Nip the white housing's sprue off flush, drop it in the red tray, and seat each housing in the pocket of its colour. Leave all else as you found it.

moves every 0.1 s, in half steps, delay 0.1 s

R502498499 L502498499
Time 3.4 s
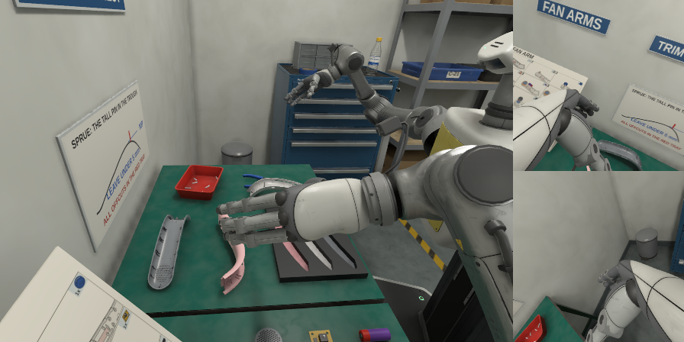C529 R541563512440552439452538579104t509490633i525612635m507613635r489613631e640585553 L505560335441552561576512564104t509510633i525388635m506387635r489387631e580591257

R502492499 L502492499
R502478499e498482501 L502478499e498480501
R502464499e500466500 L502464499e500464500
R504454499e500456500 L504454499e500456500
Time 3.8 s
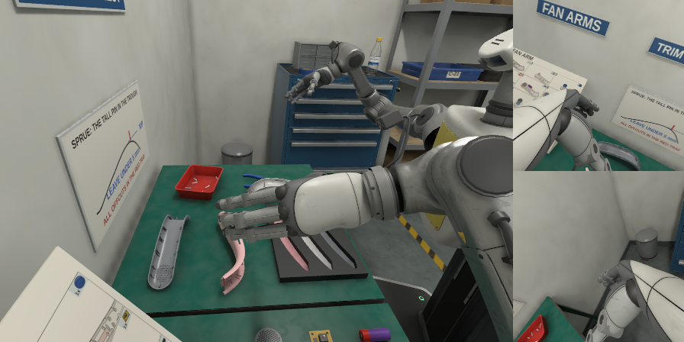C529 R541558512440552438452538579104t509490633i525612635m507613635r489613631e640581553 L505556335441552561576512564104t509510633i525388635m506387635r489387631e580587257

R504458499e500458500 L504456499e500458500
R502466499e500468500 L502466499e501468502
Re499484498 Le501484502
L502496499
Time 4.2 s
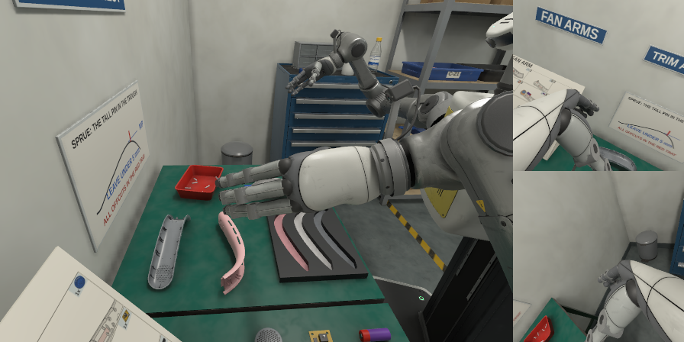C529 R541552512440552439452538579104t509490633i525612635m507613635r489613631e640575553 L505549335441553561576512564104t509510633i525388635m506387635r489387631e580580257

hold
hold
R503496501
hold
R502498499 B500498508
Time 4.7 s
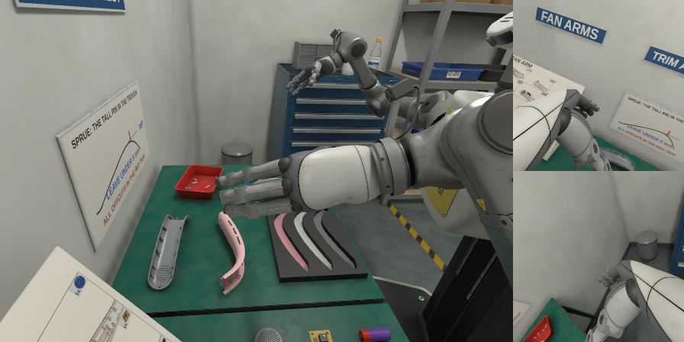C529 R541552513440552439452538579104t509490633i525612635m507613635r489613631e640574553 L505549335441553561576512564104t509510633i525388635m506387635r489387631e580580257

B500495523
B500492539
B500490552
B500488561
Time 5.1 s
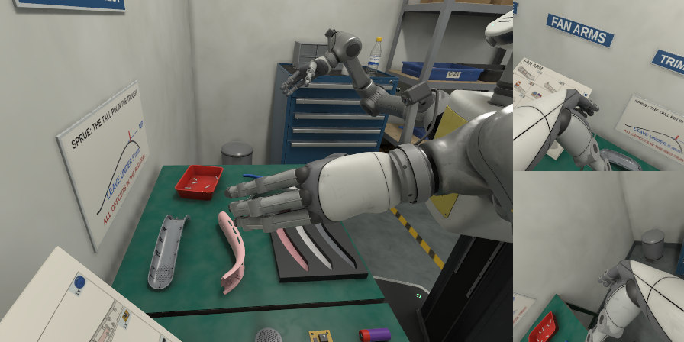C529 R532552505446552434445538574104t509490633i525612635m507613635r489613631e624574554 L511549325436553556571512570104t509510633i525388635m506387635r489387631e596580254

B500487566
B500486566
B500487561
B500490551
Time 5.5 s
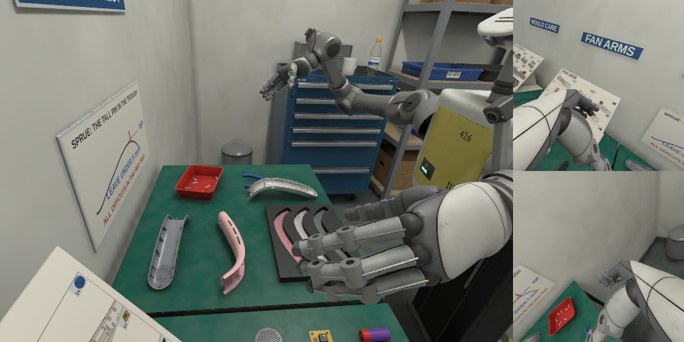C529 R515552486460552424432538562104t509490633i525612635m507613635r489613631e595574552 L529549305426552542556512582104t509510633i525388635m506387635r489387631e626580252

B500493537
B500496520
hold
hold
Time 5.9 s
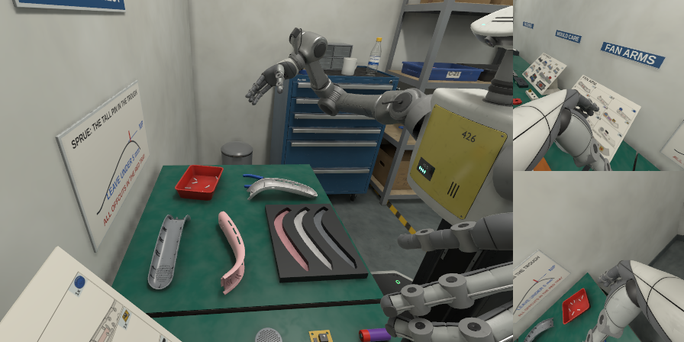C529 R507552475467552421426538556104t509490633i525612635m507613635r489613631e585574550 L539549297422552535548512587104t509510633i525388635m506387635r489387631e637580252

hold
hold
Rm500499500
Ri497500500m499484499r500491501
Ri494500500m498457486r499460495
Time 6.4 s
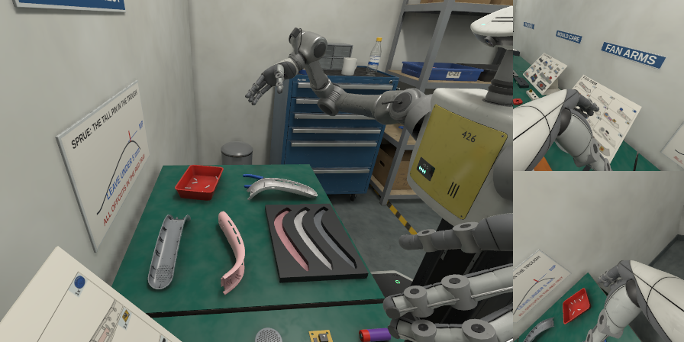C529 R508552475467552421426538556104t509490633i524612635m506608635r489611632e585574550 L539549297423552535548512587104t509510633i525388635m506387635r489387631e637580252

Ri493500499m500442461r500434467
Ri495500499m501456450r500446446
Rm502480462r502475452
Rr501496474
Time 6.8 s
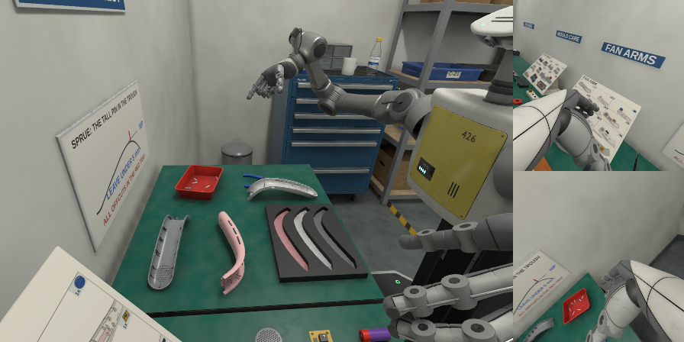C529 R508552475467552421426538556074t509490633i517612634m506548585r489543582e585574550 L539549297423552535548512587104t509510633i525388635m506387635r489387631e637580252

Rr501500491
Rr500500496
Rm500500499r500500498
R502500499t501505501i500491502
R503502497t501508501i499488502
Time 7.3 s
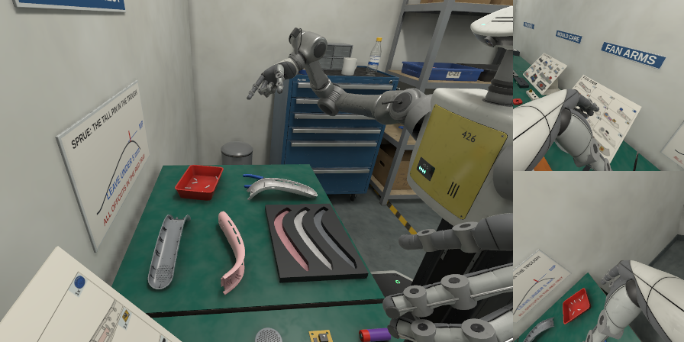C529 R508552475467552421426538556073t509490633i517612634m507547580r489543572e585574550 L539549297423552535548512587104t509510633i525388635m506387635r489387631e637580252

R503504497t502511500i500487501
Rt502510500i500489498
Rt502510499i500490495
Rt502509496i500490492
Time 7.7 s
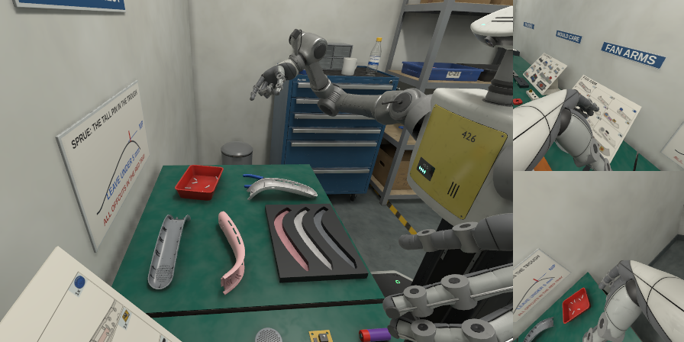C529 R508553475467552421426538556051t511503634i517594634m507547580r489543572e585575550 L539549297423552535548512587104t509510633i525388635m506387635r489387631e637580252

R502498499t503510492i500490490
Rt502510490i500491493
Rt502510492i500491496
R504496499t502510496i500496499
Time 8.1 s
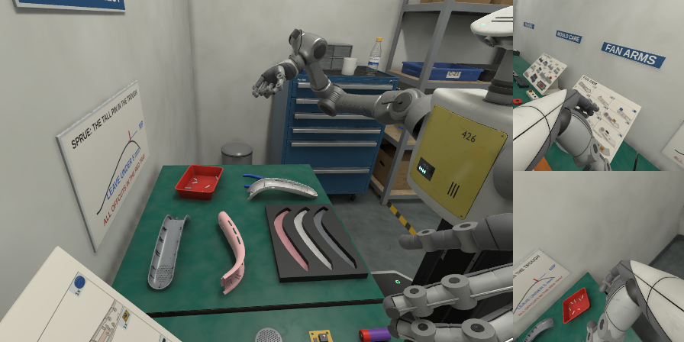C529 R508553475467552421426538556031t514517625i517581624m507547580r489543572e585575550 L539549297423552535548512587104t509510633i525388635m506387635r489387631e637580252

Rt501508499i500496500
Rt501505500i500497501
Rt499498503i501494499m500500499r500500499
Rt499493500i500499500m500500501
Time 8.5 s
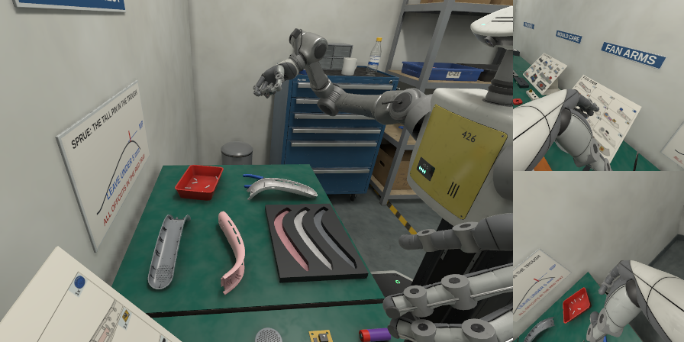C529 R508552475467552421426538556020t516525623i517575624m507547580r489543572e585574550 L539549297423552535548512587104t509510633i525388635m506387635r489387631e637580252

Rt500497499m500500501
Rt500500498 Li499500500m500505500r500501500
Rt501504499r500500501 Li496500500m499530495r499519501
Rt501505499i501495498m500500499r500501500 Li494500500m499557473r499551488
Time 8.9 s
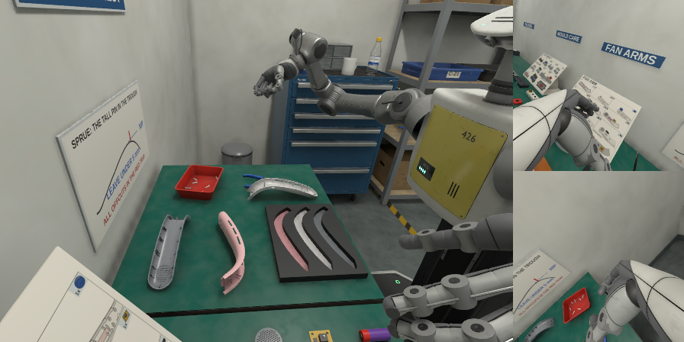C529 R508552475467552421426538556023t515522622i517575624m507547581r489543571e585574550 L539549297423552535548512587104t509510633i524387635m506391635r489388631e637580252

Rt501516496i503484494m500500497r500501498 Li493500500m500554455r500565456
Rt502526492i505475488m500500496r500500497 Lm501530454r501546447
Rt502527491i504478489m500500496r500500497 Lm501509473r502517460
Rt501519494i502489495m500500497r500500497
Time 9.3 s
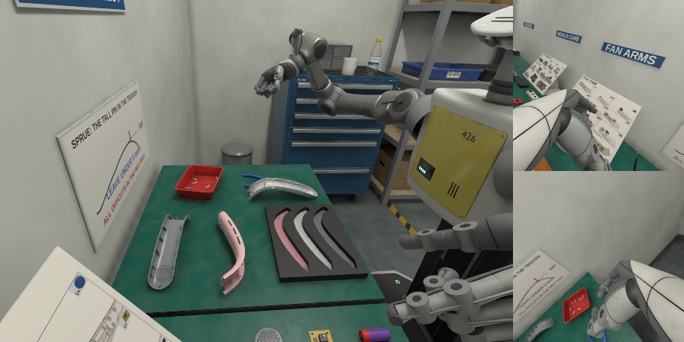C529 R508552475467552421426538556000t519542617i522555615m507547577r489544569e585574550 L539549297423552535548512587074t509510633i517388634m506452586r488457584e637580252

Rt500512497i500494498m500500497r500500497 Lm500501497r501501493
Rt499510497i499493496m500500497r500500497 Lr500499495
Rt497486505i495514507m500500506r500499505 Lm500500499
R504498499t497482504i497518506m500500503
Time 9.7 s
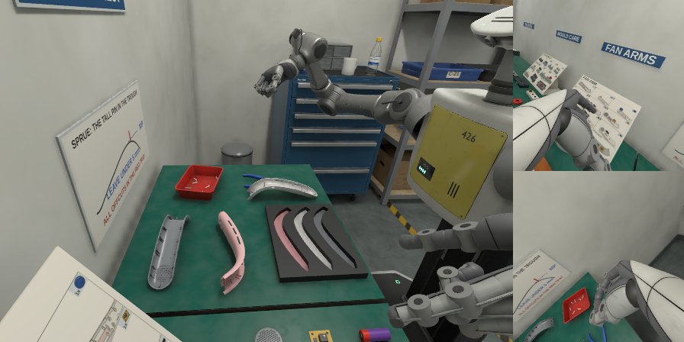C529 R508552475467552421426538556000t519545618i520557618m507547573r489544565e585574550 L539549297423552535548512587074t509510633i517388634m506453581r490457572e637580252

R505498490496498499500t496482503i497518505m500500503r500500505
R507498477491494499500t498490501m500500502e497498499
R510498463486490496500m500500503e498494501
R515494450481486494500e496492499
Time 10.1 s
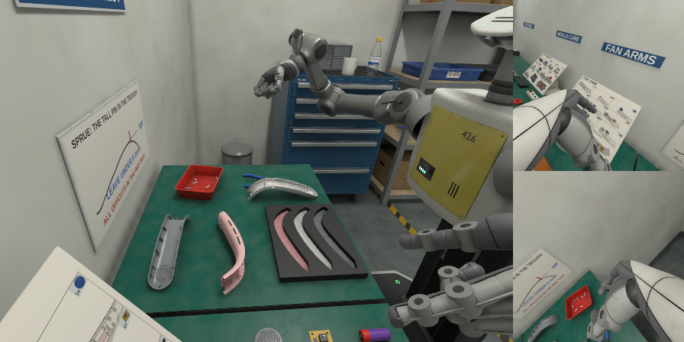C529 R509552471470548418425541552018t516526622i517575623m507547579r489543571e584574550 L539549297423553535548512587074t509510633i517388634m506453581r489457572e637580252

R519492438474482492500e492492496
R526488428469480490500t500501500i500499500e493494498
R532484421461480484500e493494498
R535478418454480478500e494496500
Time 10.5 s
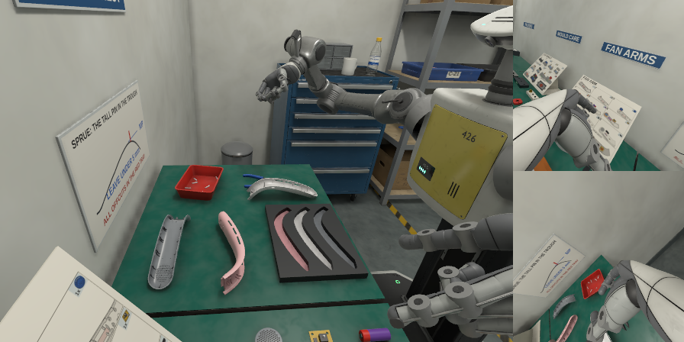C529 R514550456484532407423556532019t516526622i517575623m507547580r489543571e583572549 L539549297423553535548512587074t509510633i517388634m506453581r489457572e637580252

R537472417448482472500e490494497
R534464422441484463500e490490495
R525458432436488455500e493492498
R513452445432494445500e490492497
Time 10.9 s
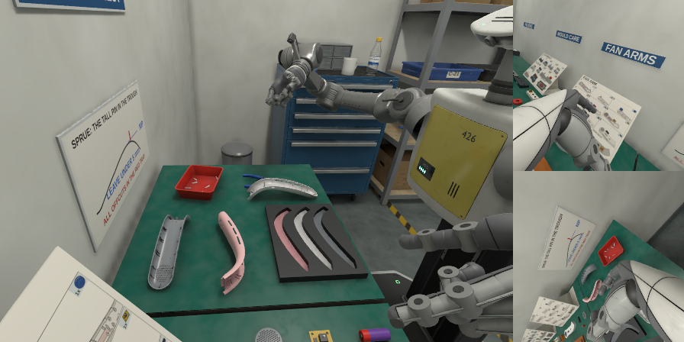C529 R521542438499495400439579496018t516527622i517575623m507547580r489543571e581569549 L539549297423553535548512587074t509510633i517388634m506453581r489457572e637580252

R493452460429502436500e490492495
R470458474428508426500e490492495
R448472491431514418500e490490495
R429488503436518412500e487492494
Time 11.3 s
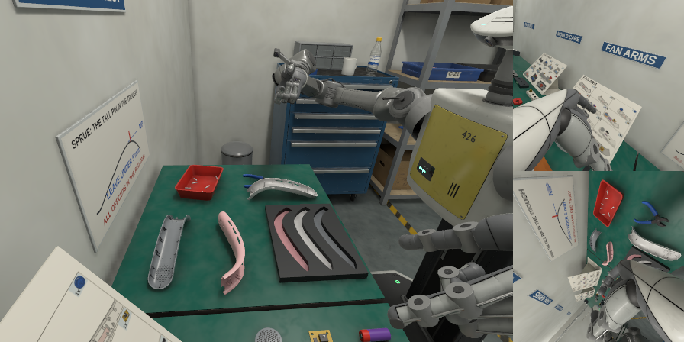C529 R517531431481450415482586453018t516527622i517575623m507547580r489543571e579566548 L539549297422552535548512587074t509510633i517388634m506453581r489457572e637580252

R417508512441520408500e487494494
R414528515447520408500e485492493
R420544513454518410500e482490491
R429558508460516408500e480488490
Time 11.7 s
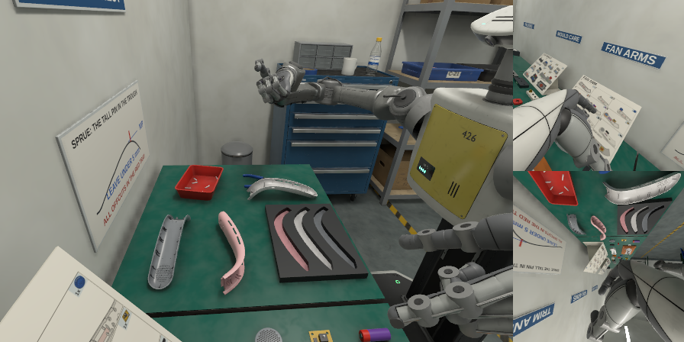C529 R497534434434450444524557422018t516527622i517575623m507547580r489543571e576564547 L539549297423553535548512587074t509510633i517388634m506453581r489457572e637580252

R437570503462512409500e477488489
R446580498467512410500
R457592492471512411500
R467598490476512413500
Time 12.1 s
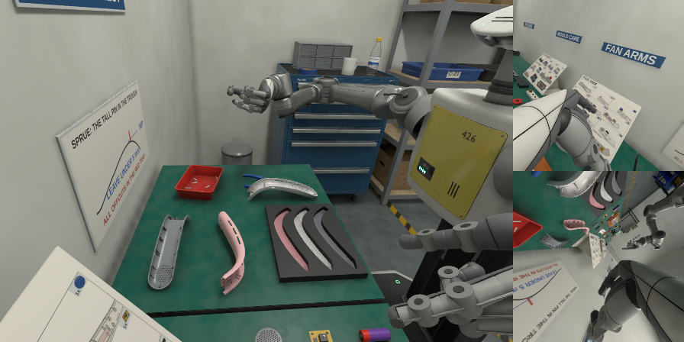C529 R482552435409492459540512409018t516527622i517575623m507547580r489543571e571562544 L539549297423553535548512587074t509510633i517388634m506453581r489457572e637580252

R477600489484512417500e473474484
R486596490492514422500e473468484
R499590492500514428500e471458483
R506578498507514436500e472448480 Le496500501
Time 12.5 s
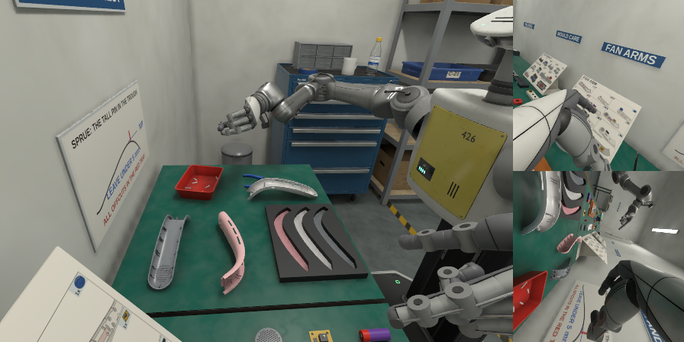C529 R477576432416543466528480406018t516527622i517575623m507547580r489543571e566556540 L539549297422553535548512587074t509510633i517388634m506453581r489457572e637580252

R514566504514510444500e472438476
R522552509520508448500
R530538513522506452500e479434476
R539528516522504454500e483434476
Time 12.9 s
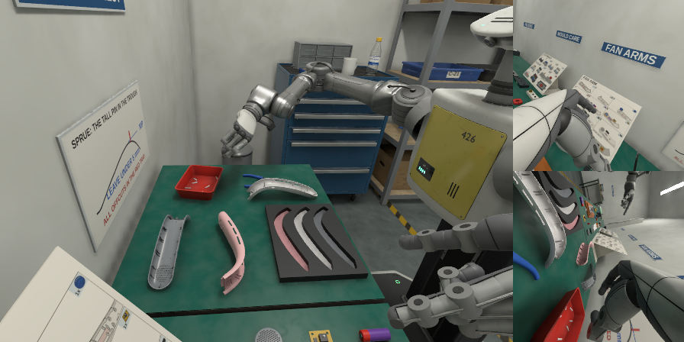C529 R480590434435573477514481403018t516527622i517575623m507547580r489543571e562546537 L539549297422553535548512587074t509510633i517388634m506453581r489457572e637580252

R546520518521502457500e488436477
R552512516518500460500e493442481
R554504515515498463500e495446480
R554498515513498466500e498450482
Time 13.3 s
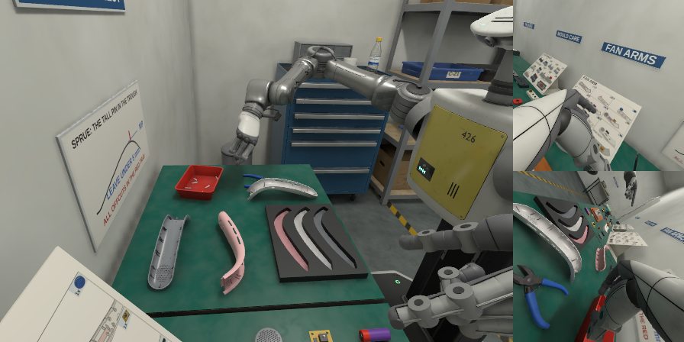C529 R492596438464593491508494400018t516527622i517575623m507547580r489543571e561530533 L539549297422552535548512587074t509510633i517388634m506453581r489457572e637580252

R554492515510498469500e501456485
R551488512507496472500e502462487
R546486510506496475500e500468487
R541486507505498477500e500472489
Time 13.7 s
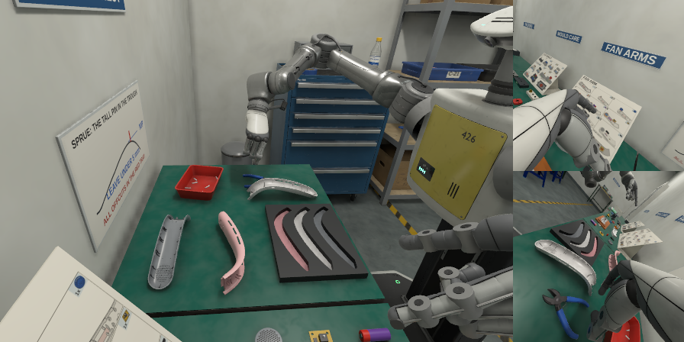C529 R504595442486599498509499400018t516527622i517575623m507547580r489543571e562521530 L539549297422552535548512587074t509510633i517388634m506453581r489457572e637580252

R535486505504498482500e501478491
R529488505502498487500e502484493
R520490504500498489500e500488494
R513492502e498492494
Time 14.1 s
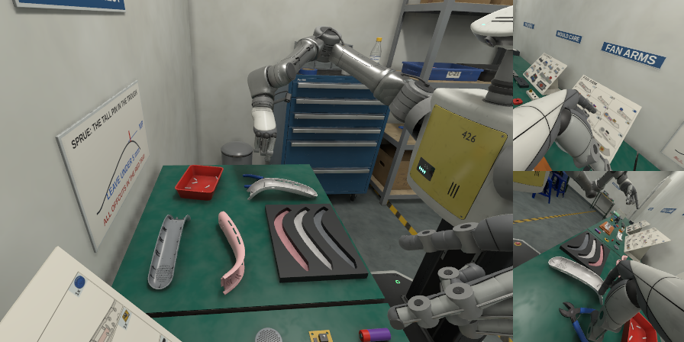C529 R512593443498600500511500401018t516527622i517575623m507547580r489543571e563516529 L539549297423552535548512587074t509510633i517388634m506453581r489457572e637580252

R507496502501500496500
R503498501
R501500502500500500500
hold
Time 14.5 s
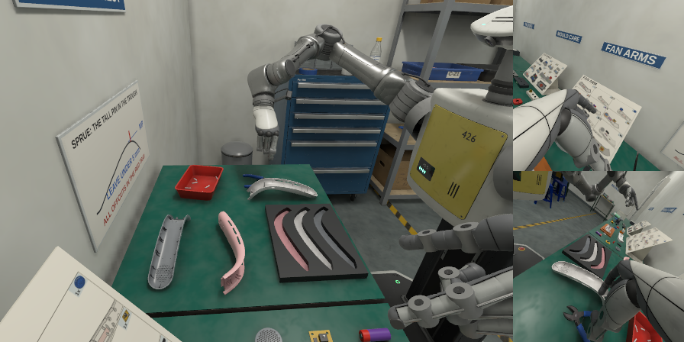C529 R513592443500600500511500401018t516527622i517575623m507547580r489543571e563516529 L539549297423552535548512587074t509510633i517388634m506453581r489457572e637580252

R503498501
hold
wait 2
L501500504502500499500
L498502511506502498500
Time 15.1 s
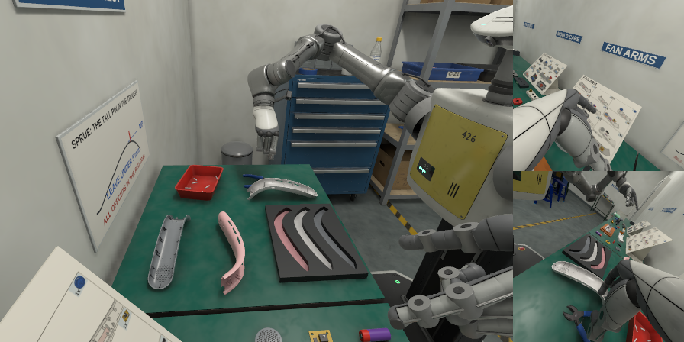C529 R513592443500600500511500401018t516527622i517575623m507547580r489543571e563516529 L539549297423552536548511587074t509510633i517388634m506453581r489457572e637580252

L495504521511504496500e490488497
L490508531518508496500e485486501
L487510543523508494500e477486500
L486514551530510489500e472482499
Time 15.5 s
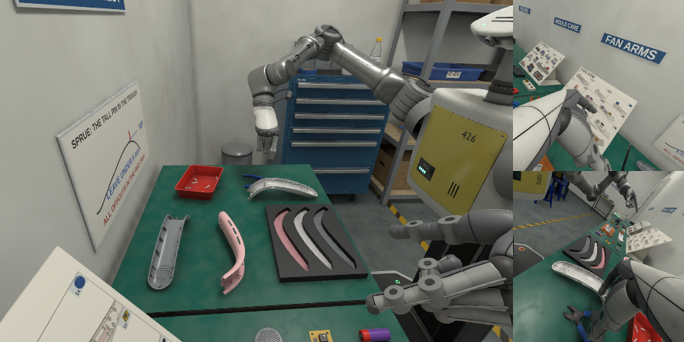C529 R513592443500600500511500401018t516527622i517575623m507547580r489543571e563516529 L536551304426550545552498586074t509510633i517388634m506453581r489457572e633578252

L484518558536510483500e469478496
L486520564541508479500e463476498
L488520570545506476500e460472499
L491522571549504470500e461468499
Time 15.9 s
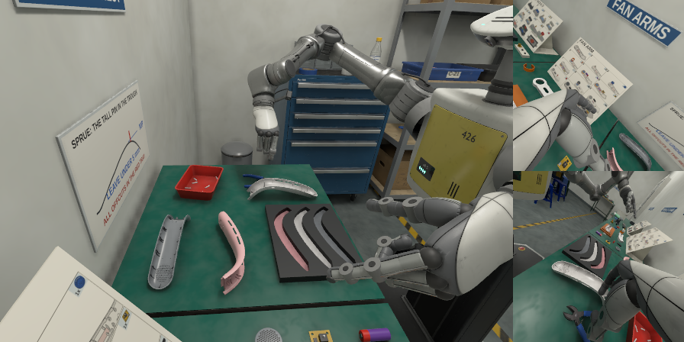C529 R513592443500600500511500401018t516527622i517575623m507547580r489543571e563516529 L533555316435544561554470579074t509510633i517388634m506453581r489457572e628574252

L493526570553500463500e461464499
L495526565555492458500e462460501
L500526559555486451500e463458502
L503526552555480445500e464452506
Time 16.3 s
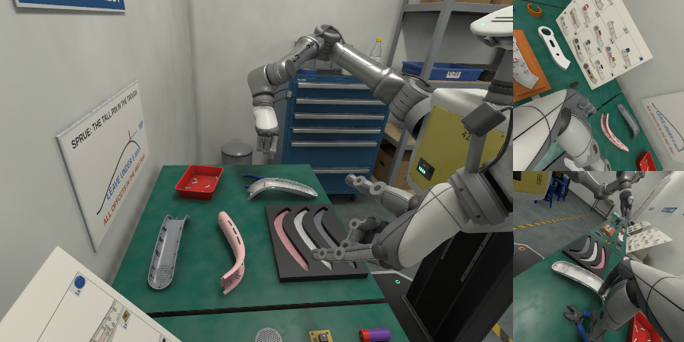C529 R513592443500600500511500401018t516527622i517575623m507547580r489543571e563516529 L532561333444533576532424557074t509510633i517388634m506453581r489457572e618563252

L504524543553472439500e468450505
Re497502499 L506524534549462434500e470446506
L505522526548454430500e475446507
L503518514545448429500e481448507
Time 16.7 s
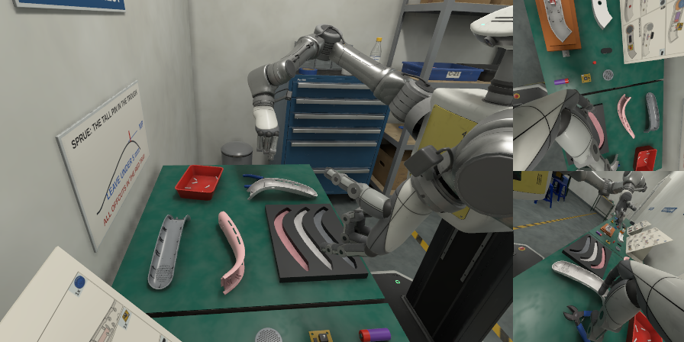C529 R513592443500600500511500401018t516527622i517575623m507547580r489543571e563516529 L532567341438532571478405524074t509510633i517388634m506453581r489457572e612552253

L503516503543442428500e488446508
L504514494538436427500e496448506
L504508486536430426500e498450507
L501504478534426427500e504456505
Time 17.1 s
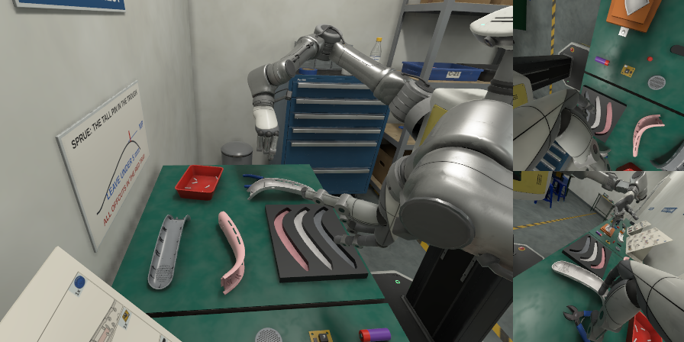C529 R513592443500600500511500401018t516527622i517575623m507547580r489543571e563516529 L532571339430550551432431474074t509510633i517388634m506453581r489457572e611540254

L499500473532426427500e506458506
L498496469531426430500e510460505
L497492467528426435500e514466504
L496490465528430440500e516472503
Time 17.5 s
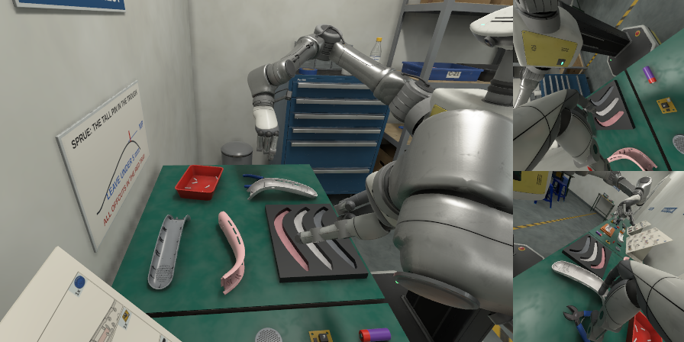C529 R513592443500600500511500401018t516527622i517575623m507547580r489543571e563516529 L532572331442577528438481424074t509510633i517388634m506453581r489457572e614531255

L493488462529432443500e518472504
L491486463528436446500e518476502
L493484462527440450500e518482502
L493484462525446455500e517488500
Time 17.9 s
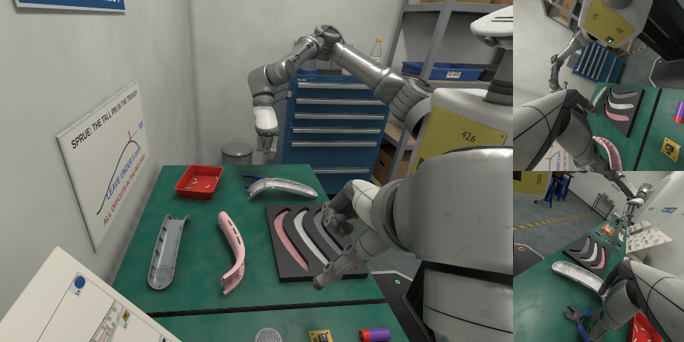C529 R513592443500600500511500401018t516527622i517575623m507547580r489543571e563516529 L531569323466591523482518403074t509510633i517388634m506453581r489457572e619525256

L492484465523452462500e517490500
L491486469522458467500e513488502
L493488473520464472500e511492500
L496490476516472478500e508498499
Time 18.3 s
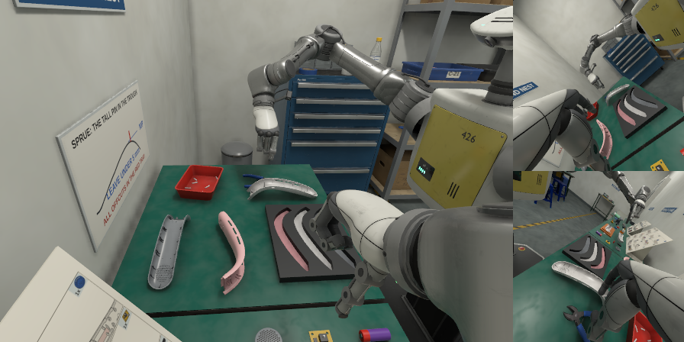C529 R513592443500600500511500401018t516527622i517575623m507547580r489543571e563516529 L529567316482593531520534408074t509510633i517388634m506453581r489457572e623523256

L498492482511480483500e506498500
L499494490507486491500e503498501
L499496496503492497500
hold
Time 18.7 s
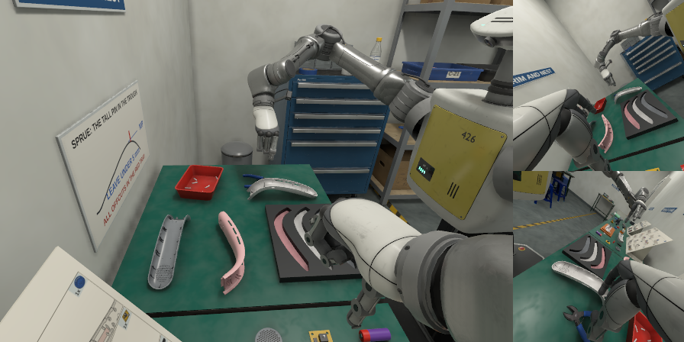C529 R513592443500600500511500401018t516527622i517575623m507547580r489543571e563516529 L529566313486593535534538414074t509510633i517388634m506453581r489457572e625523256

hold
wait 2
L504498501
L505496502
hold
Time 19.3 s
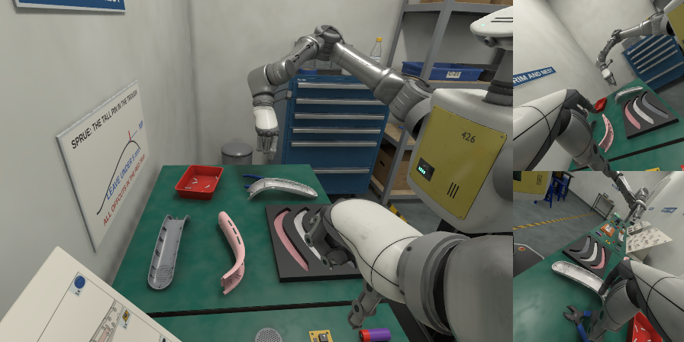C529 R513592443500600500511500401018t516527622i517575623m507547580r489543571e563516529 L529566313486593535533538414074t509510633i517388634m506453581r489457572e625523256

hold
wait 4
R501508502
R501522502
R501536502
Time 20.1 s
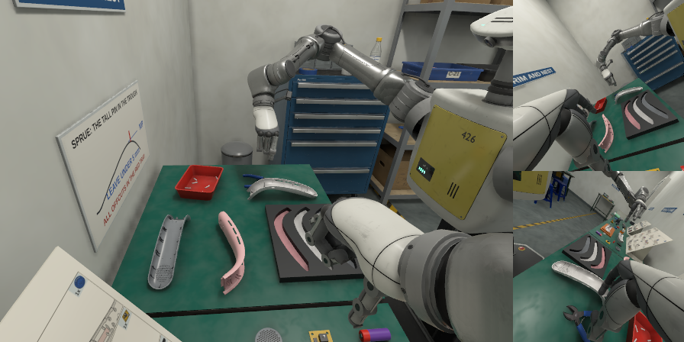C529 R513593443500600500511500401018t516527622i517575623m507547580r489543571e562517529 L529565313486593535533538414074t509510633i517388634m506453581r489457572e625523256

R503548501
R503550501e483516493
R503546501e485512493
R503532501
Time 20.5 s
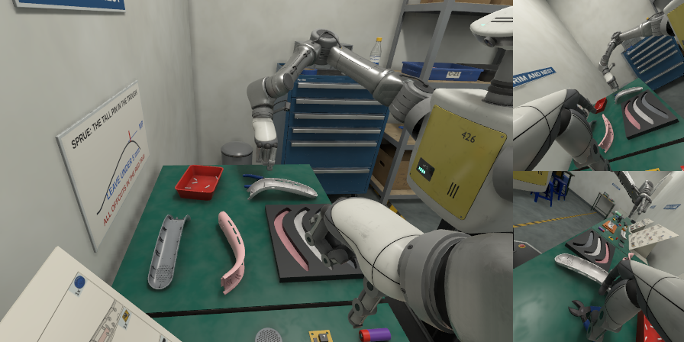C529 R513604443500600500511500401018t516527622i517575623m507547580r489543571e560520528 L529565313486593535533538414074t509510633i517388634m506453581r489457572e625523256

R503520501
R501510502
L503498501
hold
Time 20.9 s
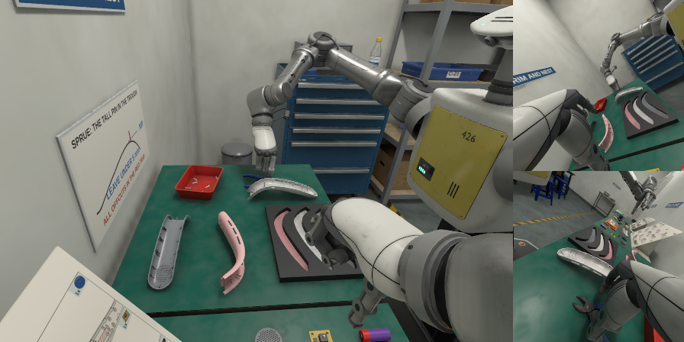C529 R513608443500600500511500401018t516527622i517575623m507547580r489543571e559522528 L529565313486593535533538414074t509510633i517388634m506453581r489457572e625523256

hold
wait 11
R503504501
R503510501
R504516501
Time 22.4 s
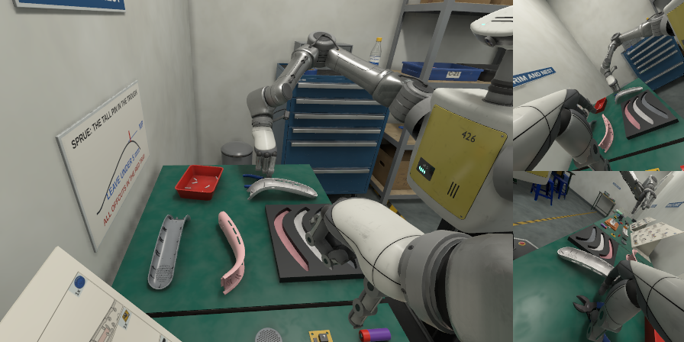C529 R513609443500600500511500401018t516527622i517575623m507547580r489543571e559522528 L529565313486593535533538414074t509510633i517388634m506453581r489457572e625523256

R504522501
R503524501
R503522501
R503516501
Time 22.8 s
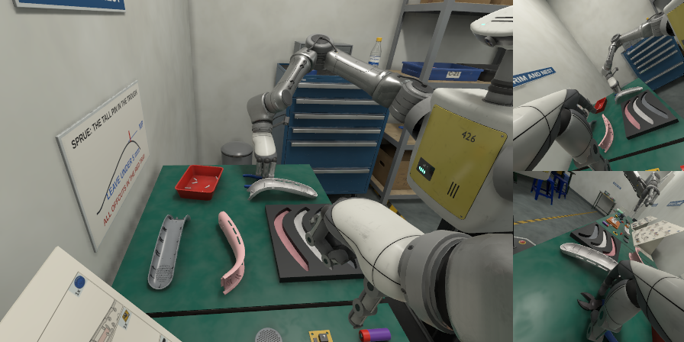C529 R513614443500600500511500401018t516527622i517575623m507547580r489543571e557525528 L529565313486593535533538414074t509510633i517388634m506453581r489457572e625523256

R503510501
R501506502
R501504502
R501504502
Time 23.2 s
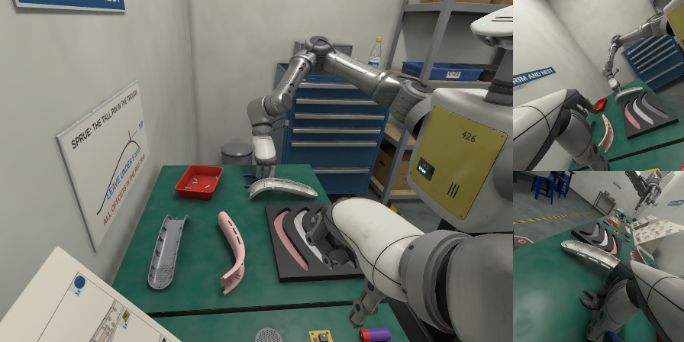C529 R513616443500600500511500401018t516527622i517574623m507547580r489543571e557525528 L529565313486593535533538414074t509510633i517388634m506453581r489457572e625523256

hold
Ri500501501
hold
Ri500501502
Rt500500501
Ri499501502
hold
hold
hold
Ri499502502
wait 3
Rt500500499i499503501
hold
hold
Ri499503502
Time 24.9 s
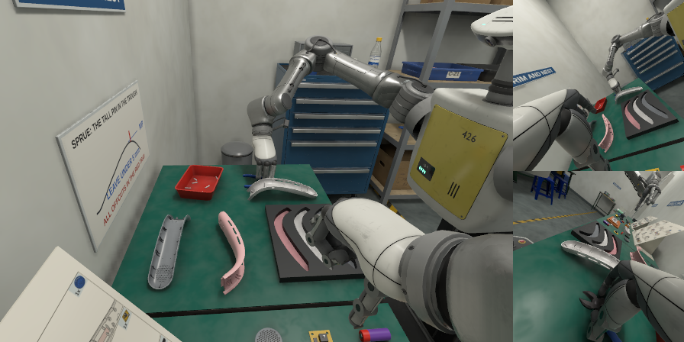C529 R513615443500600499511499401017t516527622i517574623m507547580r489543571e557526528 L529565313486593535533538414074t509510633i517388634m506453581r489457572e625523256

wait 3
Rt500503501i500497501
Rt501504501i501496501
Rt501504500i501495500
R501504504t500501500i500495500
Rt500499500i500495500
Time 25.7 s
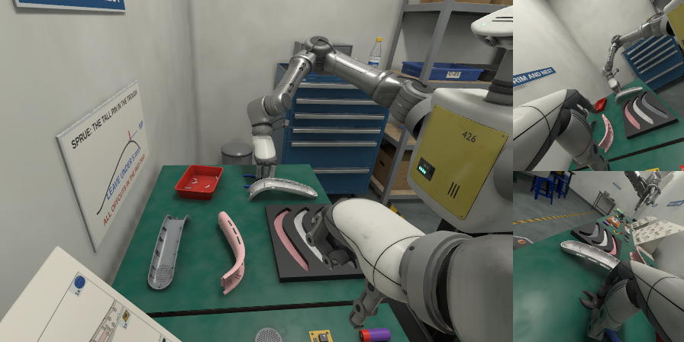C529 R513615442500600499511499401013t516530622i518571623m507547580r489543571e557526528 L529565313486593535533538414074t509510633i517388634m506453581r489457572e625523256

hold
Ri501496501
Ri501496501
Ri500496501
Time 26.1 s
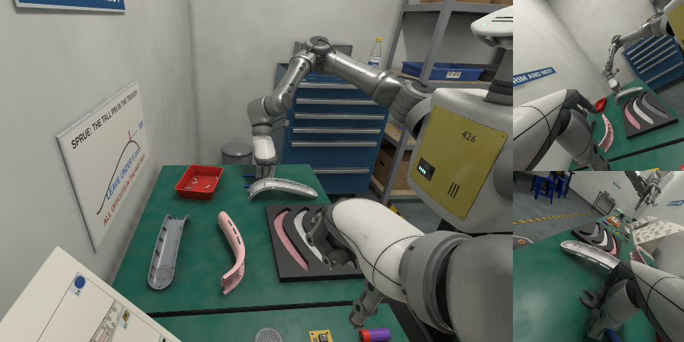C529 R513615442500600500511500401011t516529622i519567624m507547580r489543571e557525527 L529565313486593535533538414074t509510633i517388634m506453581r489457572e625523256

Ri500495500
Ri500498500
Rt500504499i500498499m500500499r500500499
Rt500505499i500497499m500500497r500500497
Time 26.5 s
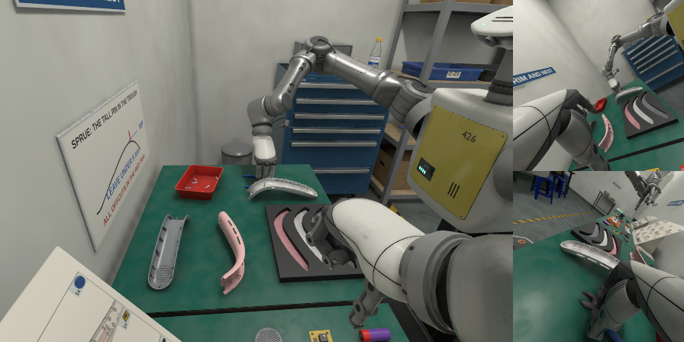C529 R513615442500600500511500401010t516529622i519565623m507547580r489543571e557525527 L529565313486593535533538414074t509510633i517388634m506453581r489457572e625523256

Rm500500496
Rr500500497
Rm500500497r500500497
Rm500500497r500500497
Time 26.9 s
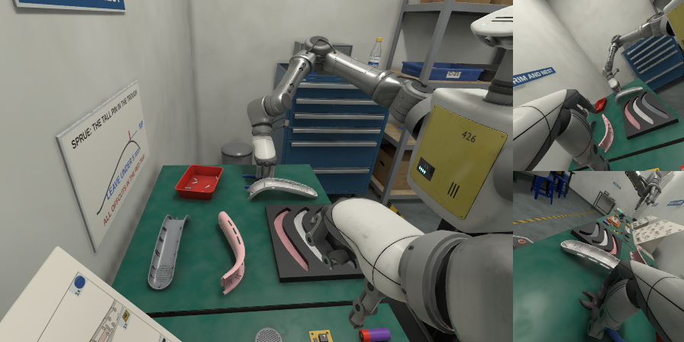C529 R513616443500600500511500401008t516531622i519564623m507547576r489543567e557525527 L529565313486593535533538414074t509510633i517388634m506453581r489457572e625523256

Rm500500497r500501497
R501500504
R501498504m500501498
R501494504
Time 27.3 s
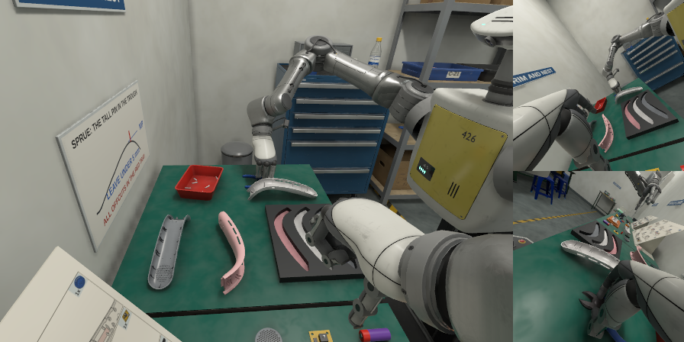C529 R513615443500600500511500401008t517531622i519564623m507547573r489544564e557525528 L529565313486593535533538414074t509510633i517388634m506453581r489457572e625523256

R503488501
R503480501t500503499r500501499
R503472501m500500501r500501500e503484497
R503466501r500500501
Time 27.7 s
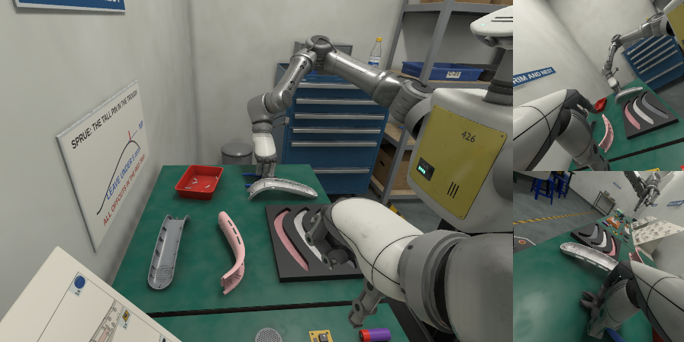C529 R513612443500600500511500401009t516531622i519564624m507548572r489545564e558523528 L529565313486593535533538414074t509510633i517388634m506453581r489457572e625523256

R502460499
R500464500t500503499i501496498
R501472502t500504499r500500499
R503484501t500504499
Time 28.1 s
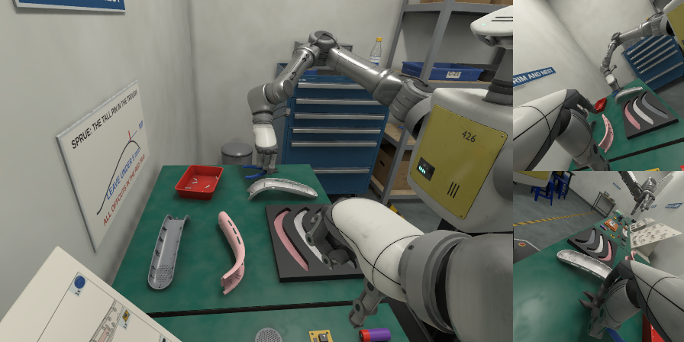C529 R513605443500600500511500401008t516531622i519564623m507548572r489545565e560521529 L529565313486593535533538414074t509510633i517388634m506453581r489457572e625523256

Rt500504499m500500499
Rt500504499
R501498502
hold
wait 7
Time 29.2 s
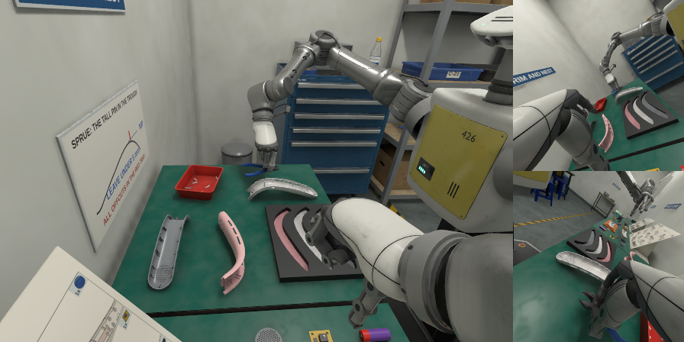C529 R513604443500600500511500401008t517531622i519564623m507548572r489545564e560520529 L529565313486593535533538414074t509510633i517388634m506453581r489457572e625523256

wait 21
R495494491 L495500515499502498500t501495501i500508502
R486490479501502502500 L486504532498504494500t501493501i500510502
R475486464 L474510553495504491500i500508501
R466484450498504501500e463492456 L464512572493506492500t501496500i500504500
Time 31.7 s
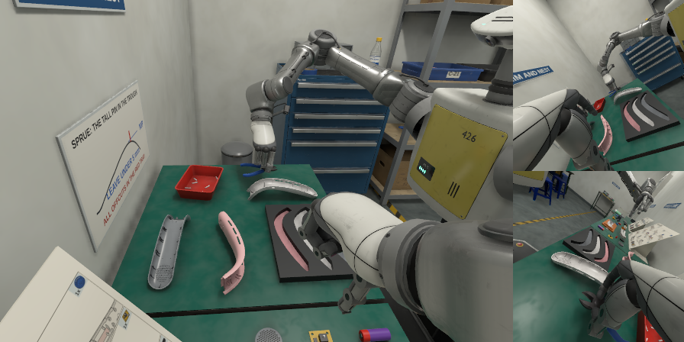C529 R510602438500600500510501401008t517531622i519564623m507548572r489545564e557520525 L526567319491594534533535412062t510504634i517397636m506453581r489457572e618522257

R459484442 L457514585492508490500t501497500
R456488441499504503500 L458516591494508487500t500499500i500499500
R459494444499506504500 L456516592494506489500t500491501i500509501m500500498r500500499
R465500449 L458516591492506490500t500500499i499500500m500500499e403486551
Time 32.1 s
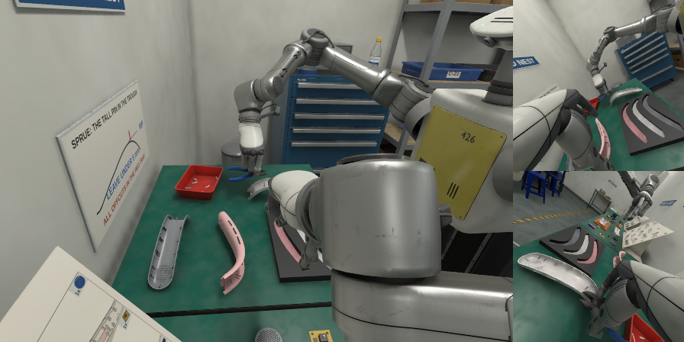C529 R500601426499600500507500400008t517531622i519564623m507548572r489545564e548519514 L516571338501596529530527409057t510500634i517400636m506453580r489457571e598520264

R479508463499502503500 L458514591492508490500t500496500i500503500e402484559
R493514479 L456514592492508490500t500503499i500495499m500500501
R504514492 L456516592494508489500r500500501
R506508500 L456516592494506489500
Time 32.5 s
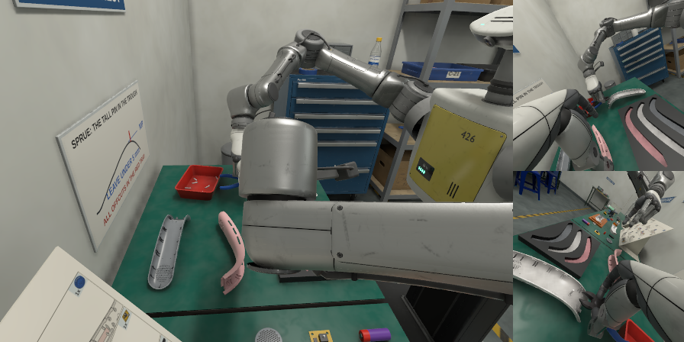C529 R497603420498600500506500400008t517531622i519564623m507548572r489545564e544520509 L506575357512597523526519406057t511499634i516399636m506453580r489457571e577517278

R505504502 L458516591492506490500
L458516591490506491500
L458516591492506490500
L455516590492506490500
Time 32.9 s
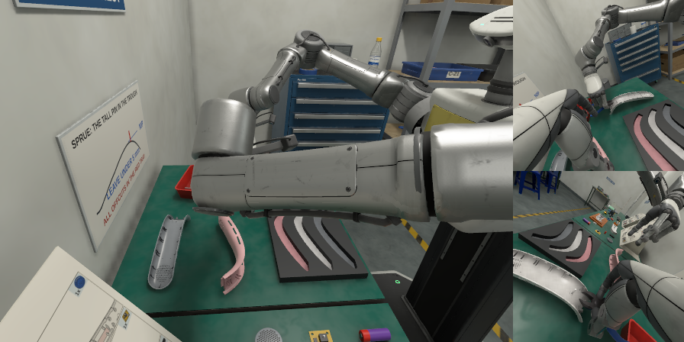C529 R498604420498600500506500400008t517531622i519564623m507548572r489545564e544521509 L497579377522596516523511403058t510500633i516398635m506453580r489457572e559519297

L457518589492506490500
L457518589492504490500
L458516587493504492500
L461514577493506492500
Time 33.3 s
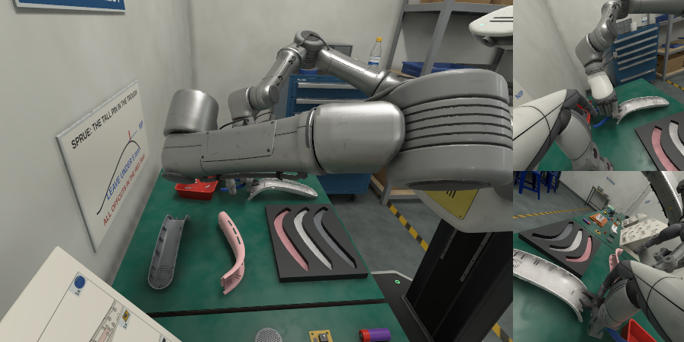C529 R498604420498600499506500400008t517531622i519564623m507548572r489545564e544521509 L487583396531595509519504402058t510500633i516398635m506453580r489457572e546525321

L474510558494504494500
L483506538497502497500
L495502517
hold
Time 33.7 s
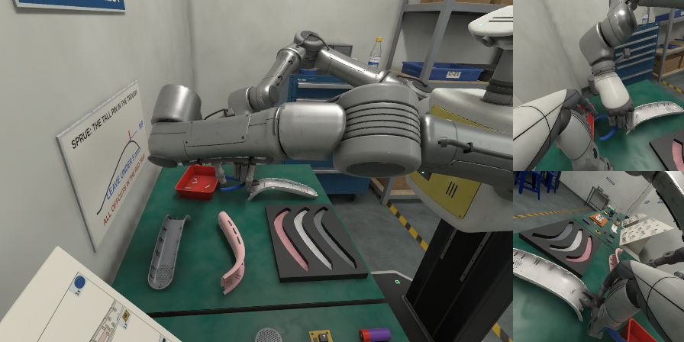C529 R498604420498600499506499400008t517531622i519564623m507548572r489545564e544521509 L482585405535594506517500401058t510500633i516398635m506453580r489457572e542531336

L503498497
hold
R504498499500502500500
R506496498 L504500501
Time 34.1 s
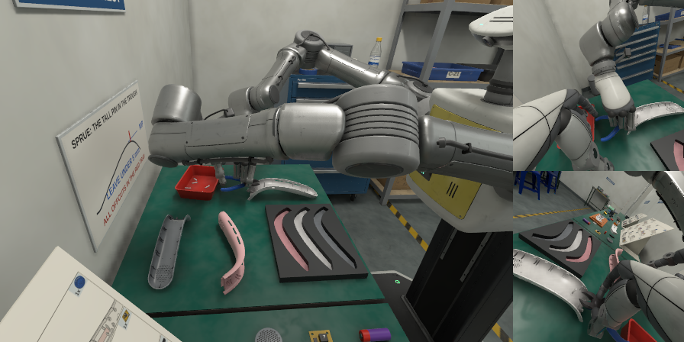C529 R498604420498600499505499400008t517531622i519564623m507548572r489545564e544520509 L482585405534594506517500401058t510500633i516398635m506453580r489457572e542531336

R509494497 L506500506
R515494499503500501500 L508502512
R519494500 L510504518
R521494499e504488499 L512506521
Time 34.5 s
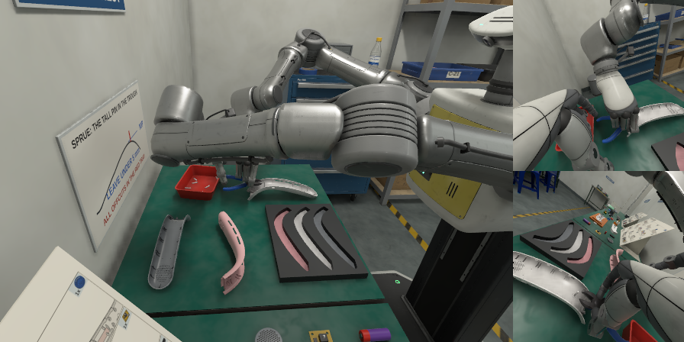C529 R500603420498600500505500400008t517531622i519564623m507548572r489545564e545519510 L483586408534594506517500401058t510500633i516398635m506453580r489457572e541531337

R521498499 L512506523
R521498499 L514506523
R521498499 L512506521500500500500
R519498500 L512506521
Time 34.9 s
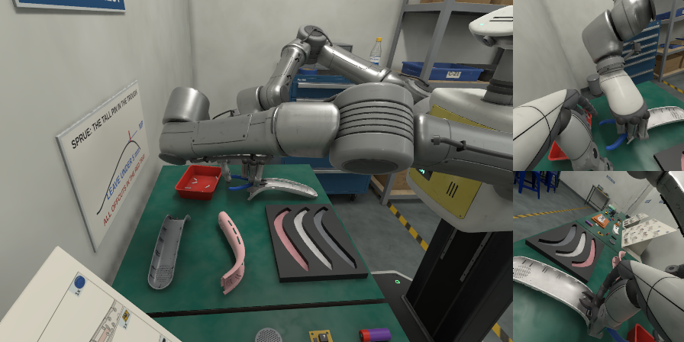C529 R504603420498600500505500400008t517531622i519564623m507548572r489545564e547516511 L485587413534594506517500401058t510500633i516398635m506453580r489457572e541531339

R515498501 L512506523
R513498502 L512504521
R513498500 L511504519e500502517
R510498499 L509504514
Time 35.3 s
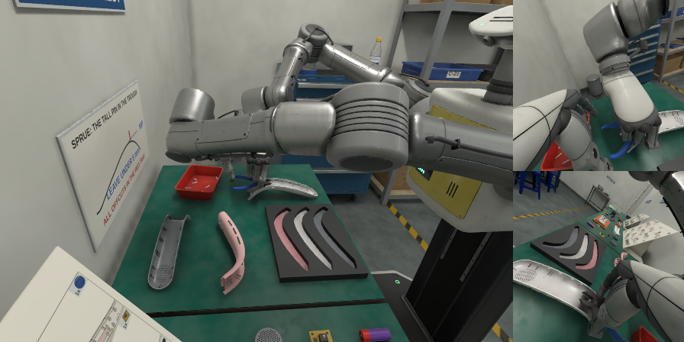C529 R507603421498600500505500400008t517531622i519564623m507548572r489545564e548516512 L487589418534594506517500401058t510500633i516398635m506453580r489457572e541531341

L507502508
hold
R503498497
hold
hold
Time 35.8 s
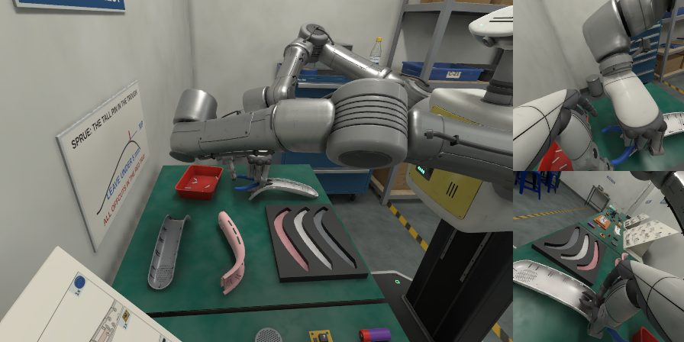C529 R508603421498600500505500400008t517531622i519564623m507548572r489545564e548515512 L488590420534594506517500401058t510500633i516398635m506453580r489457572e541530342

hold
hold
L503498497
L502498495
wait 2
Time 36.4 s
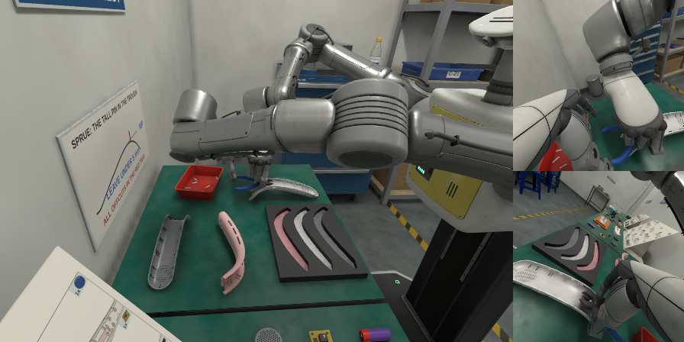C529 R508603421498600500505500400008t517531622i519564623m507548572r489545564e548515512 L488590419534594506517500401058t510500633i516398635m506453580r489457572e541530342

hold
L508506497
L512516498
L518530498500498500500
L521540499
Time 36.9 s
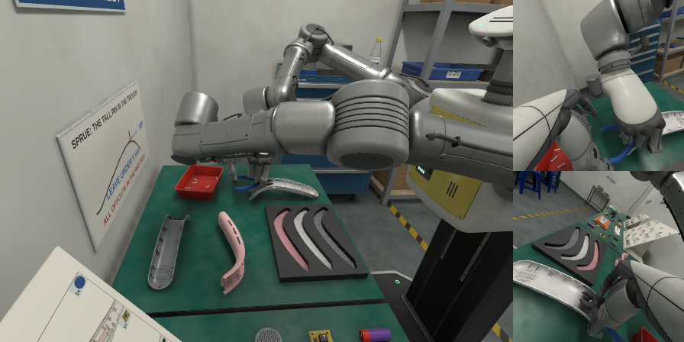C529 R508603421498600500505500400008t517531622i519564623m507548572r489545564e548515512 L489592419534594506517500401058t510500633i516398635m506453580r489457572e541531340

L523544498
L521544499
L515538499
L510530499
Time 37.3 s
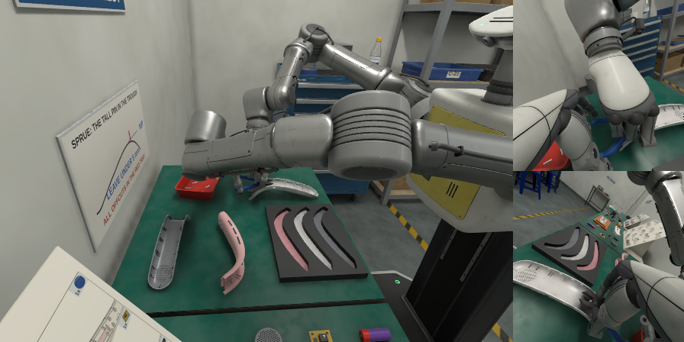C529 R508603421498600500505500400008t517531622i519564623m507548572r489545564e548515512 L493602419534594506518500402058t510500633i516398635m506453580r489457572e541534337

L506520500
L504510499
hold
hold
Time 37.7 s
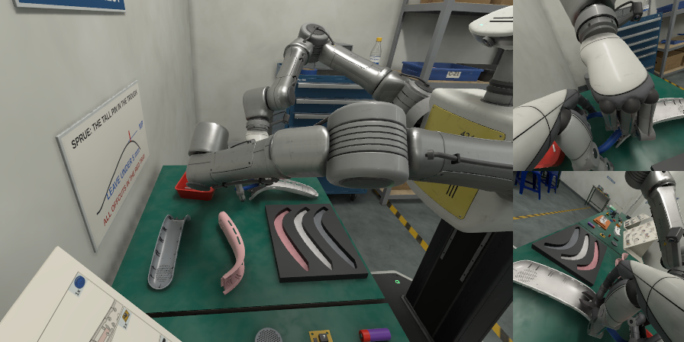C529 R508603421498600500505500400008t517531622i519564623m507548572r489545564e548515512 L493606419534594506518500402058t510500633i516398635m506453580r489457572e540536337

L504498499t501497500i500502500
Lt501494500i500505500
Lt501494500i500505500
Lt501494500i500505500
Li500505500
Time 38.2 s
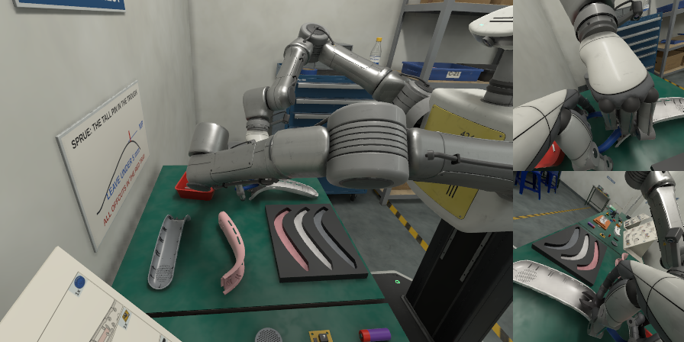C529 R508603421498600500505500400008t517531622i519564623m507548572r489545564e548515512 L494606420534594506518500402049t511493633i516404635m506453580r489457572e540536337

Lt500497500i500502500m500500499r500500499
Lt500497500i500502500m500500498r500500498
Lt500499500m500501500r500500499
Lm500500501r500500501
Li500501500r500500501
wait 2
Rt500502500i500498499
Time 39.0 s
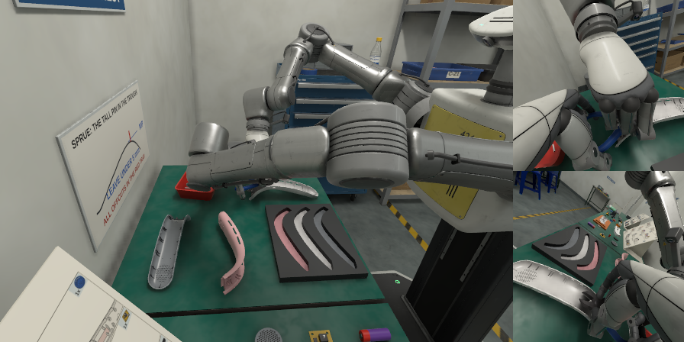C529 R508603421498600500505500400008t517531622i519564623m507548572r489545564e548515512 L494606420534594506518500402044t512490634i516408635m506453580r489457571e540536337

Rt500499500i500499500
Ri500501500
hold
Rt500499500i500502500
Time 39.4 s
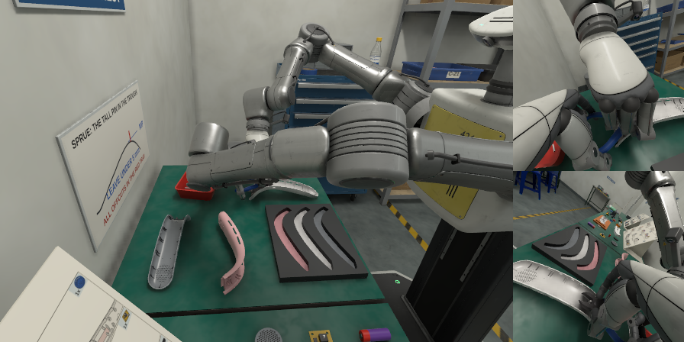C529 R508603421498600500505500400010t516530622i519564623m507548572r489545564e548515512 L494606420534594506518500402044t512490634i516408635m506453580r489457571e540536337

Rt499496500i499508500m500499504r500499503
Rt499494500i499509500m500499506r500499505
Rt500496500i499507500m500500506r500499506
Rt500499500m500500504 Lt500499501
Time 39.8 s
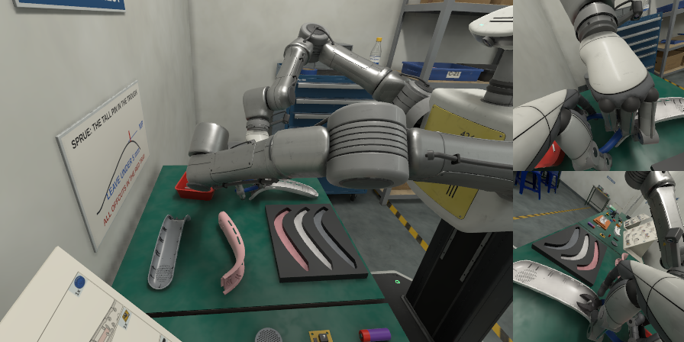C529 R508603421498600500505500400017t516526622i518573623m507547576r489544568e548515512 L494606420534594506518500402044t512491634i516408635m506453580r489457571e540536337

Rt500501500m500500503r500500502
Rr500500501
Rt500501500 Lt500499500i500502500m500500499r500500499
R504496499t499497500i499504500 Lm500500498r500500498
R504492499t499493500i499508500 L503500497
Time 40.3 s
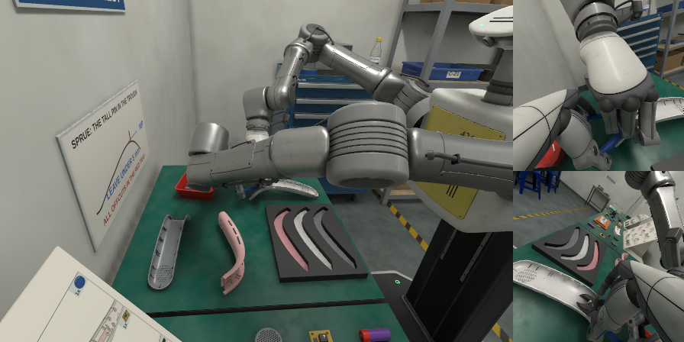C529 R508603421498600500505500400018t516526622i518574623m507547580r489543571e548515512 L494606420534594506518500402044t512491634i516408635m506453580r489457571e540536337

R504486499501502502500t498490503i499510503 L504504499m500500498
R506482498499502504500t498491505i499511506 L504506499r500499499
R504484501500500511500t497487509i500507508 L504508499
R503488501498498520500t497488509i500507508e513476500 L504506499
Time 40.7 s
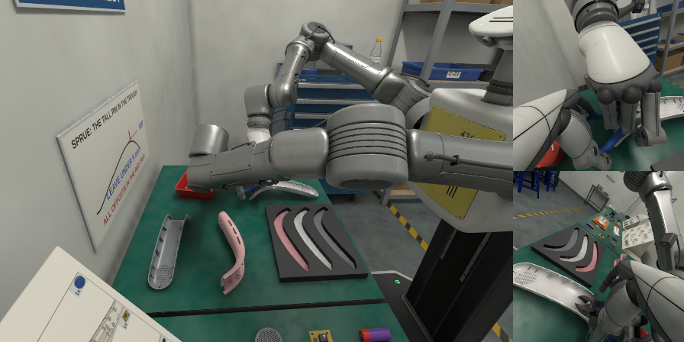C529 R508601421495600500504500400036t513515626i516588628m507547580r489543571e550513513 L494608419534594506518500402044t512490634i516409635m506453577r489456569e540537337

R500490500498498526500t498490506i500508506e516466497 L504504499
R499492498497498528500t499497502i500506503e516460490 L506502498
R497492499495498529500t500499500e516466490
R501494497497498527500t500501500e510498511 L504500499
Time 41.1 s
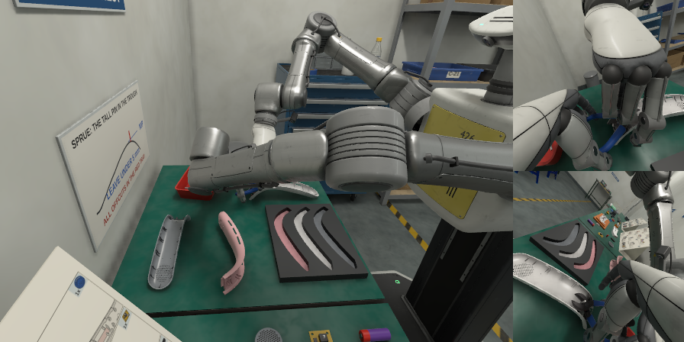C529 R506599421477597498505499400051t511505634i516597636m507547580r489543571e555504512 L494609420534594506518500402044t512490634i516409635m506453577r489456569e540538336

R503498497497498527500
R502498499495498527500
R498496501495498527500
R497496499497498522500
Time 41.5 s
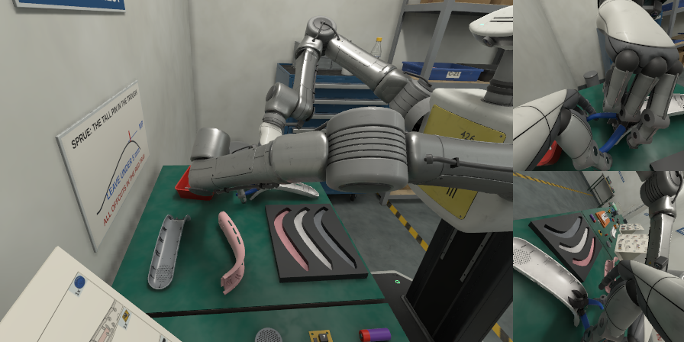C529 R506598421458591495507498400050t511505634i516597636m507547580r489543571e556517522 L494609420534594506518500402043t512490634i516409635m506453577r489456569e540538336

R499496498499500515500
R501498497498500507500
hold
hold
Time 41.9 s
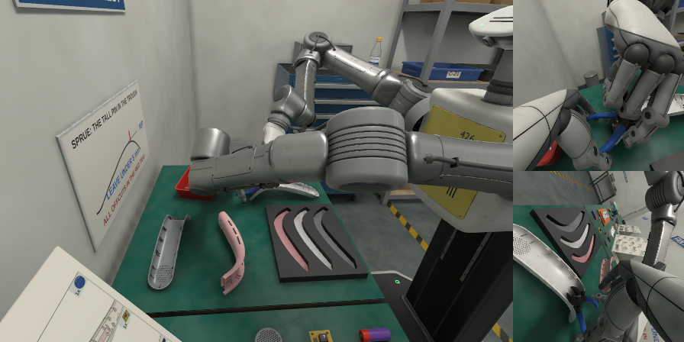C529 R505598421450587494508497400050t511505634i516597636m507547580r489543571e556522525 L494609420534594506518500402043t512490634i516409635m506453577r489456569e540538336

hold
Rt500499500i500501500
Rt499496500i500505500
Rt498490500i500511500
Rt498487499i500513499
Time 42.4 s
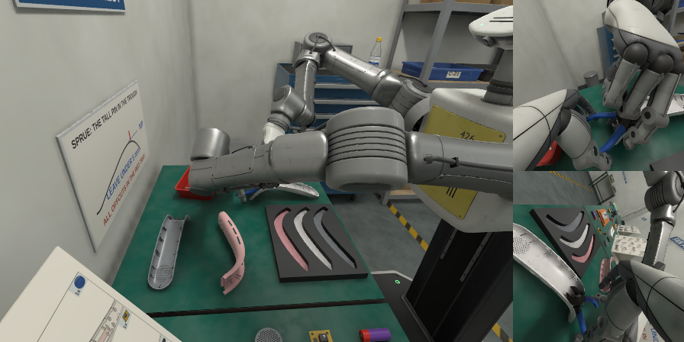C529 R505598421450587494508497400058t510500634i516603636m507547580r489543571e556522525 L494609420534594506518500402043t512490634i516409635m506453577r489456569e540538336

Rt498489499i500509499
hold
hold
hold
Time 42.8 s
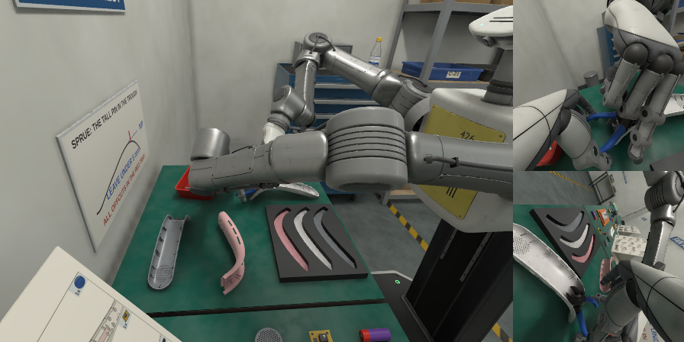C529 R505598421450587494508497400073t509489633i516610635m507547580r489543571e556522525 L494609420534594506518500402043t512490634i516409635m506453577r489456569e540538336

Ri501500500
Rt500504501i500497500 Lt500488499i501512499m500500499r500500499
R499500498t501507501i500494500 Lt501472496i502528496m500500497r500500498
R497502499t502510501i500493500 Lt503458489i504540489m500500497r500500497
R497504497t501509500i500493499 Lt503458488i504539488m500500497r500500497
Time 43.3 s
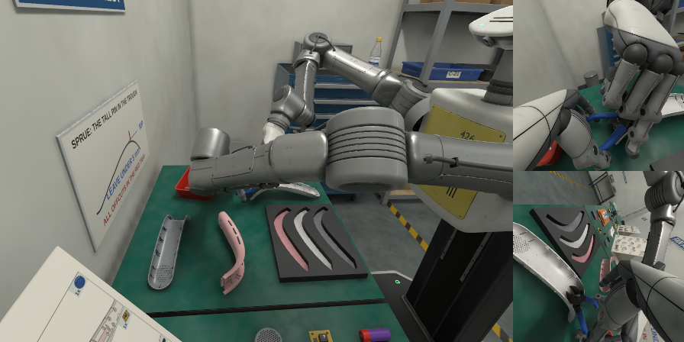C529 R504598421450587494508497400067t509493633i516605636m507547580r489543571e556522525 L494609420534594506518500402035t513485634i517416635m507453576r489456568e540538336

R497506497t501505499i500498499 Lt504454485i505541486m500500497r500500497
R495506498t501504499i500497500 Lt503458486m500500497r500499497
R495504498t501502500i500498500 Lt502462487i506538486m500500497r500499497
R497502497t500503500i500496500 Lt500471491i504532490m500500497r500499497
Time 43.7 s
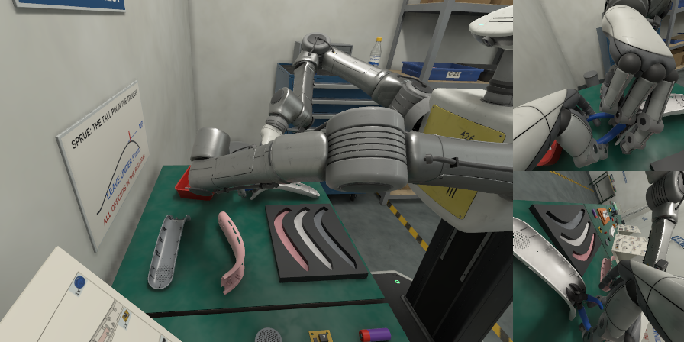C529 R503599421451587494508497400053t511503634i517598636m507547580r489543571e554523524 L494609420534594506518500402017t515472631i517425633m506452572r489455563e540538336

R499502498t500515500i500484500m500500498r500500498 L504500499t499476494i503527493m500500497
R499502498t500501500i500499500m499500500r500500501 Lt499480495i504522495m500499497r499499498
Ri500505500m500500501r500500501 Lt498484497i504518497
L501498497t497488498i502514498
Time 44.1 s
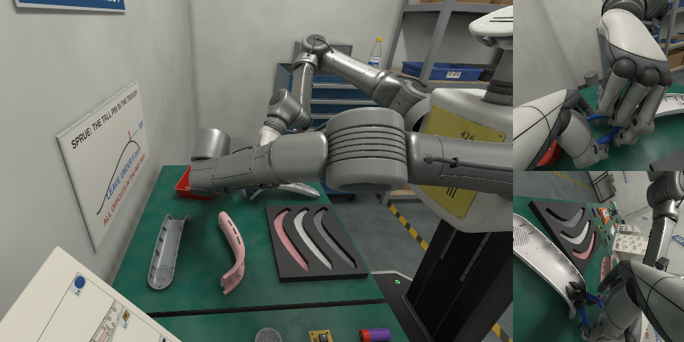C529 R502600420450587494508497400043t512510634i516590636m506547579r489543571e554524524 L494610420534594506518500402021t515474632i518423634m506452568r489454560e540538336

Lt497490499i500512499
Lt497490499i500512498
Lt497490499i501512498
Lt497488498i501512498
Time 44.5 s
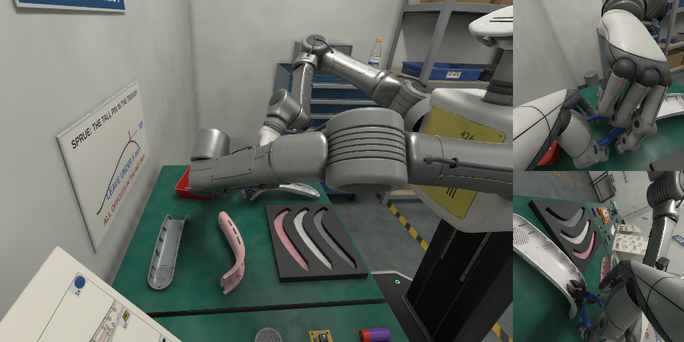C529 R502600420450587494508497400050t511505634i516597636m507547581r489543571e554524524 L494610420534594506518500402024t514478633i517423635m507451568r488454560e540538336

Lt497485498i501513498
Lt497483497i501515497
Lt497482496i501517496
R502500499498502501500 Lt497484497
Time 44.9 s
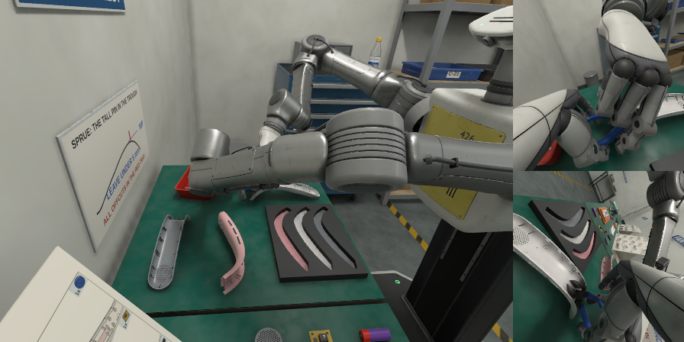C529 R502600420450587494508497400050t511505634i516597636m507547581r489543571e554524524 L494610420534594506518500402023t514477633i517423635m507451568r488454560e540538336

R499504498496502499500 Lt497485497i502515497
R499508498494502500500 Lt497484497i502516497
R497510499491502499500 Lt497484497
R497512499491500499500 Lt496484497
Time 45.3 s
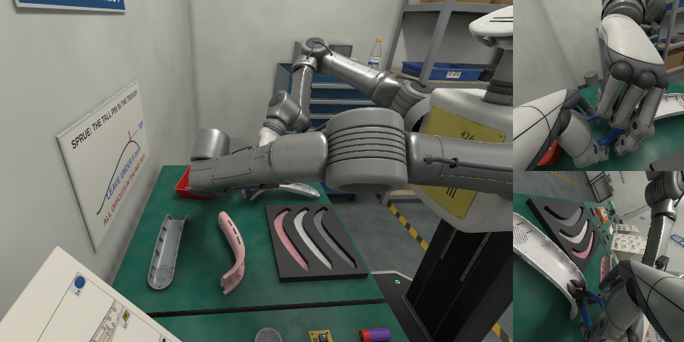C529 R502602420451587491506493400050t511505634i516597636m507547581r489543571e554529526 L494610420534594506518500402023t514476633i518423634m507451568r488454560e540538336

R495510498494500500500 Lt496485497
R495510498 Lt496485497i501516497
R497508497498500501500 Lt496485497
R499506496 Lt496484497
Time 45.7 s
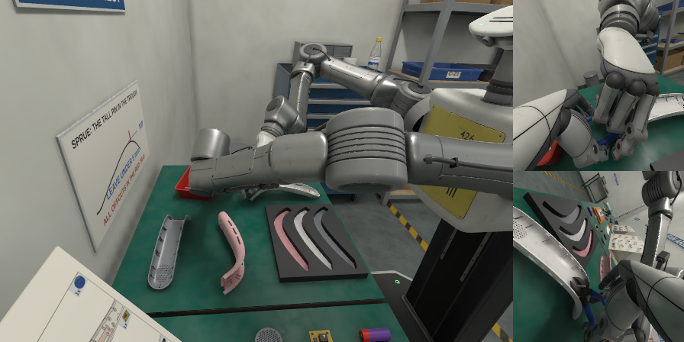C529 R500604420451586488506489401050t511505634i516597636m507547581r489543571e554533527 L494610420534594506518500402023t514476633i517423634m507451568r488454560e540538336

Lt496484497
Lt496484497
Lt496485497
Rt501502500i500498500 Lt496485497
Rt501504500i500496500 Lt495485497
Lt495485497i502516497
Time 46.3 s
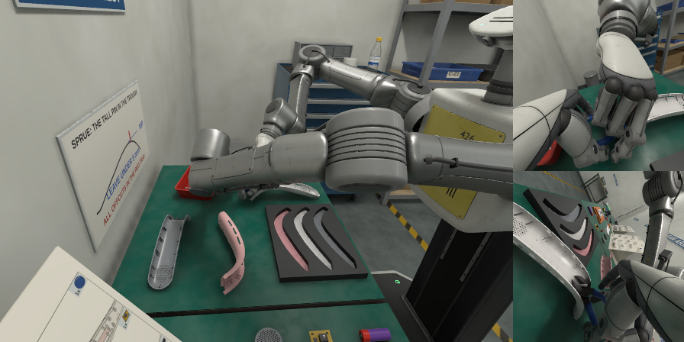C529 R500605420451586487506489401049t511506634i516596636m507547581r489543571e553534527 L494610420534594506518500402023t514476633i517423634m507451568r488454560e540538336

Rt501504500i500496500 Lt495484497
Rt501504500i500496500 Lt495483496i502517496
Ri500496500 Lt495483496
Rt501503500i500496500 Lt495483496
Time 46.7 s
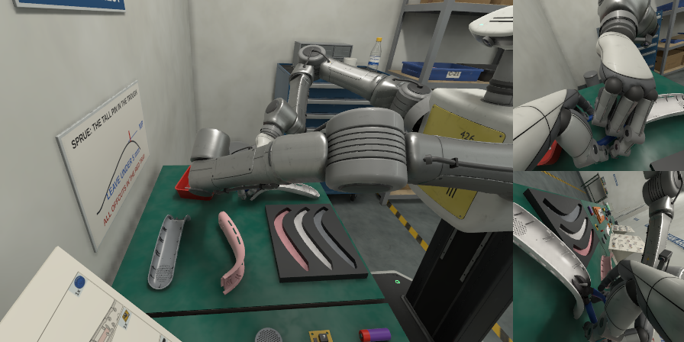C529 R500605420451586487506489401041t512511634i516590636m507547581r489543571e553534527 L494610420534594506518500402023t514476632i518423634m507451568r488454560e540538336

Rt501503500i500496500 Lt495482496i501518496
Ri500496500 Lt495481496i501519496
Rt501503500i500495500 Lt495480496i501520496
Rt500498500i500495500 Lt495480496
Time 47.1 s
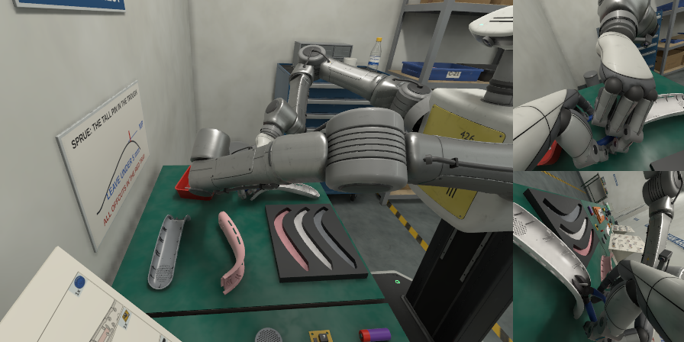C529 R500605420451586487506489401036t512513634i516585636m507547581r489543571e553534527 L494610420534594506518500402022t514476632i518423634m507451568r488454560e540538336

Rt500499500i500499500 Lt495481496
Rt500507500i500493499m500500498r500500499 Lt494484497i502517496
Rt501516498i501485497m500500496r500500497 Lt494486498i502515497
Rt501520497i502480496 Lt493488498i501513498
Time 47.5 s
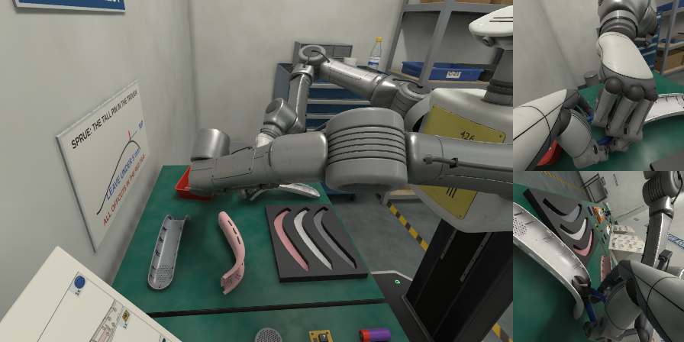C529 R500605420451586487506489401036t512513634i516584636m507547580r489544571e553534527 L494610420534594506518500402022t514476632i517423634m507451568r488454560e540538336

Rt501519497m500500496r500500497 Lt493488498i501512498
Rt501520497i502478496m500500497r500500497 Lt493488498
Rt501520497m500500497r500500497 Lt493489498i501511498
Rt501520497m500500497r500500497 Lt493489498
Rt501520497m500500497r500501497 Lt493489498
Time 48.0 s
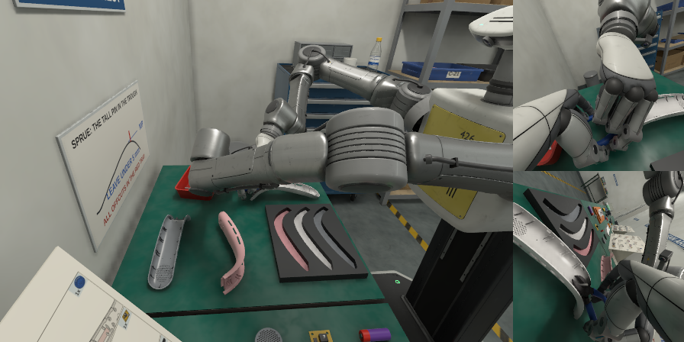C529 R500605420451586487506489401033t513515634i517582636m507547573r489544565e553534527 L494610420534594506518500402024t514477633i518423635m507451568r488454560e540538336

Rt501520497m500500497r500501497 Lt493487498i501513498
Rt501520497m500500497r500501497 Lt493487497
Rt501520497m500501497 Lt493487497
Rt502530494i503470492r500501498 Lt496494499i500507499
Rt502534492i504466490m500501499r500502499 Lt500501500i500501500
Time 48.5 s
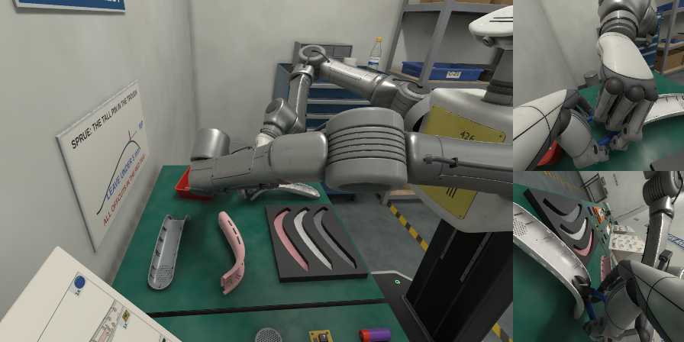C529 R500605420451586487506489401033t513515634i516582636m507548569r489545561e553534527 L494610420534594506518500402023t514476633i518422635m507451568r488454560e540538336

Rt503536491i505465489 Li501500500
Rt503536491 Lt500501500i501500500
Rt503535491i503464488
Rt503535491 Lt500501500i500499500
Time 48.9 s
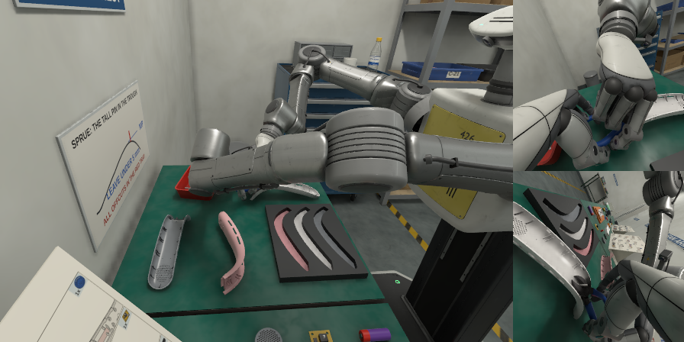C529 R500605420451586488506489401032t513516634i520581636m507548568r489547561e553534527 L494610420534594506518500402027t514479633i518421635m507451567r488454560e540538336

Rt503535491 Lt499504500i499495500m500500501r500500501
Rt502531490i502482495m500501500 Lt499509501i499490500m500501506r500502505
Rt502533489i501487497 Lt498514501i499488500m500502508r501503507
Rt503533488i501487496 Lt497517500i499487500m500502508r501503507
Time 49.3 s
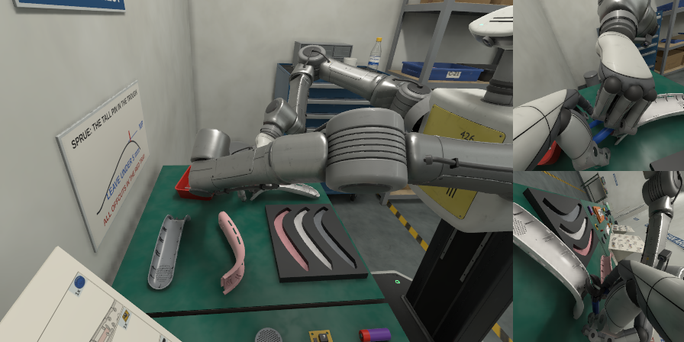C529 R500605420451586487506489401010t515528633i520559631m507548567r489547561e553534527 L494610420534594506518500402038t513487633i517413635m507452571r489455563e540538336

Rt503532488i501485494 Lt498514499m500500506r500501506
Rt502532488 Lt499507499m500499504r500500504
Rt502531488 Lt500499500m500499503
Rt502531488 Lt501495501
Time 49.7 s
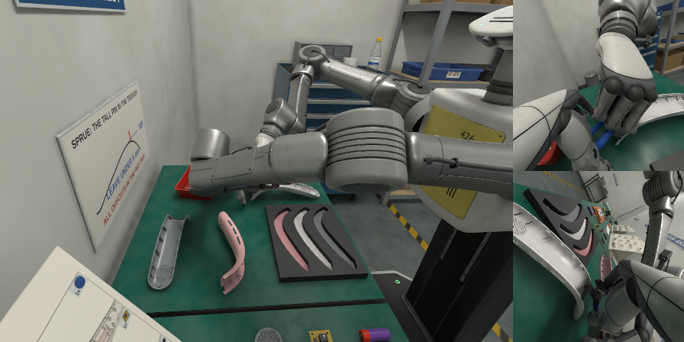C529 R500605420451586487506489401008t515529633i520559631m508549568r489547561e553534527 L494610420534594506518500402058t510502633i517403635m506453579r489457570e540538336

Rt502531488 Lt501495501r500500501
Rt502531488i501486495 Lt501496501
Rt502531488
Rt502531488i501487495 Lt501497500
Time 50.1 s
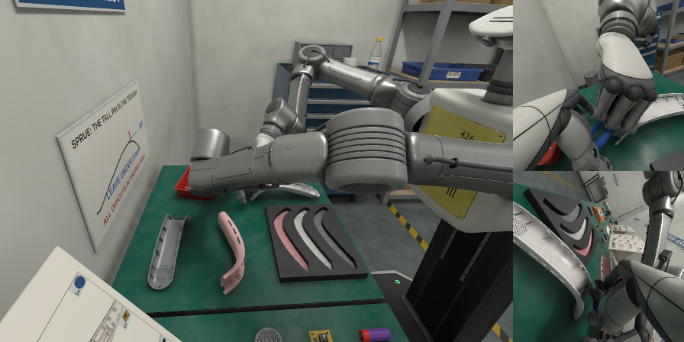C529 R500605420451586487506489401008t515529633i519559631m508549568r489547561e553534527 L494610419534594506518500402054t511498634i517403635m506453580r489457571e540538336

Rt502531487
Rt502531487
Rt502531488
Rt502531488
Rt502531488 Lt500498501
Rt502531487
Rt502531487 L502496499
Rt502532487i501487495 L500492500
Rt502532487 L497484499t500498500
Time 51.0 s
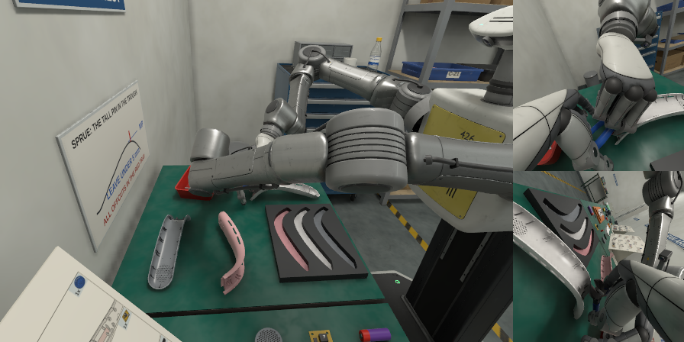C529 R500605420451586487506489401009t515529633i519559632m508549567r489547561e553534527 L494609419534594506518500402052t511496634i517403635m506453580r489457571e540538336

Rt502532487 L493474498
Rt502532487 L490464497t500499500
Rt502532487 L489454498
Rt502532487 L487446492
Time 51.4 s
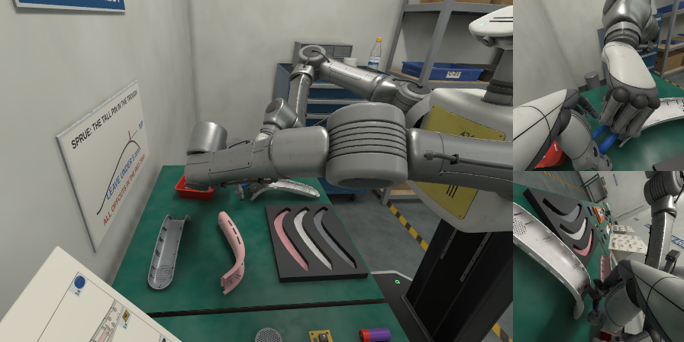C529 R500605420451586487506489401009t515529633i519560632m508549567r489547561e553534527 L492604419534594506518500402051t511495634i517403635m506453580r489457571e541535338

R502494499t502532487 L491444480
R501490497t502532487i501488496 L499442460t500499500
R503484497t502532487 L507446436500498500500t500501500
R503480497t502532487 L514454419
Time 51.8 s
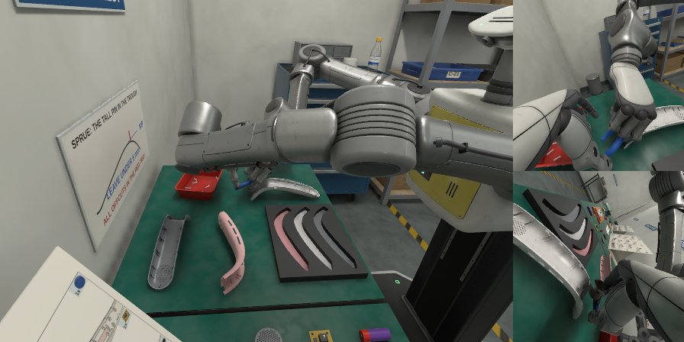C529 R500604420451586487506489401009t515529633i519560632m508549568r489547561e554532527 L490592413534594506518500402051t511495634i517403635m506453580r489457571e543528332

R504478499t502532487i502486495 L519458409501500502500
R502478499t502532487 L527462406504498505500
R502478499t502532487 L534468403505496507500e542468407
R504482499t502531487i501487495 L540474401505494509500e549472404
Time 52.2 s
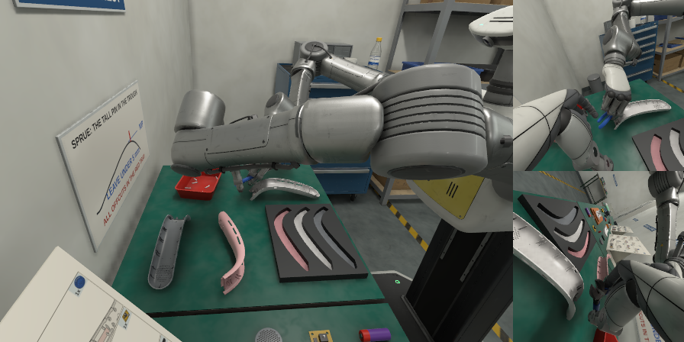C529 R500600420451586487506489401008t515530633i520560632m508549568r489547561e555528527 L495583394531595509520502402052t511496634i517403635m506453580r489457571e551519312

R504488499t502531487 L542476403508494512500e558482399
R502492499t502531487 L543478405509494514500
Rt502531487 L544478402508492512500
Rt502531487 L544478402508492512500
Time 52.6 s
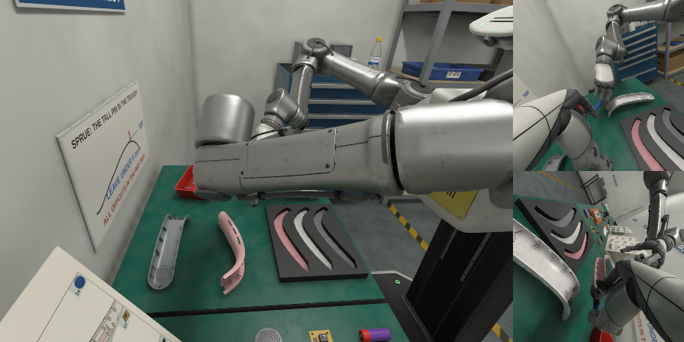C529 R500598420451586487506489401008t515530633i520560632m508549568r489547561e555526526 L503579373521597515524510404052t511496634i517403635m506453580r489457571e567516289

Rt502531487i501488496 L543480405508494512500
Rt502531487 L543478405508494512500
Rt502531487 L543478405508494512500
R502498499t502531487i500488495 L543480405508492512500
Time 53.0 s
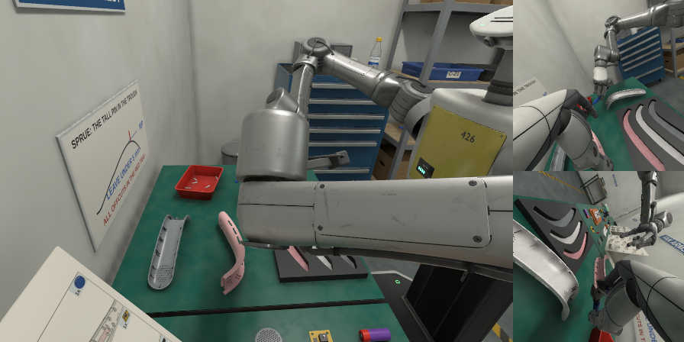C529 R500598420451586487506489401008t515531633i520560632m508550568r489547561e555526526 L512574353510597523528519406052t511496634i517403635m506453580r489457571e586517271

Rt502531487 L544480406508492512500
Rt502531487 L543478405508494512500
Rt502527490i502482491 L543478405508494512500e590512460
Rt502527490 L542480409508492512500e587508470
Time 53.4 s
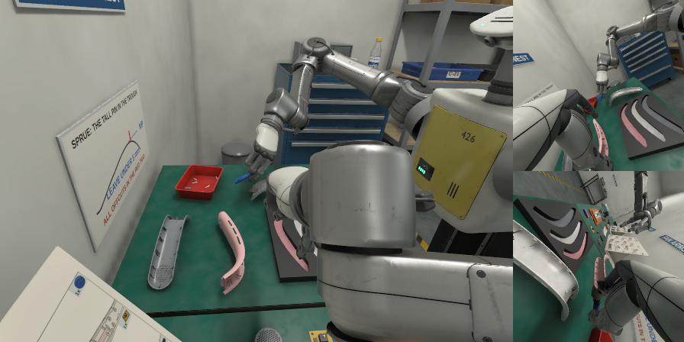C529 R500598420451586487506489401008t515531633i520559632m508550568r489547561e555526526 L521570332498596529531528409052t511496634i517403635m506453580r489457571e608520260

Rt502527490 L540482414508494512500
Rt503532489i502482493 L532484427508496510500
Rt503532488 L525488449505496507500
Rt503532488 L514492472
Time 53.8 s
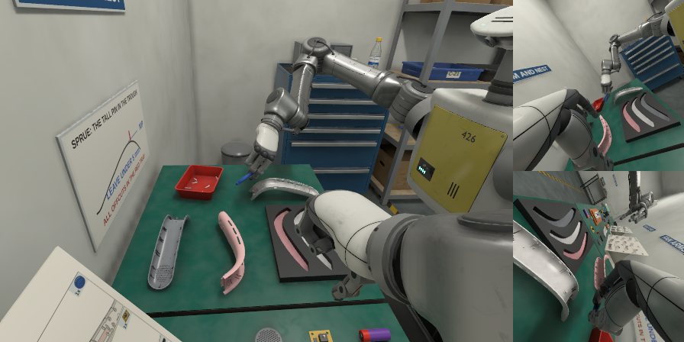C529 R500597419451586488506489401006t515530634i520554630m508549567r489547561e555526526 L528566315488593535533537413052t511496634i517403635m506453580r489457571e623523256

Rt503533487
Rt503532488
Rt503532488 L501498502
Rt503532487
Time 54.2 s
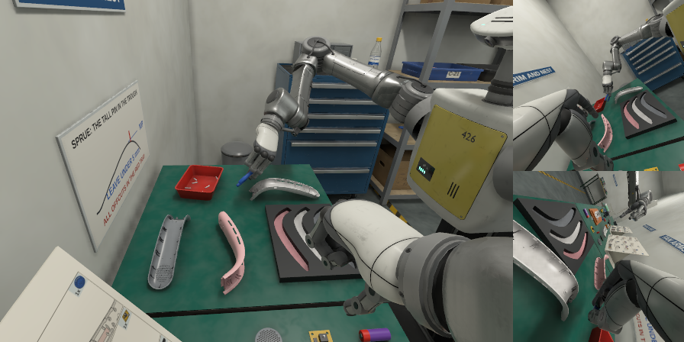C529 R500598420451586488506489401003t515531634i519552630m508549567r489547561e555526526 L529566312488593535533537413052t511496634i517403635m506453580r489457571e624523256

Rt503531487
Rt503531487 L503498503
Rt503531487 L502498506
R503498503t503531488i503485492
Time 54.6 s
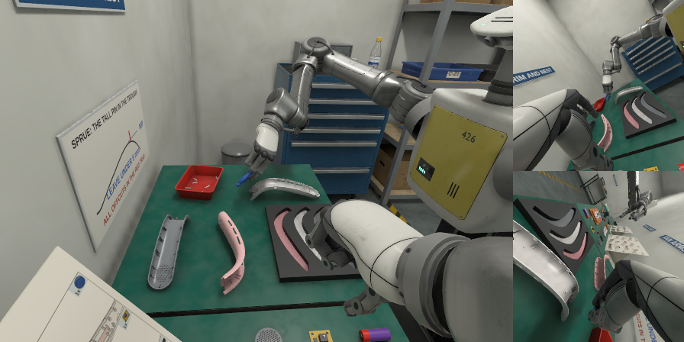C529 R500598419451586488506489401003t516532634i519552630m507549567r489547561e555526526 L529566312488593535533537413052t511496634i517403635m506453580r489457571e624523256

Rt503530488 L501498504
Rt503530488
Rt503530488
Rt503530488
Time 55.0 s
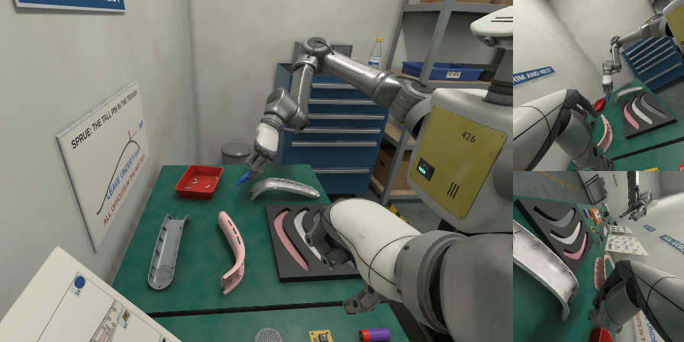C529 R500597420451586488506489401002t516532634i519552630m507549567r489547561e555526526 L529566313488593535533537413052t511496634i517403635m506453580r489457571e624523256

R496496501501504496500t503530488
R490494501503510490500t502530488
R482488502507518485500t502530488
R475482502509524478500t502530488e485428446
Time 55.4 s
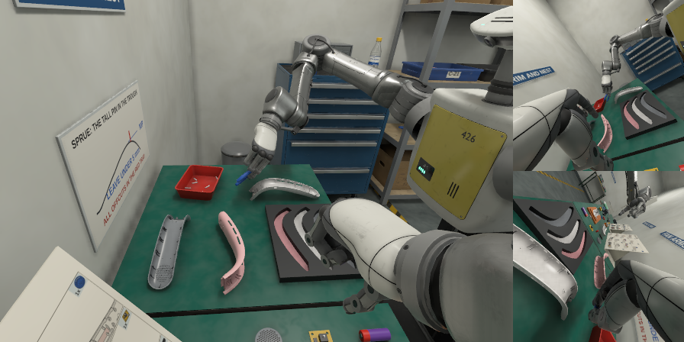C529 R498597420455589491500491400002t516532634i519552630m507549567r489547561e554521523 L529566313488593535533537413052t511496634i517403635m506453580r489457571e624523256

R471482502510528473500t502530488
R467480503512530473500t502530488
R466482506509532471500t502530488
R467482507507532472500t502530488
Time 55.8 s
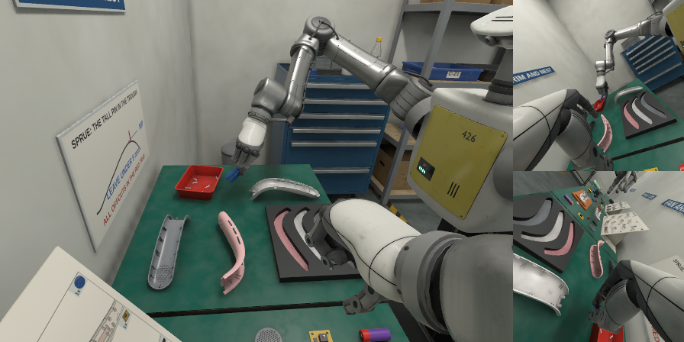C529 R492594421474596506478500402002t516532634i519552630m507549567r489547561e552505508 L529566313488593535533537413052t511496634i517403635m506453580r489457571e624522256

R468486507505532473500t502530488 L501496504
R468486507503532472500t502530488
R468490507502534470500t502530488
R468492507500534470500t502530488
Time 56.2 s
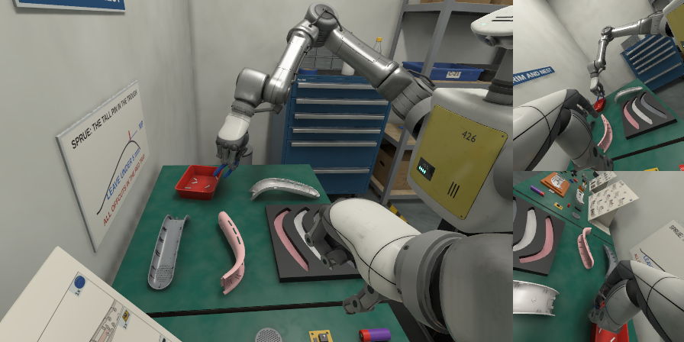C529 R485591423498599512456510411002t516532634i519552630m507549567r489547561e548503500 L529566313488593535533537413052t511496634i517403635m506453580r489457571e624522256

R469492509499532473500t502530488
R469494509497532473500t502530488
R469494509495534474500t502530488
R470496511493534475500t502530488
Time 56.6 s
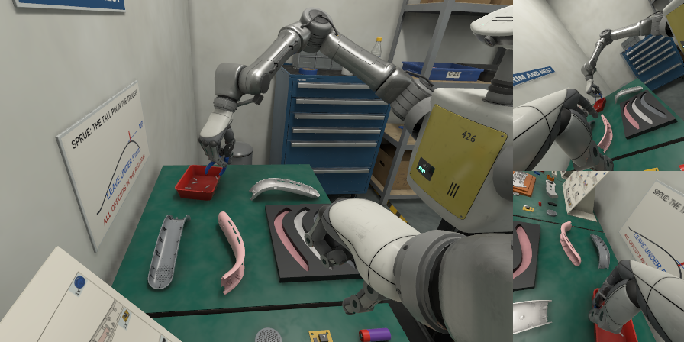C529 R479590424522597508439521424003t516532634i519552630m507549567r489547561e543508496 L529566313488593535533537413052t511496634i517403635m506453580r489457571e624522256

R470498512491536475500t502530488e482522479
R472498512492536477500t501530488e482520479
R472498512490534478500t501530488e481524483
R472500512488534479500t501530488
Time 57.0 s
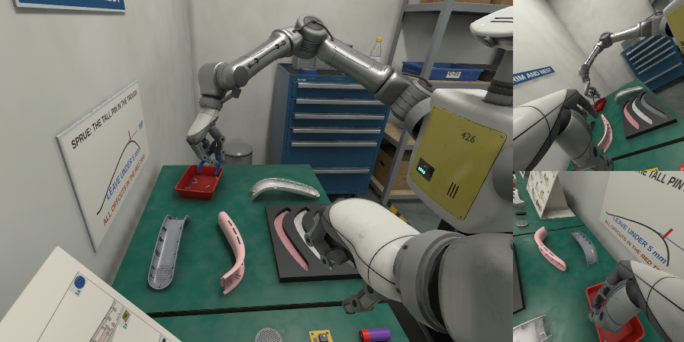C529 R473590425541591494425529441003t516532634i519552630m507549568r489547561e540512493 L529566313488593535533537413052t511496634i517403635m506453580r489457571e624523256

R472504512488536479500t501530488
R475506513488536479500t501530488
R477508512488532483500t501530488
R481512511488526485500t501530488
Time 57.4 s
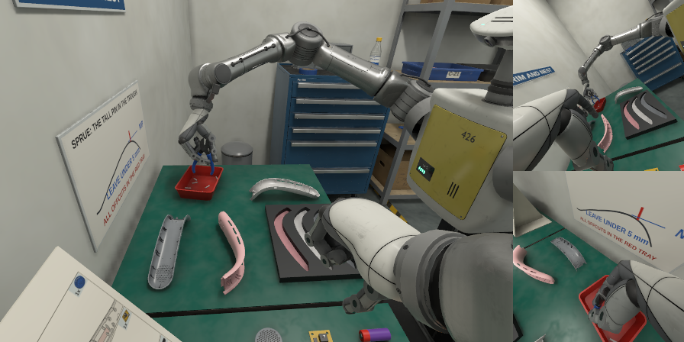C529 R468591426551582474417538459002t516532634i519552630m507549567r489547561e537518492 L529566313488593535533537413052t511496634i517403635m506453580r489457571e624523256

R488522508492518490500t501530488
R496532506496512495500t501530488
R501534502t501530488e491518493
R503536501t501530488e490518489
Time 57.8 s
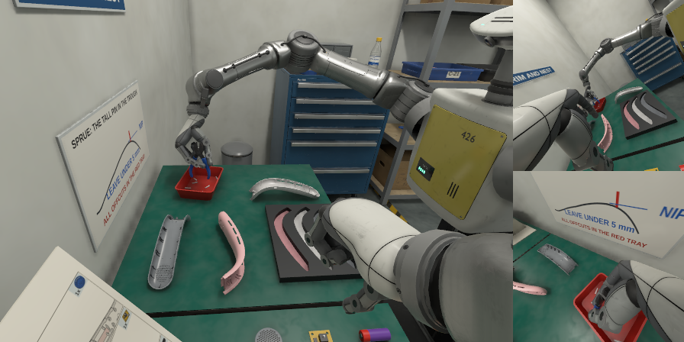C529 R465596427553577463416542467002t516532634i519552630m507549567r489547561e536522492 L529566313488593535533537413052t511496634i517403635m506453580r489457571e624523256

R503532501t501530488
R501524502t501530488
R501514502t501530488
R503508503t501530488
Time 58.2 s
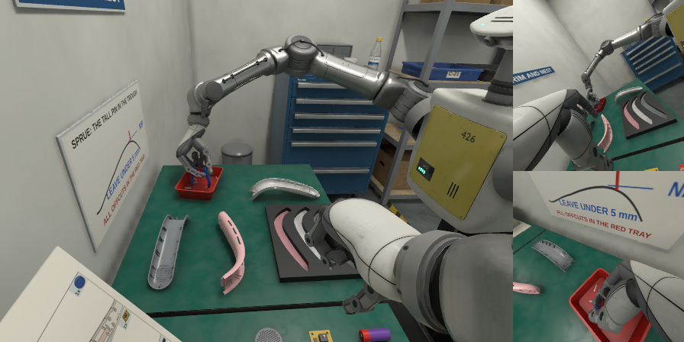C529 R465603427553577464416542467003t516532634i519552630m507549567r489547561e535525491 L529566313488593535533537413052t511496634i517403635m506453580r489457571e624523256

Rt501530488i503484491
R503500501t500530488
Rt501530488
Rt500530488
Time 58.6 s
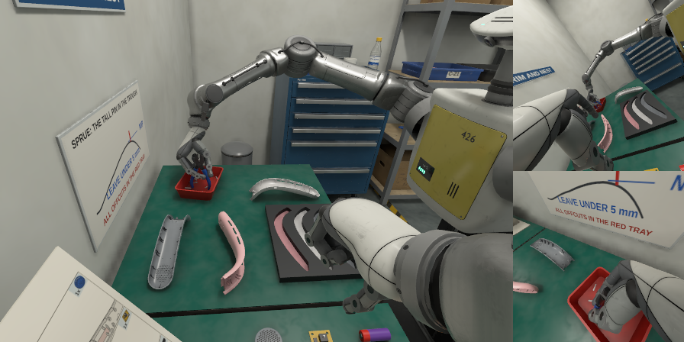C529 R465604427552577464415542467002t516532634i520552630m507549568r489547561e535525492 L529566313488593535533537413052t511496634i517403635m506453580r489457571e624523256

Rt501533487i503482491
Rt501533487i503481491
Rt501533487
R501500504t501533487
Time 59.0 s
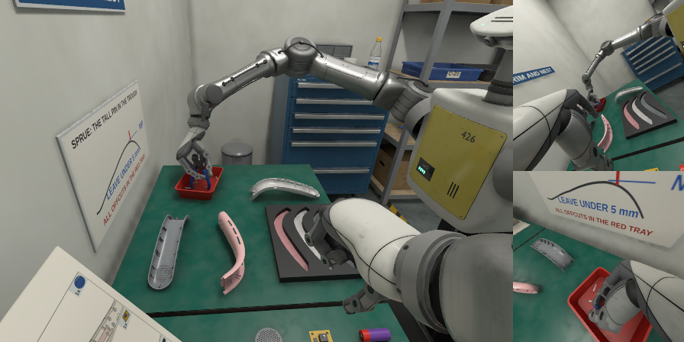C529 R465604427552577464415542467002t516532634i519551631m507549567r489547561e535525492 L529566313488593535533537413052t511496634i517403635m506453580r489457571e624523256

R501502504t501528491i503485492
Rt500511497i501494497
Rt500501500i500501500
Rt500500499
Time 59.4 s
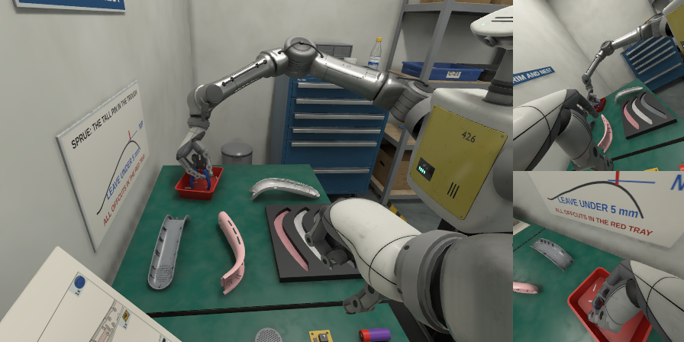C529 R465604427552577463415542467004t515530634i519551631m507549567r489547561e535525492 L529566313488593535533537413052t511496634i517403635m506453580r489457571e624523256

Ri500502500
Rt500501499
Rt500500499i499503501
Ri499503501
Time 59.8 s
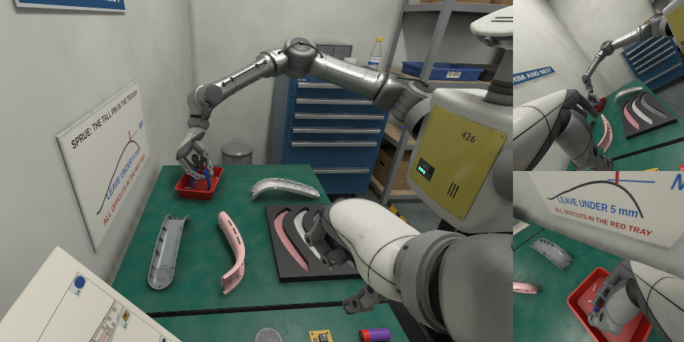C529 R465604427552577464415542467006t515528634i520552630m507549568r489547561e535525492 L529566313488593535533537413052t511496634i517403635m506453580r489457571e624523256

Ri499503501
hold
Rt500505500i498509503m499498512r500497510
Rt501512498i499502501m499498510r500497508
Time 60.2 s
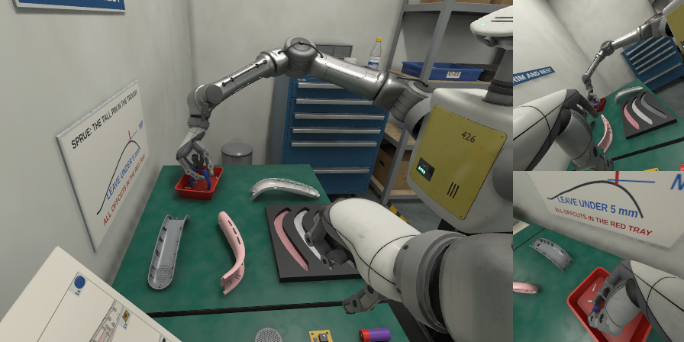C529 R465604427552577464415542467007t515528633i519554631m507549568r489547561e535525492 L529566313488593535533537413052t511496634i517403635m506453580r489457571e624523256

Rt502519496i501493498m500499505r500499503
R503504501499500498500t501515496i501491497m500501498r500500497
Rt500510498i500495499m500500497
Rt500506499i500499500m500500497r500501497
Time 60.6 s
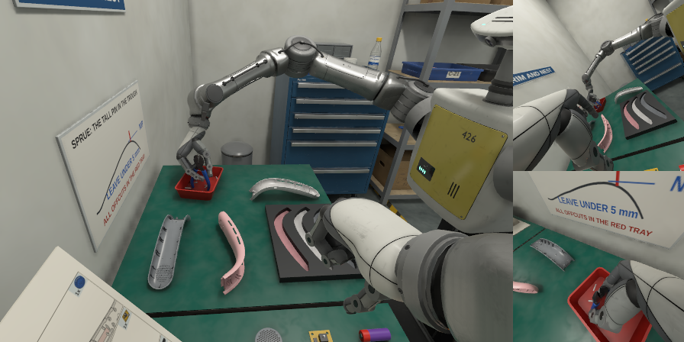C529 R465604427553577464416542467002t516533633i519556633m507547572r489544566e535526492 L529566313488593535533537413052t511496634i517403635m506453580r489457571e624523256

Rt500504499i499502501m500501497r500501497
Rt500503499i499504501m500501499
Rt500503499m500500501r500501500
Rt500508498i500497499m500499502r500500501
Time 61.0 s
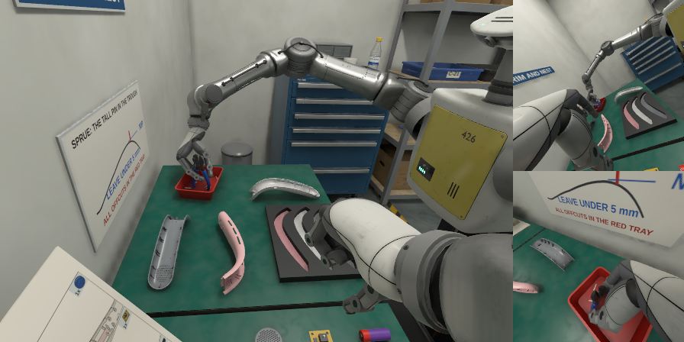C529 R465604427553577463416542467005t516532633i518558634m507548570r489545563e534526491 L529566313488593535533537413052t511496634i517403635m506453580r489457571e624523256

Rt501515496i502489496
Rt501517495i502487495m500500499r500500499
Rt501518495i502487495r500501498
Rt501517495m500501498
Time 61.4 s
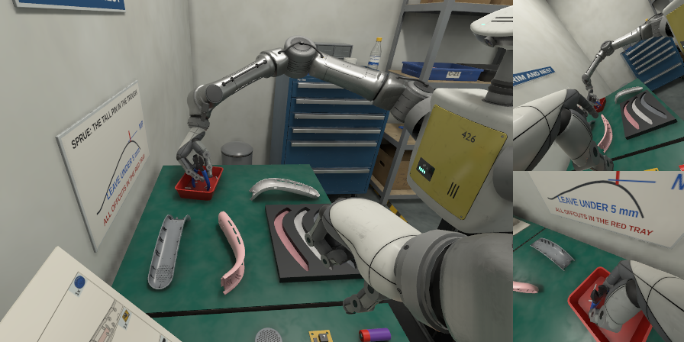C529 R465604427553577464416542467002t516534633i518557633m507547570r489545563e534526492 L529566313488593535533537413052t511496634i517403635m506453580r489457571e624523256

Rt501517495r500501498
Rt501517495i502487495
Rt501518494
Rt501518494
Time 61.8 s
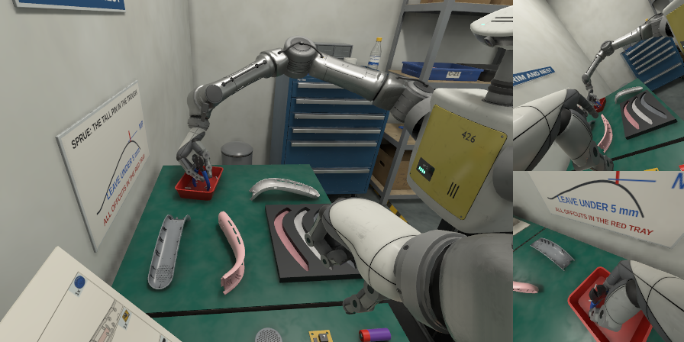C529 R465604427553577463416542467001t516535634i518556633m507548568r489547561e534526491 L529566313488593535533537413052t511496634i517403635m506453580r489457571e624523256

Rt501518494i502486494
Rt501518494
R501496502t501518494
R501490502t501519494
R503478501t501517495i502488495
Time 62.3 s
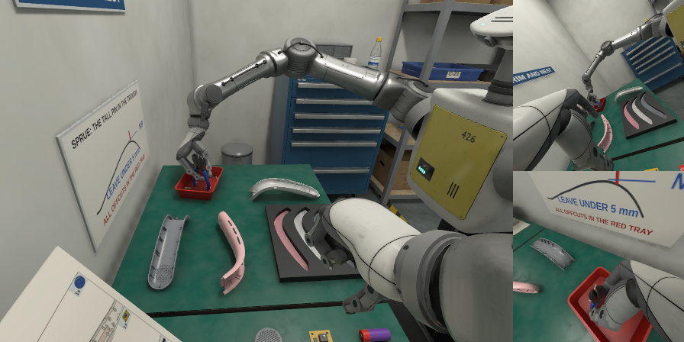C529 R465604427553577464416542467001t516535634i518556634m507548568r489547560e535525492 L529566313488593535533537413052t511496634i517403635m506453580r489457571e624523256

R503464501t501512496i502492497
R503454503501498502500t500512497
R506450504503496503500t501514496i502489496e506474492
R512456504508490506500t501516495i502487495
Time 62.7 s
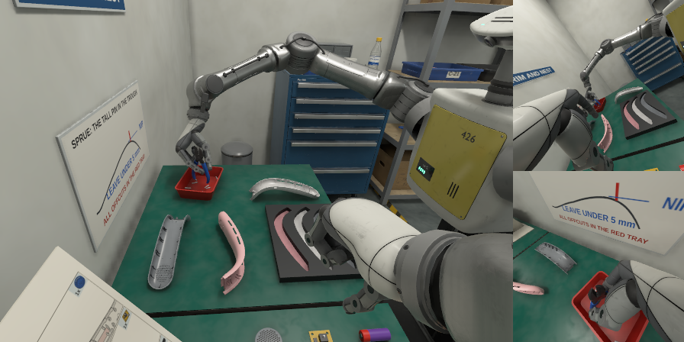C529 R465596427552577464416542466001t516535634i519556634m507548568r489547560e536522492 L529566313488593535533537413052t511496634i517403635m506453580r489457571e624523256

R519468506513482508500t501518494i502485494
R525480510519476512500t501518494
R527488512522470516500t501520493i502484493
R530492513523468517500t502520493
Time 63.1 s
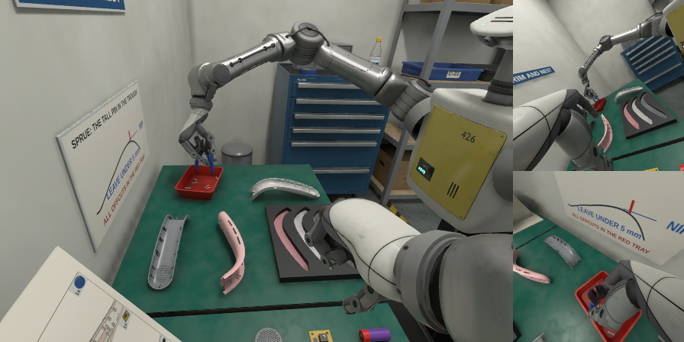C529 R470591429549586485419539457001t516535634i518556634m507548568r489547560e539513492 L529566313488593535533537413052t511496634i517403635m506453580r489457571e624523256

R532496512524468519500t502520493
R532496512524470519500t502520493e517464494
R534496512522470520500t502520493e520462495
R534496512521468522500t501520493e521464499
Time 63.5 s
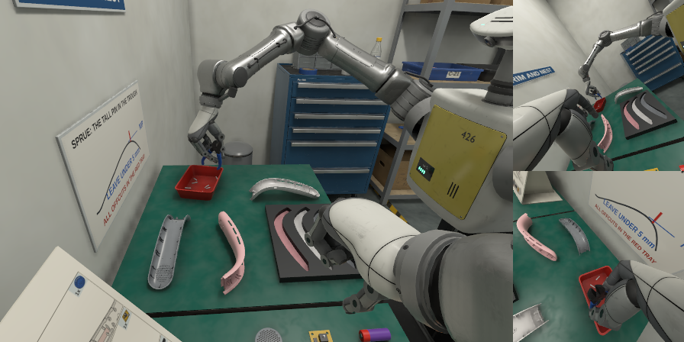C529 R476590433536593510424536445001t516535634i518556634m507548568r489547560e543505492 L529566313488593535533537413052t511496634i517403635m506453580r489457571e624523256

R534498513521468522500t502520493
R535500515521470522500t502520493
R535502515521472522500t502520493
R535502515519472525500t501520493e520478516
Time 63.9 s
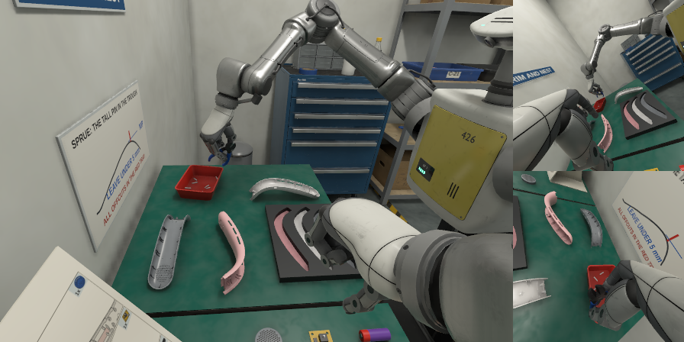C529 R482591437515594531432533434000t516535634i518556634m507548568r489547560e549497493 L529565313488593535533537413052t511496634i517403635m506453580r489457571e624523256

R535502515517470526500t501520493e516500539
R538506517515470524500t501520493e513516550
R536508519516470526500t501520493e514518546
R536508517514470529500t501520493e511528551
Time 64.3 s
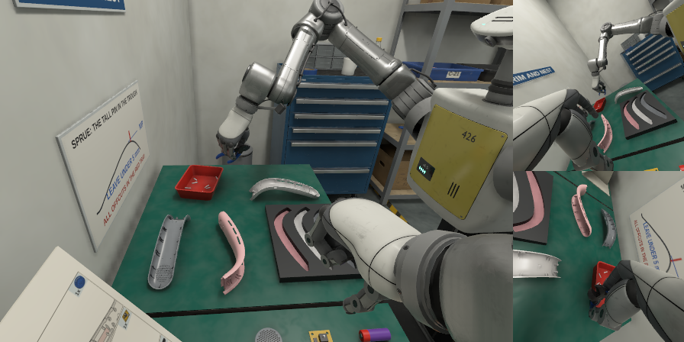C529 R488592441488589543442529424000t516535634i518556634m507548568r489547560e553498503 L529566313488593535533537413052t511496634i517403635m506453580r489457571e624523256

R536508517514472529500t501520493e509538556
R536508519512472530500t501520493
R536510519512472530500t501520493
R536512519511472530500t501520493
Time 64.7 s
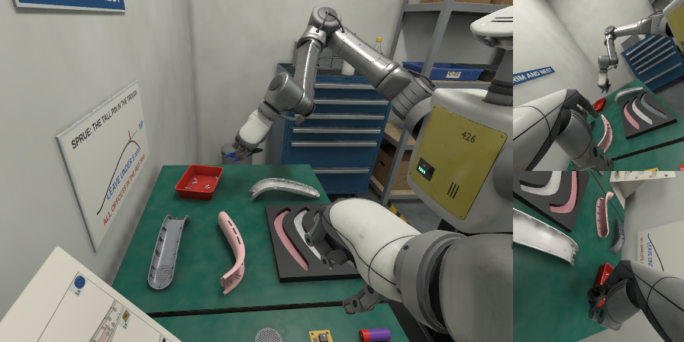C529 R495594444459579546453526415000t516535634i518556634m507548568r489547560e556505515 L529565313488593535533537413052t511496634i517403635m506453580r489457571e624523256

R534512520509472531500t501520493
R534514520509472531500t501520493
R533516520508474529500t501520494
R527522518506478523500t501520494
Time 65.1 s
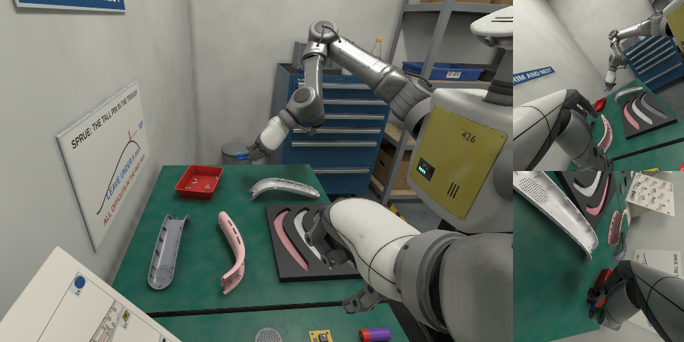C529 R501596447436565541465522409000t516535634i518556634m507548568r489547560e559513524 L529565313488593535533537413052t511496634i517403635m506453580r489457571e624523256

R519530512504484518500t501519494
R513536506502490512500t501519493
R505538502t501519493
R503530501t501519493e485518493
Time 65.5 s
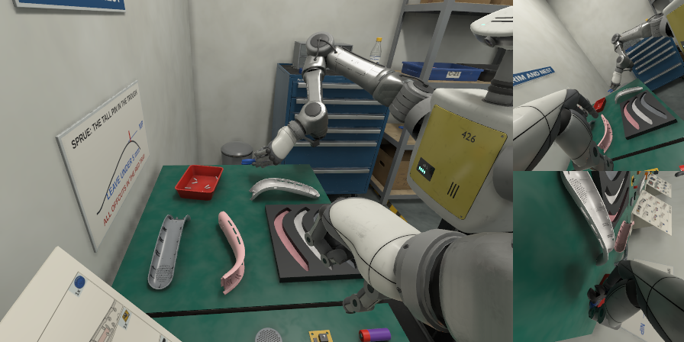C529 R504603449425556535471521406000t516536634i518556634m507548568r489547560e559525530 L529566313488593535533537413052t511496634i517403635m506453580r489457571e624523256

R503520501t500515495i502488495
R503510501t500513496i502489496
Rt500513496
Rt500513496
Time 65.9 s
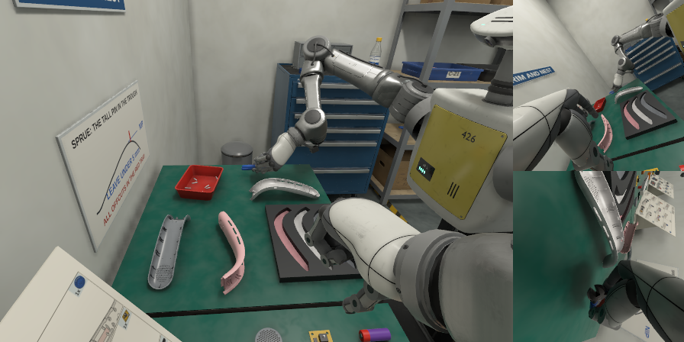C529 R504607449425556535472521406001t516535634i519556635m507548568r489547560e558527529 L529566313488593535533537413052t511496634i517403635m506453580r489457571e624523256

Rt500513496
Rt500513496
R503502501502500499500t500513496
R503506501504500499500t501511497i501492497
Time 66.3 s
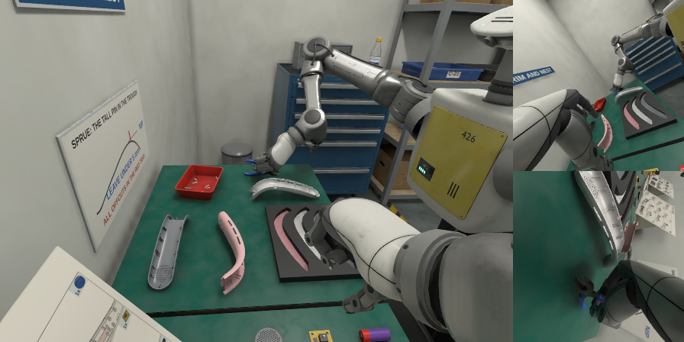C529 R504607449425556536472522407000t517540633i519552633m507548568r489547560e558527529 L529565313488593535533537413052t511496634i517403635m506453580r489457571e624523256

R504510499506500498500t501513496i501490496
R504516501506500498500t501515495i502488495
R504518501506500498500t501516494i502486494
R504516501504500499500t501516494i502486493
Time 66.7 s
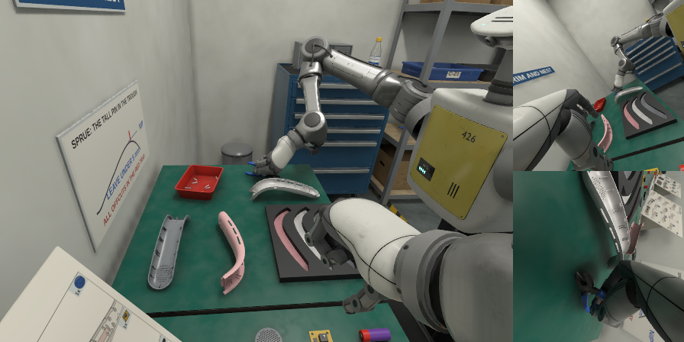C529 R504610449426556538472526408000t517542633i522552634m507548568r489547560e555527527 L529566313488593535533537413052t511496634i517403635m506453580r489457571e624523256

R503510501t501516494i499486493
R503508503501500497500t501509497i495494497m500501498r499501498
Rt500501500i496502501m500501497
Rt500502499i499499499m500500501r500499501
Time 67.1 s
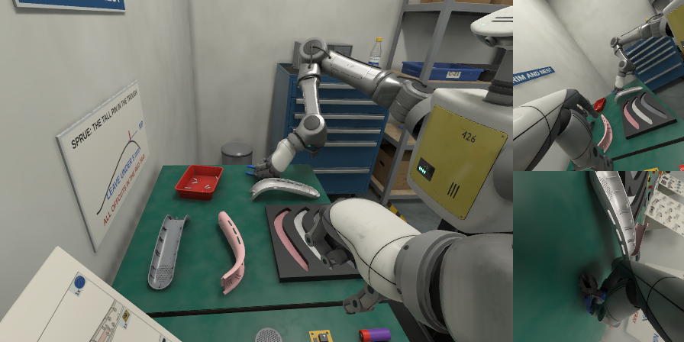C529 R505612449427556539472527408000t517541633i519552634m507549567r489547559e554528526 L529566313488593535533537413052t511496634i517403635m506453580r489457571e624523256

Rt502510497i501491496m500499504r500498503
Rt501516494i502484493m500499503r500499502
Rt501516494
Rt501514495i501486494m500500499
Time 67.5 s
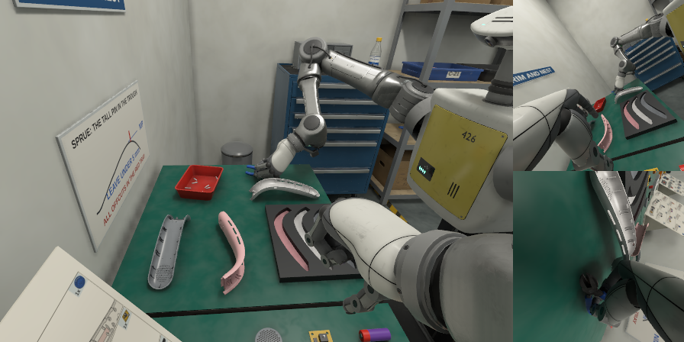C529 R505612449427556539472528408000t517542633i522552634m507548569r489546561e554528526 L529566313488593535533537413052t511496634i517403635m506453580r489457571e624523256

Rt500508498i497492497
Rt500509498m500500501r500500501
Rt500505498i500496498m499500502
R501498502t497489501i498516502r501498505
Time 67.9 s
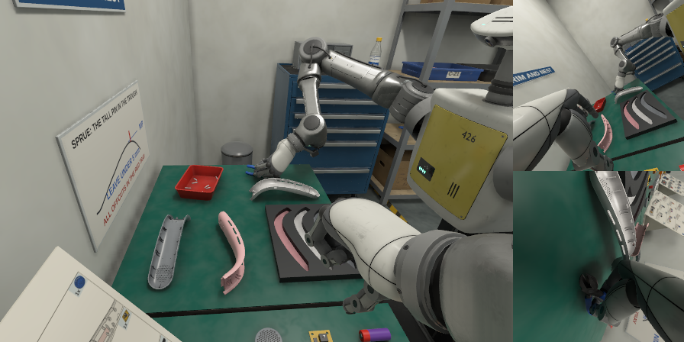C529 R505612449427556539472527408000t517541634i519553635m507548569r489546562e554528526 L529566313488593535533537413052t511496634i517403635m506453580r489457571e624523256

Rt495470501i498531503m500499508r500499506
Rt494465500i497541501m500499510r500499506
Ri499530499m500499509r500499506
Rt498488499i500523498
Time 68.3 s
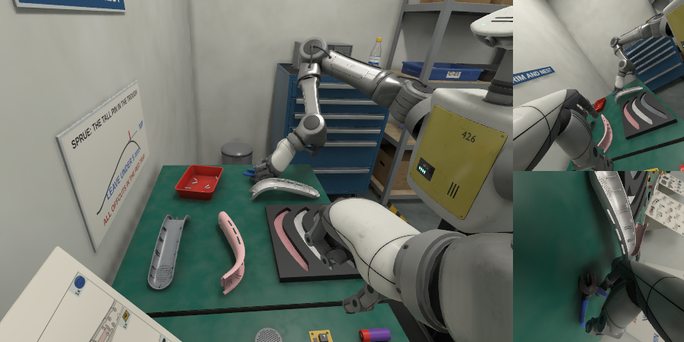C529 R504611449427556539472527408037t512511635i516583637m507547578r489544568e555528526 L529565313488593535533537413052t511496634i517403635m506453580r489457571e624523256

Ri501517498
Ri502515498
Ri502513498
Ri503512498
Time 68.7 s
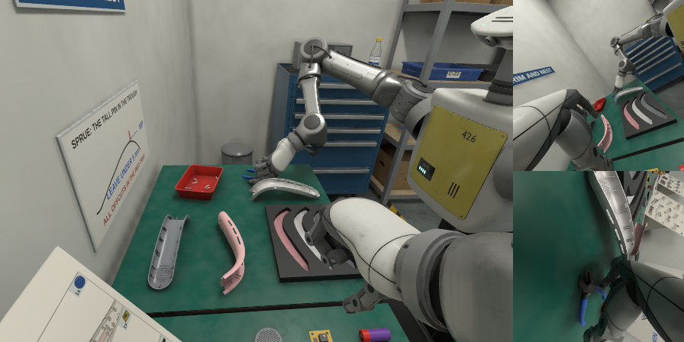C529 R504611449426556538472527408052t511504634i514597635m507547581r489543572e555528526 L529565313488593535533537413052t511496634i517403635m506453580r489457571e624523256

hold
Ri504509499
hold
R500502500i505507500
hold
R500502500i505506501
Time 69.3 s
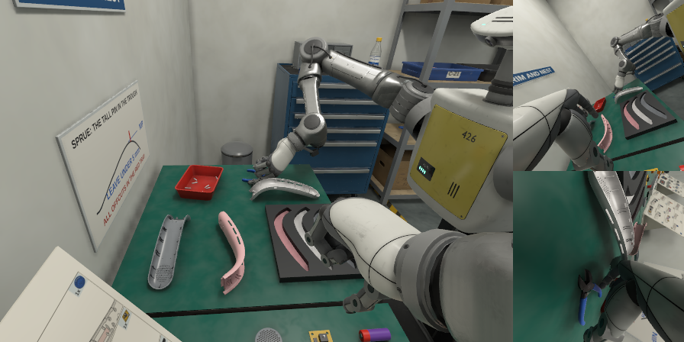C529 R504611449426556538472526408053t511504634i515599634m507547581r489543572e555528527 L529565313488593535533537413052t511496634i517403635m506453580r489457571e624523256

hold
hold
R499504503
R499502503i504506499
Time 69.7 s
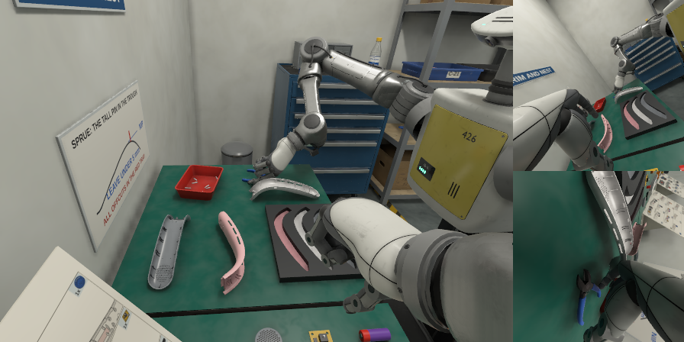C529 R504610449426556538472526408052t511504634i516599636m507547581r489543572e555528527 L529565313488593535533537413052t511496634i517403635m506453580r489457571e624523256

R498502501
R496502499
R492502501
R488502502i502505500
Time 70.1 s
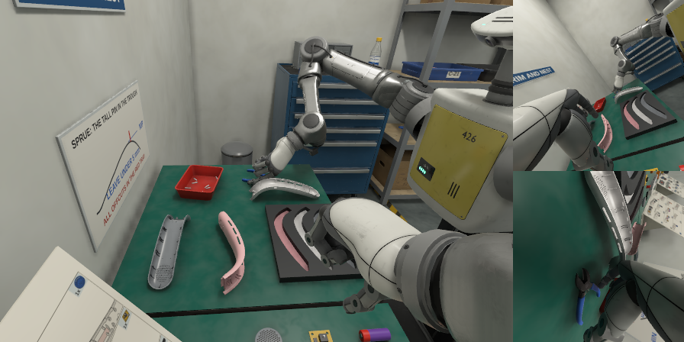C529 R504610449426556538472526408053t511504634i518599635m507547581r489543572e555527526 L529565313488593535533537413052t511496634i517403635m506453580r489457571e624523256

R485502501
R484502501i501503500
R484500501
R483500500i501501500
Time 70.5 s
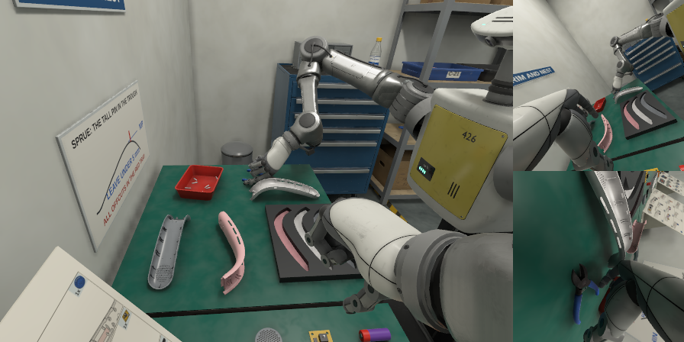C529 R500610449427556538472527408054t511504634i517601635m507547581r489543572e555527526 L529566313488593535533537413052t511496634i517403635m506453580r489457571e624523256

R483500500
R485498501i500499500
R485498501
R483496500i499498500
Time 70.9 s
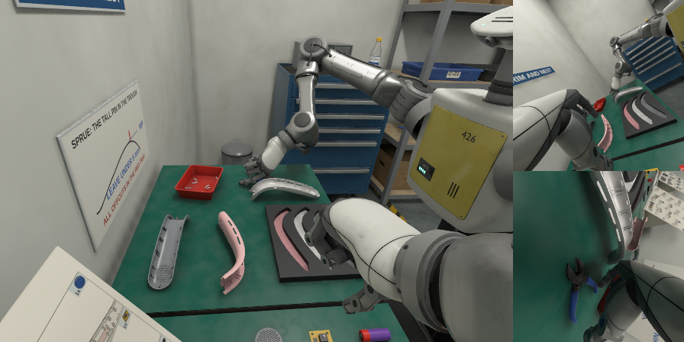C529 R496610448427556538472527408053t511504634i518600635m507547581r489543572e554526525 L529566313488593535533537413052t511496634i517403635m506453580r489457571e624523256

R485496499i499498500
R487496498i499498500
R485496501
R485496501
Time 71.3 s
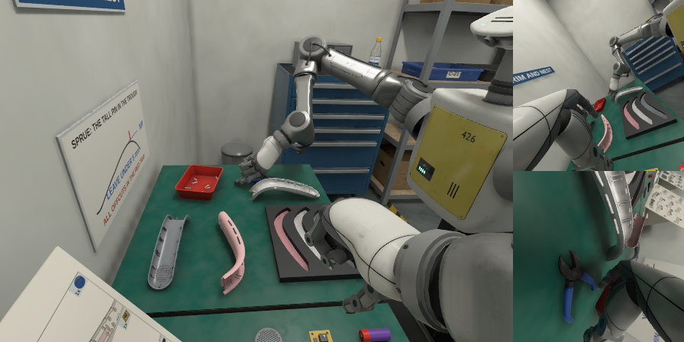C529 R493609448427556539472527408052t511504634i516598635m507547581r489543572e553526524 L529565313488593535533537413052t511496634i517403635m506453580r489457571e624523256

R489498500
R494498500e495494491
R496498501
hold
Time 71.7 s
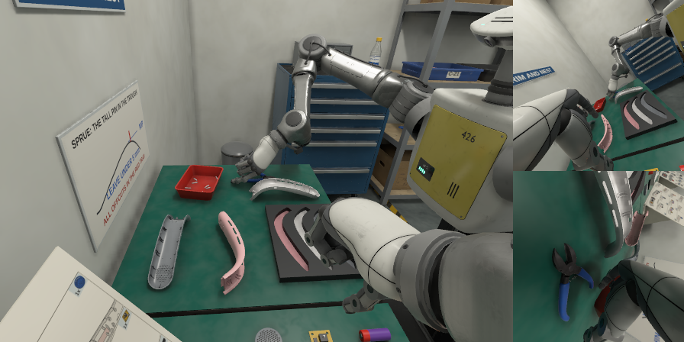C529 R491609448427556539472528408052t511504634i516598635m507547581r489543572e552525523 L529566313488593535533537413052t511496634i517403635m506453580r489457571e624523256

hold
hold
R503490501
R503480501
R499466498495504498500
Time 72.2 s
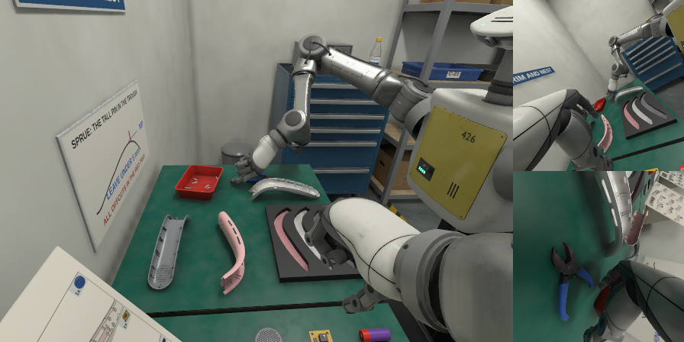C529 R491608448427556539472527408052t511504634i516598635m507547581r489543572e553524523 L529566313488593535533537413052t511496634i517403635m506453580r489457571e624523256

R497454497490510495500
R492444496482516491500
R489440493475520490500
R488442491473522488500e515462495
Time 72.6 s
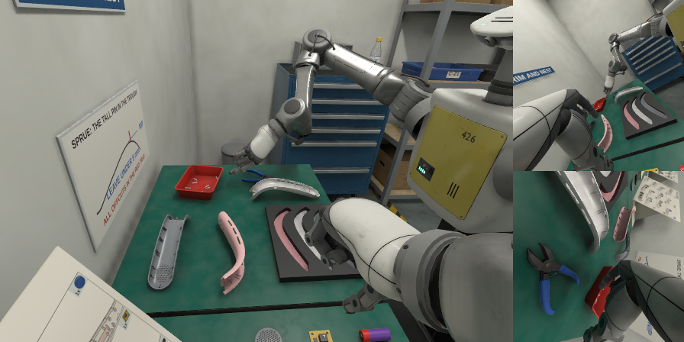C529 R489598447433564539465520408052t511504634i516598635m507547581r489543572e557518524 L529566313488593535533537413052t511496634i517403635m506453580r489457571e624523256

R487446494475522488500e512466492
R490458495482518489500
R495472498487512494500
R499486498493506498500
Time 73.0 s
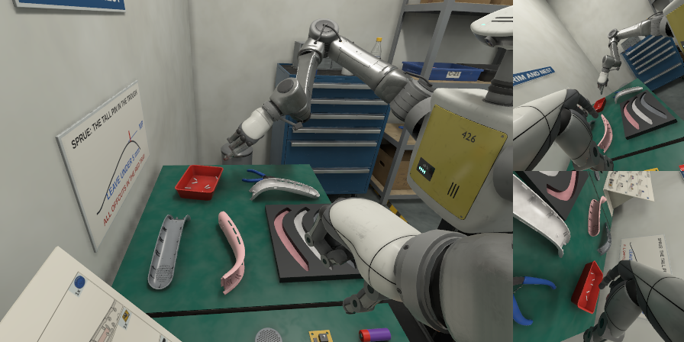C529 R487588445444575536453508412052t511504634i516598635m507547581r489543572e559512523 L529566313488593535533537413052t511496634i517403635m506453580r489457571e624523256

hold
R503498501500500500500
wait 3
R501500502t500499500i501502500m500500504r500500501
Rt499494500i503507500m499502521r500499514
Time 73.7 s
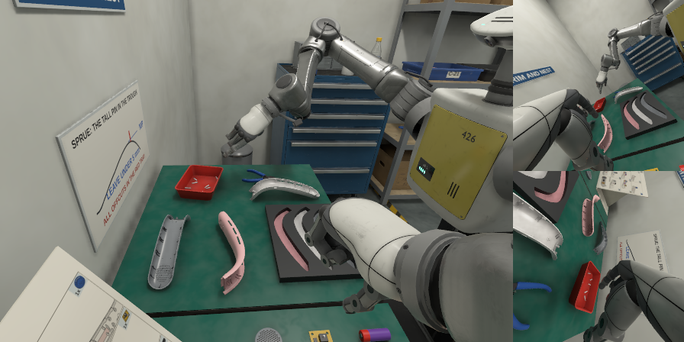C529 R487587445446576536452507413052t511504634i516598635m507547581r489543572e559512523 L529566313488593535533537413052t511496634i517403635m506453580r489457571e624523256

Rt498489500i506511500m498523544r499509539
Rt498488499i507507500m499558547r497548556
Ri505507500m501560530r499566542
Rr501556517
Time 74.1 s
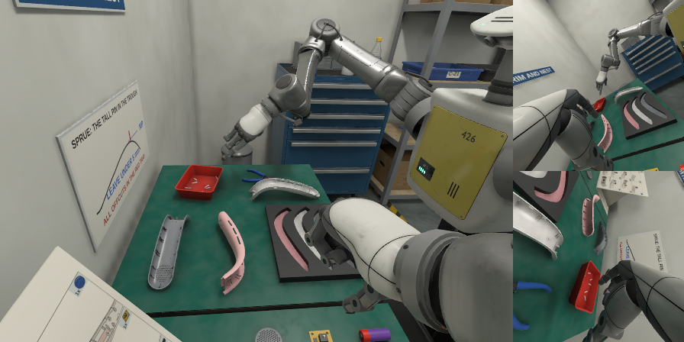C529 R487588445446576536452507413089t509492634i523608635m505585633r487570626e559512523 L529566313488593535533537413052t511496634i517403635m506453580r489457571e624523256

Rm501516500r502523500
Rr501510499
R502498499t501503501i500495501m500498500r500500499
R500496487496504499500t501507501i500492501m500493500r500496500
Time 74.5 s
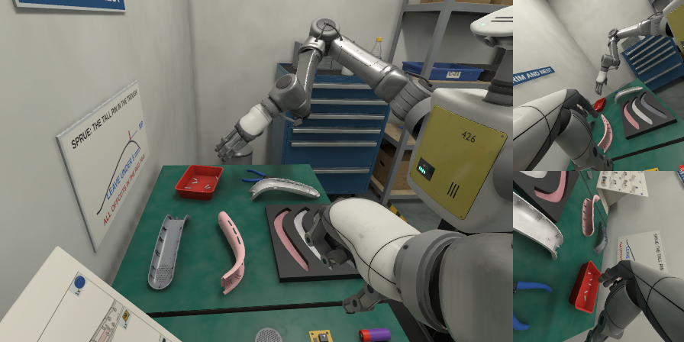C529 R487588445446576536452507412104t509490633i525612635m506612635r489611632e559512523 L529566313488593535533537413052t511496634i517403635m506453580r489457571e624523256

R496494470490510501500t502510501i500490501m500490500r500491500
R490490446484518501500t502510500i500490500m500490500r500490500
R486488424479524501500t501509500i500490500m500490500r500490500
R486488410475528502500t501509500i500490500m500489500r500490500e442506425
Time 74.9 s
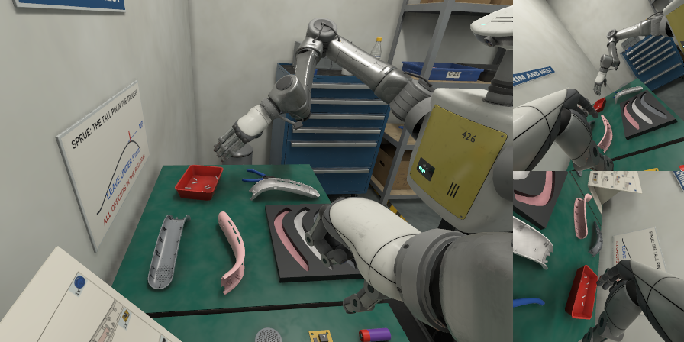C529 R485586436449579534443499418081t511502634i524599636m506600635r489600631e552513515 L529565313488593535533537413052t511496634i517403635m506453580r489457571e624523256

R485490403472528504500t502509500i500490500m500489500r500489500e442510419
R484492404472528505500t502509500i500489500m500489500r500489500e444518418
R484494406473528507500t501509500i500489500m500489500r500489500e447526415
R486496405474528509500t502509500i500489500m500489500r500489500e451528409
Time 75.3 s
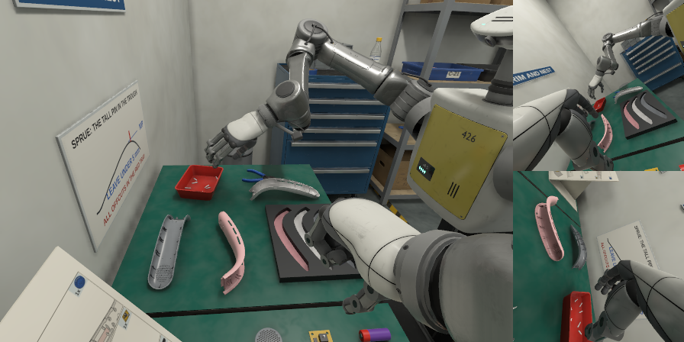C529 R482585414454584528427483434056t512513634i524585636m506586636r489586632e540515497 L529566313488593535533537413052t511496634i517403635m506453580r489457571e624523256

R486498405474526511500t502509500i500489500m500489500r500489500e455534408
R486502405473524514500t502510500i500494500m500495500r500495500e459538402
R486506405476524515500t500502500i500498500m500499500r500496500e464542398
R488510405476524517500t500505499i500495499m500497499e471546392
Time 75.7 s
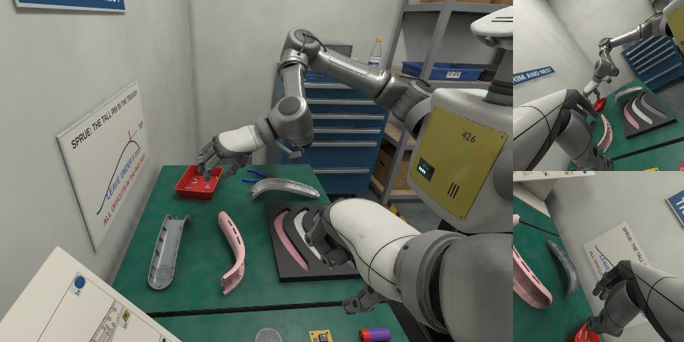C529 R478585393453586521418465455034t514525634i524574636m506575636r489575632e532523475 L529566313488593535533537413052t511496634i517403635m506453580r489457571e624522256

R488512405479524518500t500501500i500499500m500498500e478550389
R487514409481522517500t501504500m500498500e486552388
R486518416483520517500t500506499i500497499m500499500e494552398
R482522436486516515500t500501500i500501500e499550418
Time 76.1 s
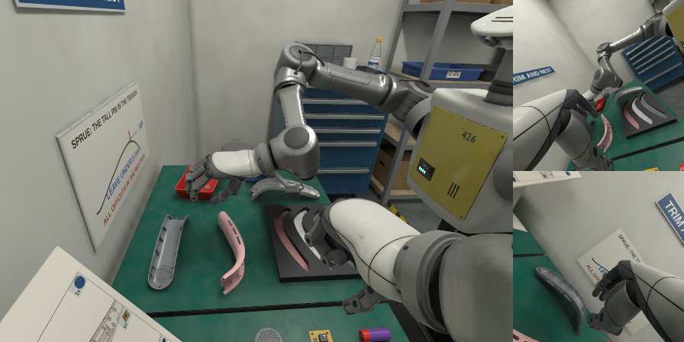C529 R475588372446583517416451477029t515527634i524572636m506573635r489573632e529533452 L529566313488593535533537413052t511496634i517403635m506453580r489457571e624523256

R480526460491510512500t500500501i500501500e501544442
R482524485494504506500e500532470
R487518500
R493508505t500500499
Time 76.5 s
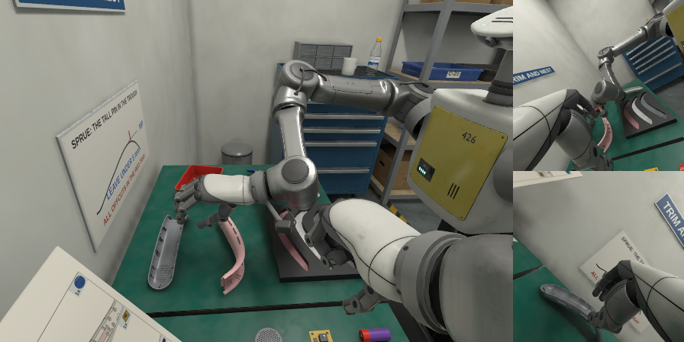C529 R470594364443580516418444486028t515528635i524572635m506573635r489573632e529539445 L529566313488593535533537413052t511496634i517403635m506453580r489457571e624523256

R499500504501500502500
hold
R503498501
R501500502
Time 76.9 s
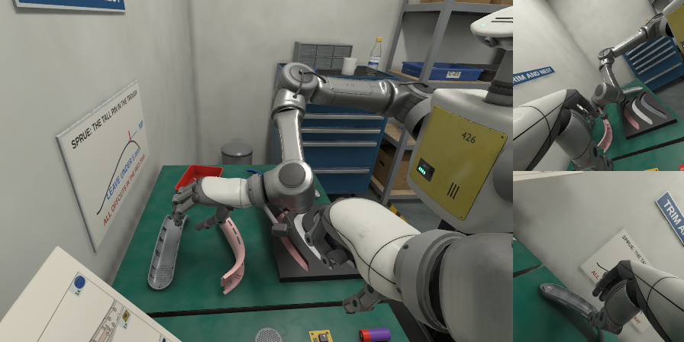C529 R470594364442580516419444486028t515528634i524572635m506573635r489573632e529540444 L529566313488593535533537413052t511496634i517403635m506453580r489457571e624523256

R497508503
R491516505
R486530507
R482538508
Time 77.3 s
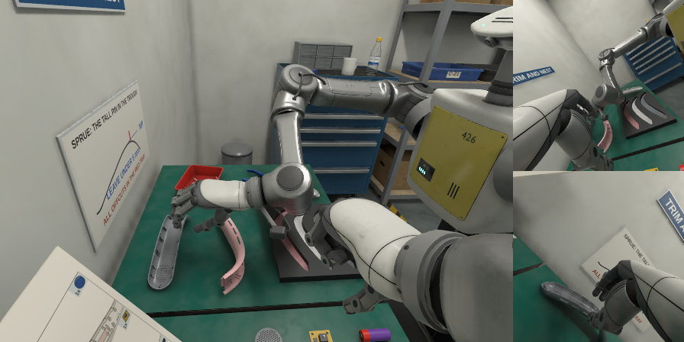C529 R468597364442580516419444486028t515528634i524572635m506573635r489573632e528543444 L529566313488593535533537413052t511496634i517403635m506453580r489457571e624523256

R482536508e499526496
R486528507e499518498
R491516505e499516498
R495510504e500508500
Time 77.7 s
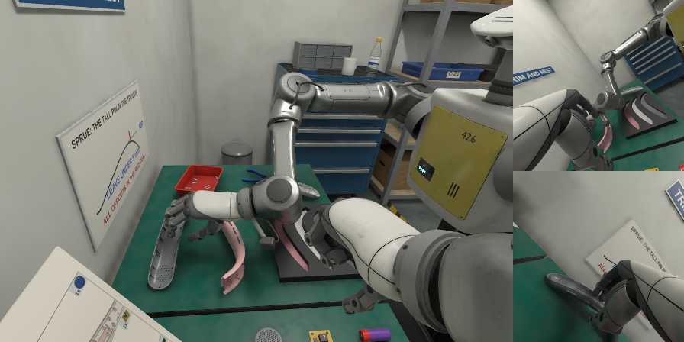C529 R464605365442580516419444486028t515528634i524572635m506573635r489573632e528547444 L529566313488593535533537413052t511496634i517403635m506453580r489457571e624522256

Re501506496
hold
hold
Ri500498500m500499500r500498500
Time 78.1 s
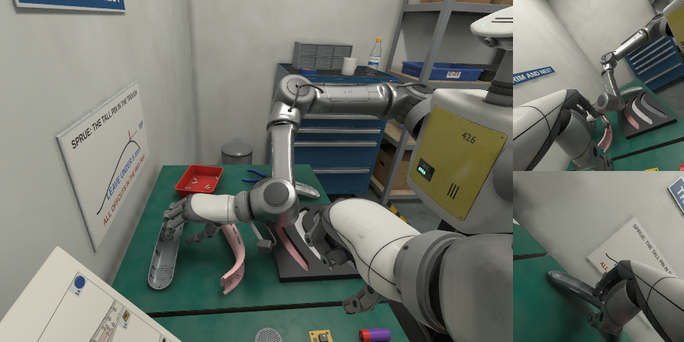C529 R464606366442580516419444486028t515528634i524572635m506573635r489573632e528548444 L529566313488593535533537413052t511496634i517403635m506453580r489457571e624523256

Rt501503500i500495500m500495500r500494500
hold
Rt500503501i500495500m500495500r500494500
Rt500503501i500495500m500495500r500494500
Rt501503500i500495500m500495500r500494500
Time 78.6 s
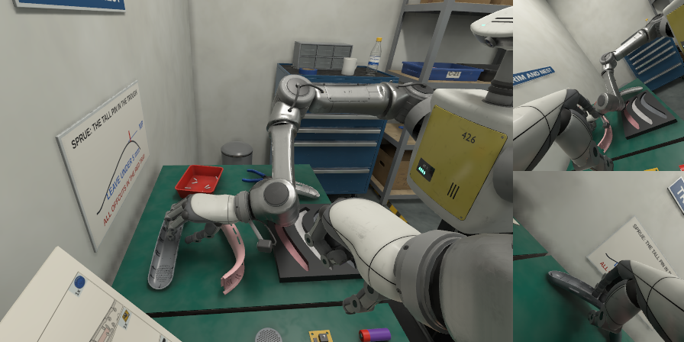C529 R464606366442580516419444486020t515531634i524567635m506568635r489567632e528548444 L529566313488593535533537413052t511496634i517403635m506453580r489457571e624523256

Rt501505500i500495500m500495500r500494500
Rt501505500i500495500m500495500r500494500
Rt501505500i500495500m500495500r500494500
Rt501505500i500494500m500495500
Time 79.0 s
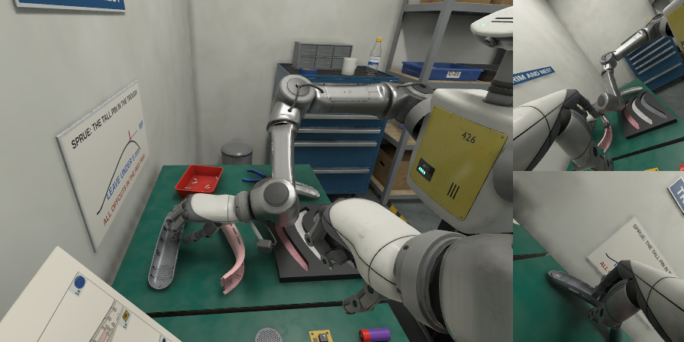C529 R464606366442580516419444486007t516537634i525560636m506560635r489559632e528548444 L529566313488593535533537413052t511496634i517403635m506453580r489457571e624523256

Rt501505500m500495500
Rt500502499i500498499m500500499r500498499
Rt501506498i499497498m500500499r500497499
Rt501511496i499495497m500499498
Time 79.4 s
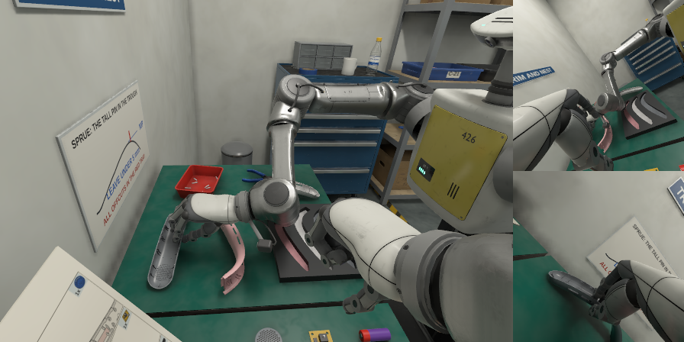C529 R464606366442580516419444486002t517539635i525557636m506557635r489556632e528548444 L529566313488593535533537413052t511496634i517403635m506453580r489457571e624523256

Rt501512496m500498499
R501494504t501511496i499494498m500498499
R501490504t501510497r500497499
R503478501t500510497
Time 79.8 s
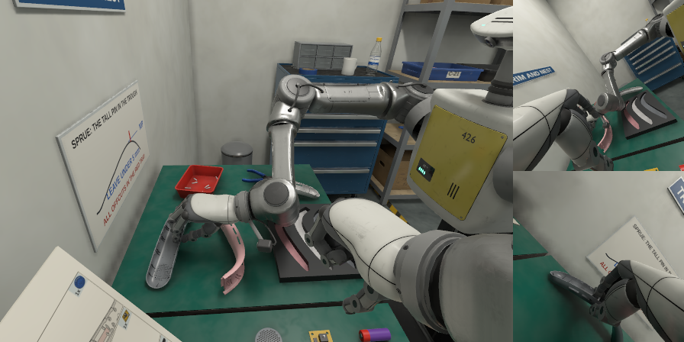C529 R464605366442580516419444486000t517541634i525557635m506556634r489555632e528547444 L529566313488593535533537413052t511496634i517403635m506453580r489457571e624523256

R503468501t500510497i499492497
R503460501t500510497
R501458502t500510497e502476499
R501464502t500510497e503474501
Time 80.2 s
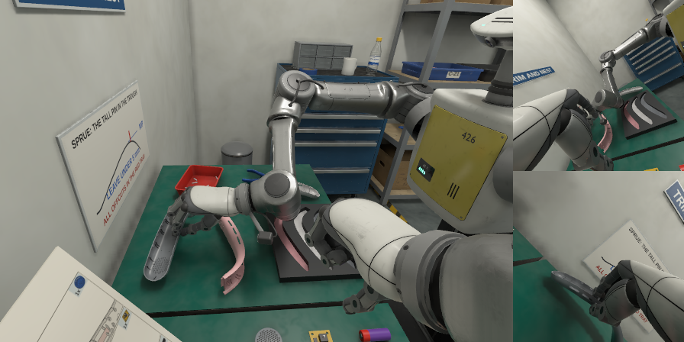C529 R464599366442580516419444486000t517540634i526557635m506556634r489555632e528542445 L529566313488593535533537413052t511496634i517403635m506453580r489457571e624523256

R503476503t500510497
R503486501t500510497
R501494502t500510497
Rt500510497
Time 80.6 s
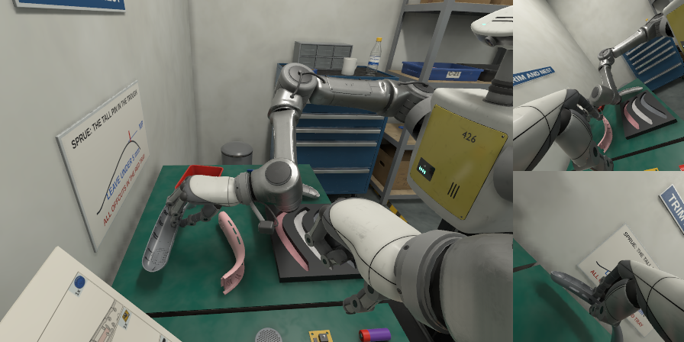C529 R464595366442580516419444486000t517540634i526557635m506556634r489555632e528540446 L529566313488593535533537413052t511496634i517403635m506453580r489457571e624522256

Rt500510497
R505496502499500498500t500510497
R514492504499498492500t500510497
R528488507499496485500t500510497
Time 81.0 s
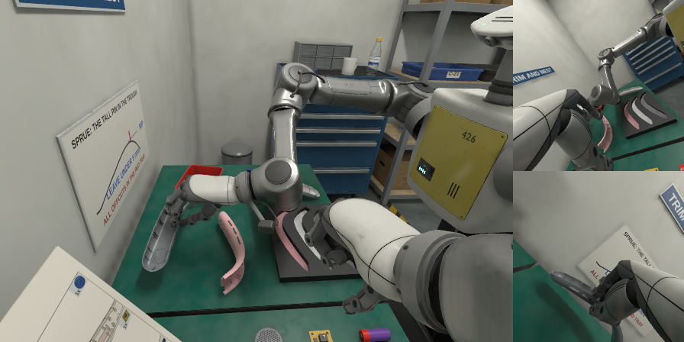C529 R465594366444581515417446485000t517540634i526557635m506556634r489555632e528539447 L529566313488593535533537413052t511496634i517403635m506453580r489457571e624522256

R546480511498492475500t500510497
R565476516498490465500t500511497e502460542
R576472518498488458500t500511497e505452545
R582472516499488454500t500511496
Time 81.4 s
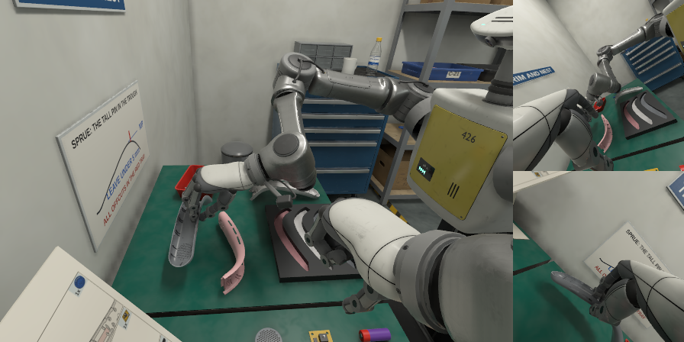C529 R478591368463592511408466479000t517540634i526557635m506556634r489555632e529531456 L529566313488593535533537413052t511496634i517403635m506453580r489457571e624523256

R582476516498488452500t500510496
R582480516501490453500t500510496
R582484516501492453500t500510497e507474525
R582486516500492451500t500510497e507476521
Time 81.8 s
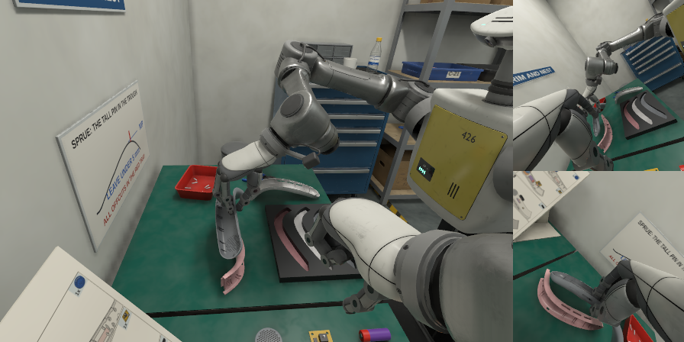C529 R497587371496600509404499472000t517540634i526557635m506556634r489555632e530525464 L529566313488593535533537413052t511496634i517403635m506453580r489457571e624523256

R582490516502492451500t500510497
R584494515504494452500t500511497m500499500
R583496513504494452500t500511497
R583500513504496452500t500511497
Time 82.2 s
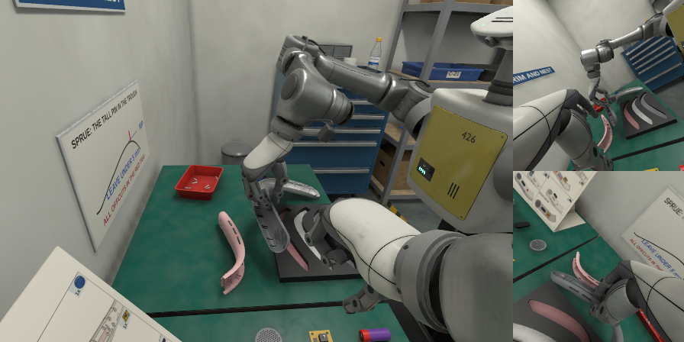C529 R514586374526596511409528468000t517540634i526557635m506556634r489554632e531523467 L529566313488593535533537413052t511496634i517403635m506453580r489457571e624523256

R584506515506498451500t500511496
R584510515506498451500t500511496
R584514515507498453500t500510496i497493497
R579520515510498454500t500510496
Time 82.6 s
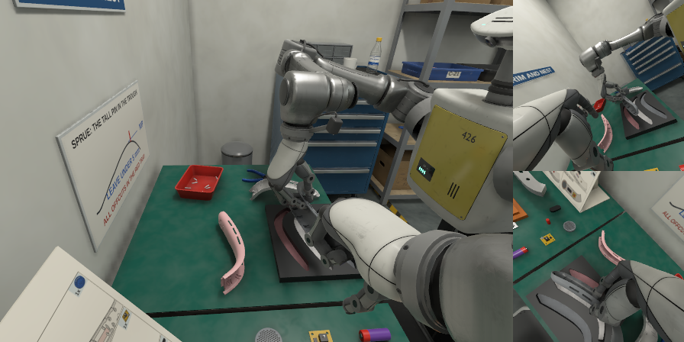C529 R536587378560578516428562468000t517540634i525557635m506556634r489554632e530527468 L529566313488593535533537413052t511496634i517403635m506453580r489457571e624523256

R563526512508500463500t500510496
R545534508506500475500t500511497e492532490
R525540504504500486500t500510497e494526489
R510540503t500510497i500494498
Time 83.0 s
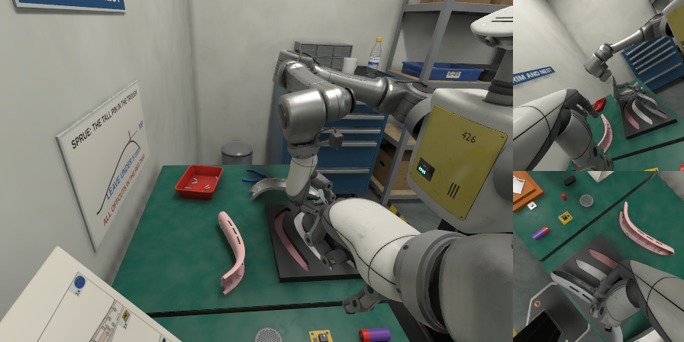C529 R546593379574565519441576471000t517540634i524557635m506556634r489554632e528532467 L529566313488593535533537413052t511496634i517403635m506453580r489457571e624523256

R503532503t500511497
R501520502t500511497
R501510502t500510497i498493497
Rt500510497i498492497
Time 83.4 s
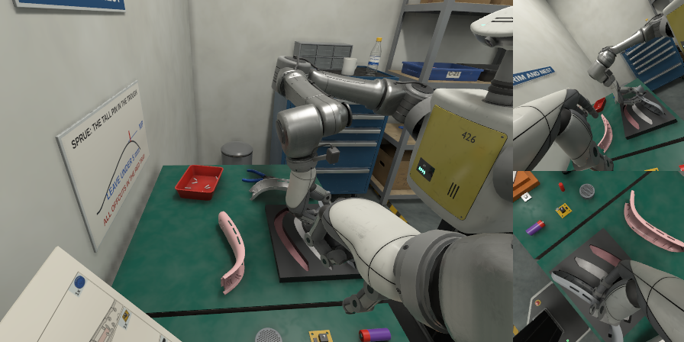C529 R546599379575564520442576472000t517541634i525557636m506556634r489554632e528536467 L529566313488593535533537413052t511496634i517403635m506453580r489457571e624523256

Rt500510496
Rt500510496i499493497m500498499
Rt500510496
R503502501499500498500t500510497
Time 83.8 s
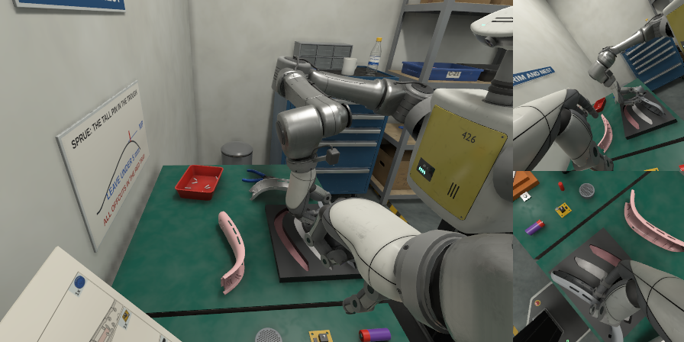C529 R546599379575564519442576472000t517540634i525557635m506555634r489554632e528536467 L529566313488593535533537413052t511496634i517403635m506453580r489457571e624523256

R501506502t500510497
R499512503501498497500t500510497i499494498
R499514503501498496500t500511497
R501514502t500511497
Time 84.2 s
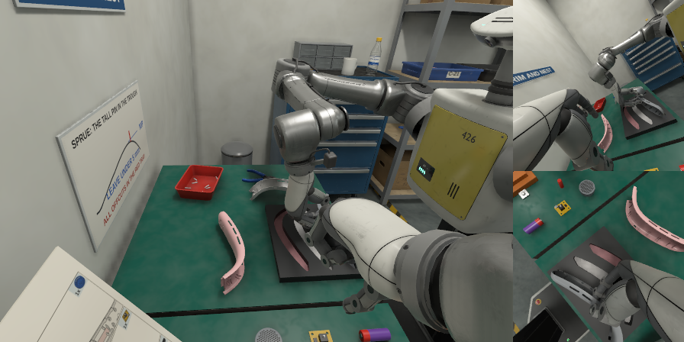C529 R546602379576562520444578472000t517540634i525556635m506555634r489555632e527539466 L529566313488593535533537413052t511496634i517403635m506453580r489457571e624523256

R501512504t500511497r500497499
R503510503t500511496i499496498
Rt500512496i499497499m500501500
R503502501t500511496i499494498m500499500
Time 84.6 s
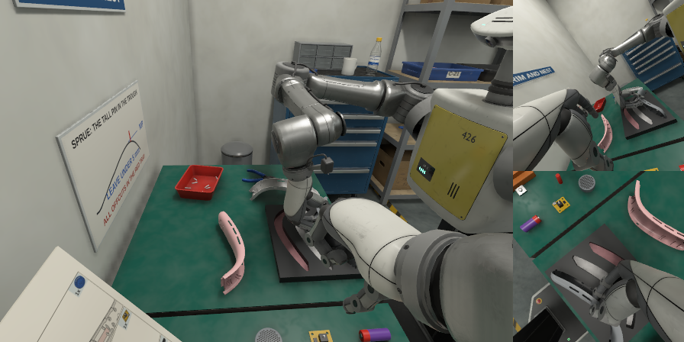C529 R546604380576561520445578472000t517540634i525557635m506555634r489554632e527540466 L529566313488593535533537413052t511496634i517403635m506453580r489457571e624523256

R501498502t500511497
Rt500510497
Rt500511496
Rt500508497i499495498m500499499r500498499
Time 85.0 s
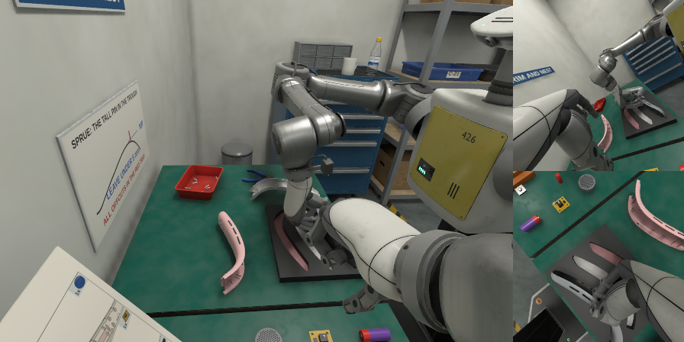C529 R546604379576561520445578471000t517540634i525557635m506555634r489554632e527540466 L529566313488593535533537413052t511496634i517403635m506453580r489457571e624523256

Rt500503499i500498499m500500499r500499500
Rt500499500i500501500m500501500r500501500
hold
Ri500501500m500501501r500501500
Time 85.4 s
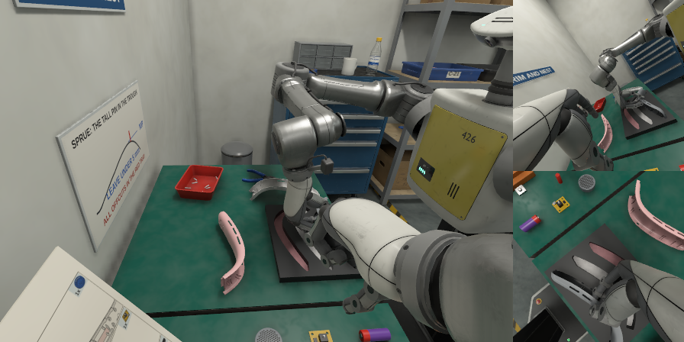C529 R546604379576561520445578471002t516538634i525558636m506556634r489555632e527540466 L529566313488593535533537413052t511496634i517403635m506453580r489457571e624523256

Rt500499500i500501500m500502500r500502500
Rt500497500i500503500m500504500r500503500
Rt499494500i500508500m500508500r500508500
Rt499496500m500508501r500509500
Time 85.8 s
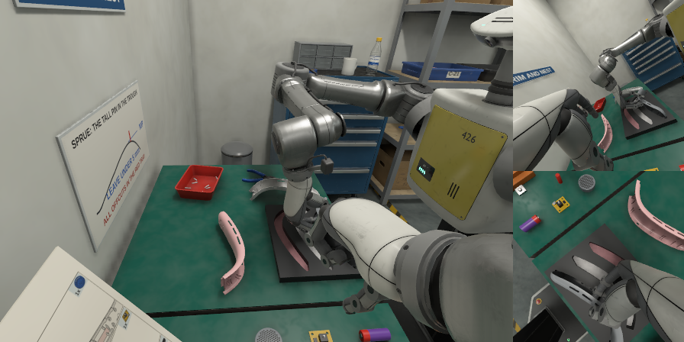C529 R546604379576561520445578472009t516535634i525561635m506560634r489559632e527540466 L529566313488593535533537413052t511496634i517403635m506453580r489457571e624523256

Rt500499500r500508500
Rt500502500
hold
Rt500501500
hold
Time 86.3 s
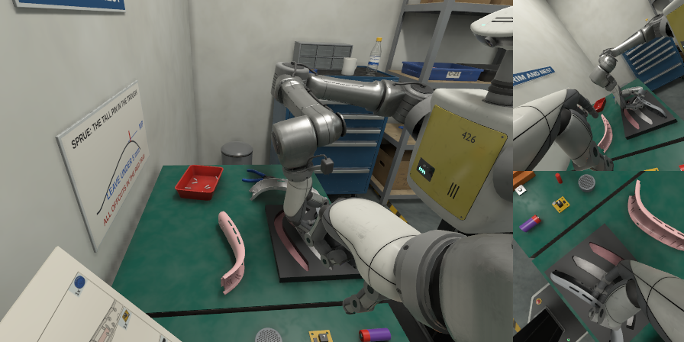C529 R546604379576561520445578472015t516535634i525566636m506566635r489567632e527540466 L529566313488593535533537413052t511496634i517403635m506453580r489457571e624523256

hold
R498496501
R491490499
R482482498
R475474496
R473462495
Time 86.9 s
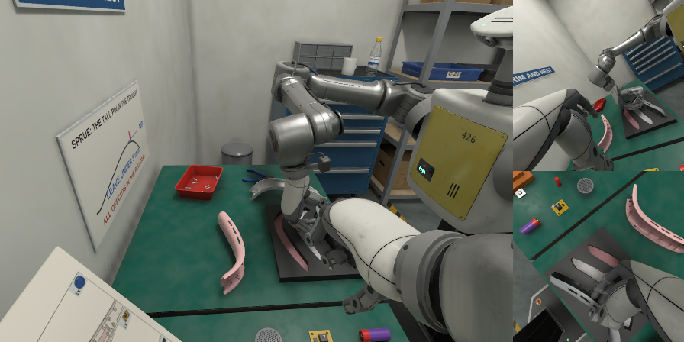C529 R543601379576561520445578471015t516535634i525566636m506566635r489567632e527539465 L529566313488593535533537413052t511496634i517403635m506453580r489457571e624523256

R473452495
R477444502499496504500
R484440510497490510500t500498500i499501500m500502500r500502500
R493450522493482517500t499495500i499505500m500506500r500505500
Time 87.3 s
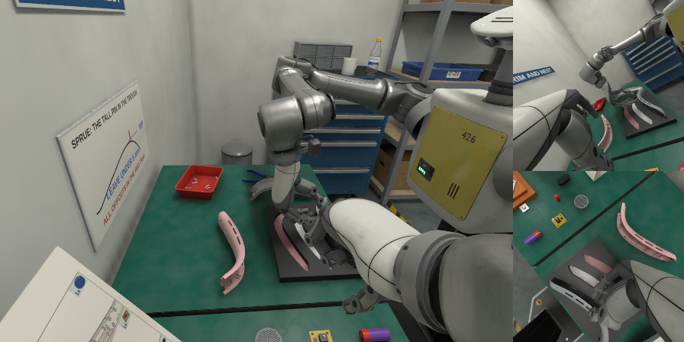C529 R537591378574563522443577470015t516535634i525566636m506566635r489567632e528533465 L529566313488593535533537413052t511496634i517403635m506453580r489457571e624523256

R497466535491472522500t499494500i500506500m500507500r500506500
R499480545488466527500
R498486549485464531500m500502500
R501490551481464532500
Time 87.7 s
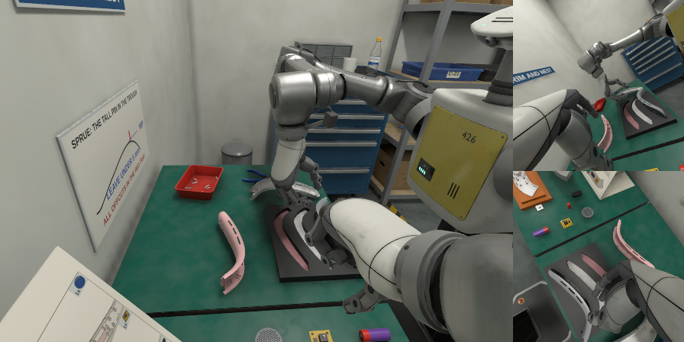C529 R535585386556577530439563452027t515529634i525572636m507573635r489573632e530529475 L529566313488593535533537413052t511496634i517403635m506453580r489457571e624523256

R501492552481464532500e516496575
R501494557479464531500
R501494557478464529500
R499498558476464528500
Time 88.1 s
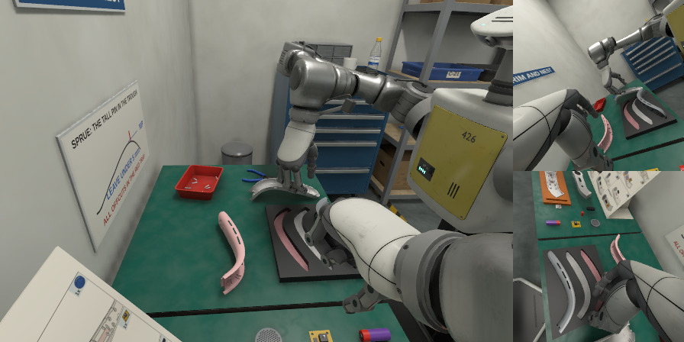C529 R533584397527592528443539427028t515529634i525573636m507573635r489573632e534529494 L529566313488593535533537413052t511496634i517403635m506453580r489457571e624523256

R499498558474464528500
R498500560473466526500
R498502560470466523500
R496504563469466519500
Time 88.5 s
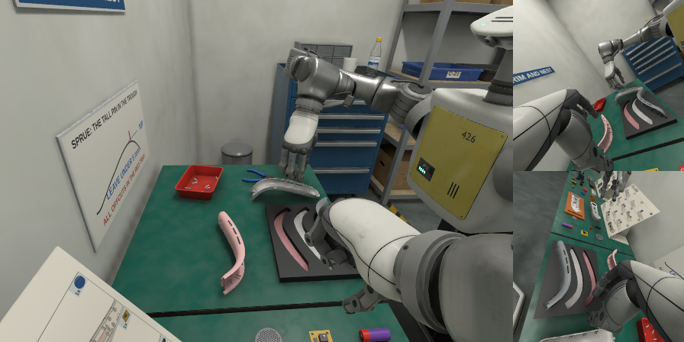C529 R532584409501599512460511409028t515529634i525573636m507573635r489573632e545537518 L529566313488593535533537413052t511496634i517403635m506453580r489457571e624523256

R496506561468466518500e579570604
R496508554469470515500e571606583 Le492502501
R494510551472476512500e567588566
R494510551472476510500e577540562
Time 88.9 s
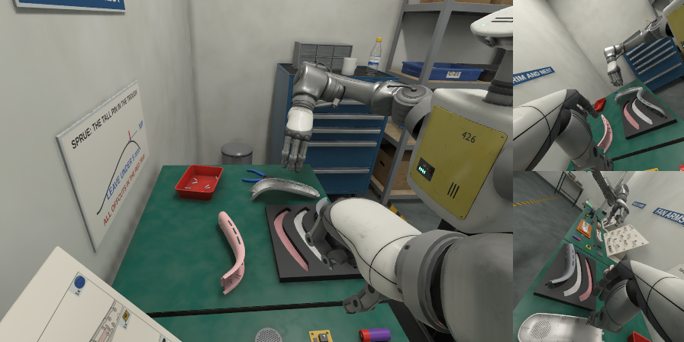C529 R530586420487598487484485402028t515529634i525573636m507573635r489573632e562554537 L529565313488593535533537413052t511496634i517403635m506453580r489457571e624523256

R494512557467472509500e585510561
R493514564463470511500e584514551
R490518563462472507500
R489520553463474504500
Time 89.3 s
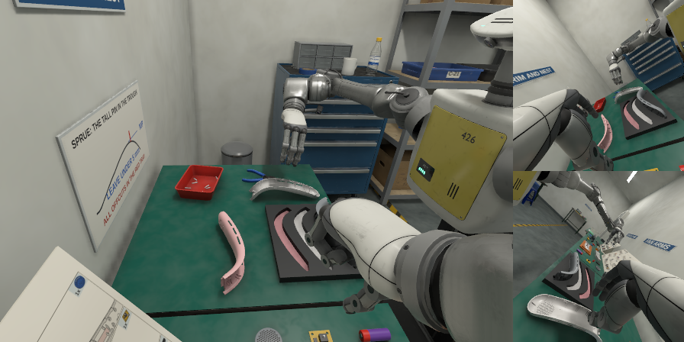C529 R528588430485592464503464407028t515529634i525573636m507573635r489573632e576556547 L529565313488593535533537413052t511496634i517403635m506453580r489457571e624523256

R491524535469478502500
R495528515479484501500
R497526499491490499500
R499518490
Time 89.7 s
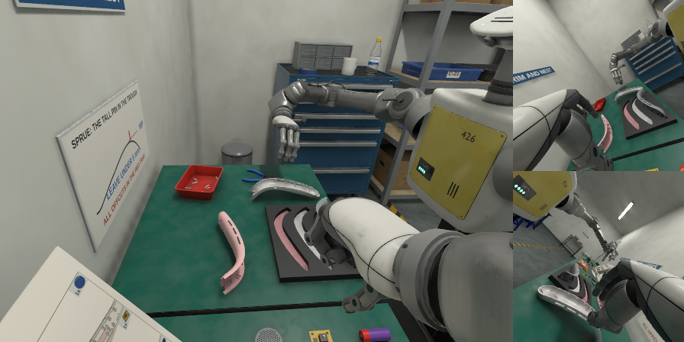C529 R526593437490580441519443420028t515529634i525573636m507573635r489573632e583573549 L529565313488593535533537413052t511496634i517403635m506453580r489457571e624523256

hold
R501500497500500500500
hold
hold
R501508497
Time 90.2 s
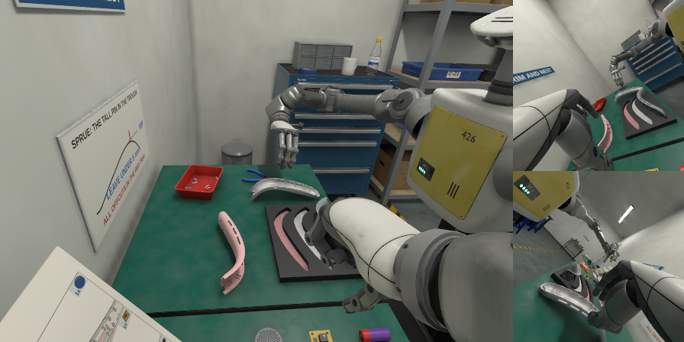C529 R526595436491580441520443420028t515529634i525573636m507573635r489573632e582574548 L529565313488593535533537413052t511496634i517403635m506453580r489457571e624523256

R501520491e492506494
R499532485
R498538482
R497536480
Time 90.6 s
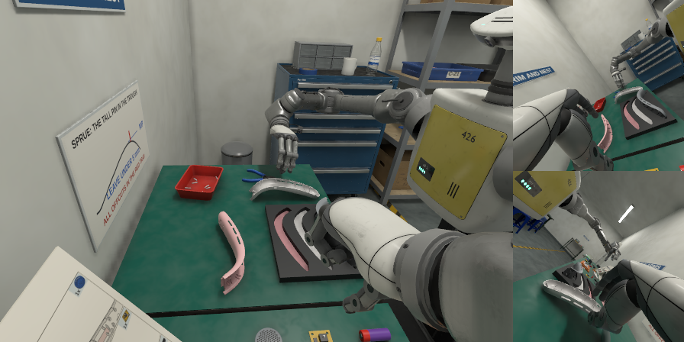C529 R526600433491580441520443420028t515529634i525573636m507573635r489573632e580577547 L529566313488593535533537413052t511496634i517403635m506453580r489457571e624523256

R499528484
R502518489
R502510493
hold
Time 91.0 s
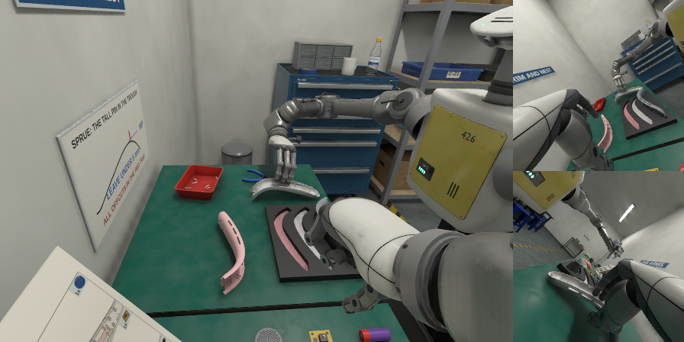C529 R525606430491580441519443420028t515529634i525573636m507573635r489573632e578580545 L529566313488593535533537413052t511496634i517403635m506453580r489457571e624523256

hold
Rt500502500i500498500m500499500r500497500
Rt501506500i500494500m500496500r500494500
Rm500496500r500494500
Rt501505500i500494500m500495500r500494499
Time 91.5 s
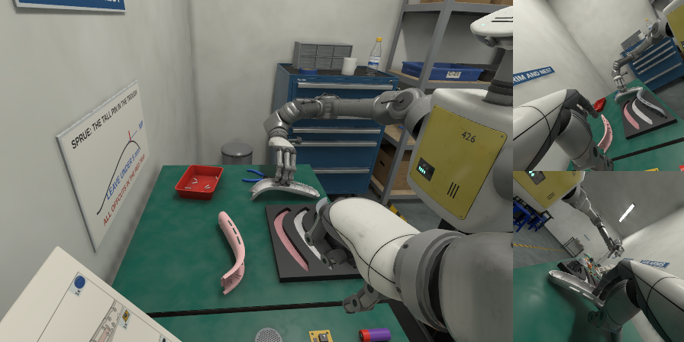C529 R525606429491580441519443420021t516532634i525569636m507570635r489569632e578580545 L529565313488593535533537413052t511496634i517403635m506453580r489457571e624523256

Rt501504500i500494500m500495500r500494499
Rt501504500i500494500m500495500r500494500
Rt501504500i500494500m500495500
Rt501504500i500494499m500495500r500495500
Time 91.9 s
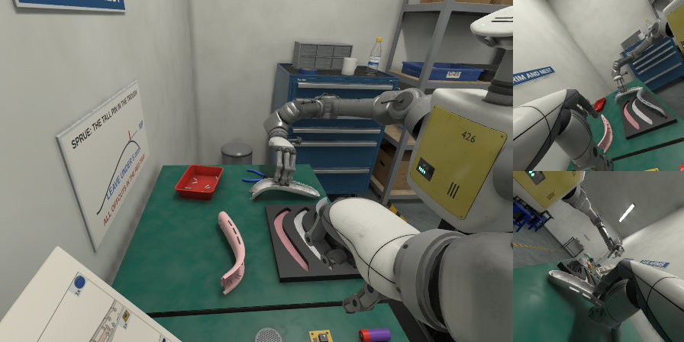C529 R525606429491580441519443420009t516538634i525562636m506564635r489562631e578580545 L529566313488593535533537413052t511496634i517403635m506453580r489457571e624523256

Rt501504500i500494499m500495500r500494500
Rt500502500i500499500m500495500
Rt500499500m500495500
Rt500502499i499498499m500499499
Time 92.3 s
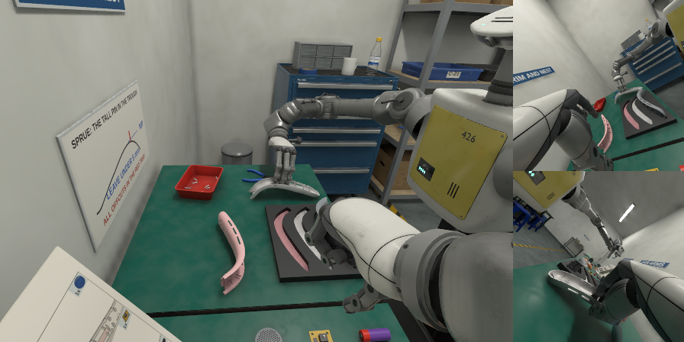C529 R525606429491580441520443420004t517539635i526558636m507560636r489556632e578580545 L529565313488593535533537413052t511496634i517403635m506453580r489457571e624523256

Rt501507498i499496499m500498499r500498499
Rt501512497i499494498m500497498r500497499
Rt501513496i499493497
R502498499t501512496m499496498
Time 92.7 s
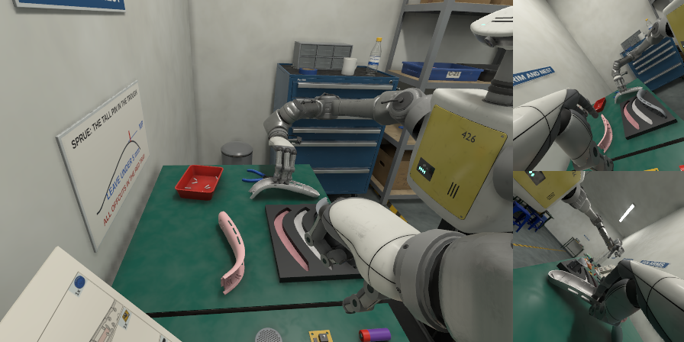C529 R525606429491580441520443420002t517540635i525557635m507559635r489556632e578580545 L529566313488593535533537413052t511496634i517403635m506453580r489457571e624523256

R502492499t501512496r500496498
R501480502t501512496
R501470502t501512496m501500500
R503462501t501512496i498492497
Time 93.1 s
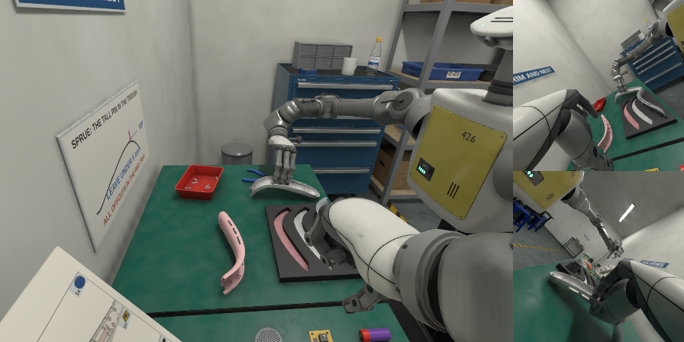C529 R525604429491580441520443420000t517541634i526557635m506557634r488555631e578579545 L529566313488593535533537413052t511496634i517403635m506453580r489457571e624523256

R503458501t501512496r500498499
R503464501t501511496e494478502
R502476499t500511496m499500500
R502488499t500511496
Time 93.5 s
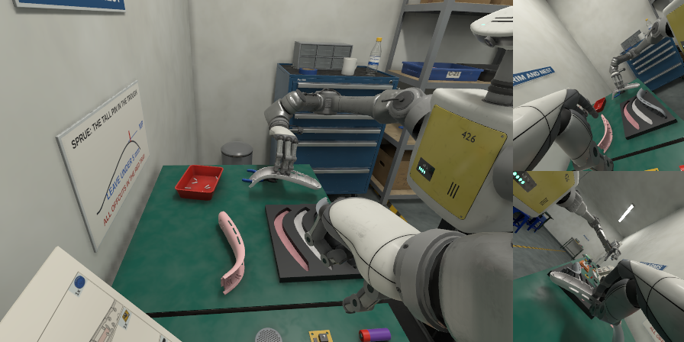C529 R525596429491580441519443420000t517541634i526557635m507557634r488555631e577574546 L529565313488593535533537413052t511496634i517403635m506453580r489457571e624523256

Rt500511496
R501498502t500511496
Rt500511496m500499499
R503498501t500511497
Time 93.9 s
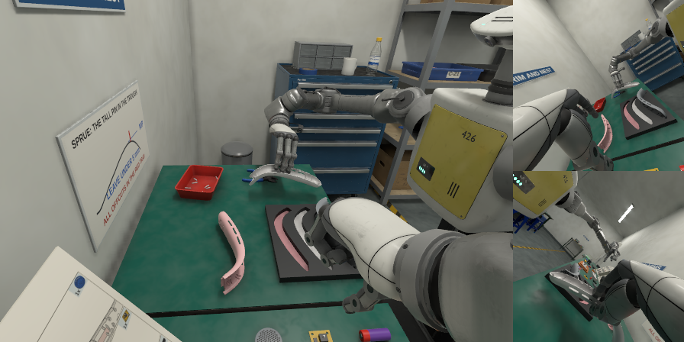C529 R525595429491580441519443420000t517541634i526557635m506557634r488555631e577574546 L529566313488593535533537413052t511496634i517403635m506453580r489457571e624523256

Rt500511497m500499500
R503496497502502499500t500511497
R503492490508506499500t500512496
R505488479518514498500t500512496
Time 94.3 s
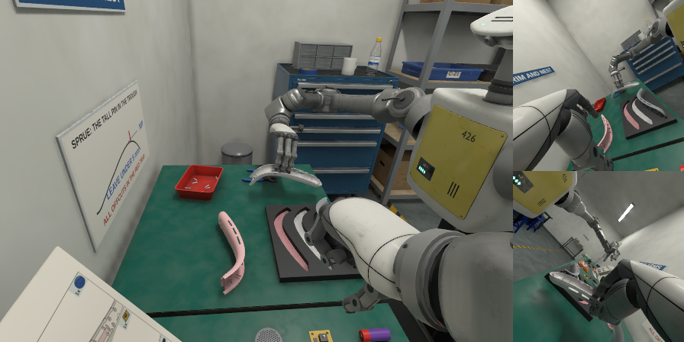C529 R525595428490582443518445418000t517541634i526557635m506557634r488555631e576572546 L529565313488593535533537413052t511496634i517403635m506453580r489457571e624523256

R507482466527522499500t500512496
R511474458533526497500t500511496
R513472453534528494500t500511496
R513476451535530492500t500511496
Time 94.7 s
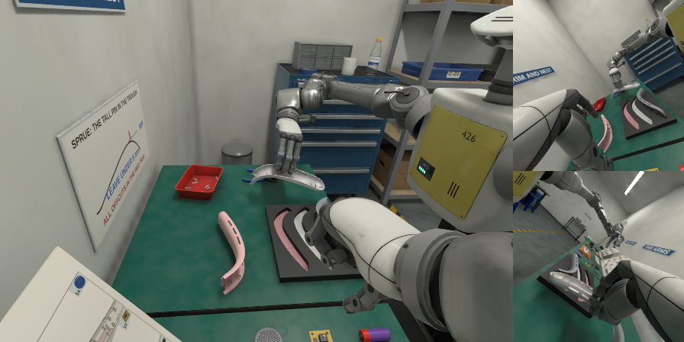C529 R527591421485593467500466406000t517541634i526557635m506557634r488555631e567556542 L529565313488593535533537413052t511496634i517403635m506453580r489457571e624523256

R508478451535532490500t500511496
R506480451534532488500t500511496
R507482453531532487500t500511497
R507484453531532485500t500511497
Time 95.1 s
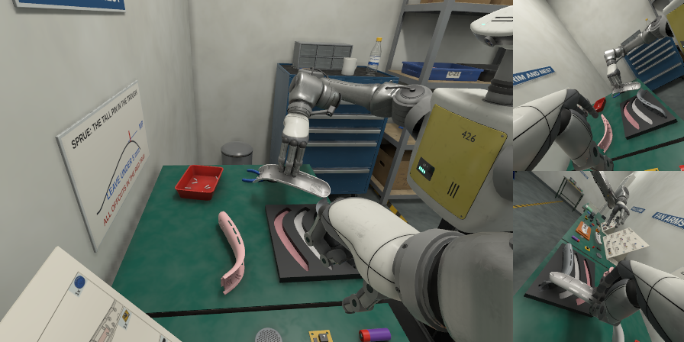C529 R528588411489599495476493403000t517541634i526557635m506557634r488555631e549551525 L529566313488593535533537413052t511496634i517403635m506453580r489457571e624523256

R508488455529532481500t500511497
R506490456529532479500t500511496
R504492456529532479500t500511496m500499499
R505496458526532478500t499511496
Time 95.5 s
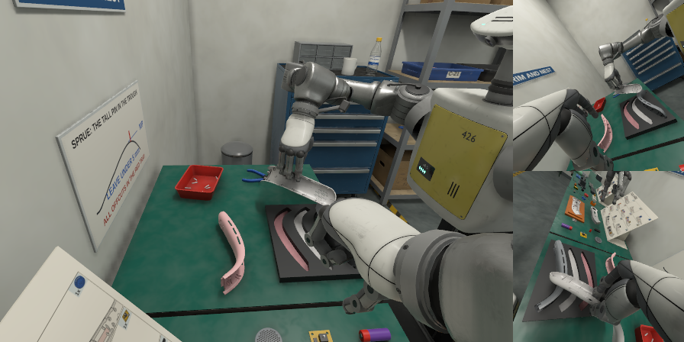C529 R529586402506598519454519413000t517541634i526557635m506557634r488555631e536543504 L529566313488593535533537413052t511496634i517403635m506453580r489457571e624523256

R503498461523532475500t499511497
R503498461523532475500t499511497
R503500461521532474500t499511497
R501502461519534474500t499512496
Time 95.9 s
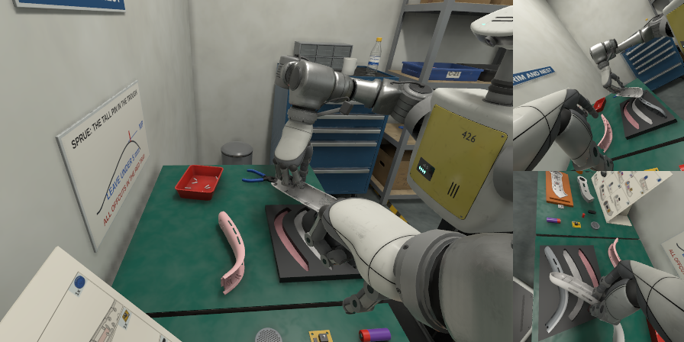C529 R531586394531590531441544432000t517541635i526557635m506557634r488555631e530537485 L529566313488593535533537413052t511496634i517403635m506453580r489457571e624523256

R502506463518534473500t499512496
R503508465515534471500t499511496i497492497
R503508465515534471500t499511496
R501510468514532472500t499511496i498491497
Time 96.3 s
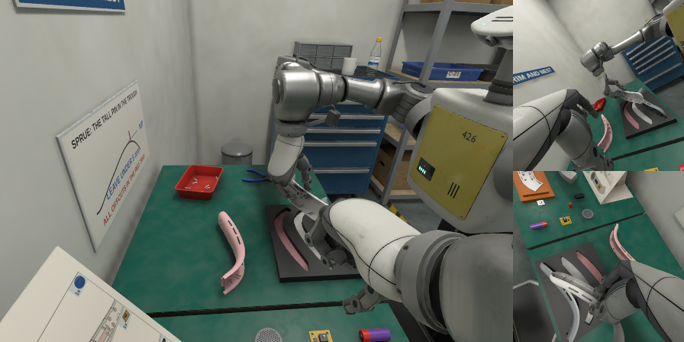C529 R532587385558575530438565456000t517541634i524557635m506557634r488555631e528536471 L529566313488593535533537413052t511496634i517403635m506453580r489457571e624523256

R502514470512532473500t499511497
R503520473509530476500t499511497
R504526480506524481500t499512496
R502534489504514488500t499512496m500499500
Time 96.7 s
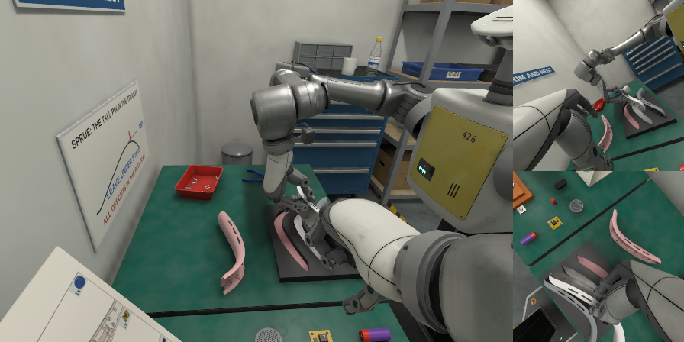C529 R533591379577561521445579474000t517541635i525557636m506557634r488555631e527541463 L529566313488593535533537413052t511496634i517403635m506453580r489457571e624523256

R503540497501506496500t499512496
R503538501t499512496
R501526502t499512496
R503514501500500500500t499512496
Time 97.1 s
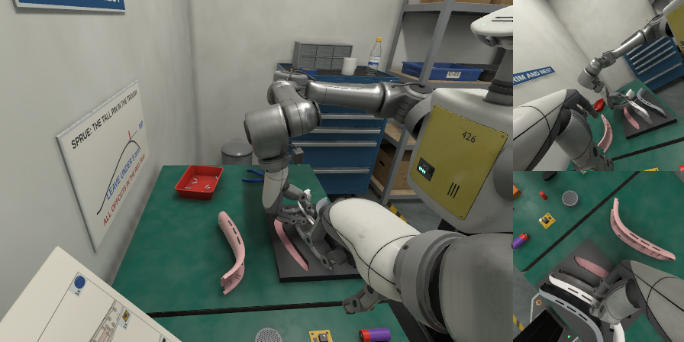C529 R533598378579559519446581476000t517541635i525557636m506557634r488555631e526545463 L529566313488593535533537413052t511496634i517403635m506453580r489457571e624523256

Rt498512496
Rt498512496
Rt498512496
Rt498512496
Rt498512496
R501500502t498512496
R501502504499502498500t498512496
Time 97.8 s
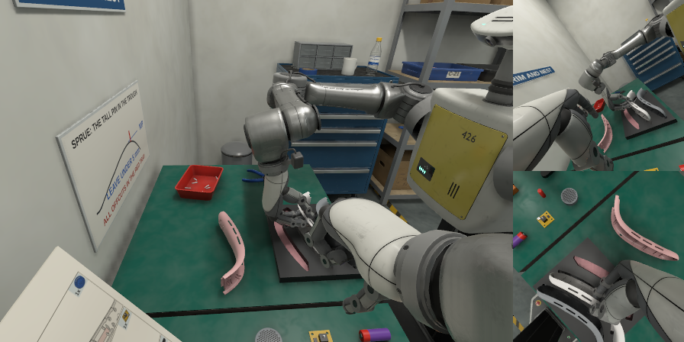C529 R533599378579559519446581476000t517541635i525557636m506557634r488555631e526546463 L529566313488593535533537413052t511496634i517403635m506453580r489457571e624523256

R499506504t498512496
R499510504499502498500t498512496
R499514503501502496500t498511496
R499516503t498511496
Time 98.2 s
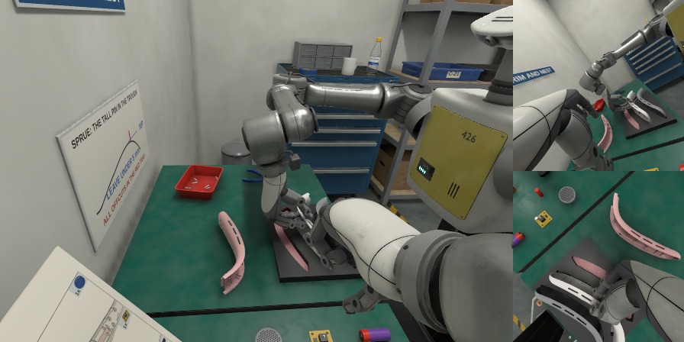C529 R533601378580557518447582477000t517541635i525557636m506557634r488555631e526548463 L529566313488593535533537413052t511496634i517403635m506453580r489457571e624523256

R499514503t498512496
R501508504t498512496
R501504504t498512496r501498500
Rt498512496
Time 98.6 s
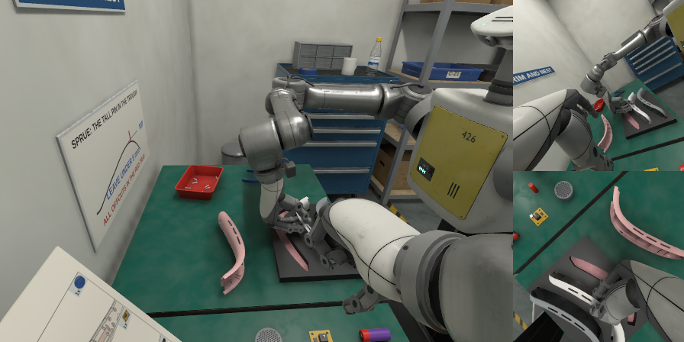C529 R533604378581556518448582477000t517541634i525557636m506557634r488555631e526550463 L529566313488593535533537413052t511496634i517403635m506453580r489457571e624523256

Rt498512496
Rt497512496
Rt497512496
Rt498509497i499494498
Rt499503499i500498499r500499500
R503498501t500499500i500501500m500501500r500501500
hold
Ri500501500m500502500r500502500
Rt500499500i500501500m500502500
Rt500497500i500503500m500504500r500503500
Rt499494500i500508500m500506501r500507500
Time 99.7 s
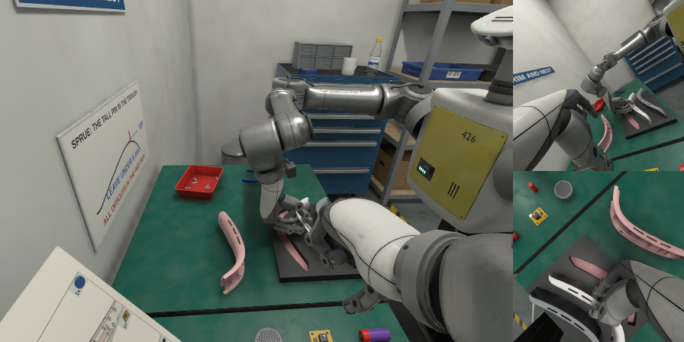C529 R533604378581556518448582477005t516537635i525559636m506559634r489557632e526550463 L529566313488593535533537413052t511496634i517403635m506453580r489457571e624523256

Rt499496500m500506501r500509499
Rt500499500r500508499
hold
Rm500501501
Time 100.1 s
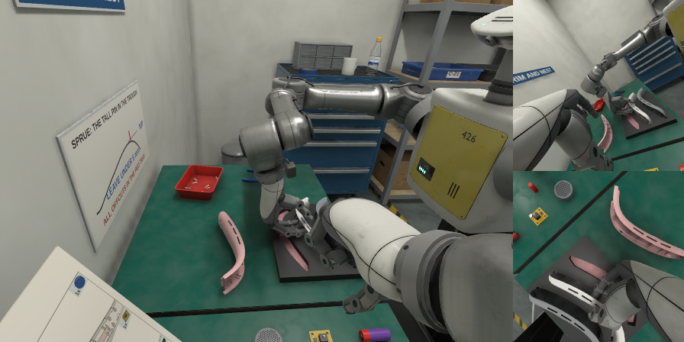C529 R533604378581556518448582477015t516534635i525566636m506565635r489567631e526550463 L529566313488593535533537413052t511496634i517403635m506453580r489457571e624523256

hold
Rt500501500
Rm500501500r500499500
Rm501502500
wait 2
R496496501m500502500
R491492499
R482484498e502486487
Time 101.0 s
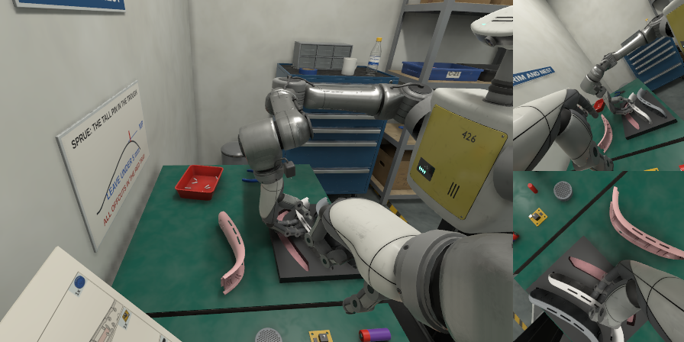C529 R531604378581556518448582477015t516535635i525566636m507567635r489566631e526550462 L529566313488593535533537413052t511496634i517403635m506453580r489457571e624523256

R473476497m500499500 Le494498502
R469462496
R471452495
R480448496500496500500
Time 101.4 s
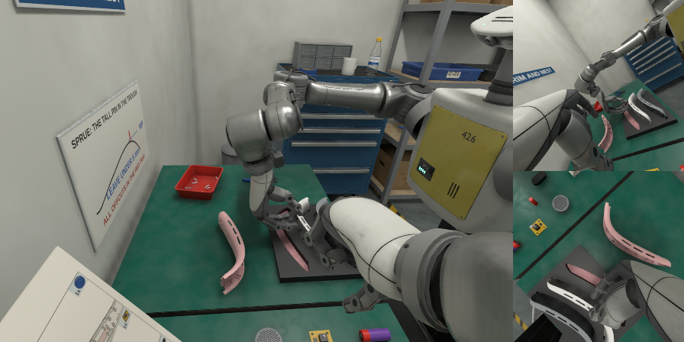C529 R525596377581556518448582477015t516535635i525566636m507566635r489566631e527544459 L529566313488593535533537413052t511496634i517403635m506453580r489457571e624522256

R485442495500488500500t500499500i500501500m500501500r500501500
R489454493501474502500t499496500i500505500m500504500r500505500
R494470494501460502500t499494500i500507500m500506500r500507500
R497484492501452502500e509482440
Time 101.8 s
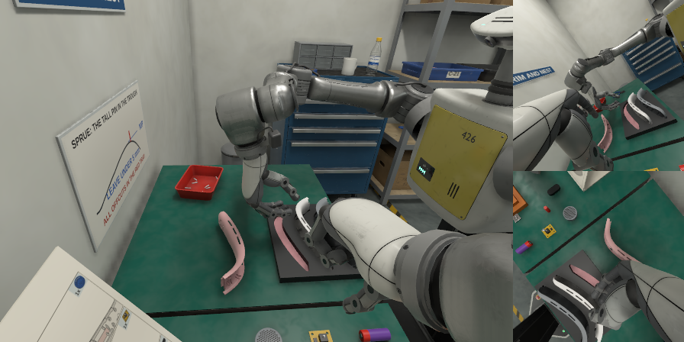C529 R522587376576557532452582468022t515532635i525570636m507570635r489571631e528539451 L529566313488593535533537413052t511496634i517403635m506453580r489457571e624522256

R499490492503450501500e514472438
R499492492503448501500e518470441
R502494493501448502500e518464443
R502494493501448502500e520466448
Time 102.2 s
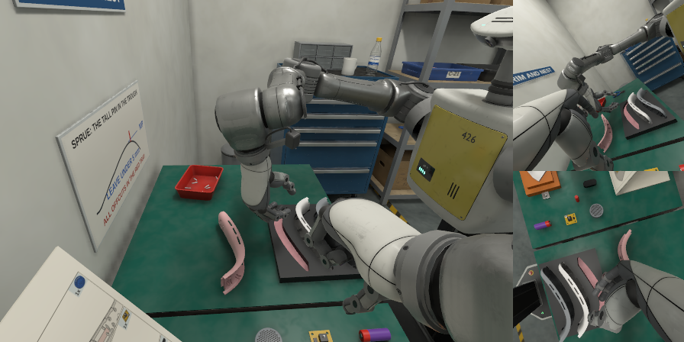C529 R520585375557556559467582454027t515529635i525573636m507572635r489573631e531532439 L529566313488593535533537413052t511496634i517403635m506453580r489457571e624522256

R500494494501446502500
R501494496501446502500e517482458
R501496496500448500500e519476464
R501496496499448503500
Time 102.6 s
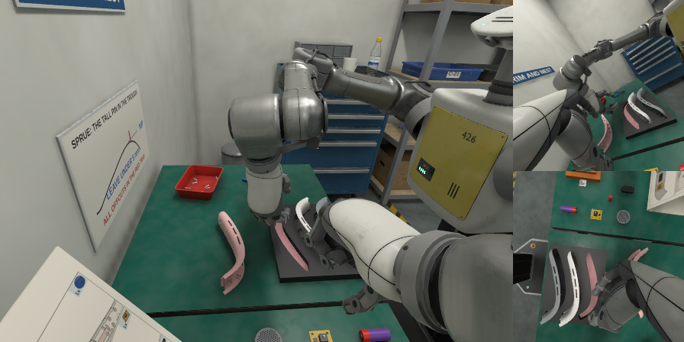C529 R519585374529556577488582445027t515529635i525573636m507572635r489573631e535526431 L529566313488593535533537413052t511496634i517403635m506453580r489457571e624522256

R503498497499448503500
R504498499501448502500e511486483
R502498499501448502500e514476485
R504498499499448503500
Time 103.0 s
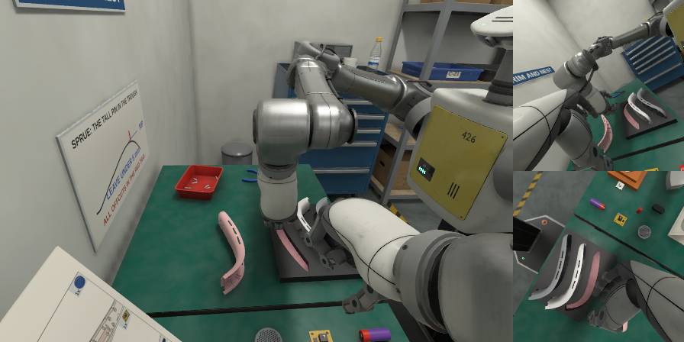C529 R517585373496557582509582444027t515529635i525573636m507572635r489573631e537523429 L529566313488593535533537413052t511496634i517403635m506453580r489457571e624522256

R502500499498448501500
R501500502500448500500
R501502502501448502500e498498507
R501502502499448503500
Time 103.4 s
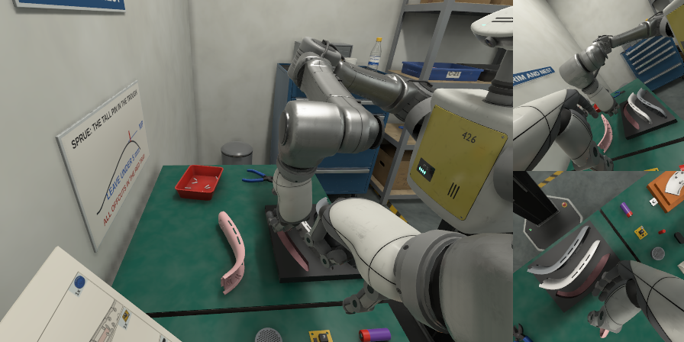C529 R516585372464557574529582451027t515529635i525573636m507572635r489573631e536522431 L529566313488593535533537413052t511496634i517403635m506453580r489457571e624522256

R501502502498448501500
R501502504498448501500
R499504504498448501500
R499504504500448500500e493500523
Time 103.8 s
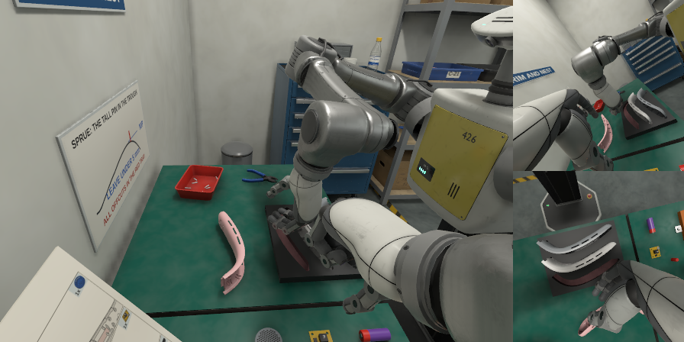C529 R515586371437557553546582466027t515529635i525573636m507572635r489573631e534522436 L529566313488593535533537413052t511496634i517403635m506453580r489457571e624522256

R499504504500450500500
R498504505498450501500
R498506505498448501500e484522539
R496506506498448501500
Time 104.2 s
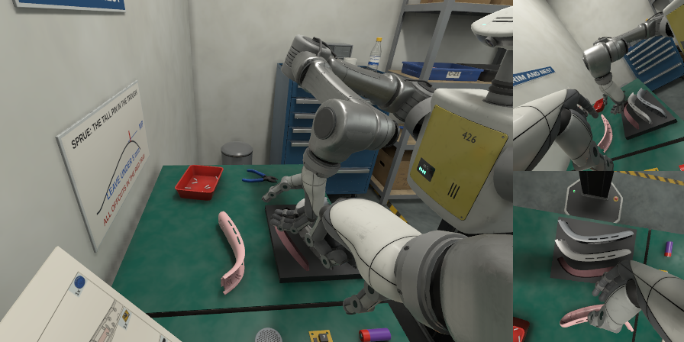C529 R513588371422557524555582485027t515529635i525573636m507572635r489573631e532523444 L529565313488593535533537413052t511496634i517403635m506453580r489457571e624522256

R496508506498448501500
R494508506498448501500
R494510506498450501500
R491512505498454501500
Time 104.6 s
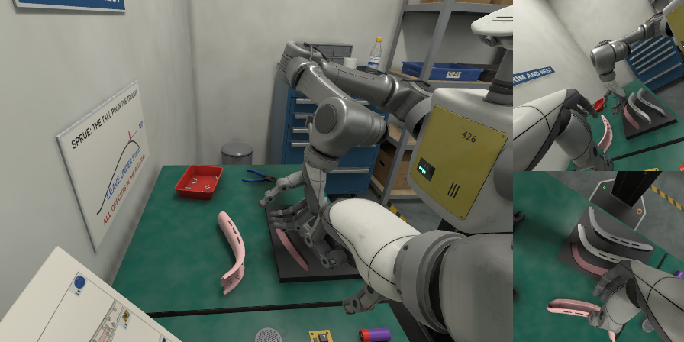C529 R512589370418557495557582504027t515529635i525573636m507572635r489573631e530526452 L529566313488593535533537413052t511496634i517403635m506453580r489457571e624522256

R489518504500458500500
R481526500500470500500
R479534495500484500500
R481528494500494500500
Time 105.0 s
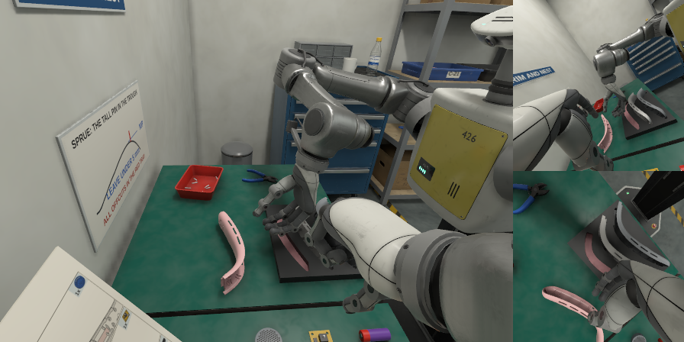C529 R508595369422557473554582519027t515529635i525573636m507572635r489573631e528532459 L529566313488593535533537413052t511496634i517403635m506453580r489457571e624522256

R489522498500498500500
R496510499
hold
hold
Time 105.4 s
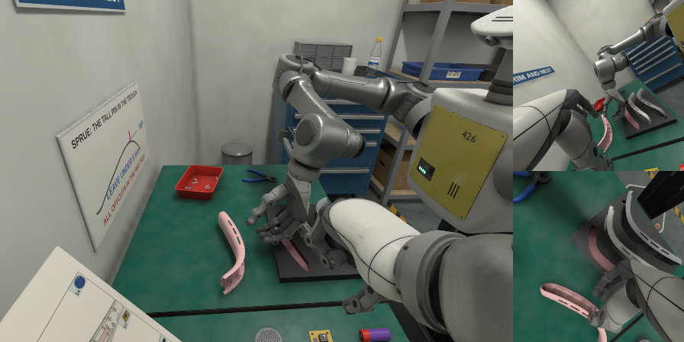C529 R506599368423557472554582520027t515529635i525573636m507572635r489573631e528534458 L529566313488593535533537413052t511496634i517403635m506453580r489457571e624522256

R494502500
R482508498
R468514494
R461518490
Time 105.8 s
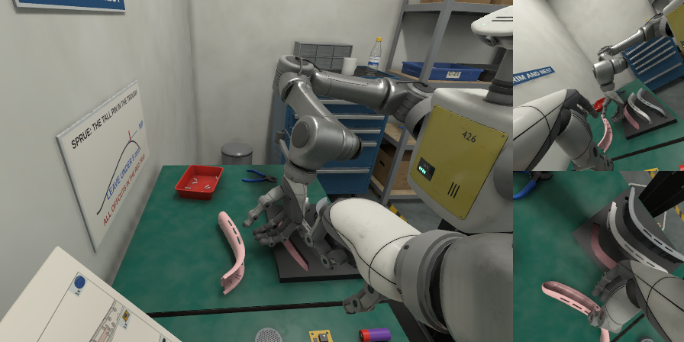C529 R502601367423557472554582520027t515529635i525573636m507572635r489573631e528536457 L529566313488593535533537413052t511496634i517403635m506453580r489457571e624522256

R465518491
R474514492
R483508495
R491504499
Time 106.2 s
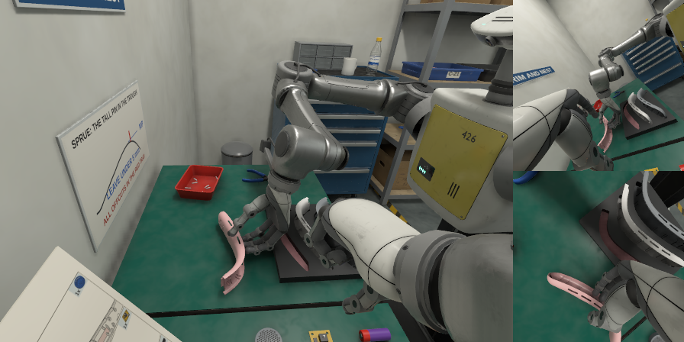C529 R495604365423557472554582520027t515529635i525573636m507572635r489573631e527539455 L529566313488593535533537413052t511496634i517403635m506453580r489457571e624522256

hold
hold
R501498504t501504500i500497500m500498500r500499500
Rt501508500i500494500m500495500r500496500
hold
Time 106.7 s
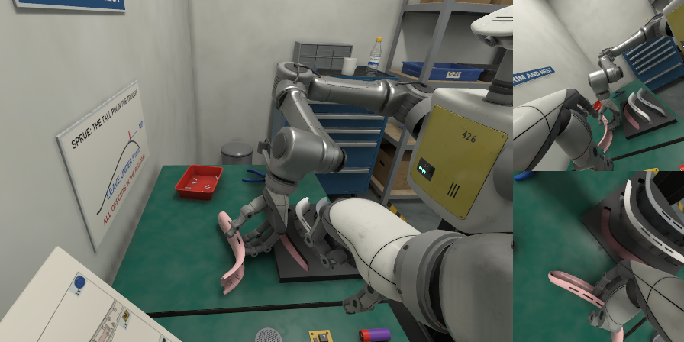C529 R495604365423557472554582519024t515531635i525571636m507571635r489573631e527539455 L529566313488593535533537413052t511496634i517403635m506453580r489457571e624522256

Rt501506500i500494500m500495500r500496500
Rt501506500i500494500m500495500r500496500
Rt501505500i500494500m500495500r500496500
Rt501505500i500494500m500495500r500496500
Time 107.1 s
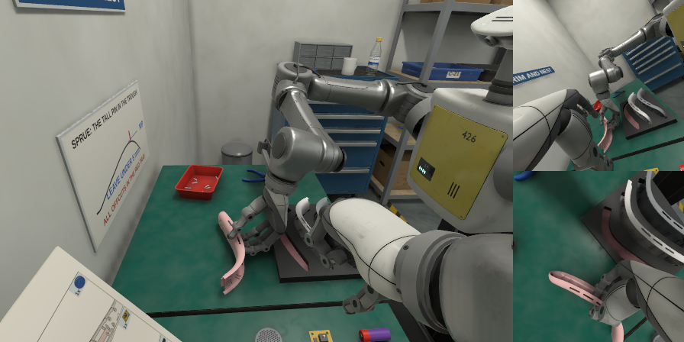C529 R495605365423557472554582519008t517540635i525564636m507564635r489567631e527540455 L529566313488593535533537413052t511496634i517403635m506453580r489457571e624522256

Rt501505500i500494500m500495500r500495500
Rt501505500i499493500m500495500r499495500
R503496501t500502499i499497499m500499500r499495500
R503490501t501507497i499496498m499499499r500494500
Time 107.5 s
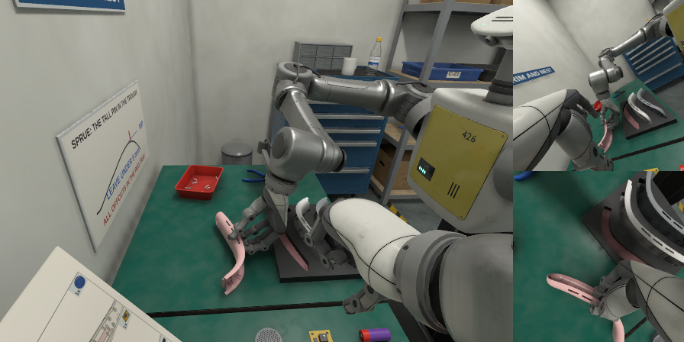C529 R495605365423557472554582519001t517542636i525559637m507560636r489562631e527539455 L529566313488593535533537413052t511496634i517403635m506453580r489457571e624522256

R501478502t501512495i499495497m499499498r500492500
R501468502t502515495i499493497m500497498r500498499
R503462501t501513496i498491497r500498499
R503458501t501511497i498491497m500499500
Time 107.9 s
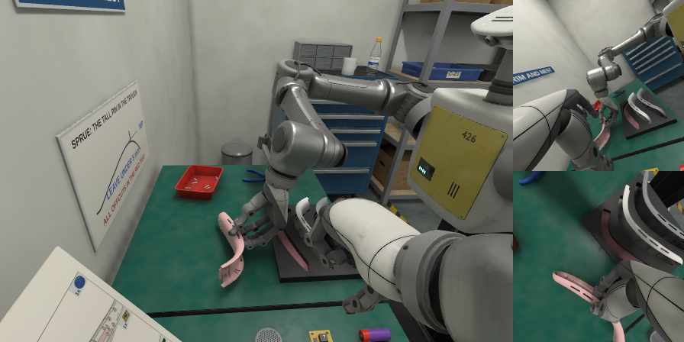C529 R495600365423557472554582519000t517544634i526560636m506559634r488557631e528536455 L529566313488593535533537413052t511496634i517403635m506453580r489457571e624522256

R501464502t501508497i498492497r501500500
R501476502t501509497
R501486502t501509497i498493498
Rt501510497i499494498r500499499
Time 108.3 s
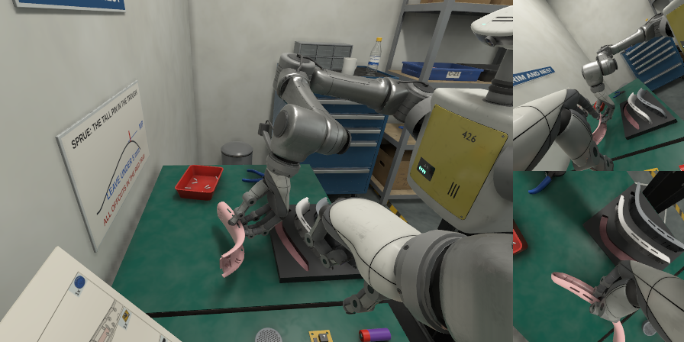C529 R495594365423557472554582520000t517543635i525559636m506559635r489558632e528533456 L529566313488593535533537413052t511496634i517403635m506453580r489457571e624522256

hold
hold
R505498502500508500500
R509494501500518500500
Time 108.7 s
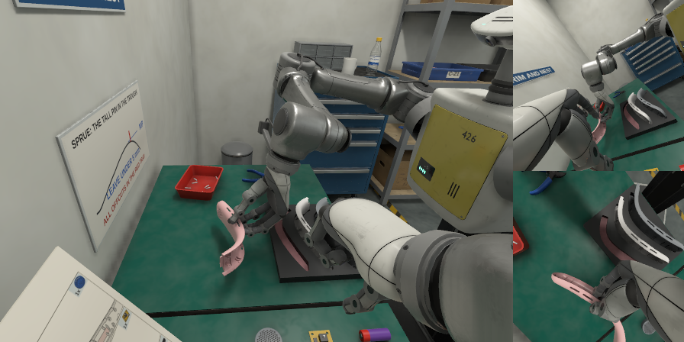C529 R494593365423557473554582519000t517543635i526559636m506559635r489558631e528533455 L529566313488593535533537413052t511496634i517403635m506453580r489457571e624522256

R513490500500528500500
R515488501500540500500t501509497r499500500
R515488501502546499500
R515488501502548499500
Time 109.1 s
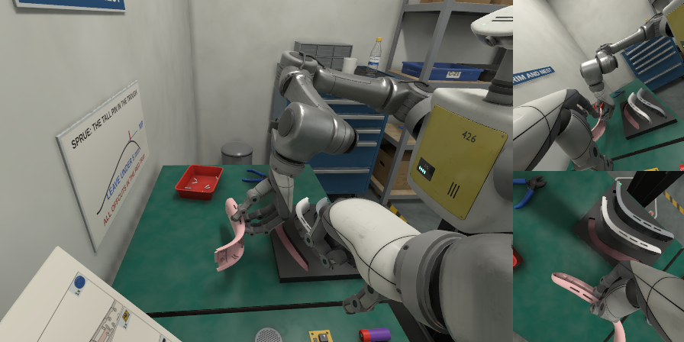C529 R497592365418557493557582506000t517543635i526559636m506559635r489559631e529531448 L529566313488593535533537413052t511496634i517403635m506453580r489457571e624522256

R517488500502550499500e512486456
R515486501500550500500e513486451
R515488501500550500500
R514488504502550499500
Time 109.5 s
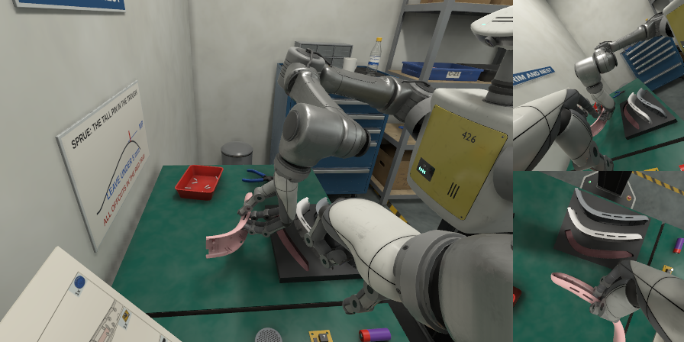C529 R499590366421558520556582488000t517543635i526559636m506559635r488559631e531528441 L529566313488593535533537413052t511496634i517403635m506453580r489457571e624522256

R514490504502550499500
R513492502501550497500
R511492502499550498500
R511492502500550500500
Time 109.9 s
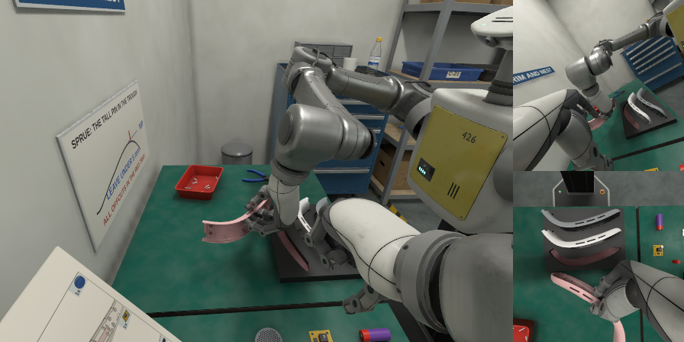C529 R503588368438558552547581466000t517543635i526559636m506559635r488559631e534528432 L529566313488593535533537413052t511496634i517403635m506453580r489457571e624522256

R512492504500548500500
R510492505499548498500e510498473
R510494505499550498500
R511494507501550497500
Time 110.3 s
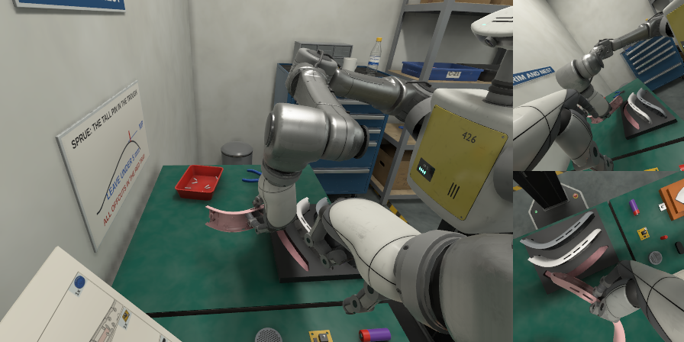C529 R506587369458559569535581452000t517543635i526559636m506559635r488559631e536528428 L529566313488593535533537413052t511496634i517403635m506453580r489457571e624522256

R509496507499548498500
R509496507500548500500
R509496507500550500500
R510498509499550498500t500509497
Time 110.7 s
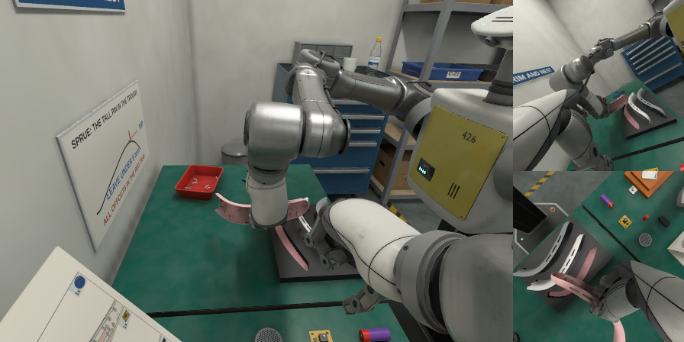C529 R509586370491559581513581443000t517543635i526559636m506559635r488559631e536529426 L529566313488593535533537413052t511496634i517403635m506453580r489457571e624522256

R510498509499550498500e500502500
R510498509497550499500e498496507
R510498511497550499500t500508497
R511500513499548498500t500508497
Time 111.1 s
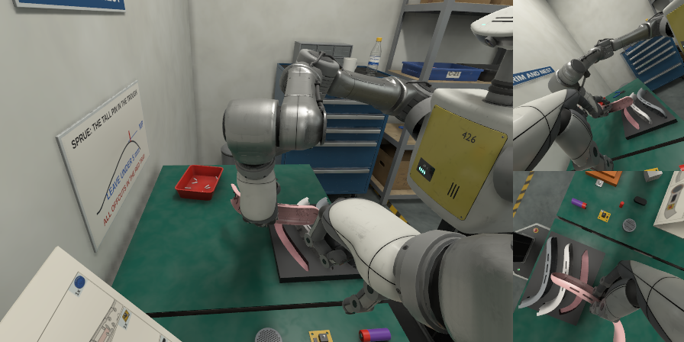C529 R512586372523559577491580441000t517543635i526559636m506559635r488559631e535528429 L529566313488593535533537413052t511496634i517403635m506453580r489457571e624522256

R511502513499550498500t500509497
R510502511497550499500t500509497
R509500514497550499500t500509497
R512502515497550499500t500509497e490492539
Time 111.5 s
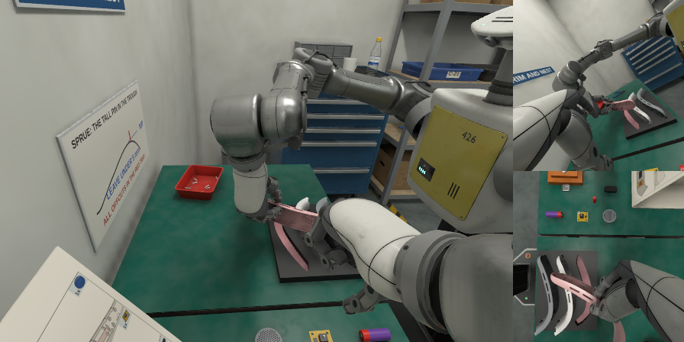C529 R515587373551559563471580448000t517543634i526559636m506559635r488559631e533528437 L529566313488593535533537413052t511496634i517403635m506453580r489457571e624522256

R512504515498550501500t500509497
R513502512498550501500t500509497
R513504514497550499500t500509497
R512508515497548499500t500509497i498493497
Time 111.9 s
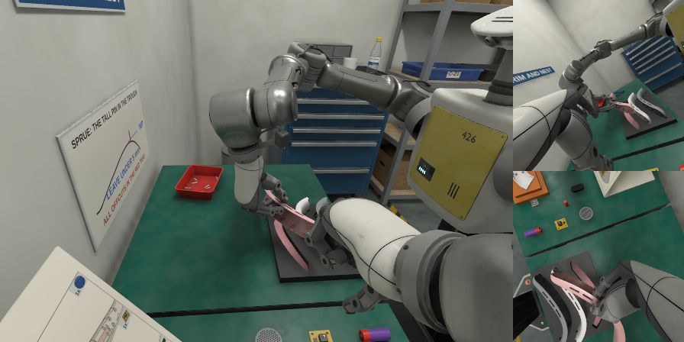C529 R518588375570560539454580461000t517543634i526559636m506559635r488559631e531526448 L529566313488593535533537413052t511496634i517403635m506453580r489457571e624522256

R511516513498538501500t500509497
R510524509498528501500t500508498i498494498
R506534504498516501500t500508497i499494498e496512512
R501540504500506500500t500509497e496518499
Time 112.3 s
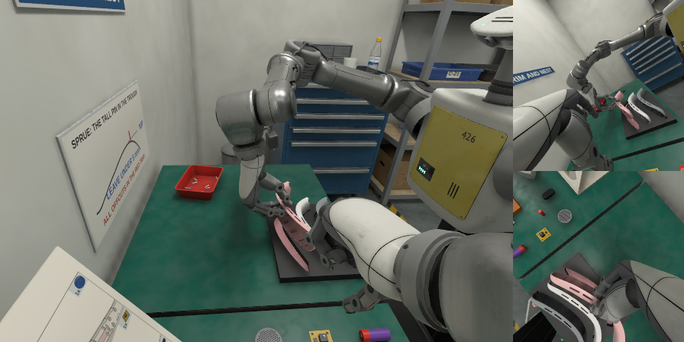C529 R521592376578560518445579473000t517543635i525559636m506559635r488559631e530526456 L529566313488593535533537413052t511496634i517403635m506453580r489457571e624522256

R503534501t500508497e495520493
R503522501t500508498r501499499e498514494
Rt500508498
R501500504t500508498
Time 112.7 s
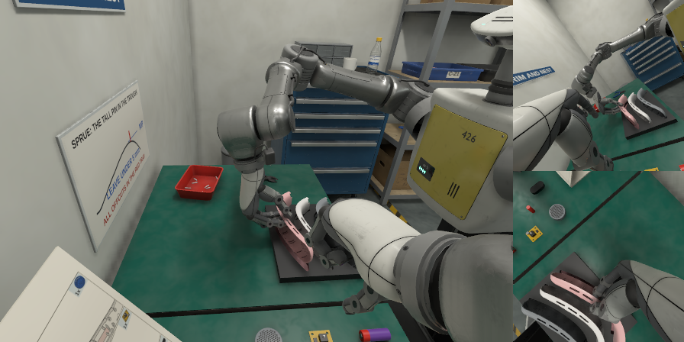C529 R521599376578559518445580474000t517543635i526559636m506559635r489559631e529529455 L529566313488593535533537413052t511496634i517403635m506453580r489457571e624522256

Rt500509497r500501500
Rt500509497
Rt500508497
R501502502500502500500t500508498m500498499
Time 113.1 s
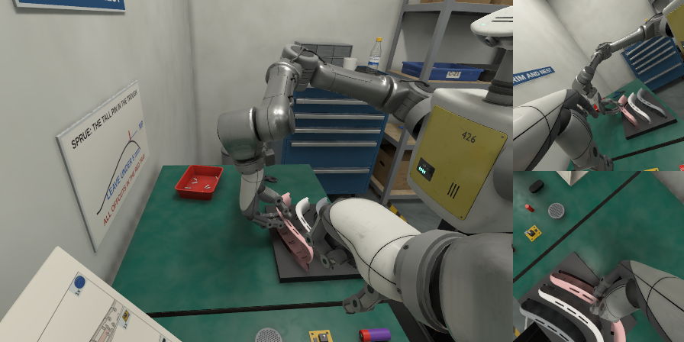C529 R521599376578560518445580474000t517543635i526559636m506559635r489560631e529529455 L529566313488593535533537413052t511496634i517403635m506453580r489457571e624522256

R501506502499502498500t500508498
R501510502501502497500t500508498
R499514504501502497500t500508497
R501516504t500508497
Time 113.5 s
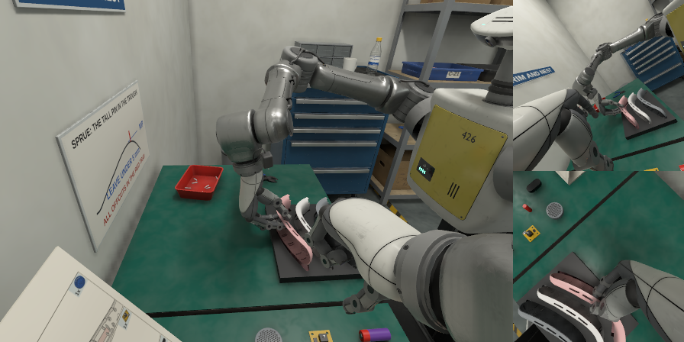C529 R520601376579558517446581476000t517543635i526559636m506559635r489560631e529530455 L529566313488593535533537413052t511496634i517403635m506453580r489457571e624522256

R501512502t500508497
R501508502t500508497
Rt500508498
R503500501t500508498
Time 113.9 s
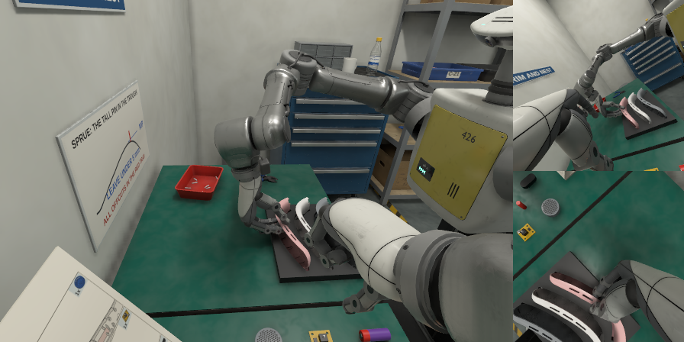C529 R520604377580558517446581476000t517543635i526559636m506559635r489560631e528532455 L529566313488593535533537413052t511496634i517403635m506453580r489457571e624522256

Rt500509497
Rt500509497
Rt500510497
Rt500507498i499496499m500499500
Rt500502500i500499500
Rt500499500i500501500m500501500
Rr500501500
R503500503i500501500m500502500r500502500
Rt500499500i500501500
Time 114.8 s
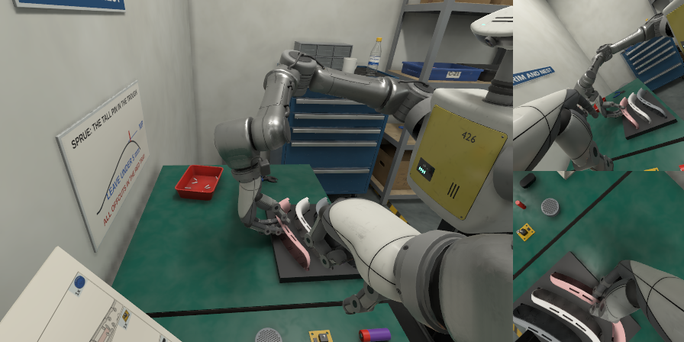C529 R520604376580558517446581476003t517541635i526560636m506559635r489560631e528532455 L529566313488593535533537413052t511496634i517403635m506453580r489457571e624522256

Rt500497500i500503500m500503500r500504500
Rt499493499i500507499m500507500r500507500
Rt499494499i500506499m500506500r500505500
Rt500497500m500503501
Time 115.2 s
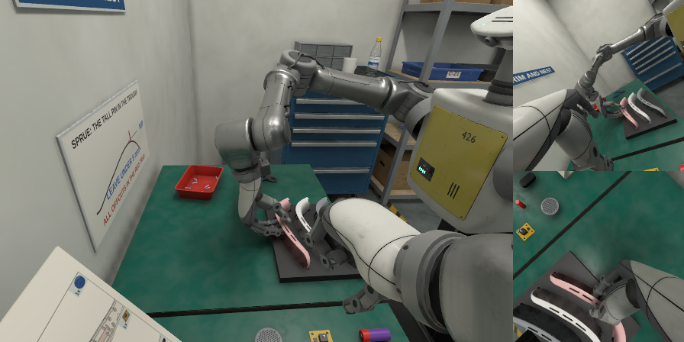C529 R520604377580558517446581476012t516536635i526564635m506565635r489566631e528532455 L529566313488593535533537413052t511496634i517403635m506453580r489457571e624522256

Ri499501500
Rr500499500
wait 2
R496494501
R492490501
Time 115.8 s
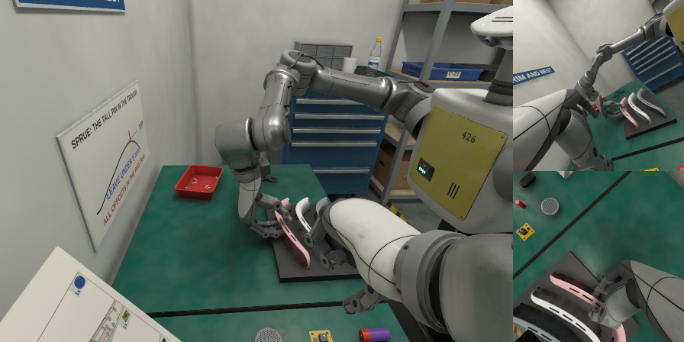C529 R520604377580558517446581476016t516535635i525567635m506566636r489566631e529532455 L529566313488593535533537413052t511496634i517403635m506453580r489457571e624522256

R484486497
R477480495
R473470497
R472460497
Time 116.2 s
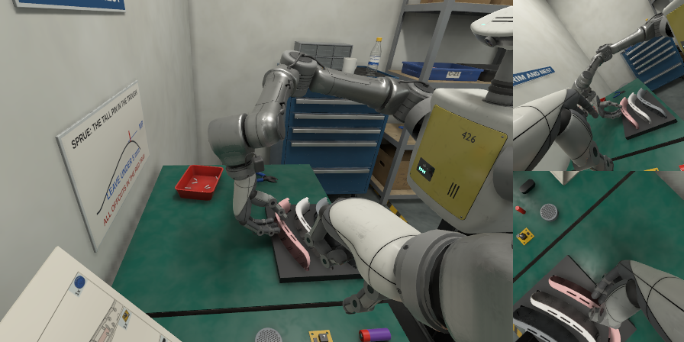C529 R515600375580558517446581476015t516535635i525567635m506566636r489566631e529532452 L529566313488593535533537413052t511496634i517403635m506453580r489457571e624522256

R476450498
R485444499
R492450501
R496464501e505484485
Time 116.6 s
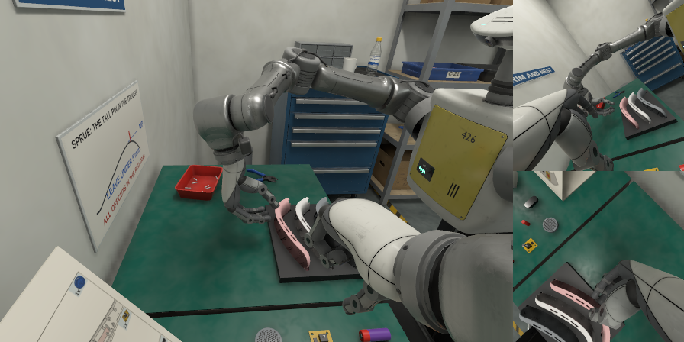C529 R511590375580558517446581476015t516535635i525567635m506566636r489566631e530528449 L529566313488593535533537413052t511496634i517403635m506453580r489457571e624522256

R499482503
hold
hold
hold
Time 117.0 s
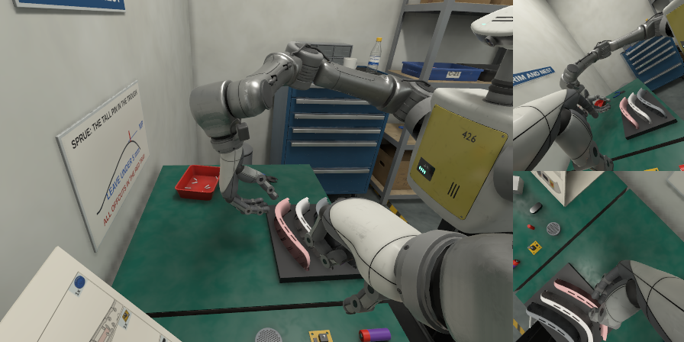C529 R510587375580558517446581476015t516535635i525567635m506566636r489566631e531526448 L529566313488593535533537413052t511496634i517403635m506453580r489457571e624522256

R503498501
Rt500499500i500501501m500501500r500502500
R501492502t499496499i500504500m500505499r500505500
R499484503t499492499i500507500m500508500r500508500
R496474501t498490500i500510500m500510500r500510500
R494468500t498489500i500511500m500511500r500511500
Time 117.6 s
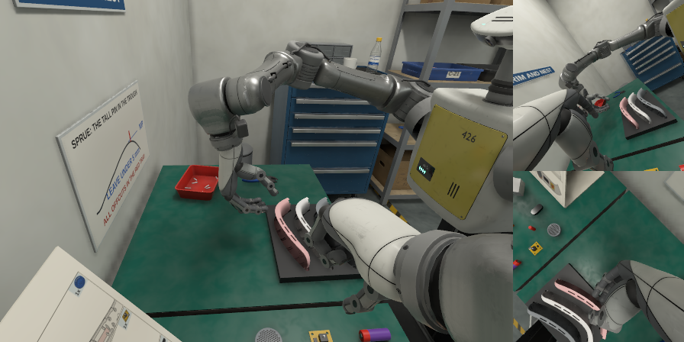C529 R509584374580558517446581476030t515527634i525574635m506574635r489575631e531525448 L529566313488593535533537413052t511496634i517403635m506453580r489457571e624522256

R494462500t498490500i500510500m500510500r500510500
R494460500t499494500m500506500
R494460500
R494462500
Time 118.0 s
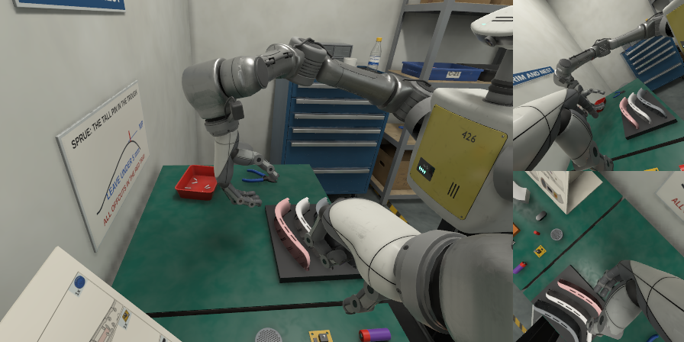C529 R507575374580558517446581476049t513518634i525584635m506583635r489584631e532522445 L529566313488593535533537413052t511496634i517403635m506453580r489457571e624522256

R496472501
R499482503
R499490503
R501494502
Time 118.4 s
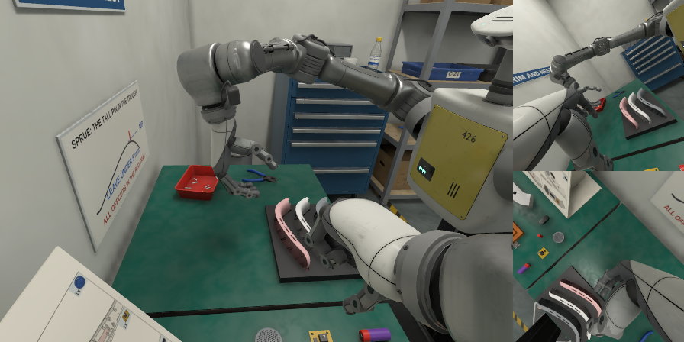C529 R506571374580558517446581476049t513518634i525584635m506583635r489584631e533521444 L529566313488593535533537413052t511496634i517403635m506453580r489457571e624522256

hold
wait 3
R503500503
hold
hold
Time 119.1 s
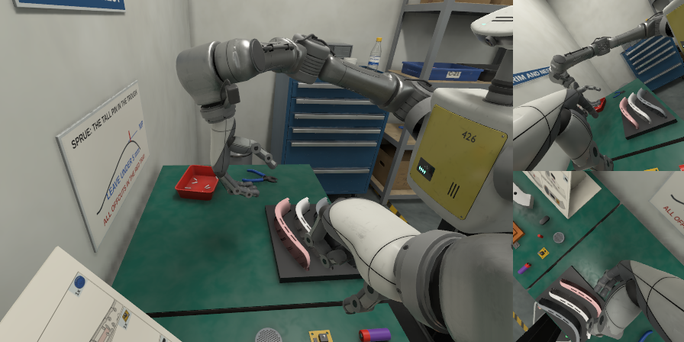C529 R506571374580558517446581476049t513518634i525584635m506583635r489584631e533521444 L529566313488593535533537413052t511496634i517403635m506453580r489457571e624522256

hold
hold
hold
hold
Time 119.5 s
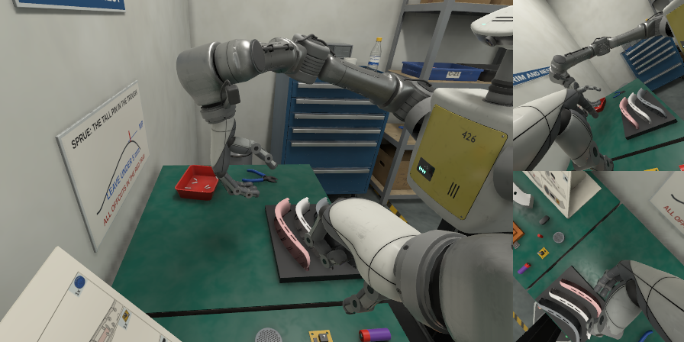C529 R506571374580558517446581476049t513518634i525584635m506583635r489584631e533521444 L529566313488593535533537413052t511496634i517403635m506453580r489457571e624522256

hold
hold
hold
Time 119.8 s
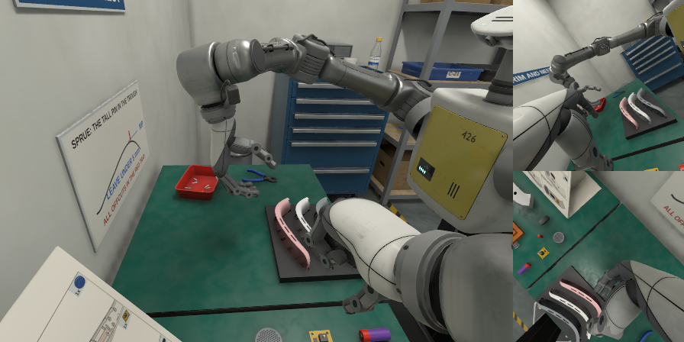C529 R506571374580558517446581476049t513518634i525584635m506583635r489584631e533521444 L529566313488593535533537413052t511496634i517403635m506453580r489457571e624522256

hold
hold
R503498503
done
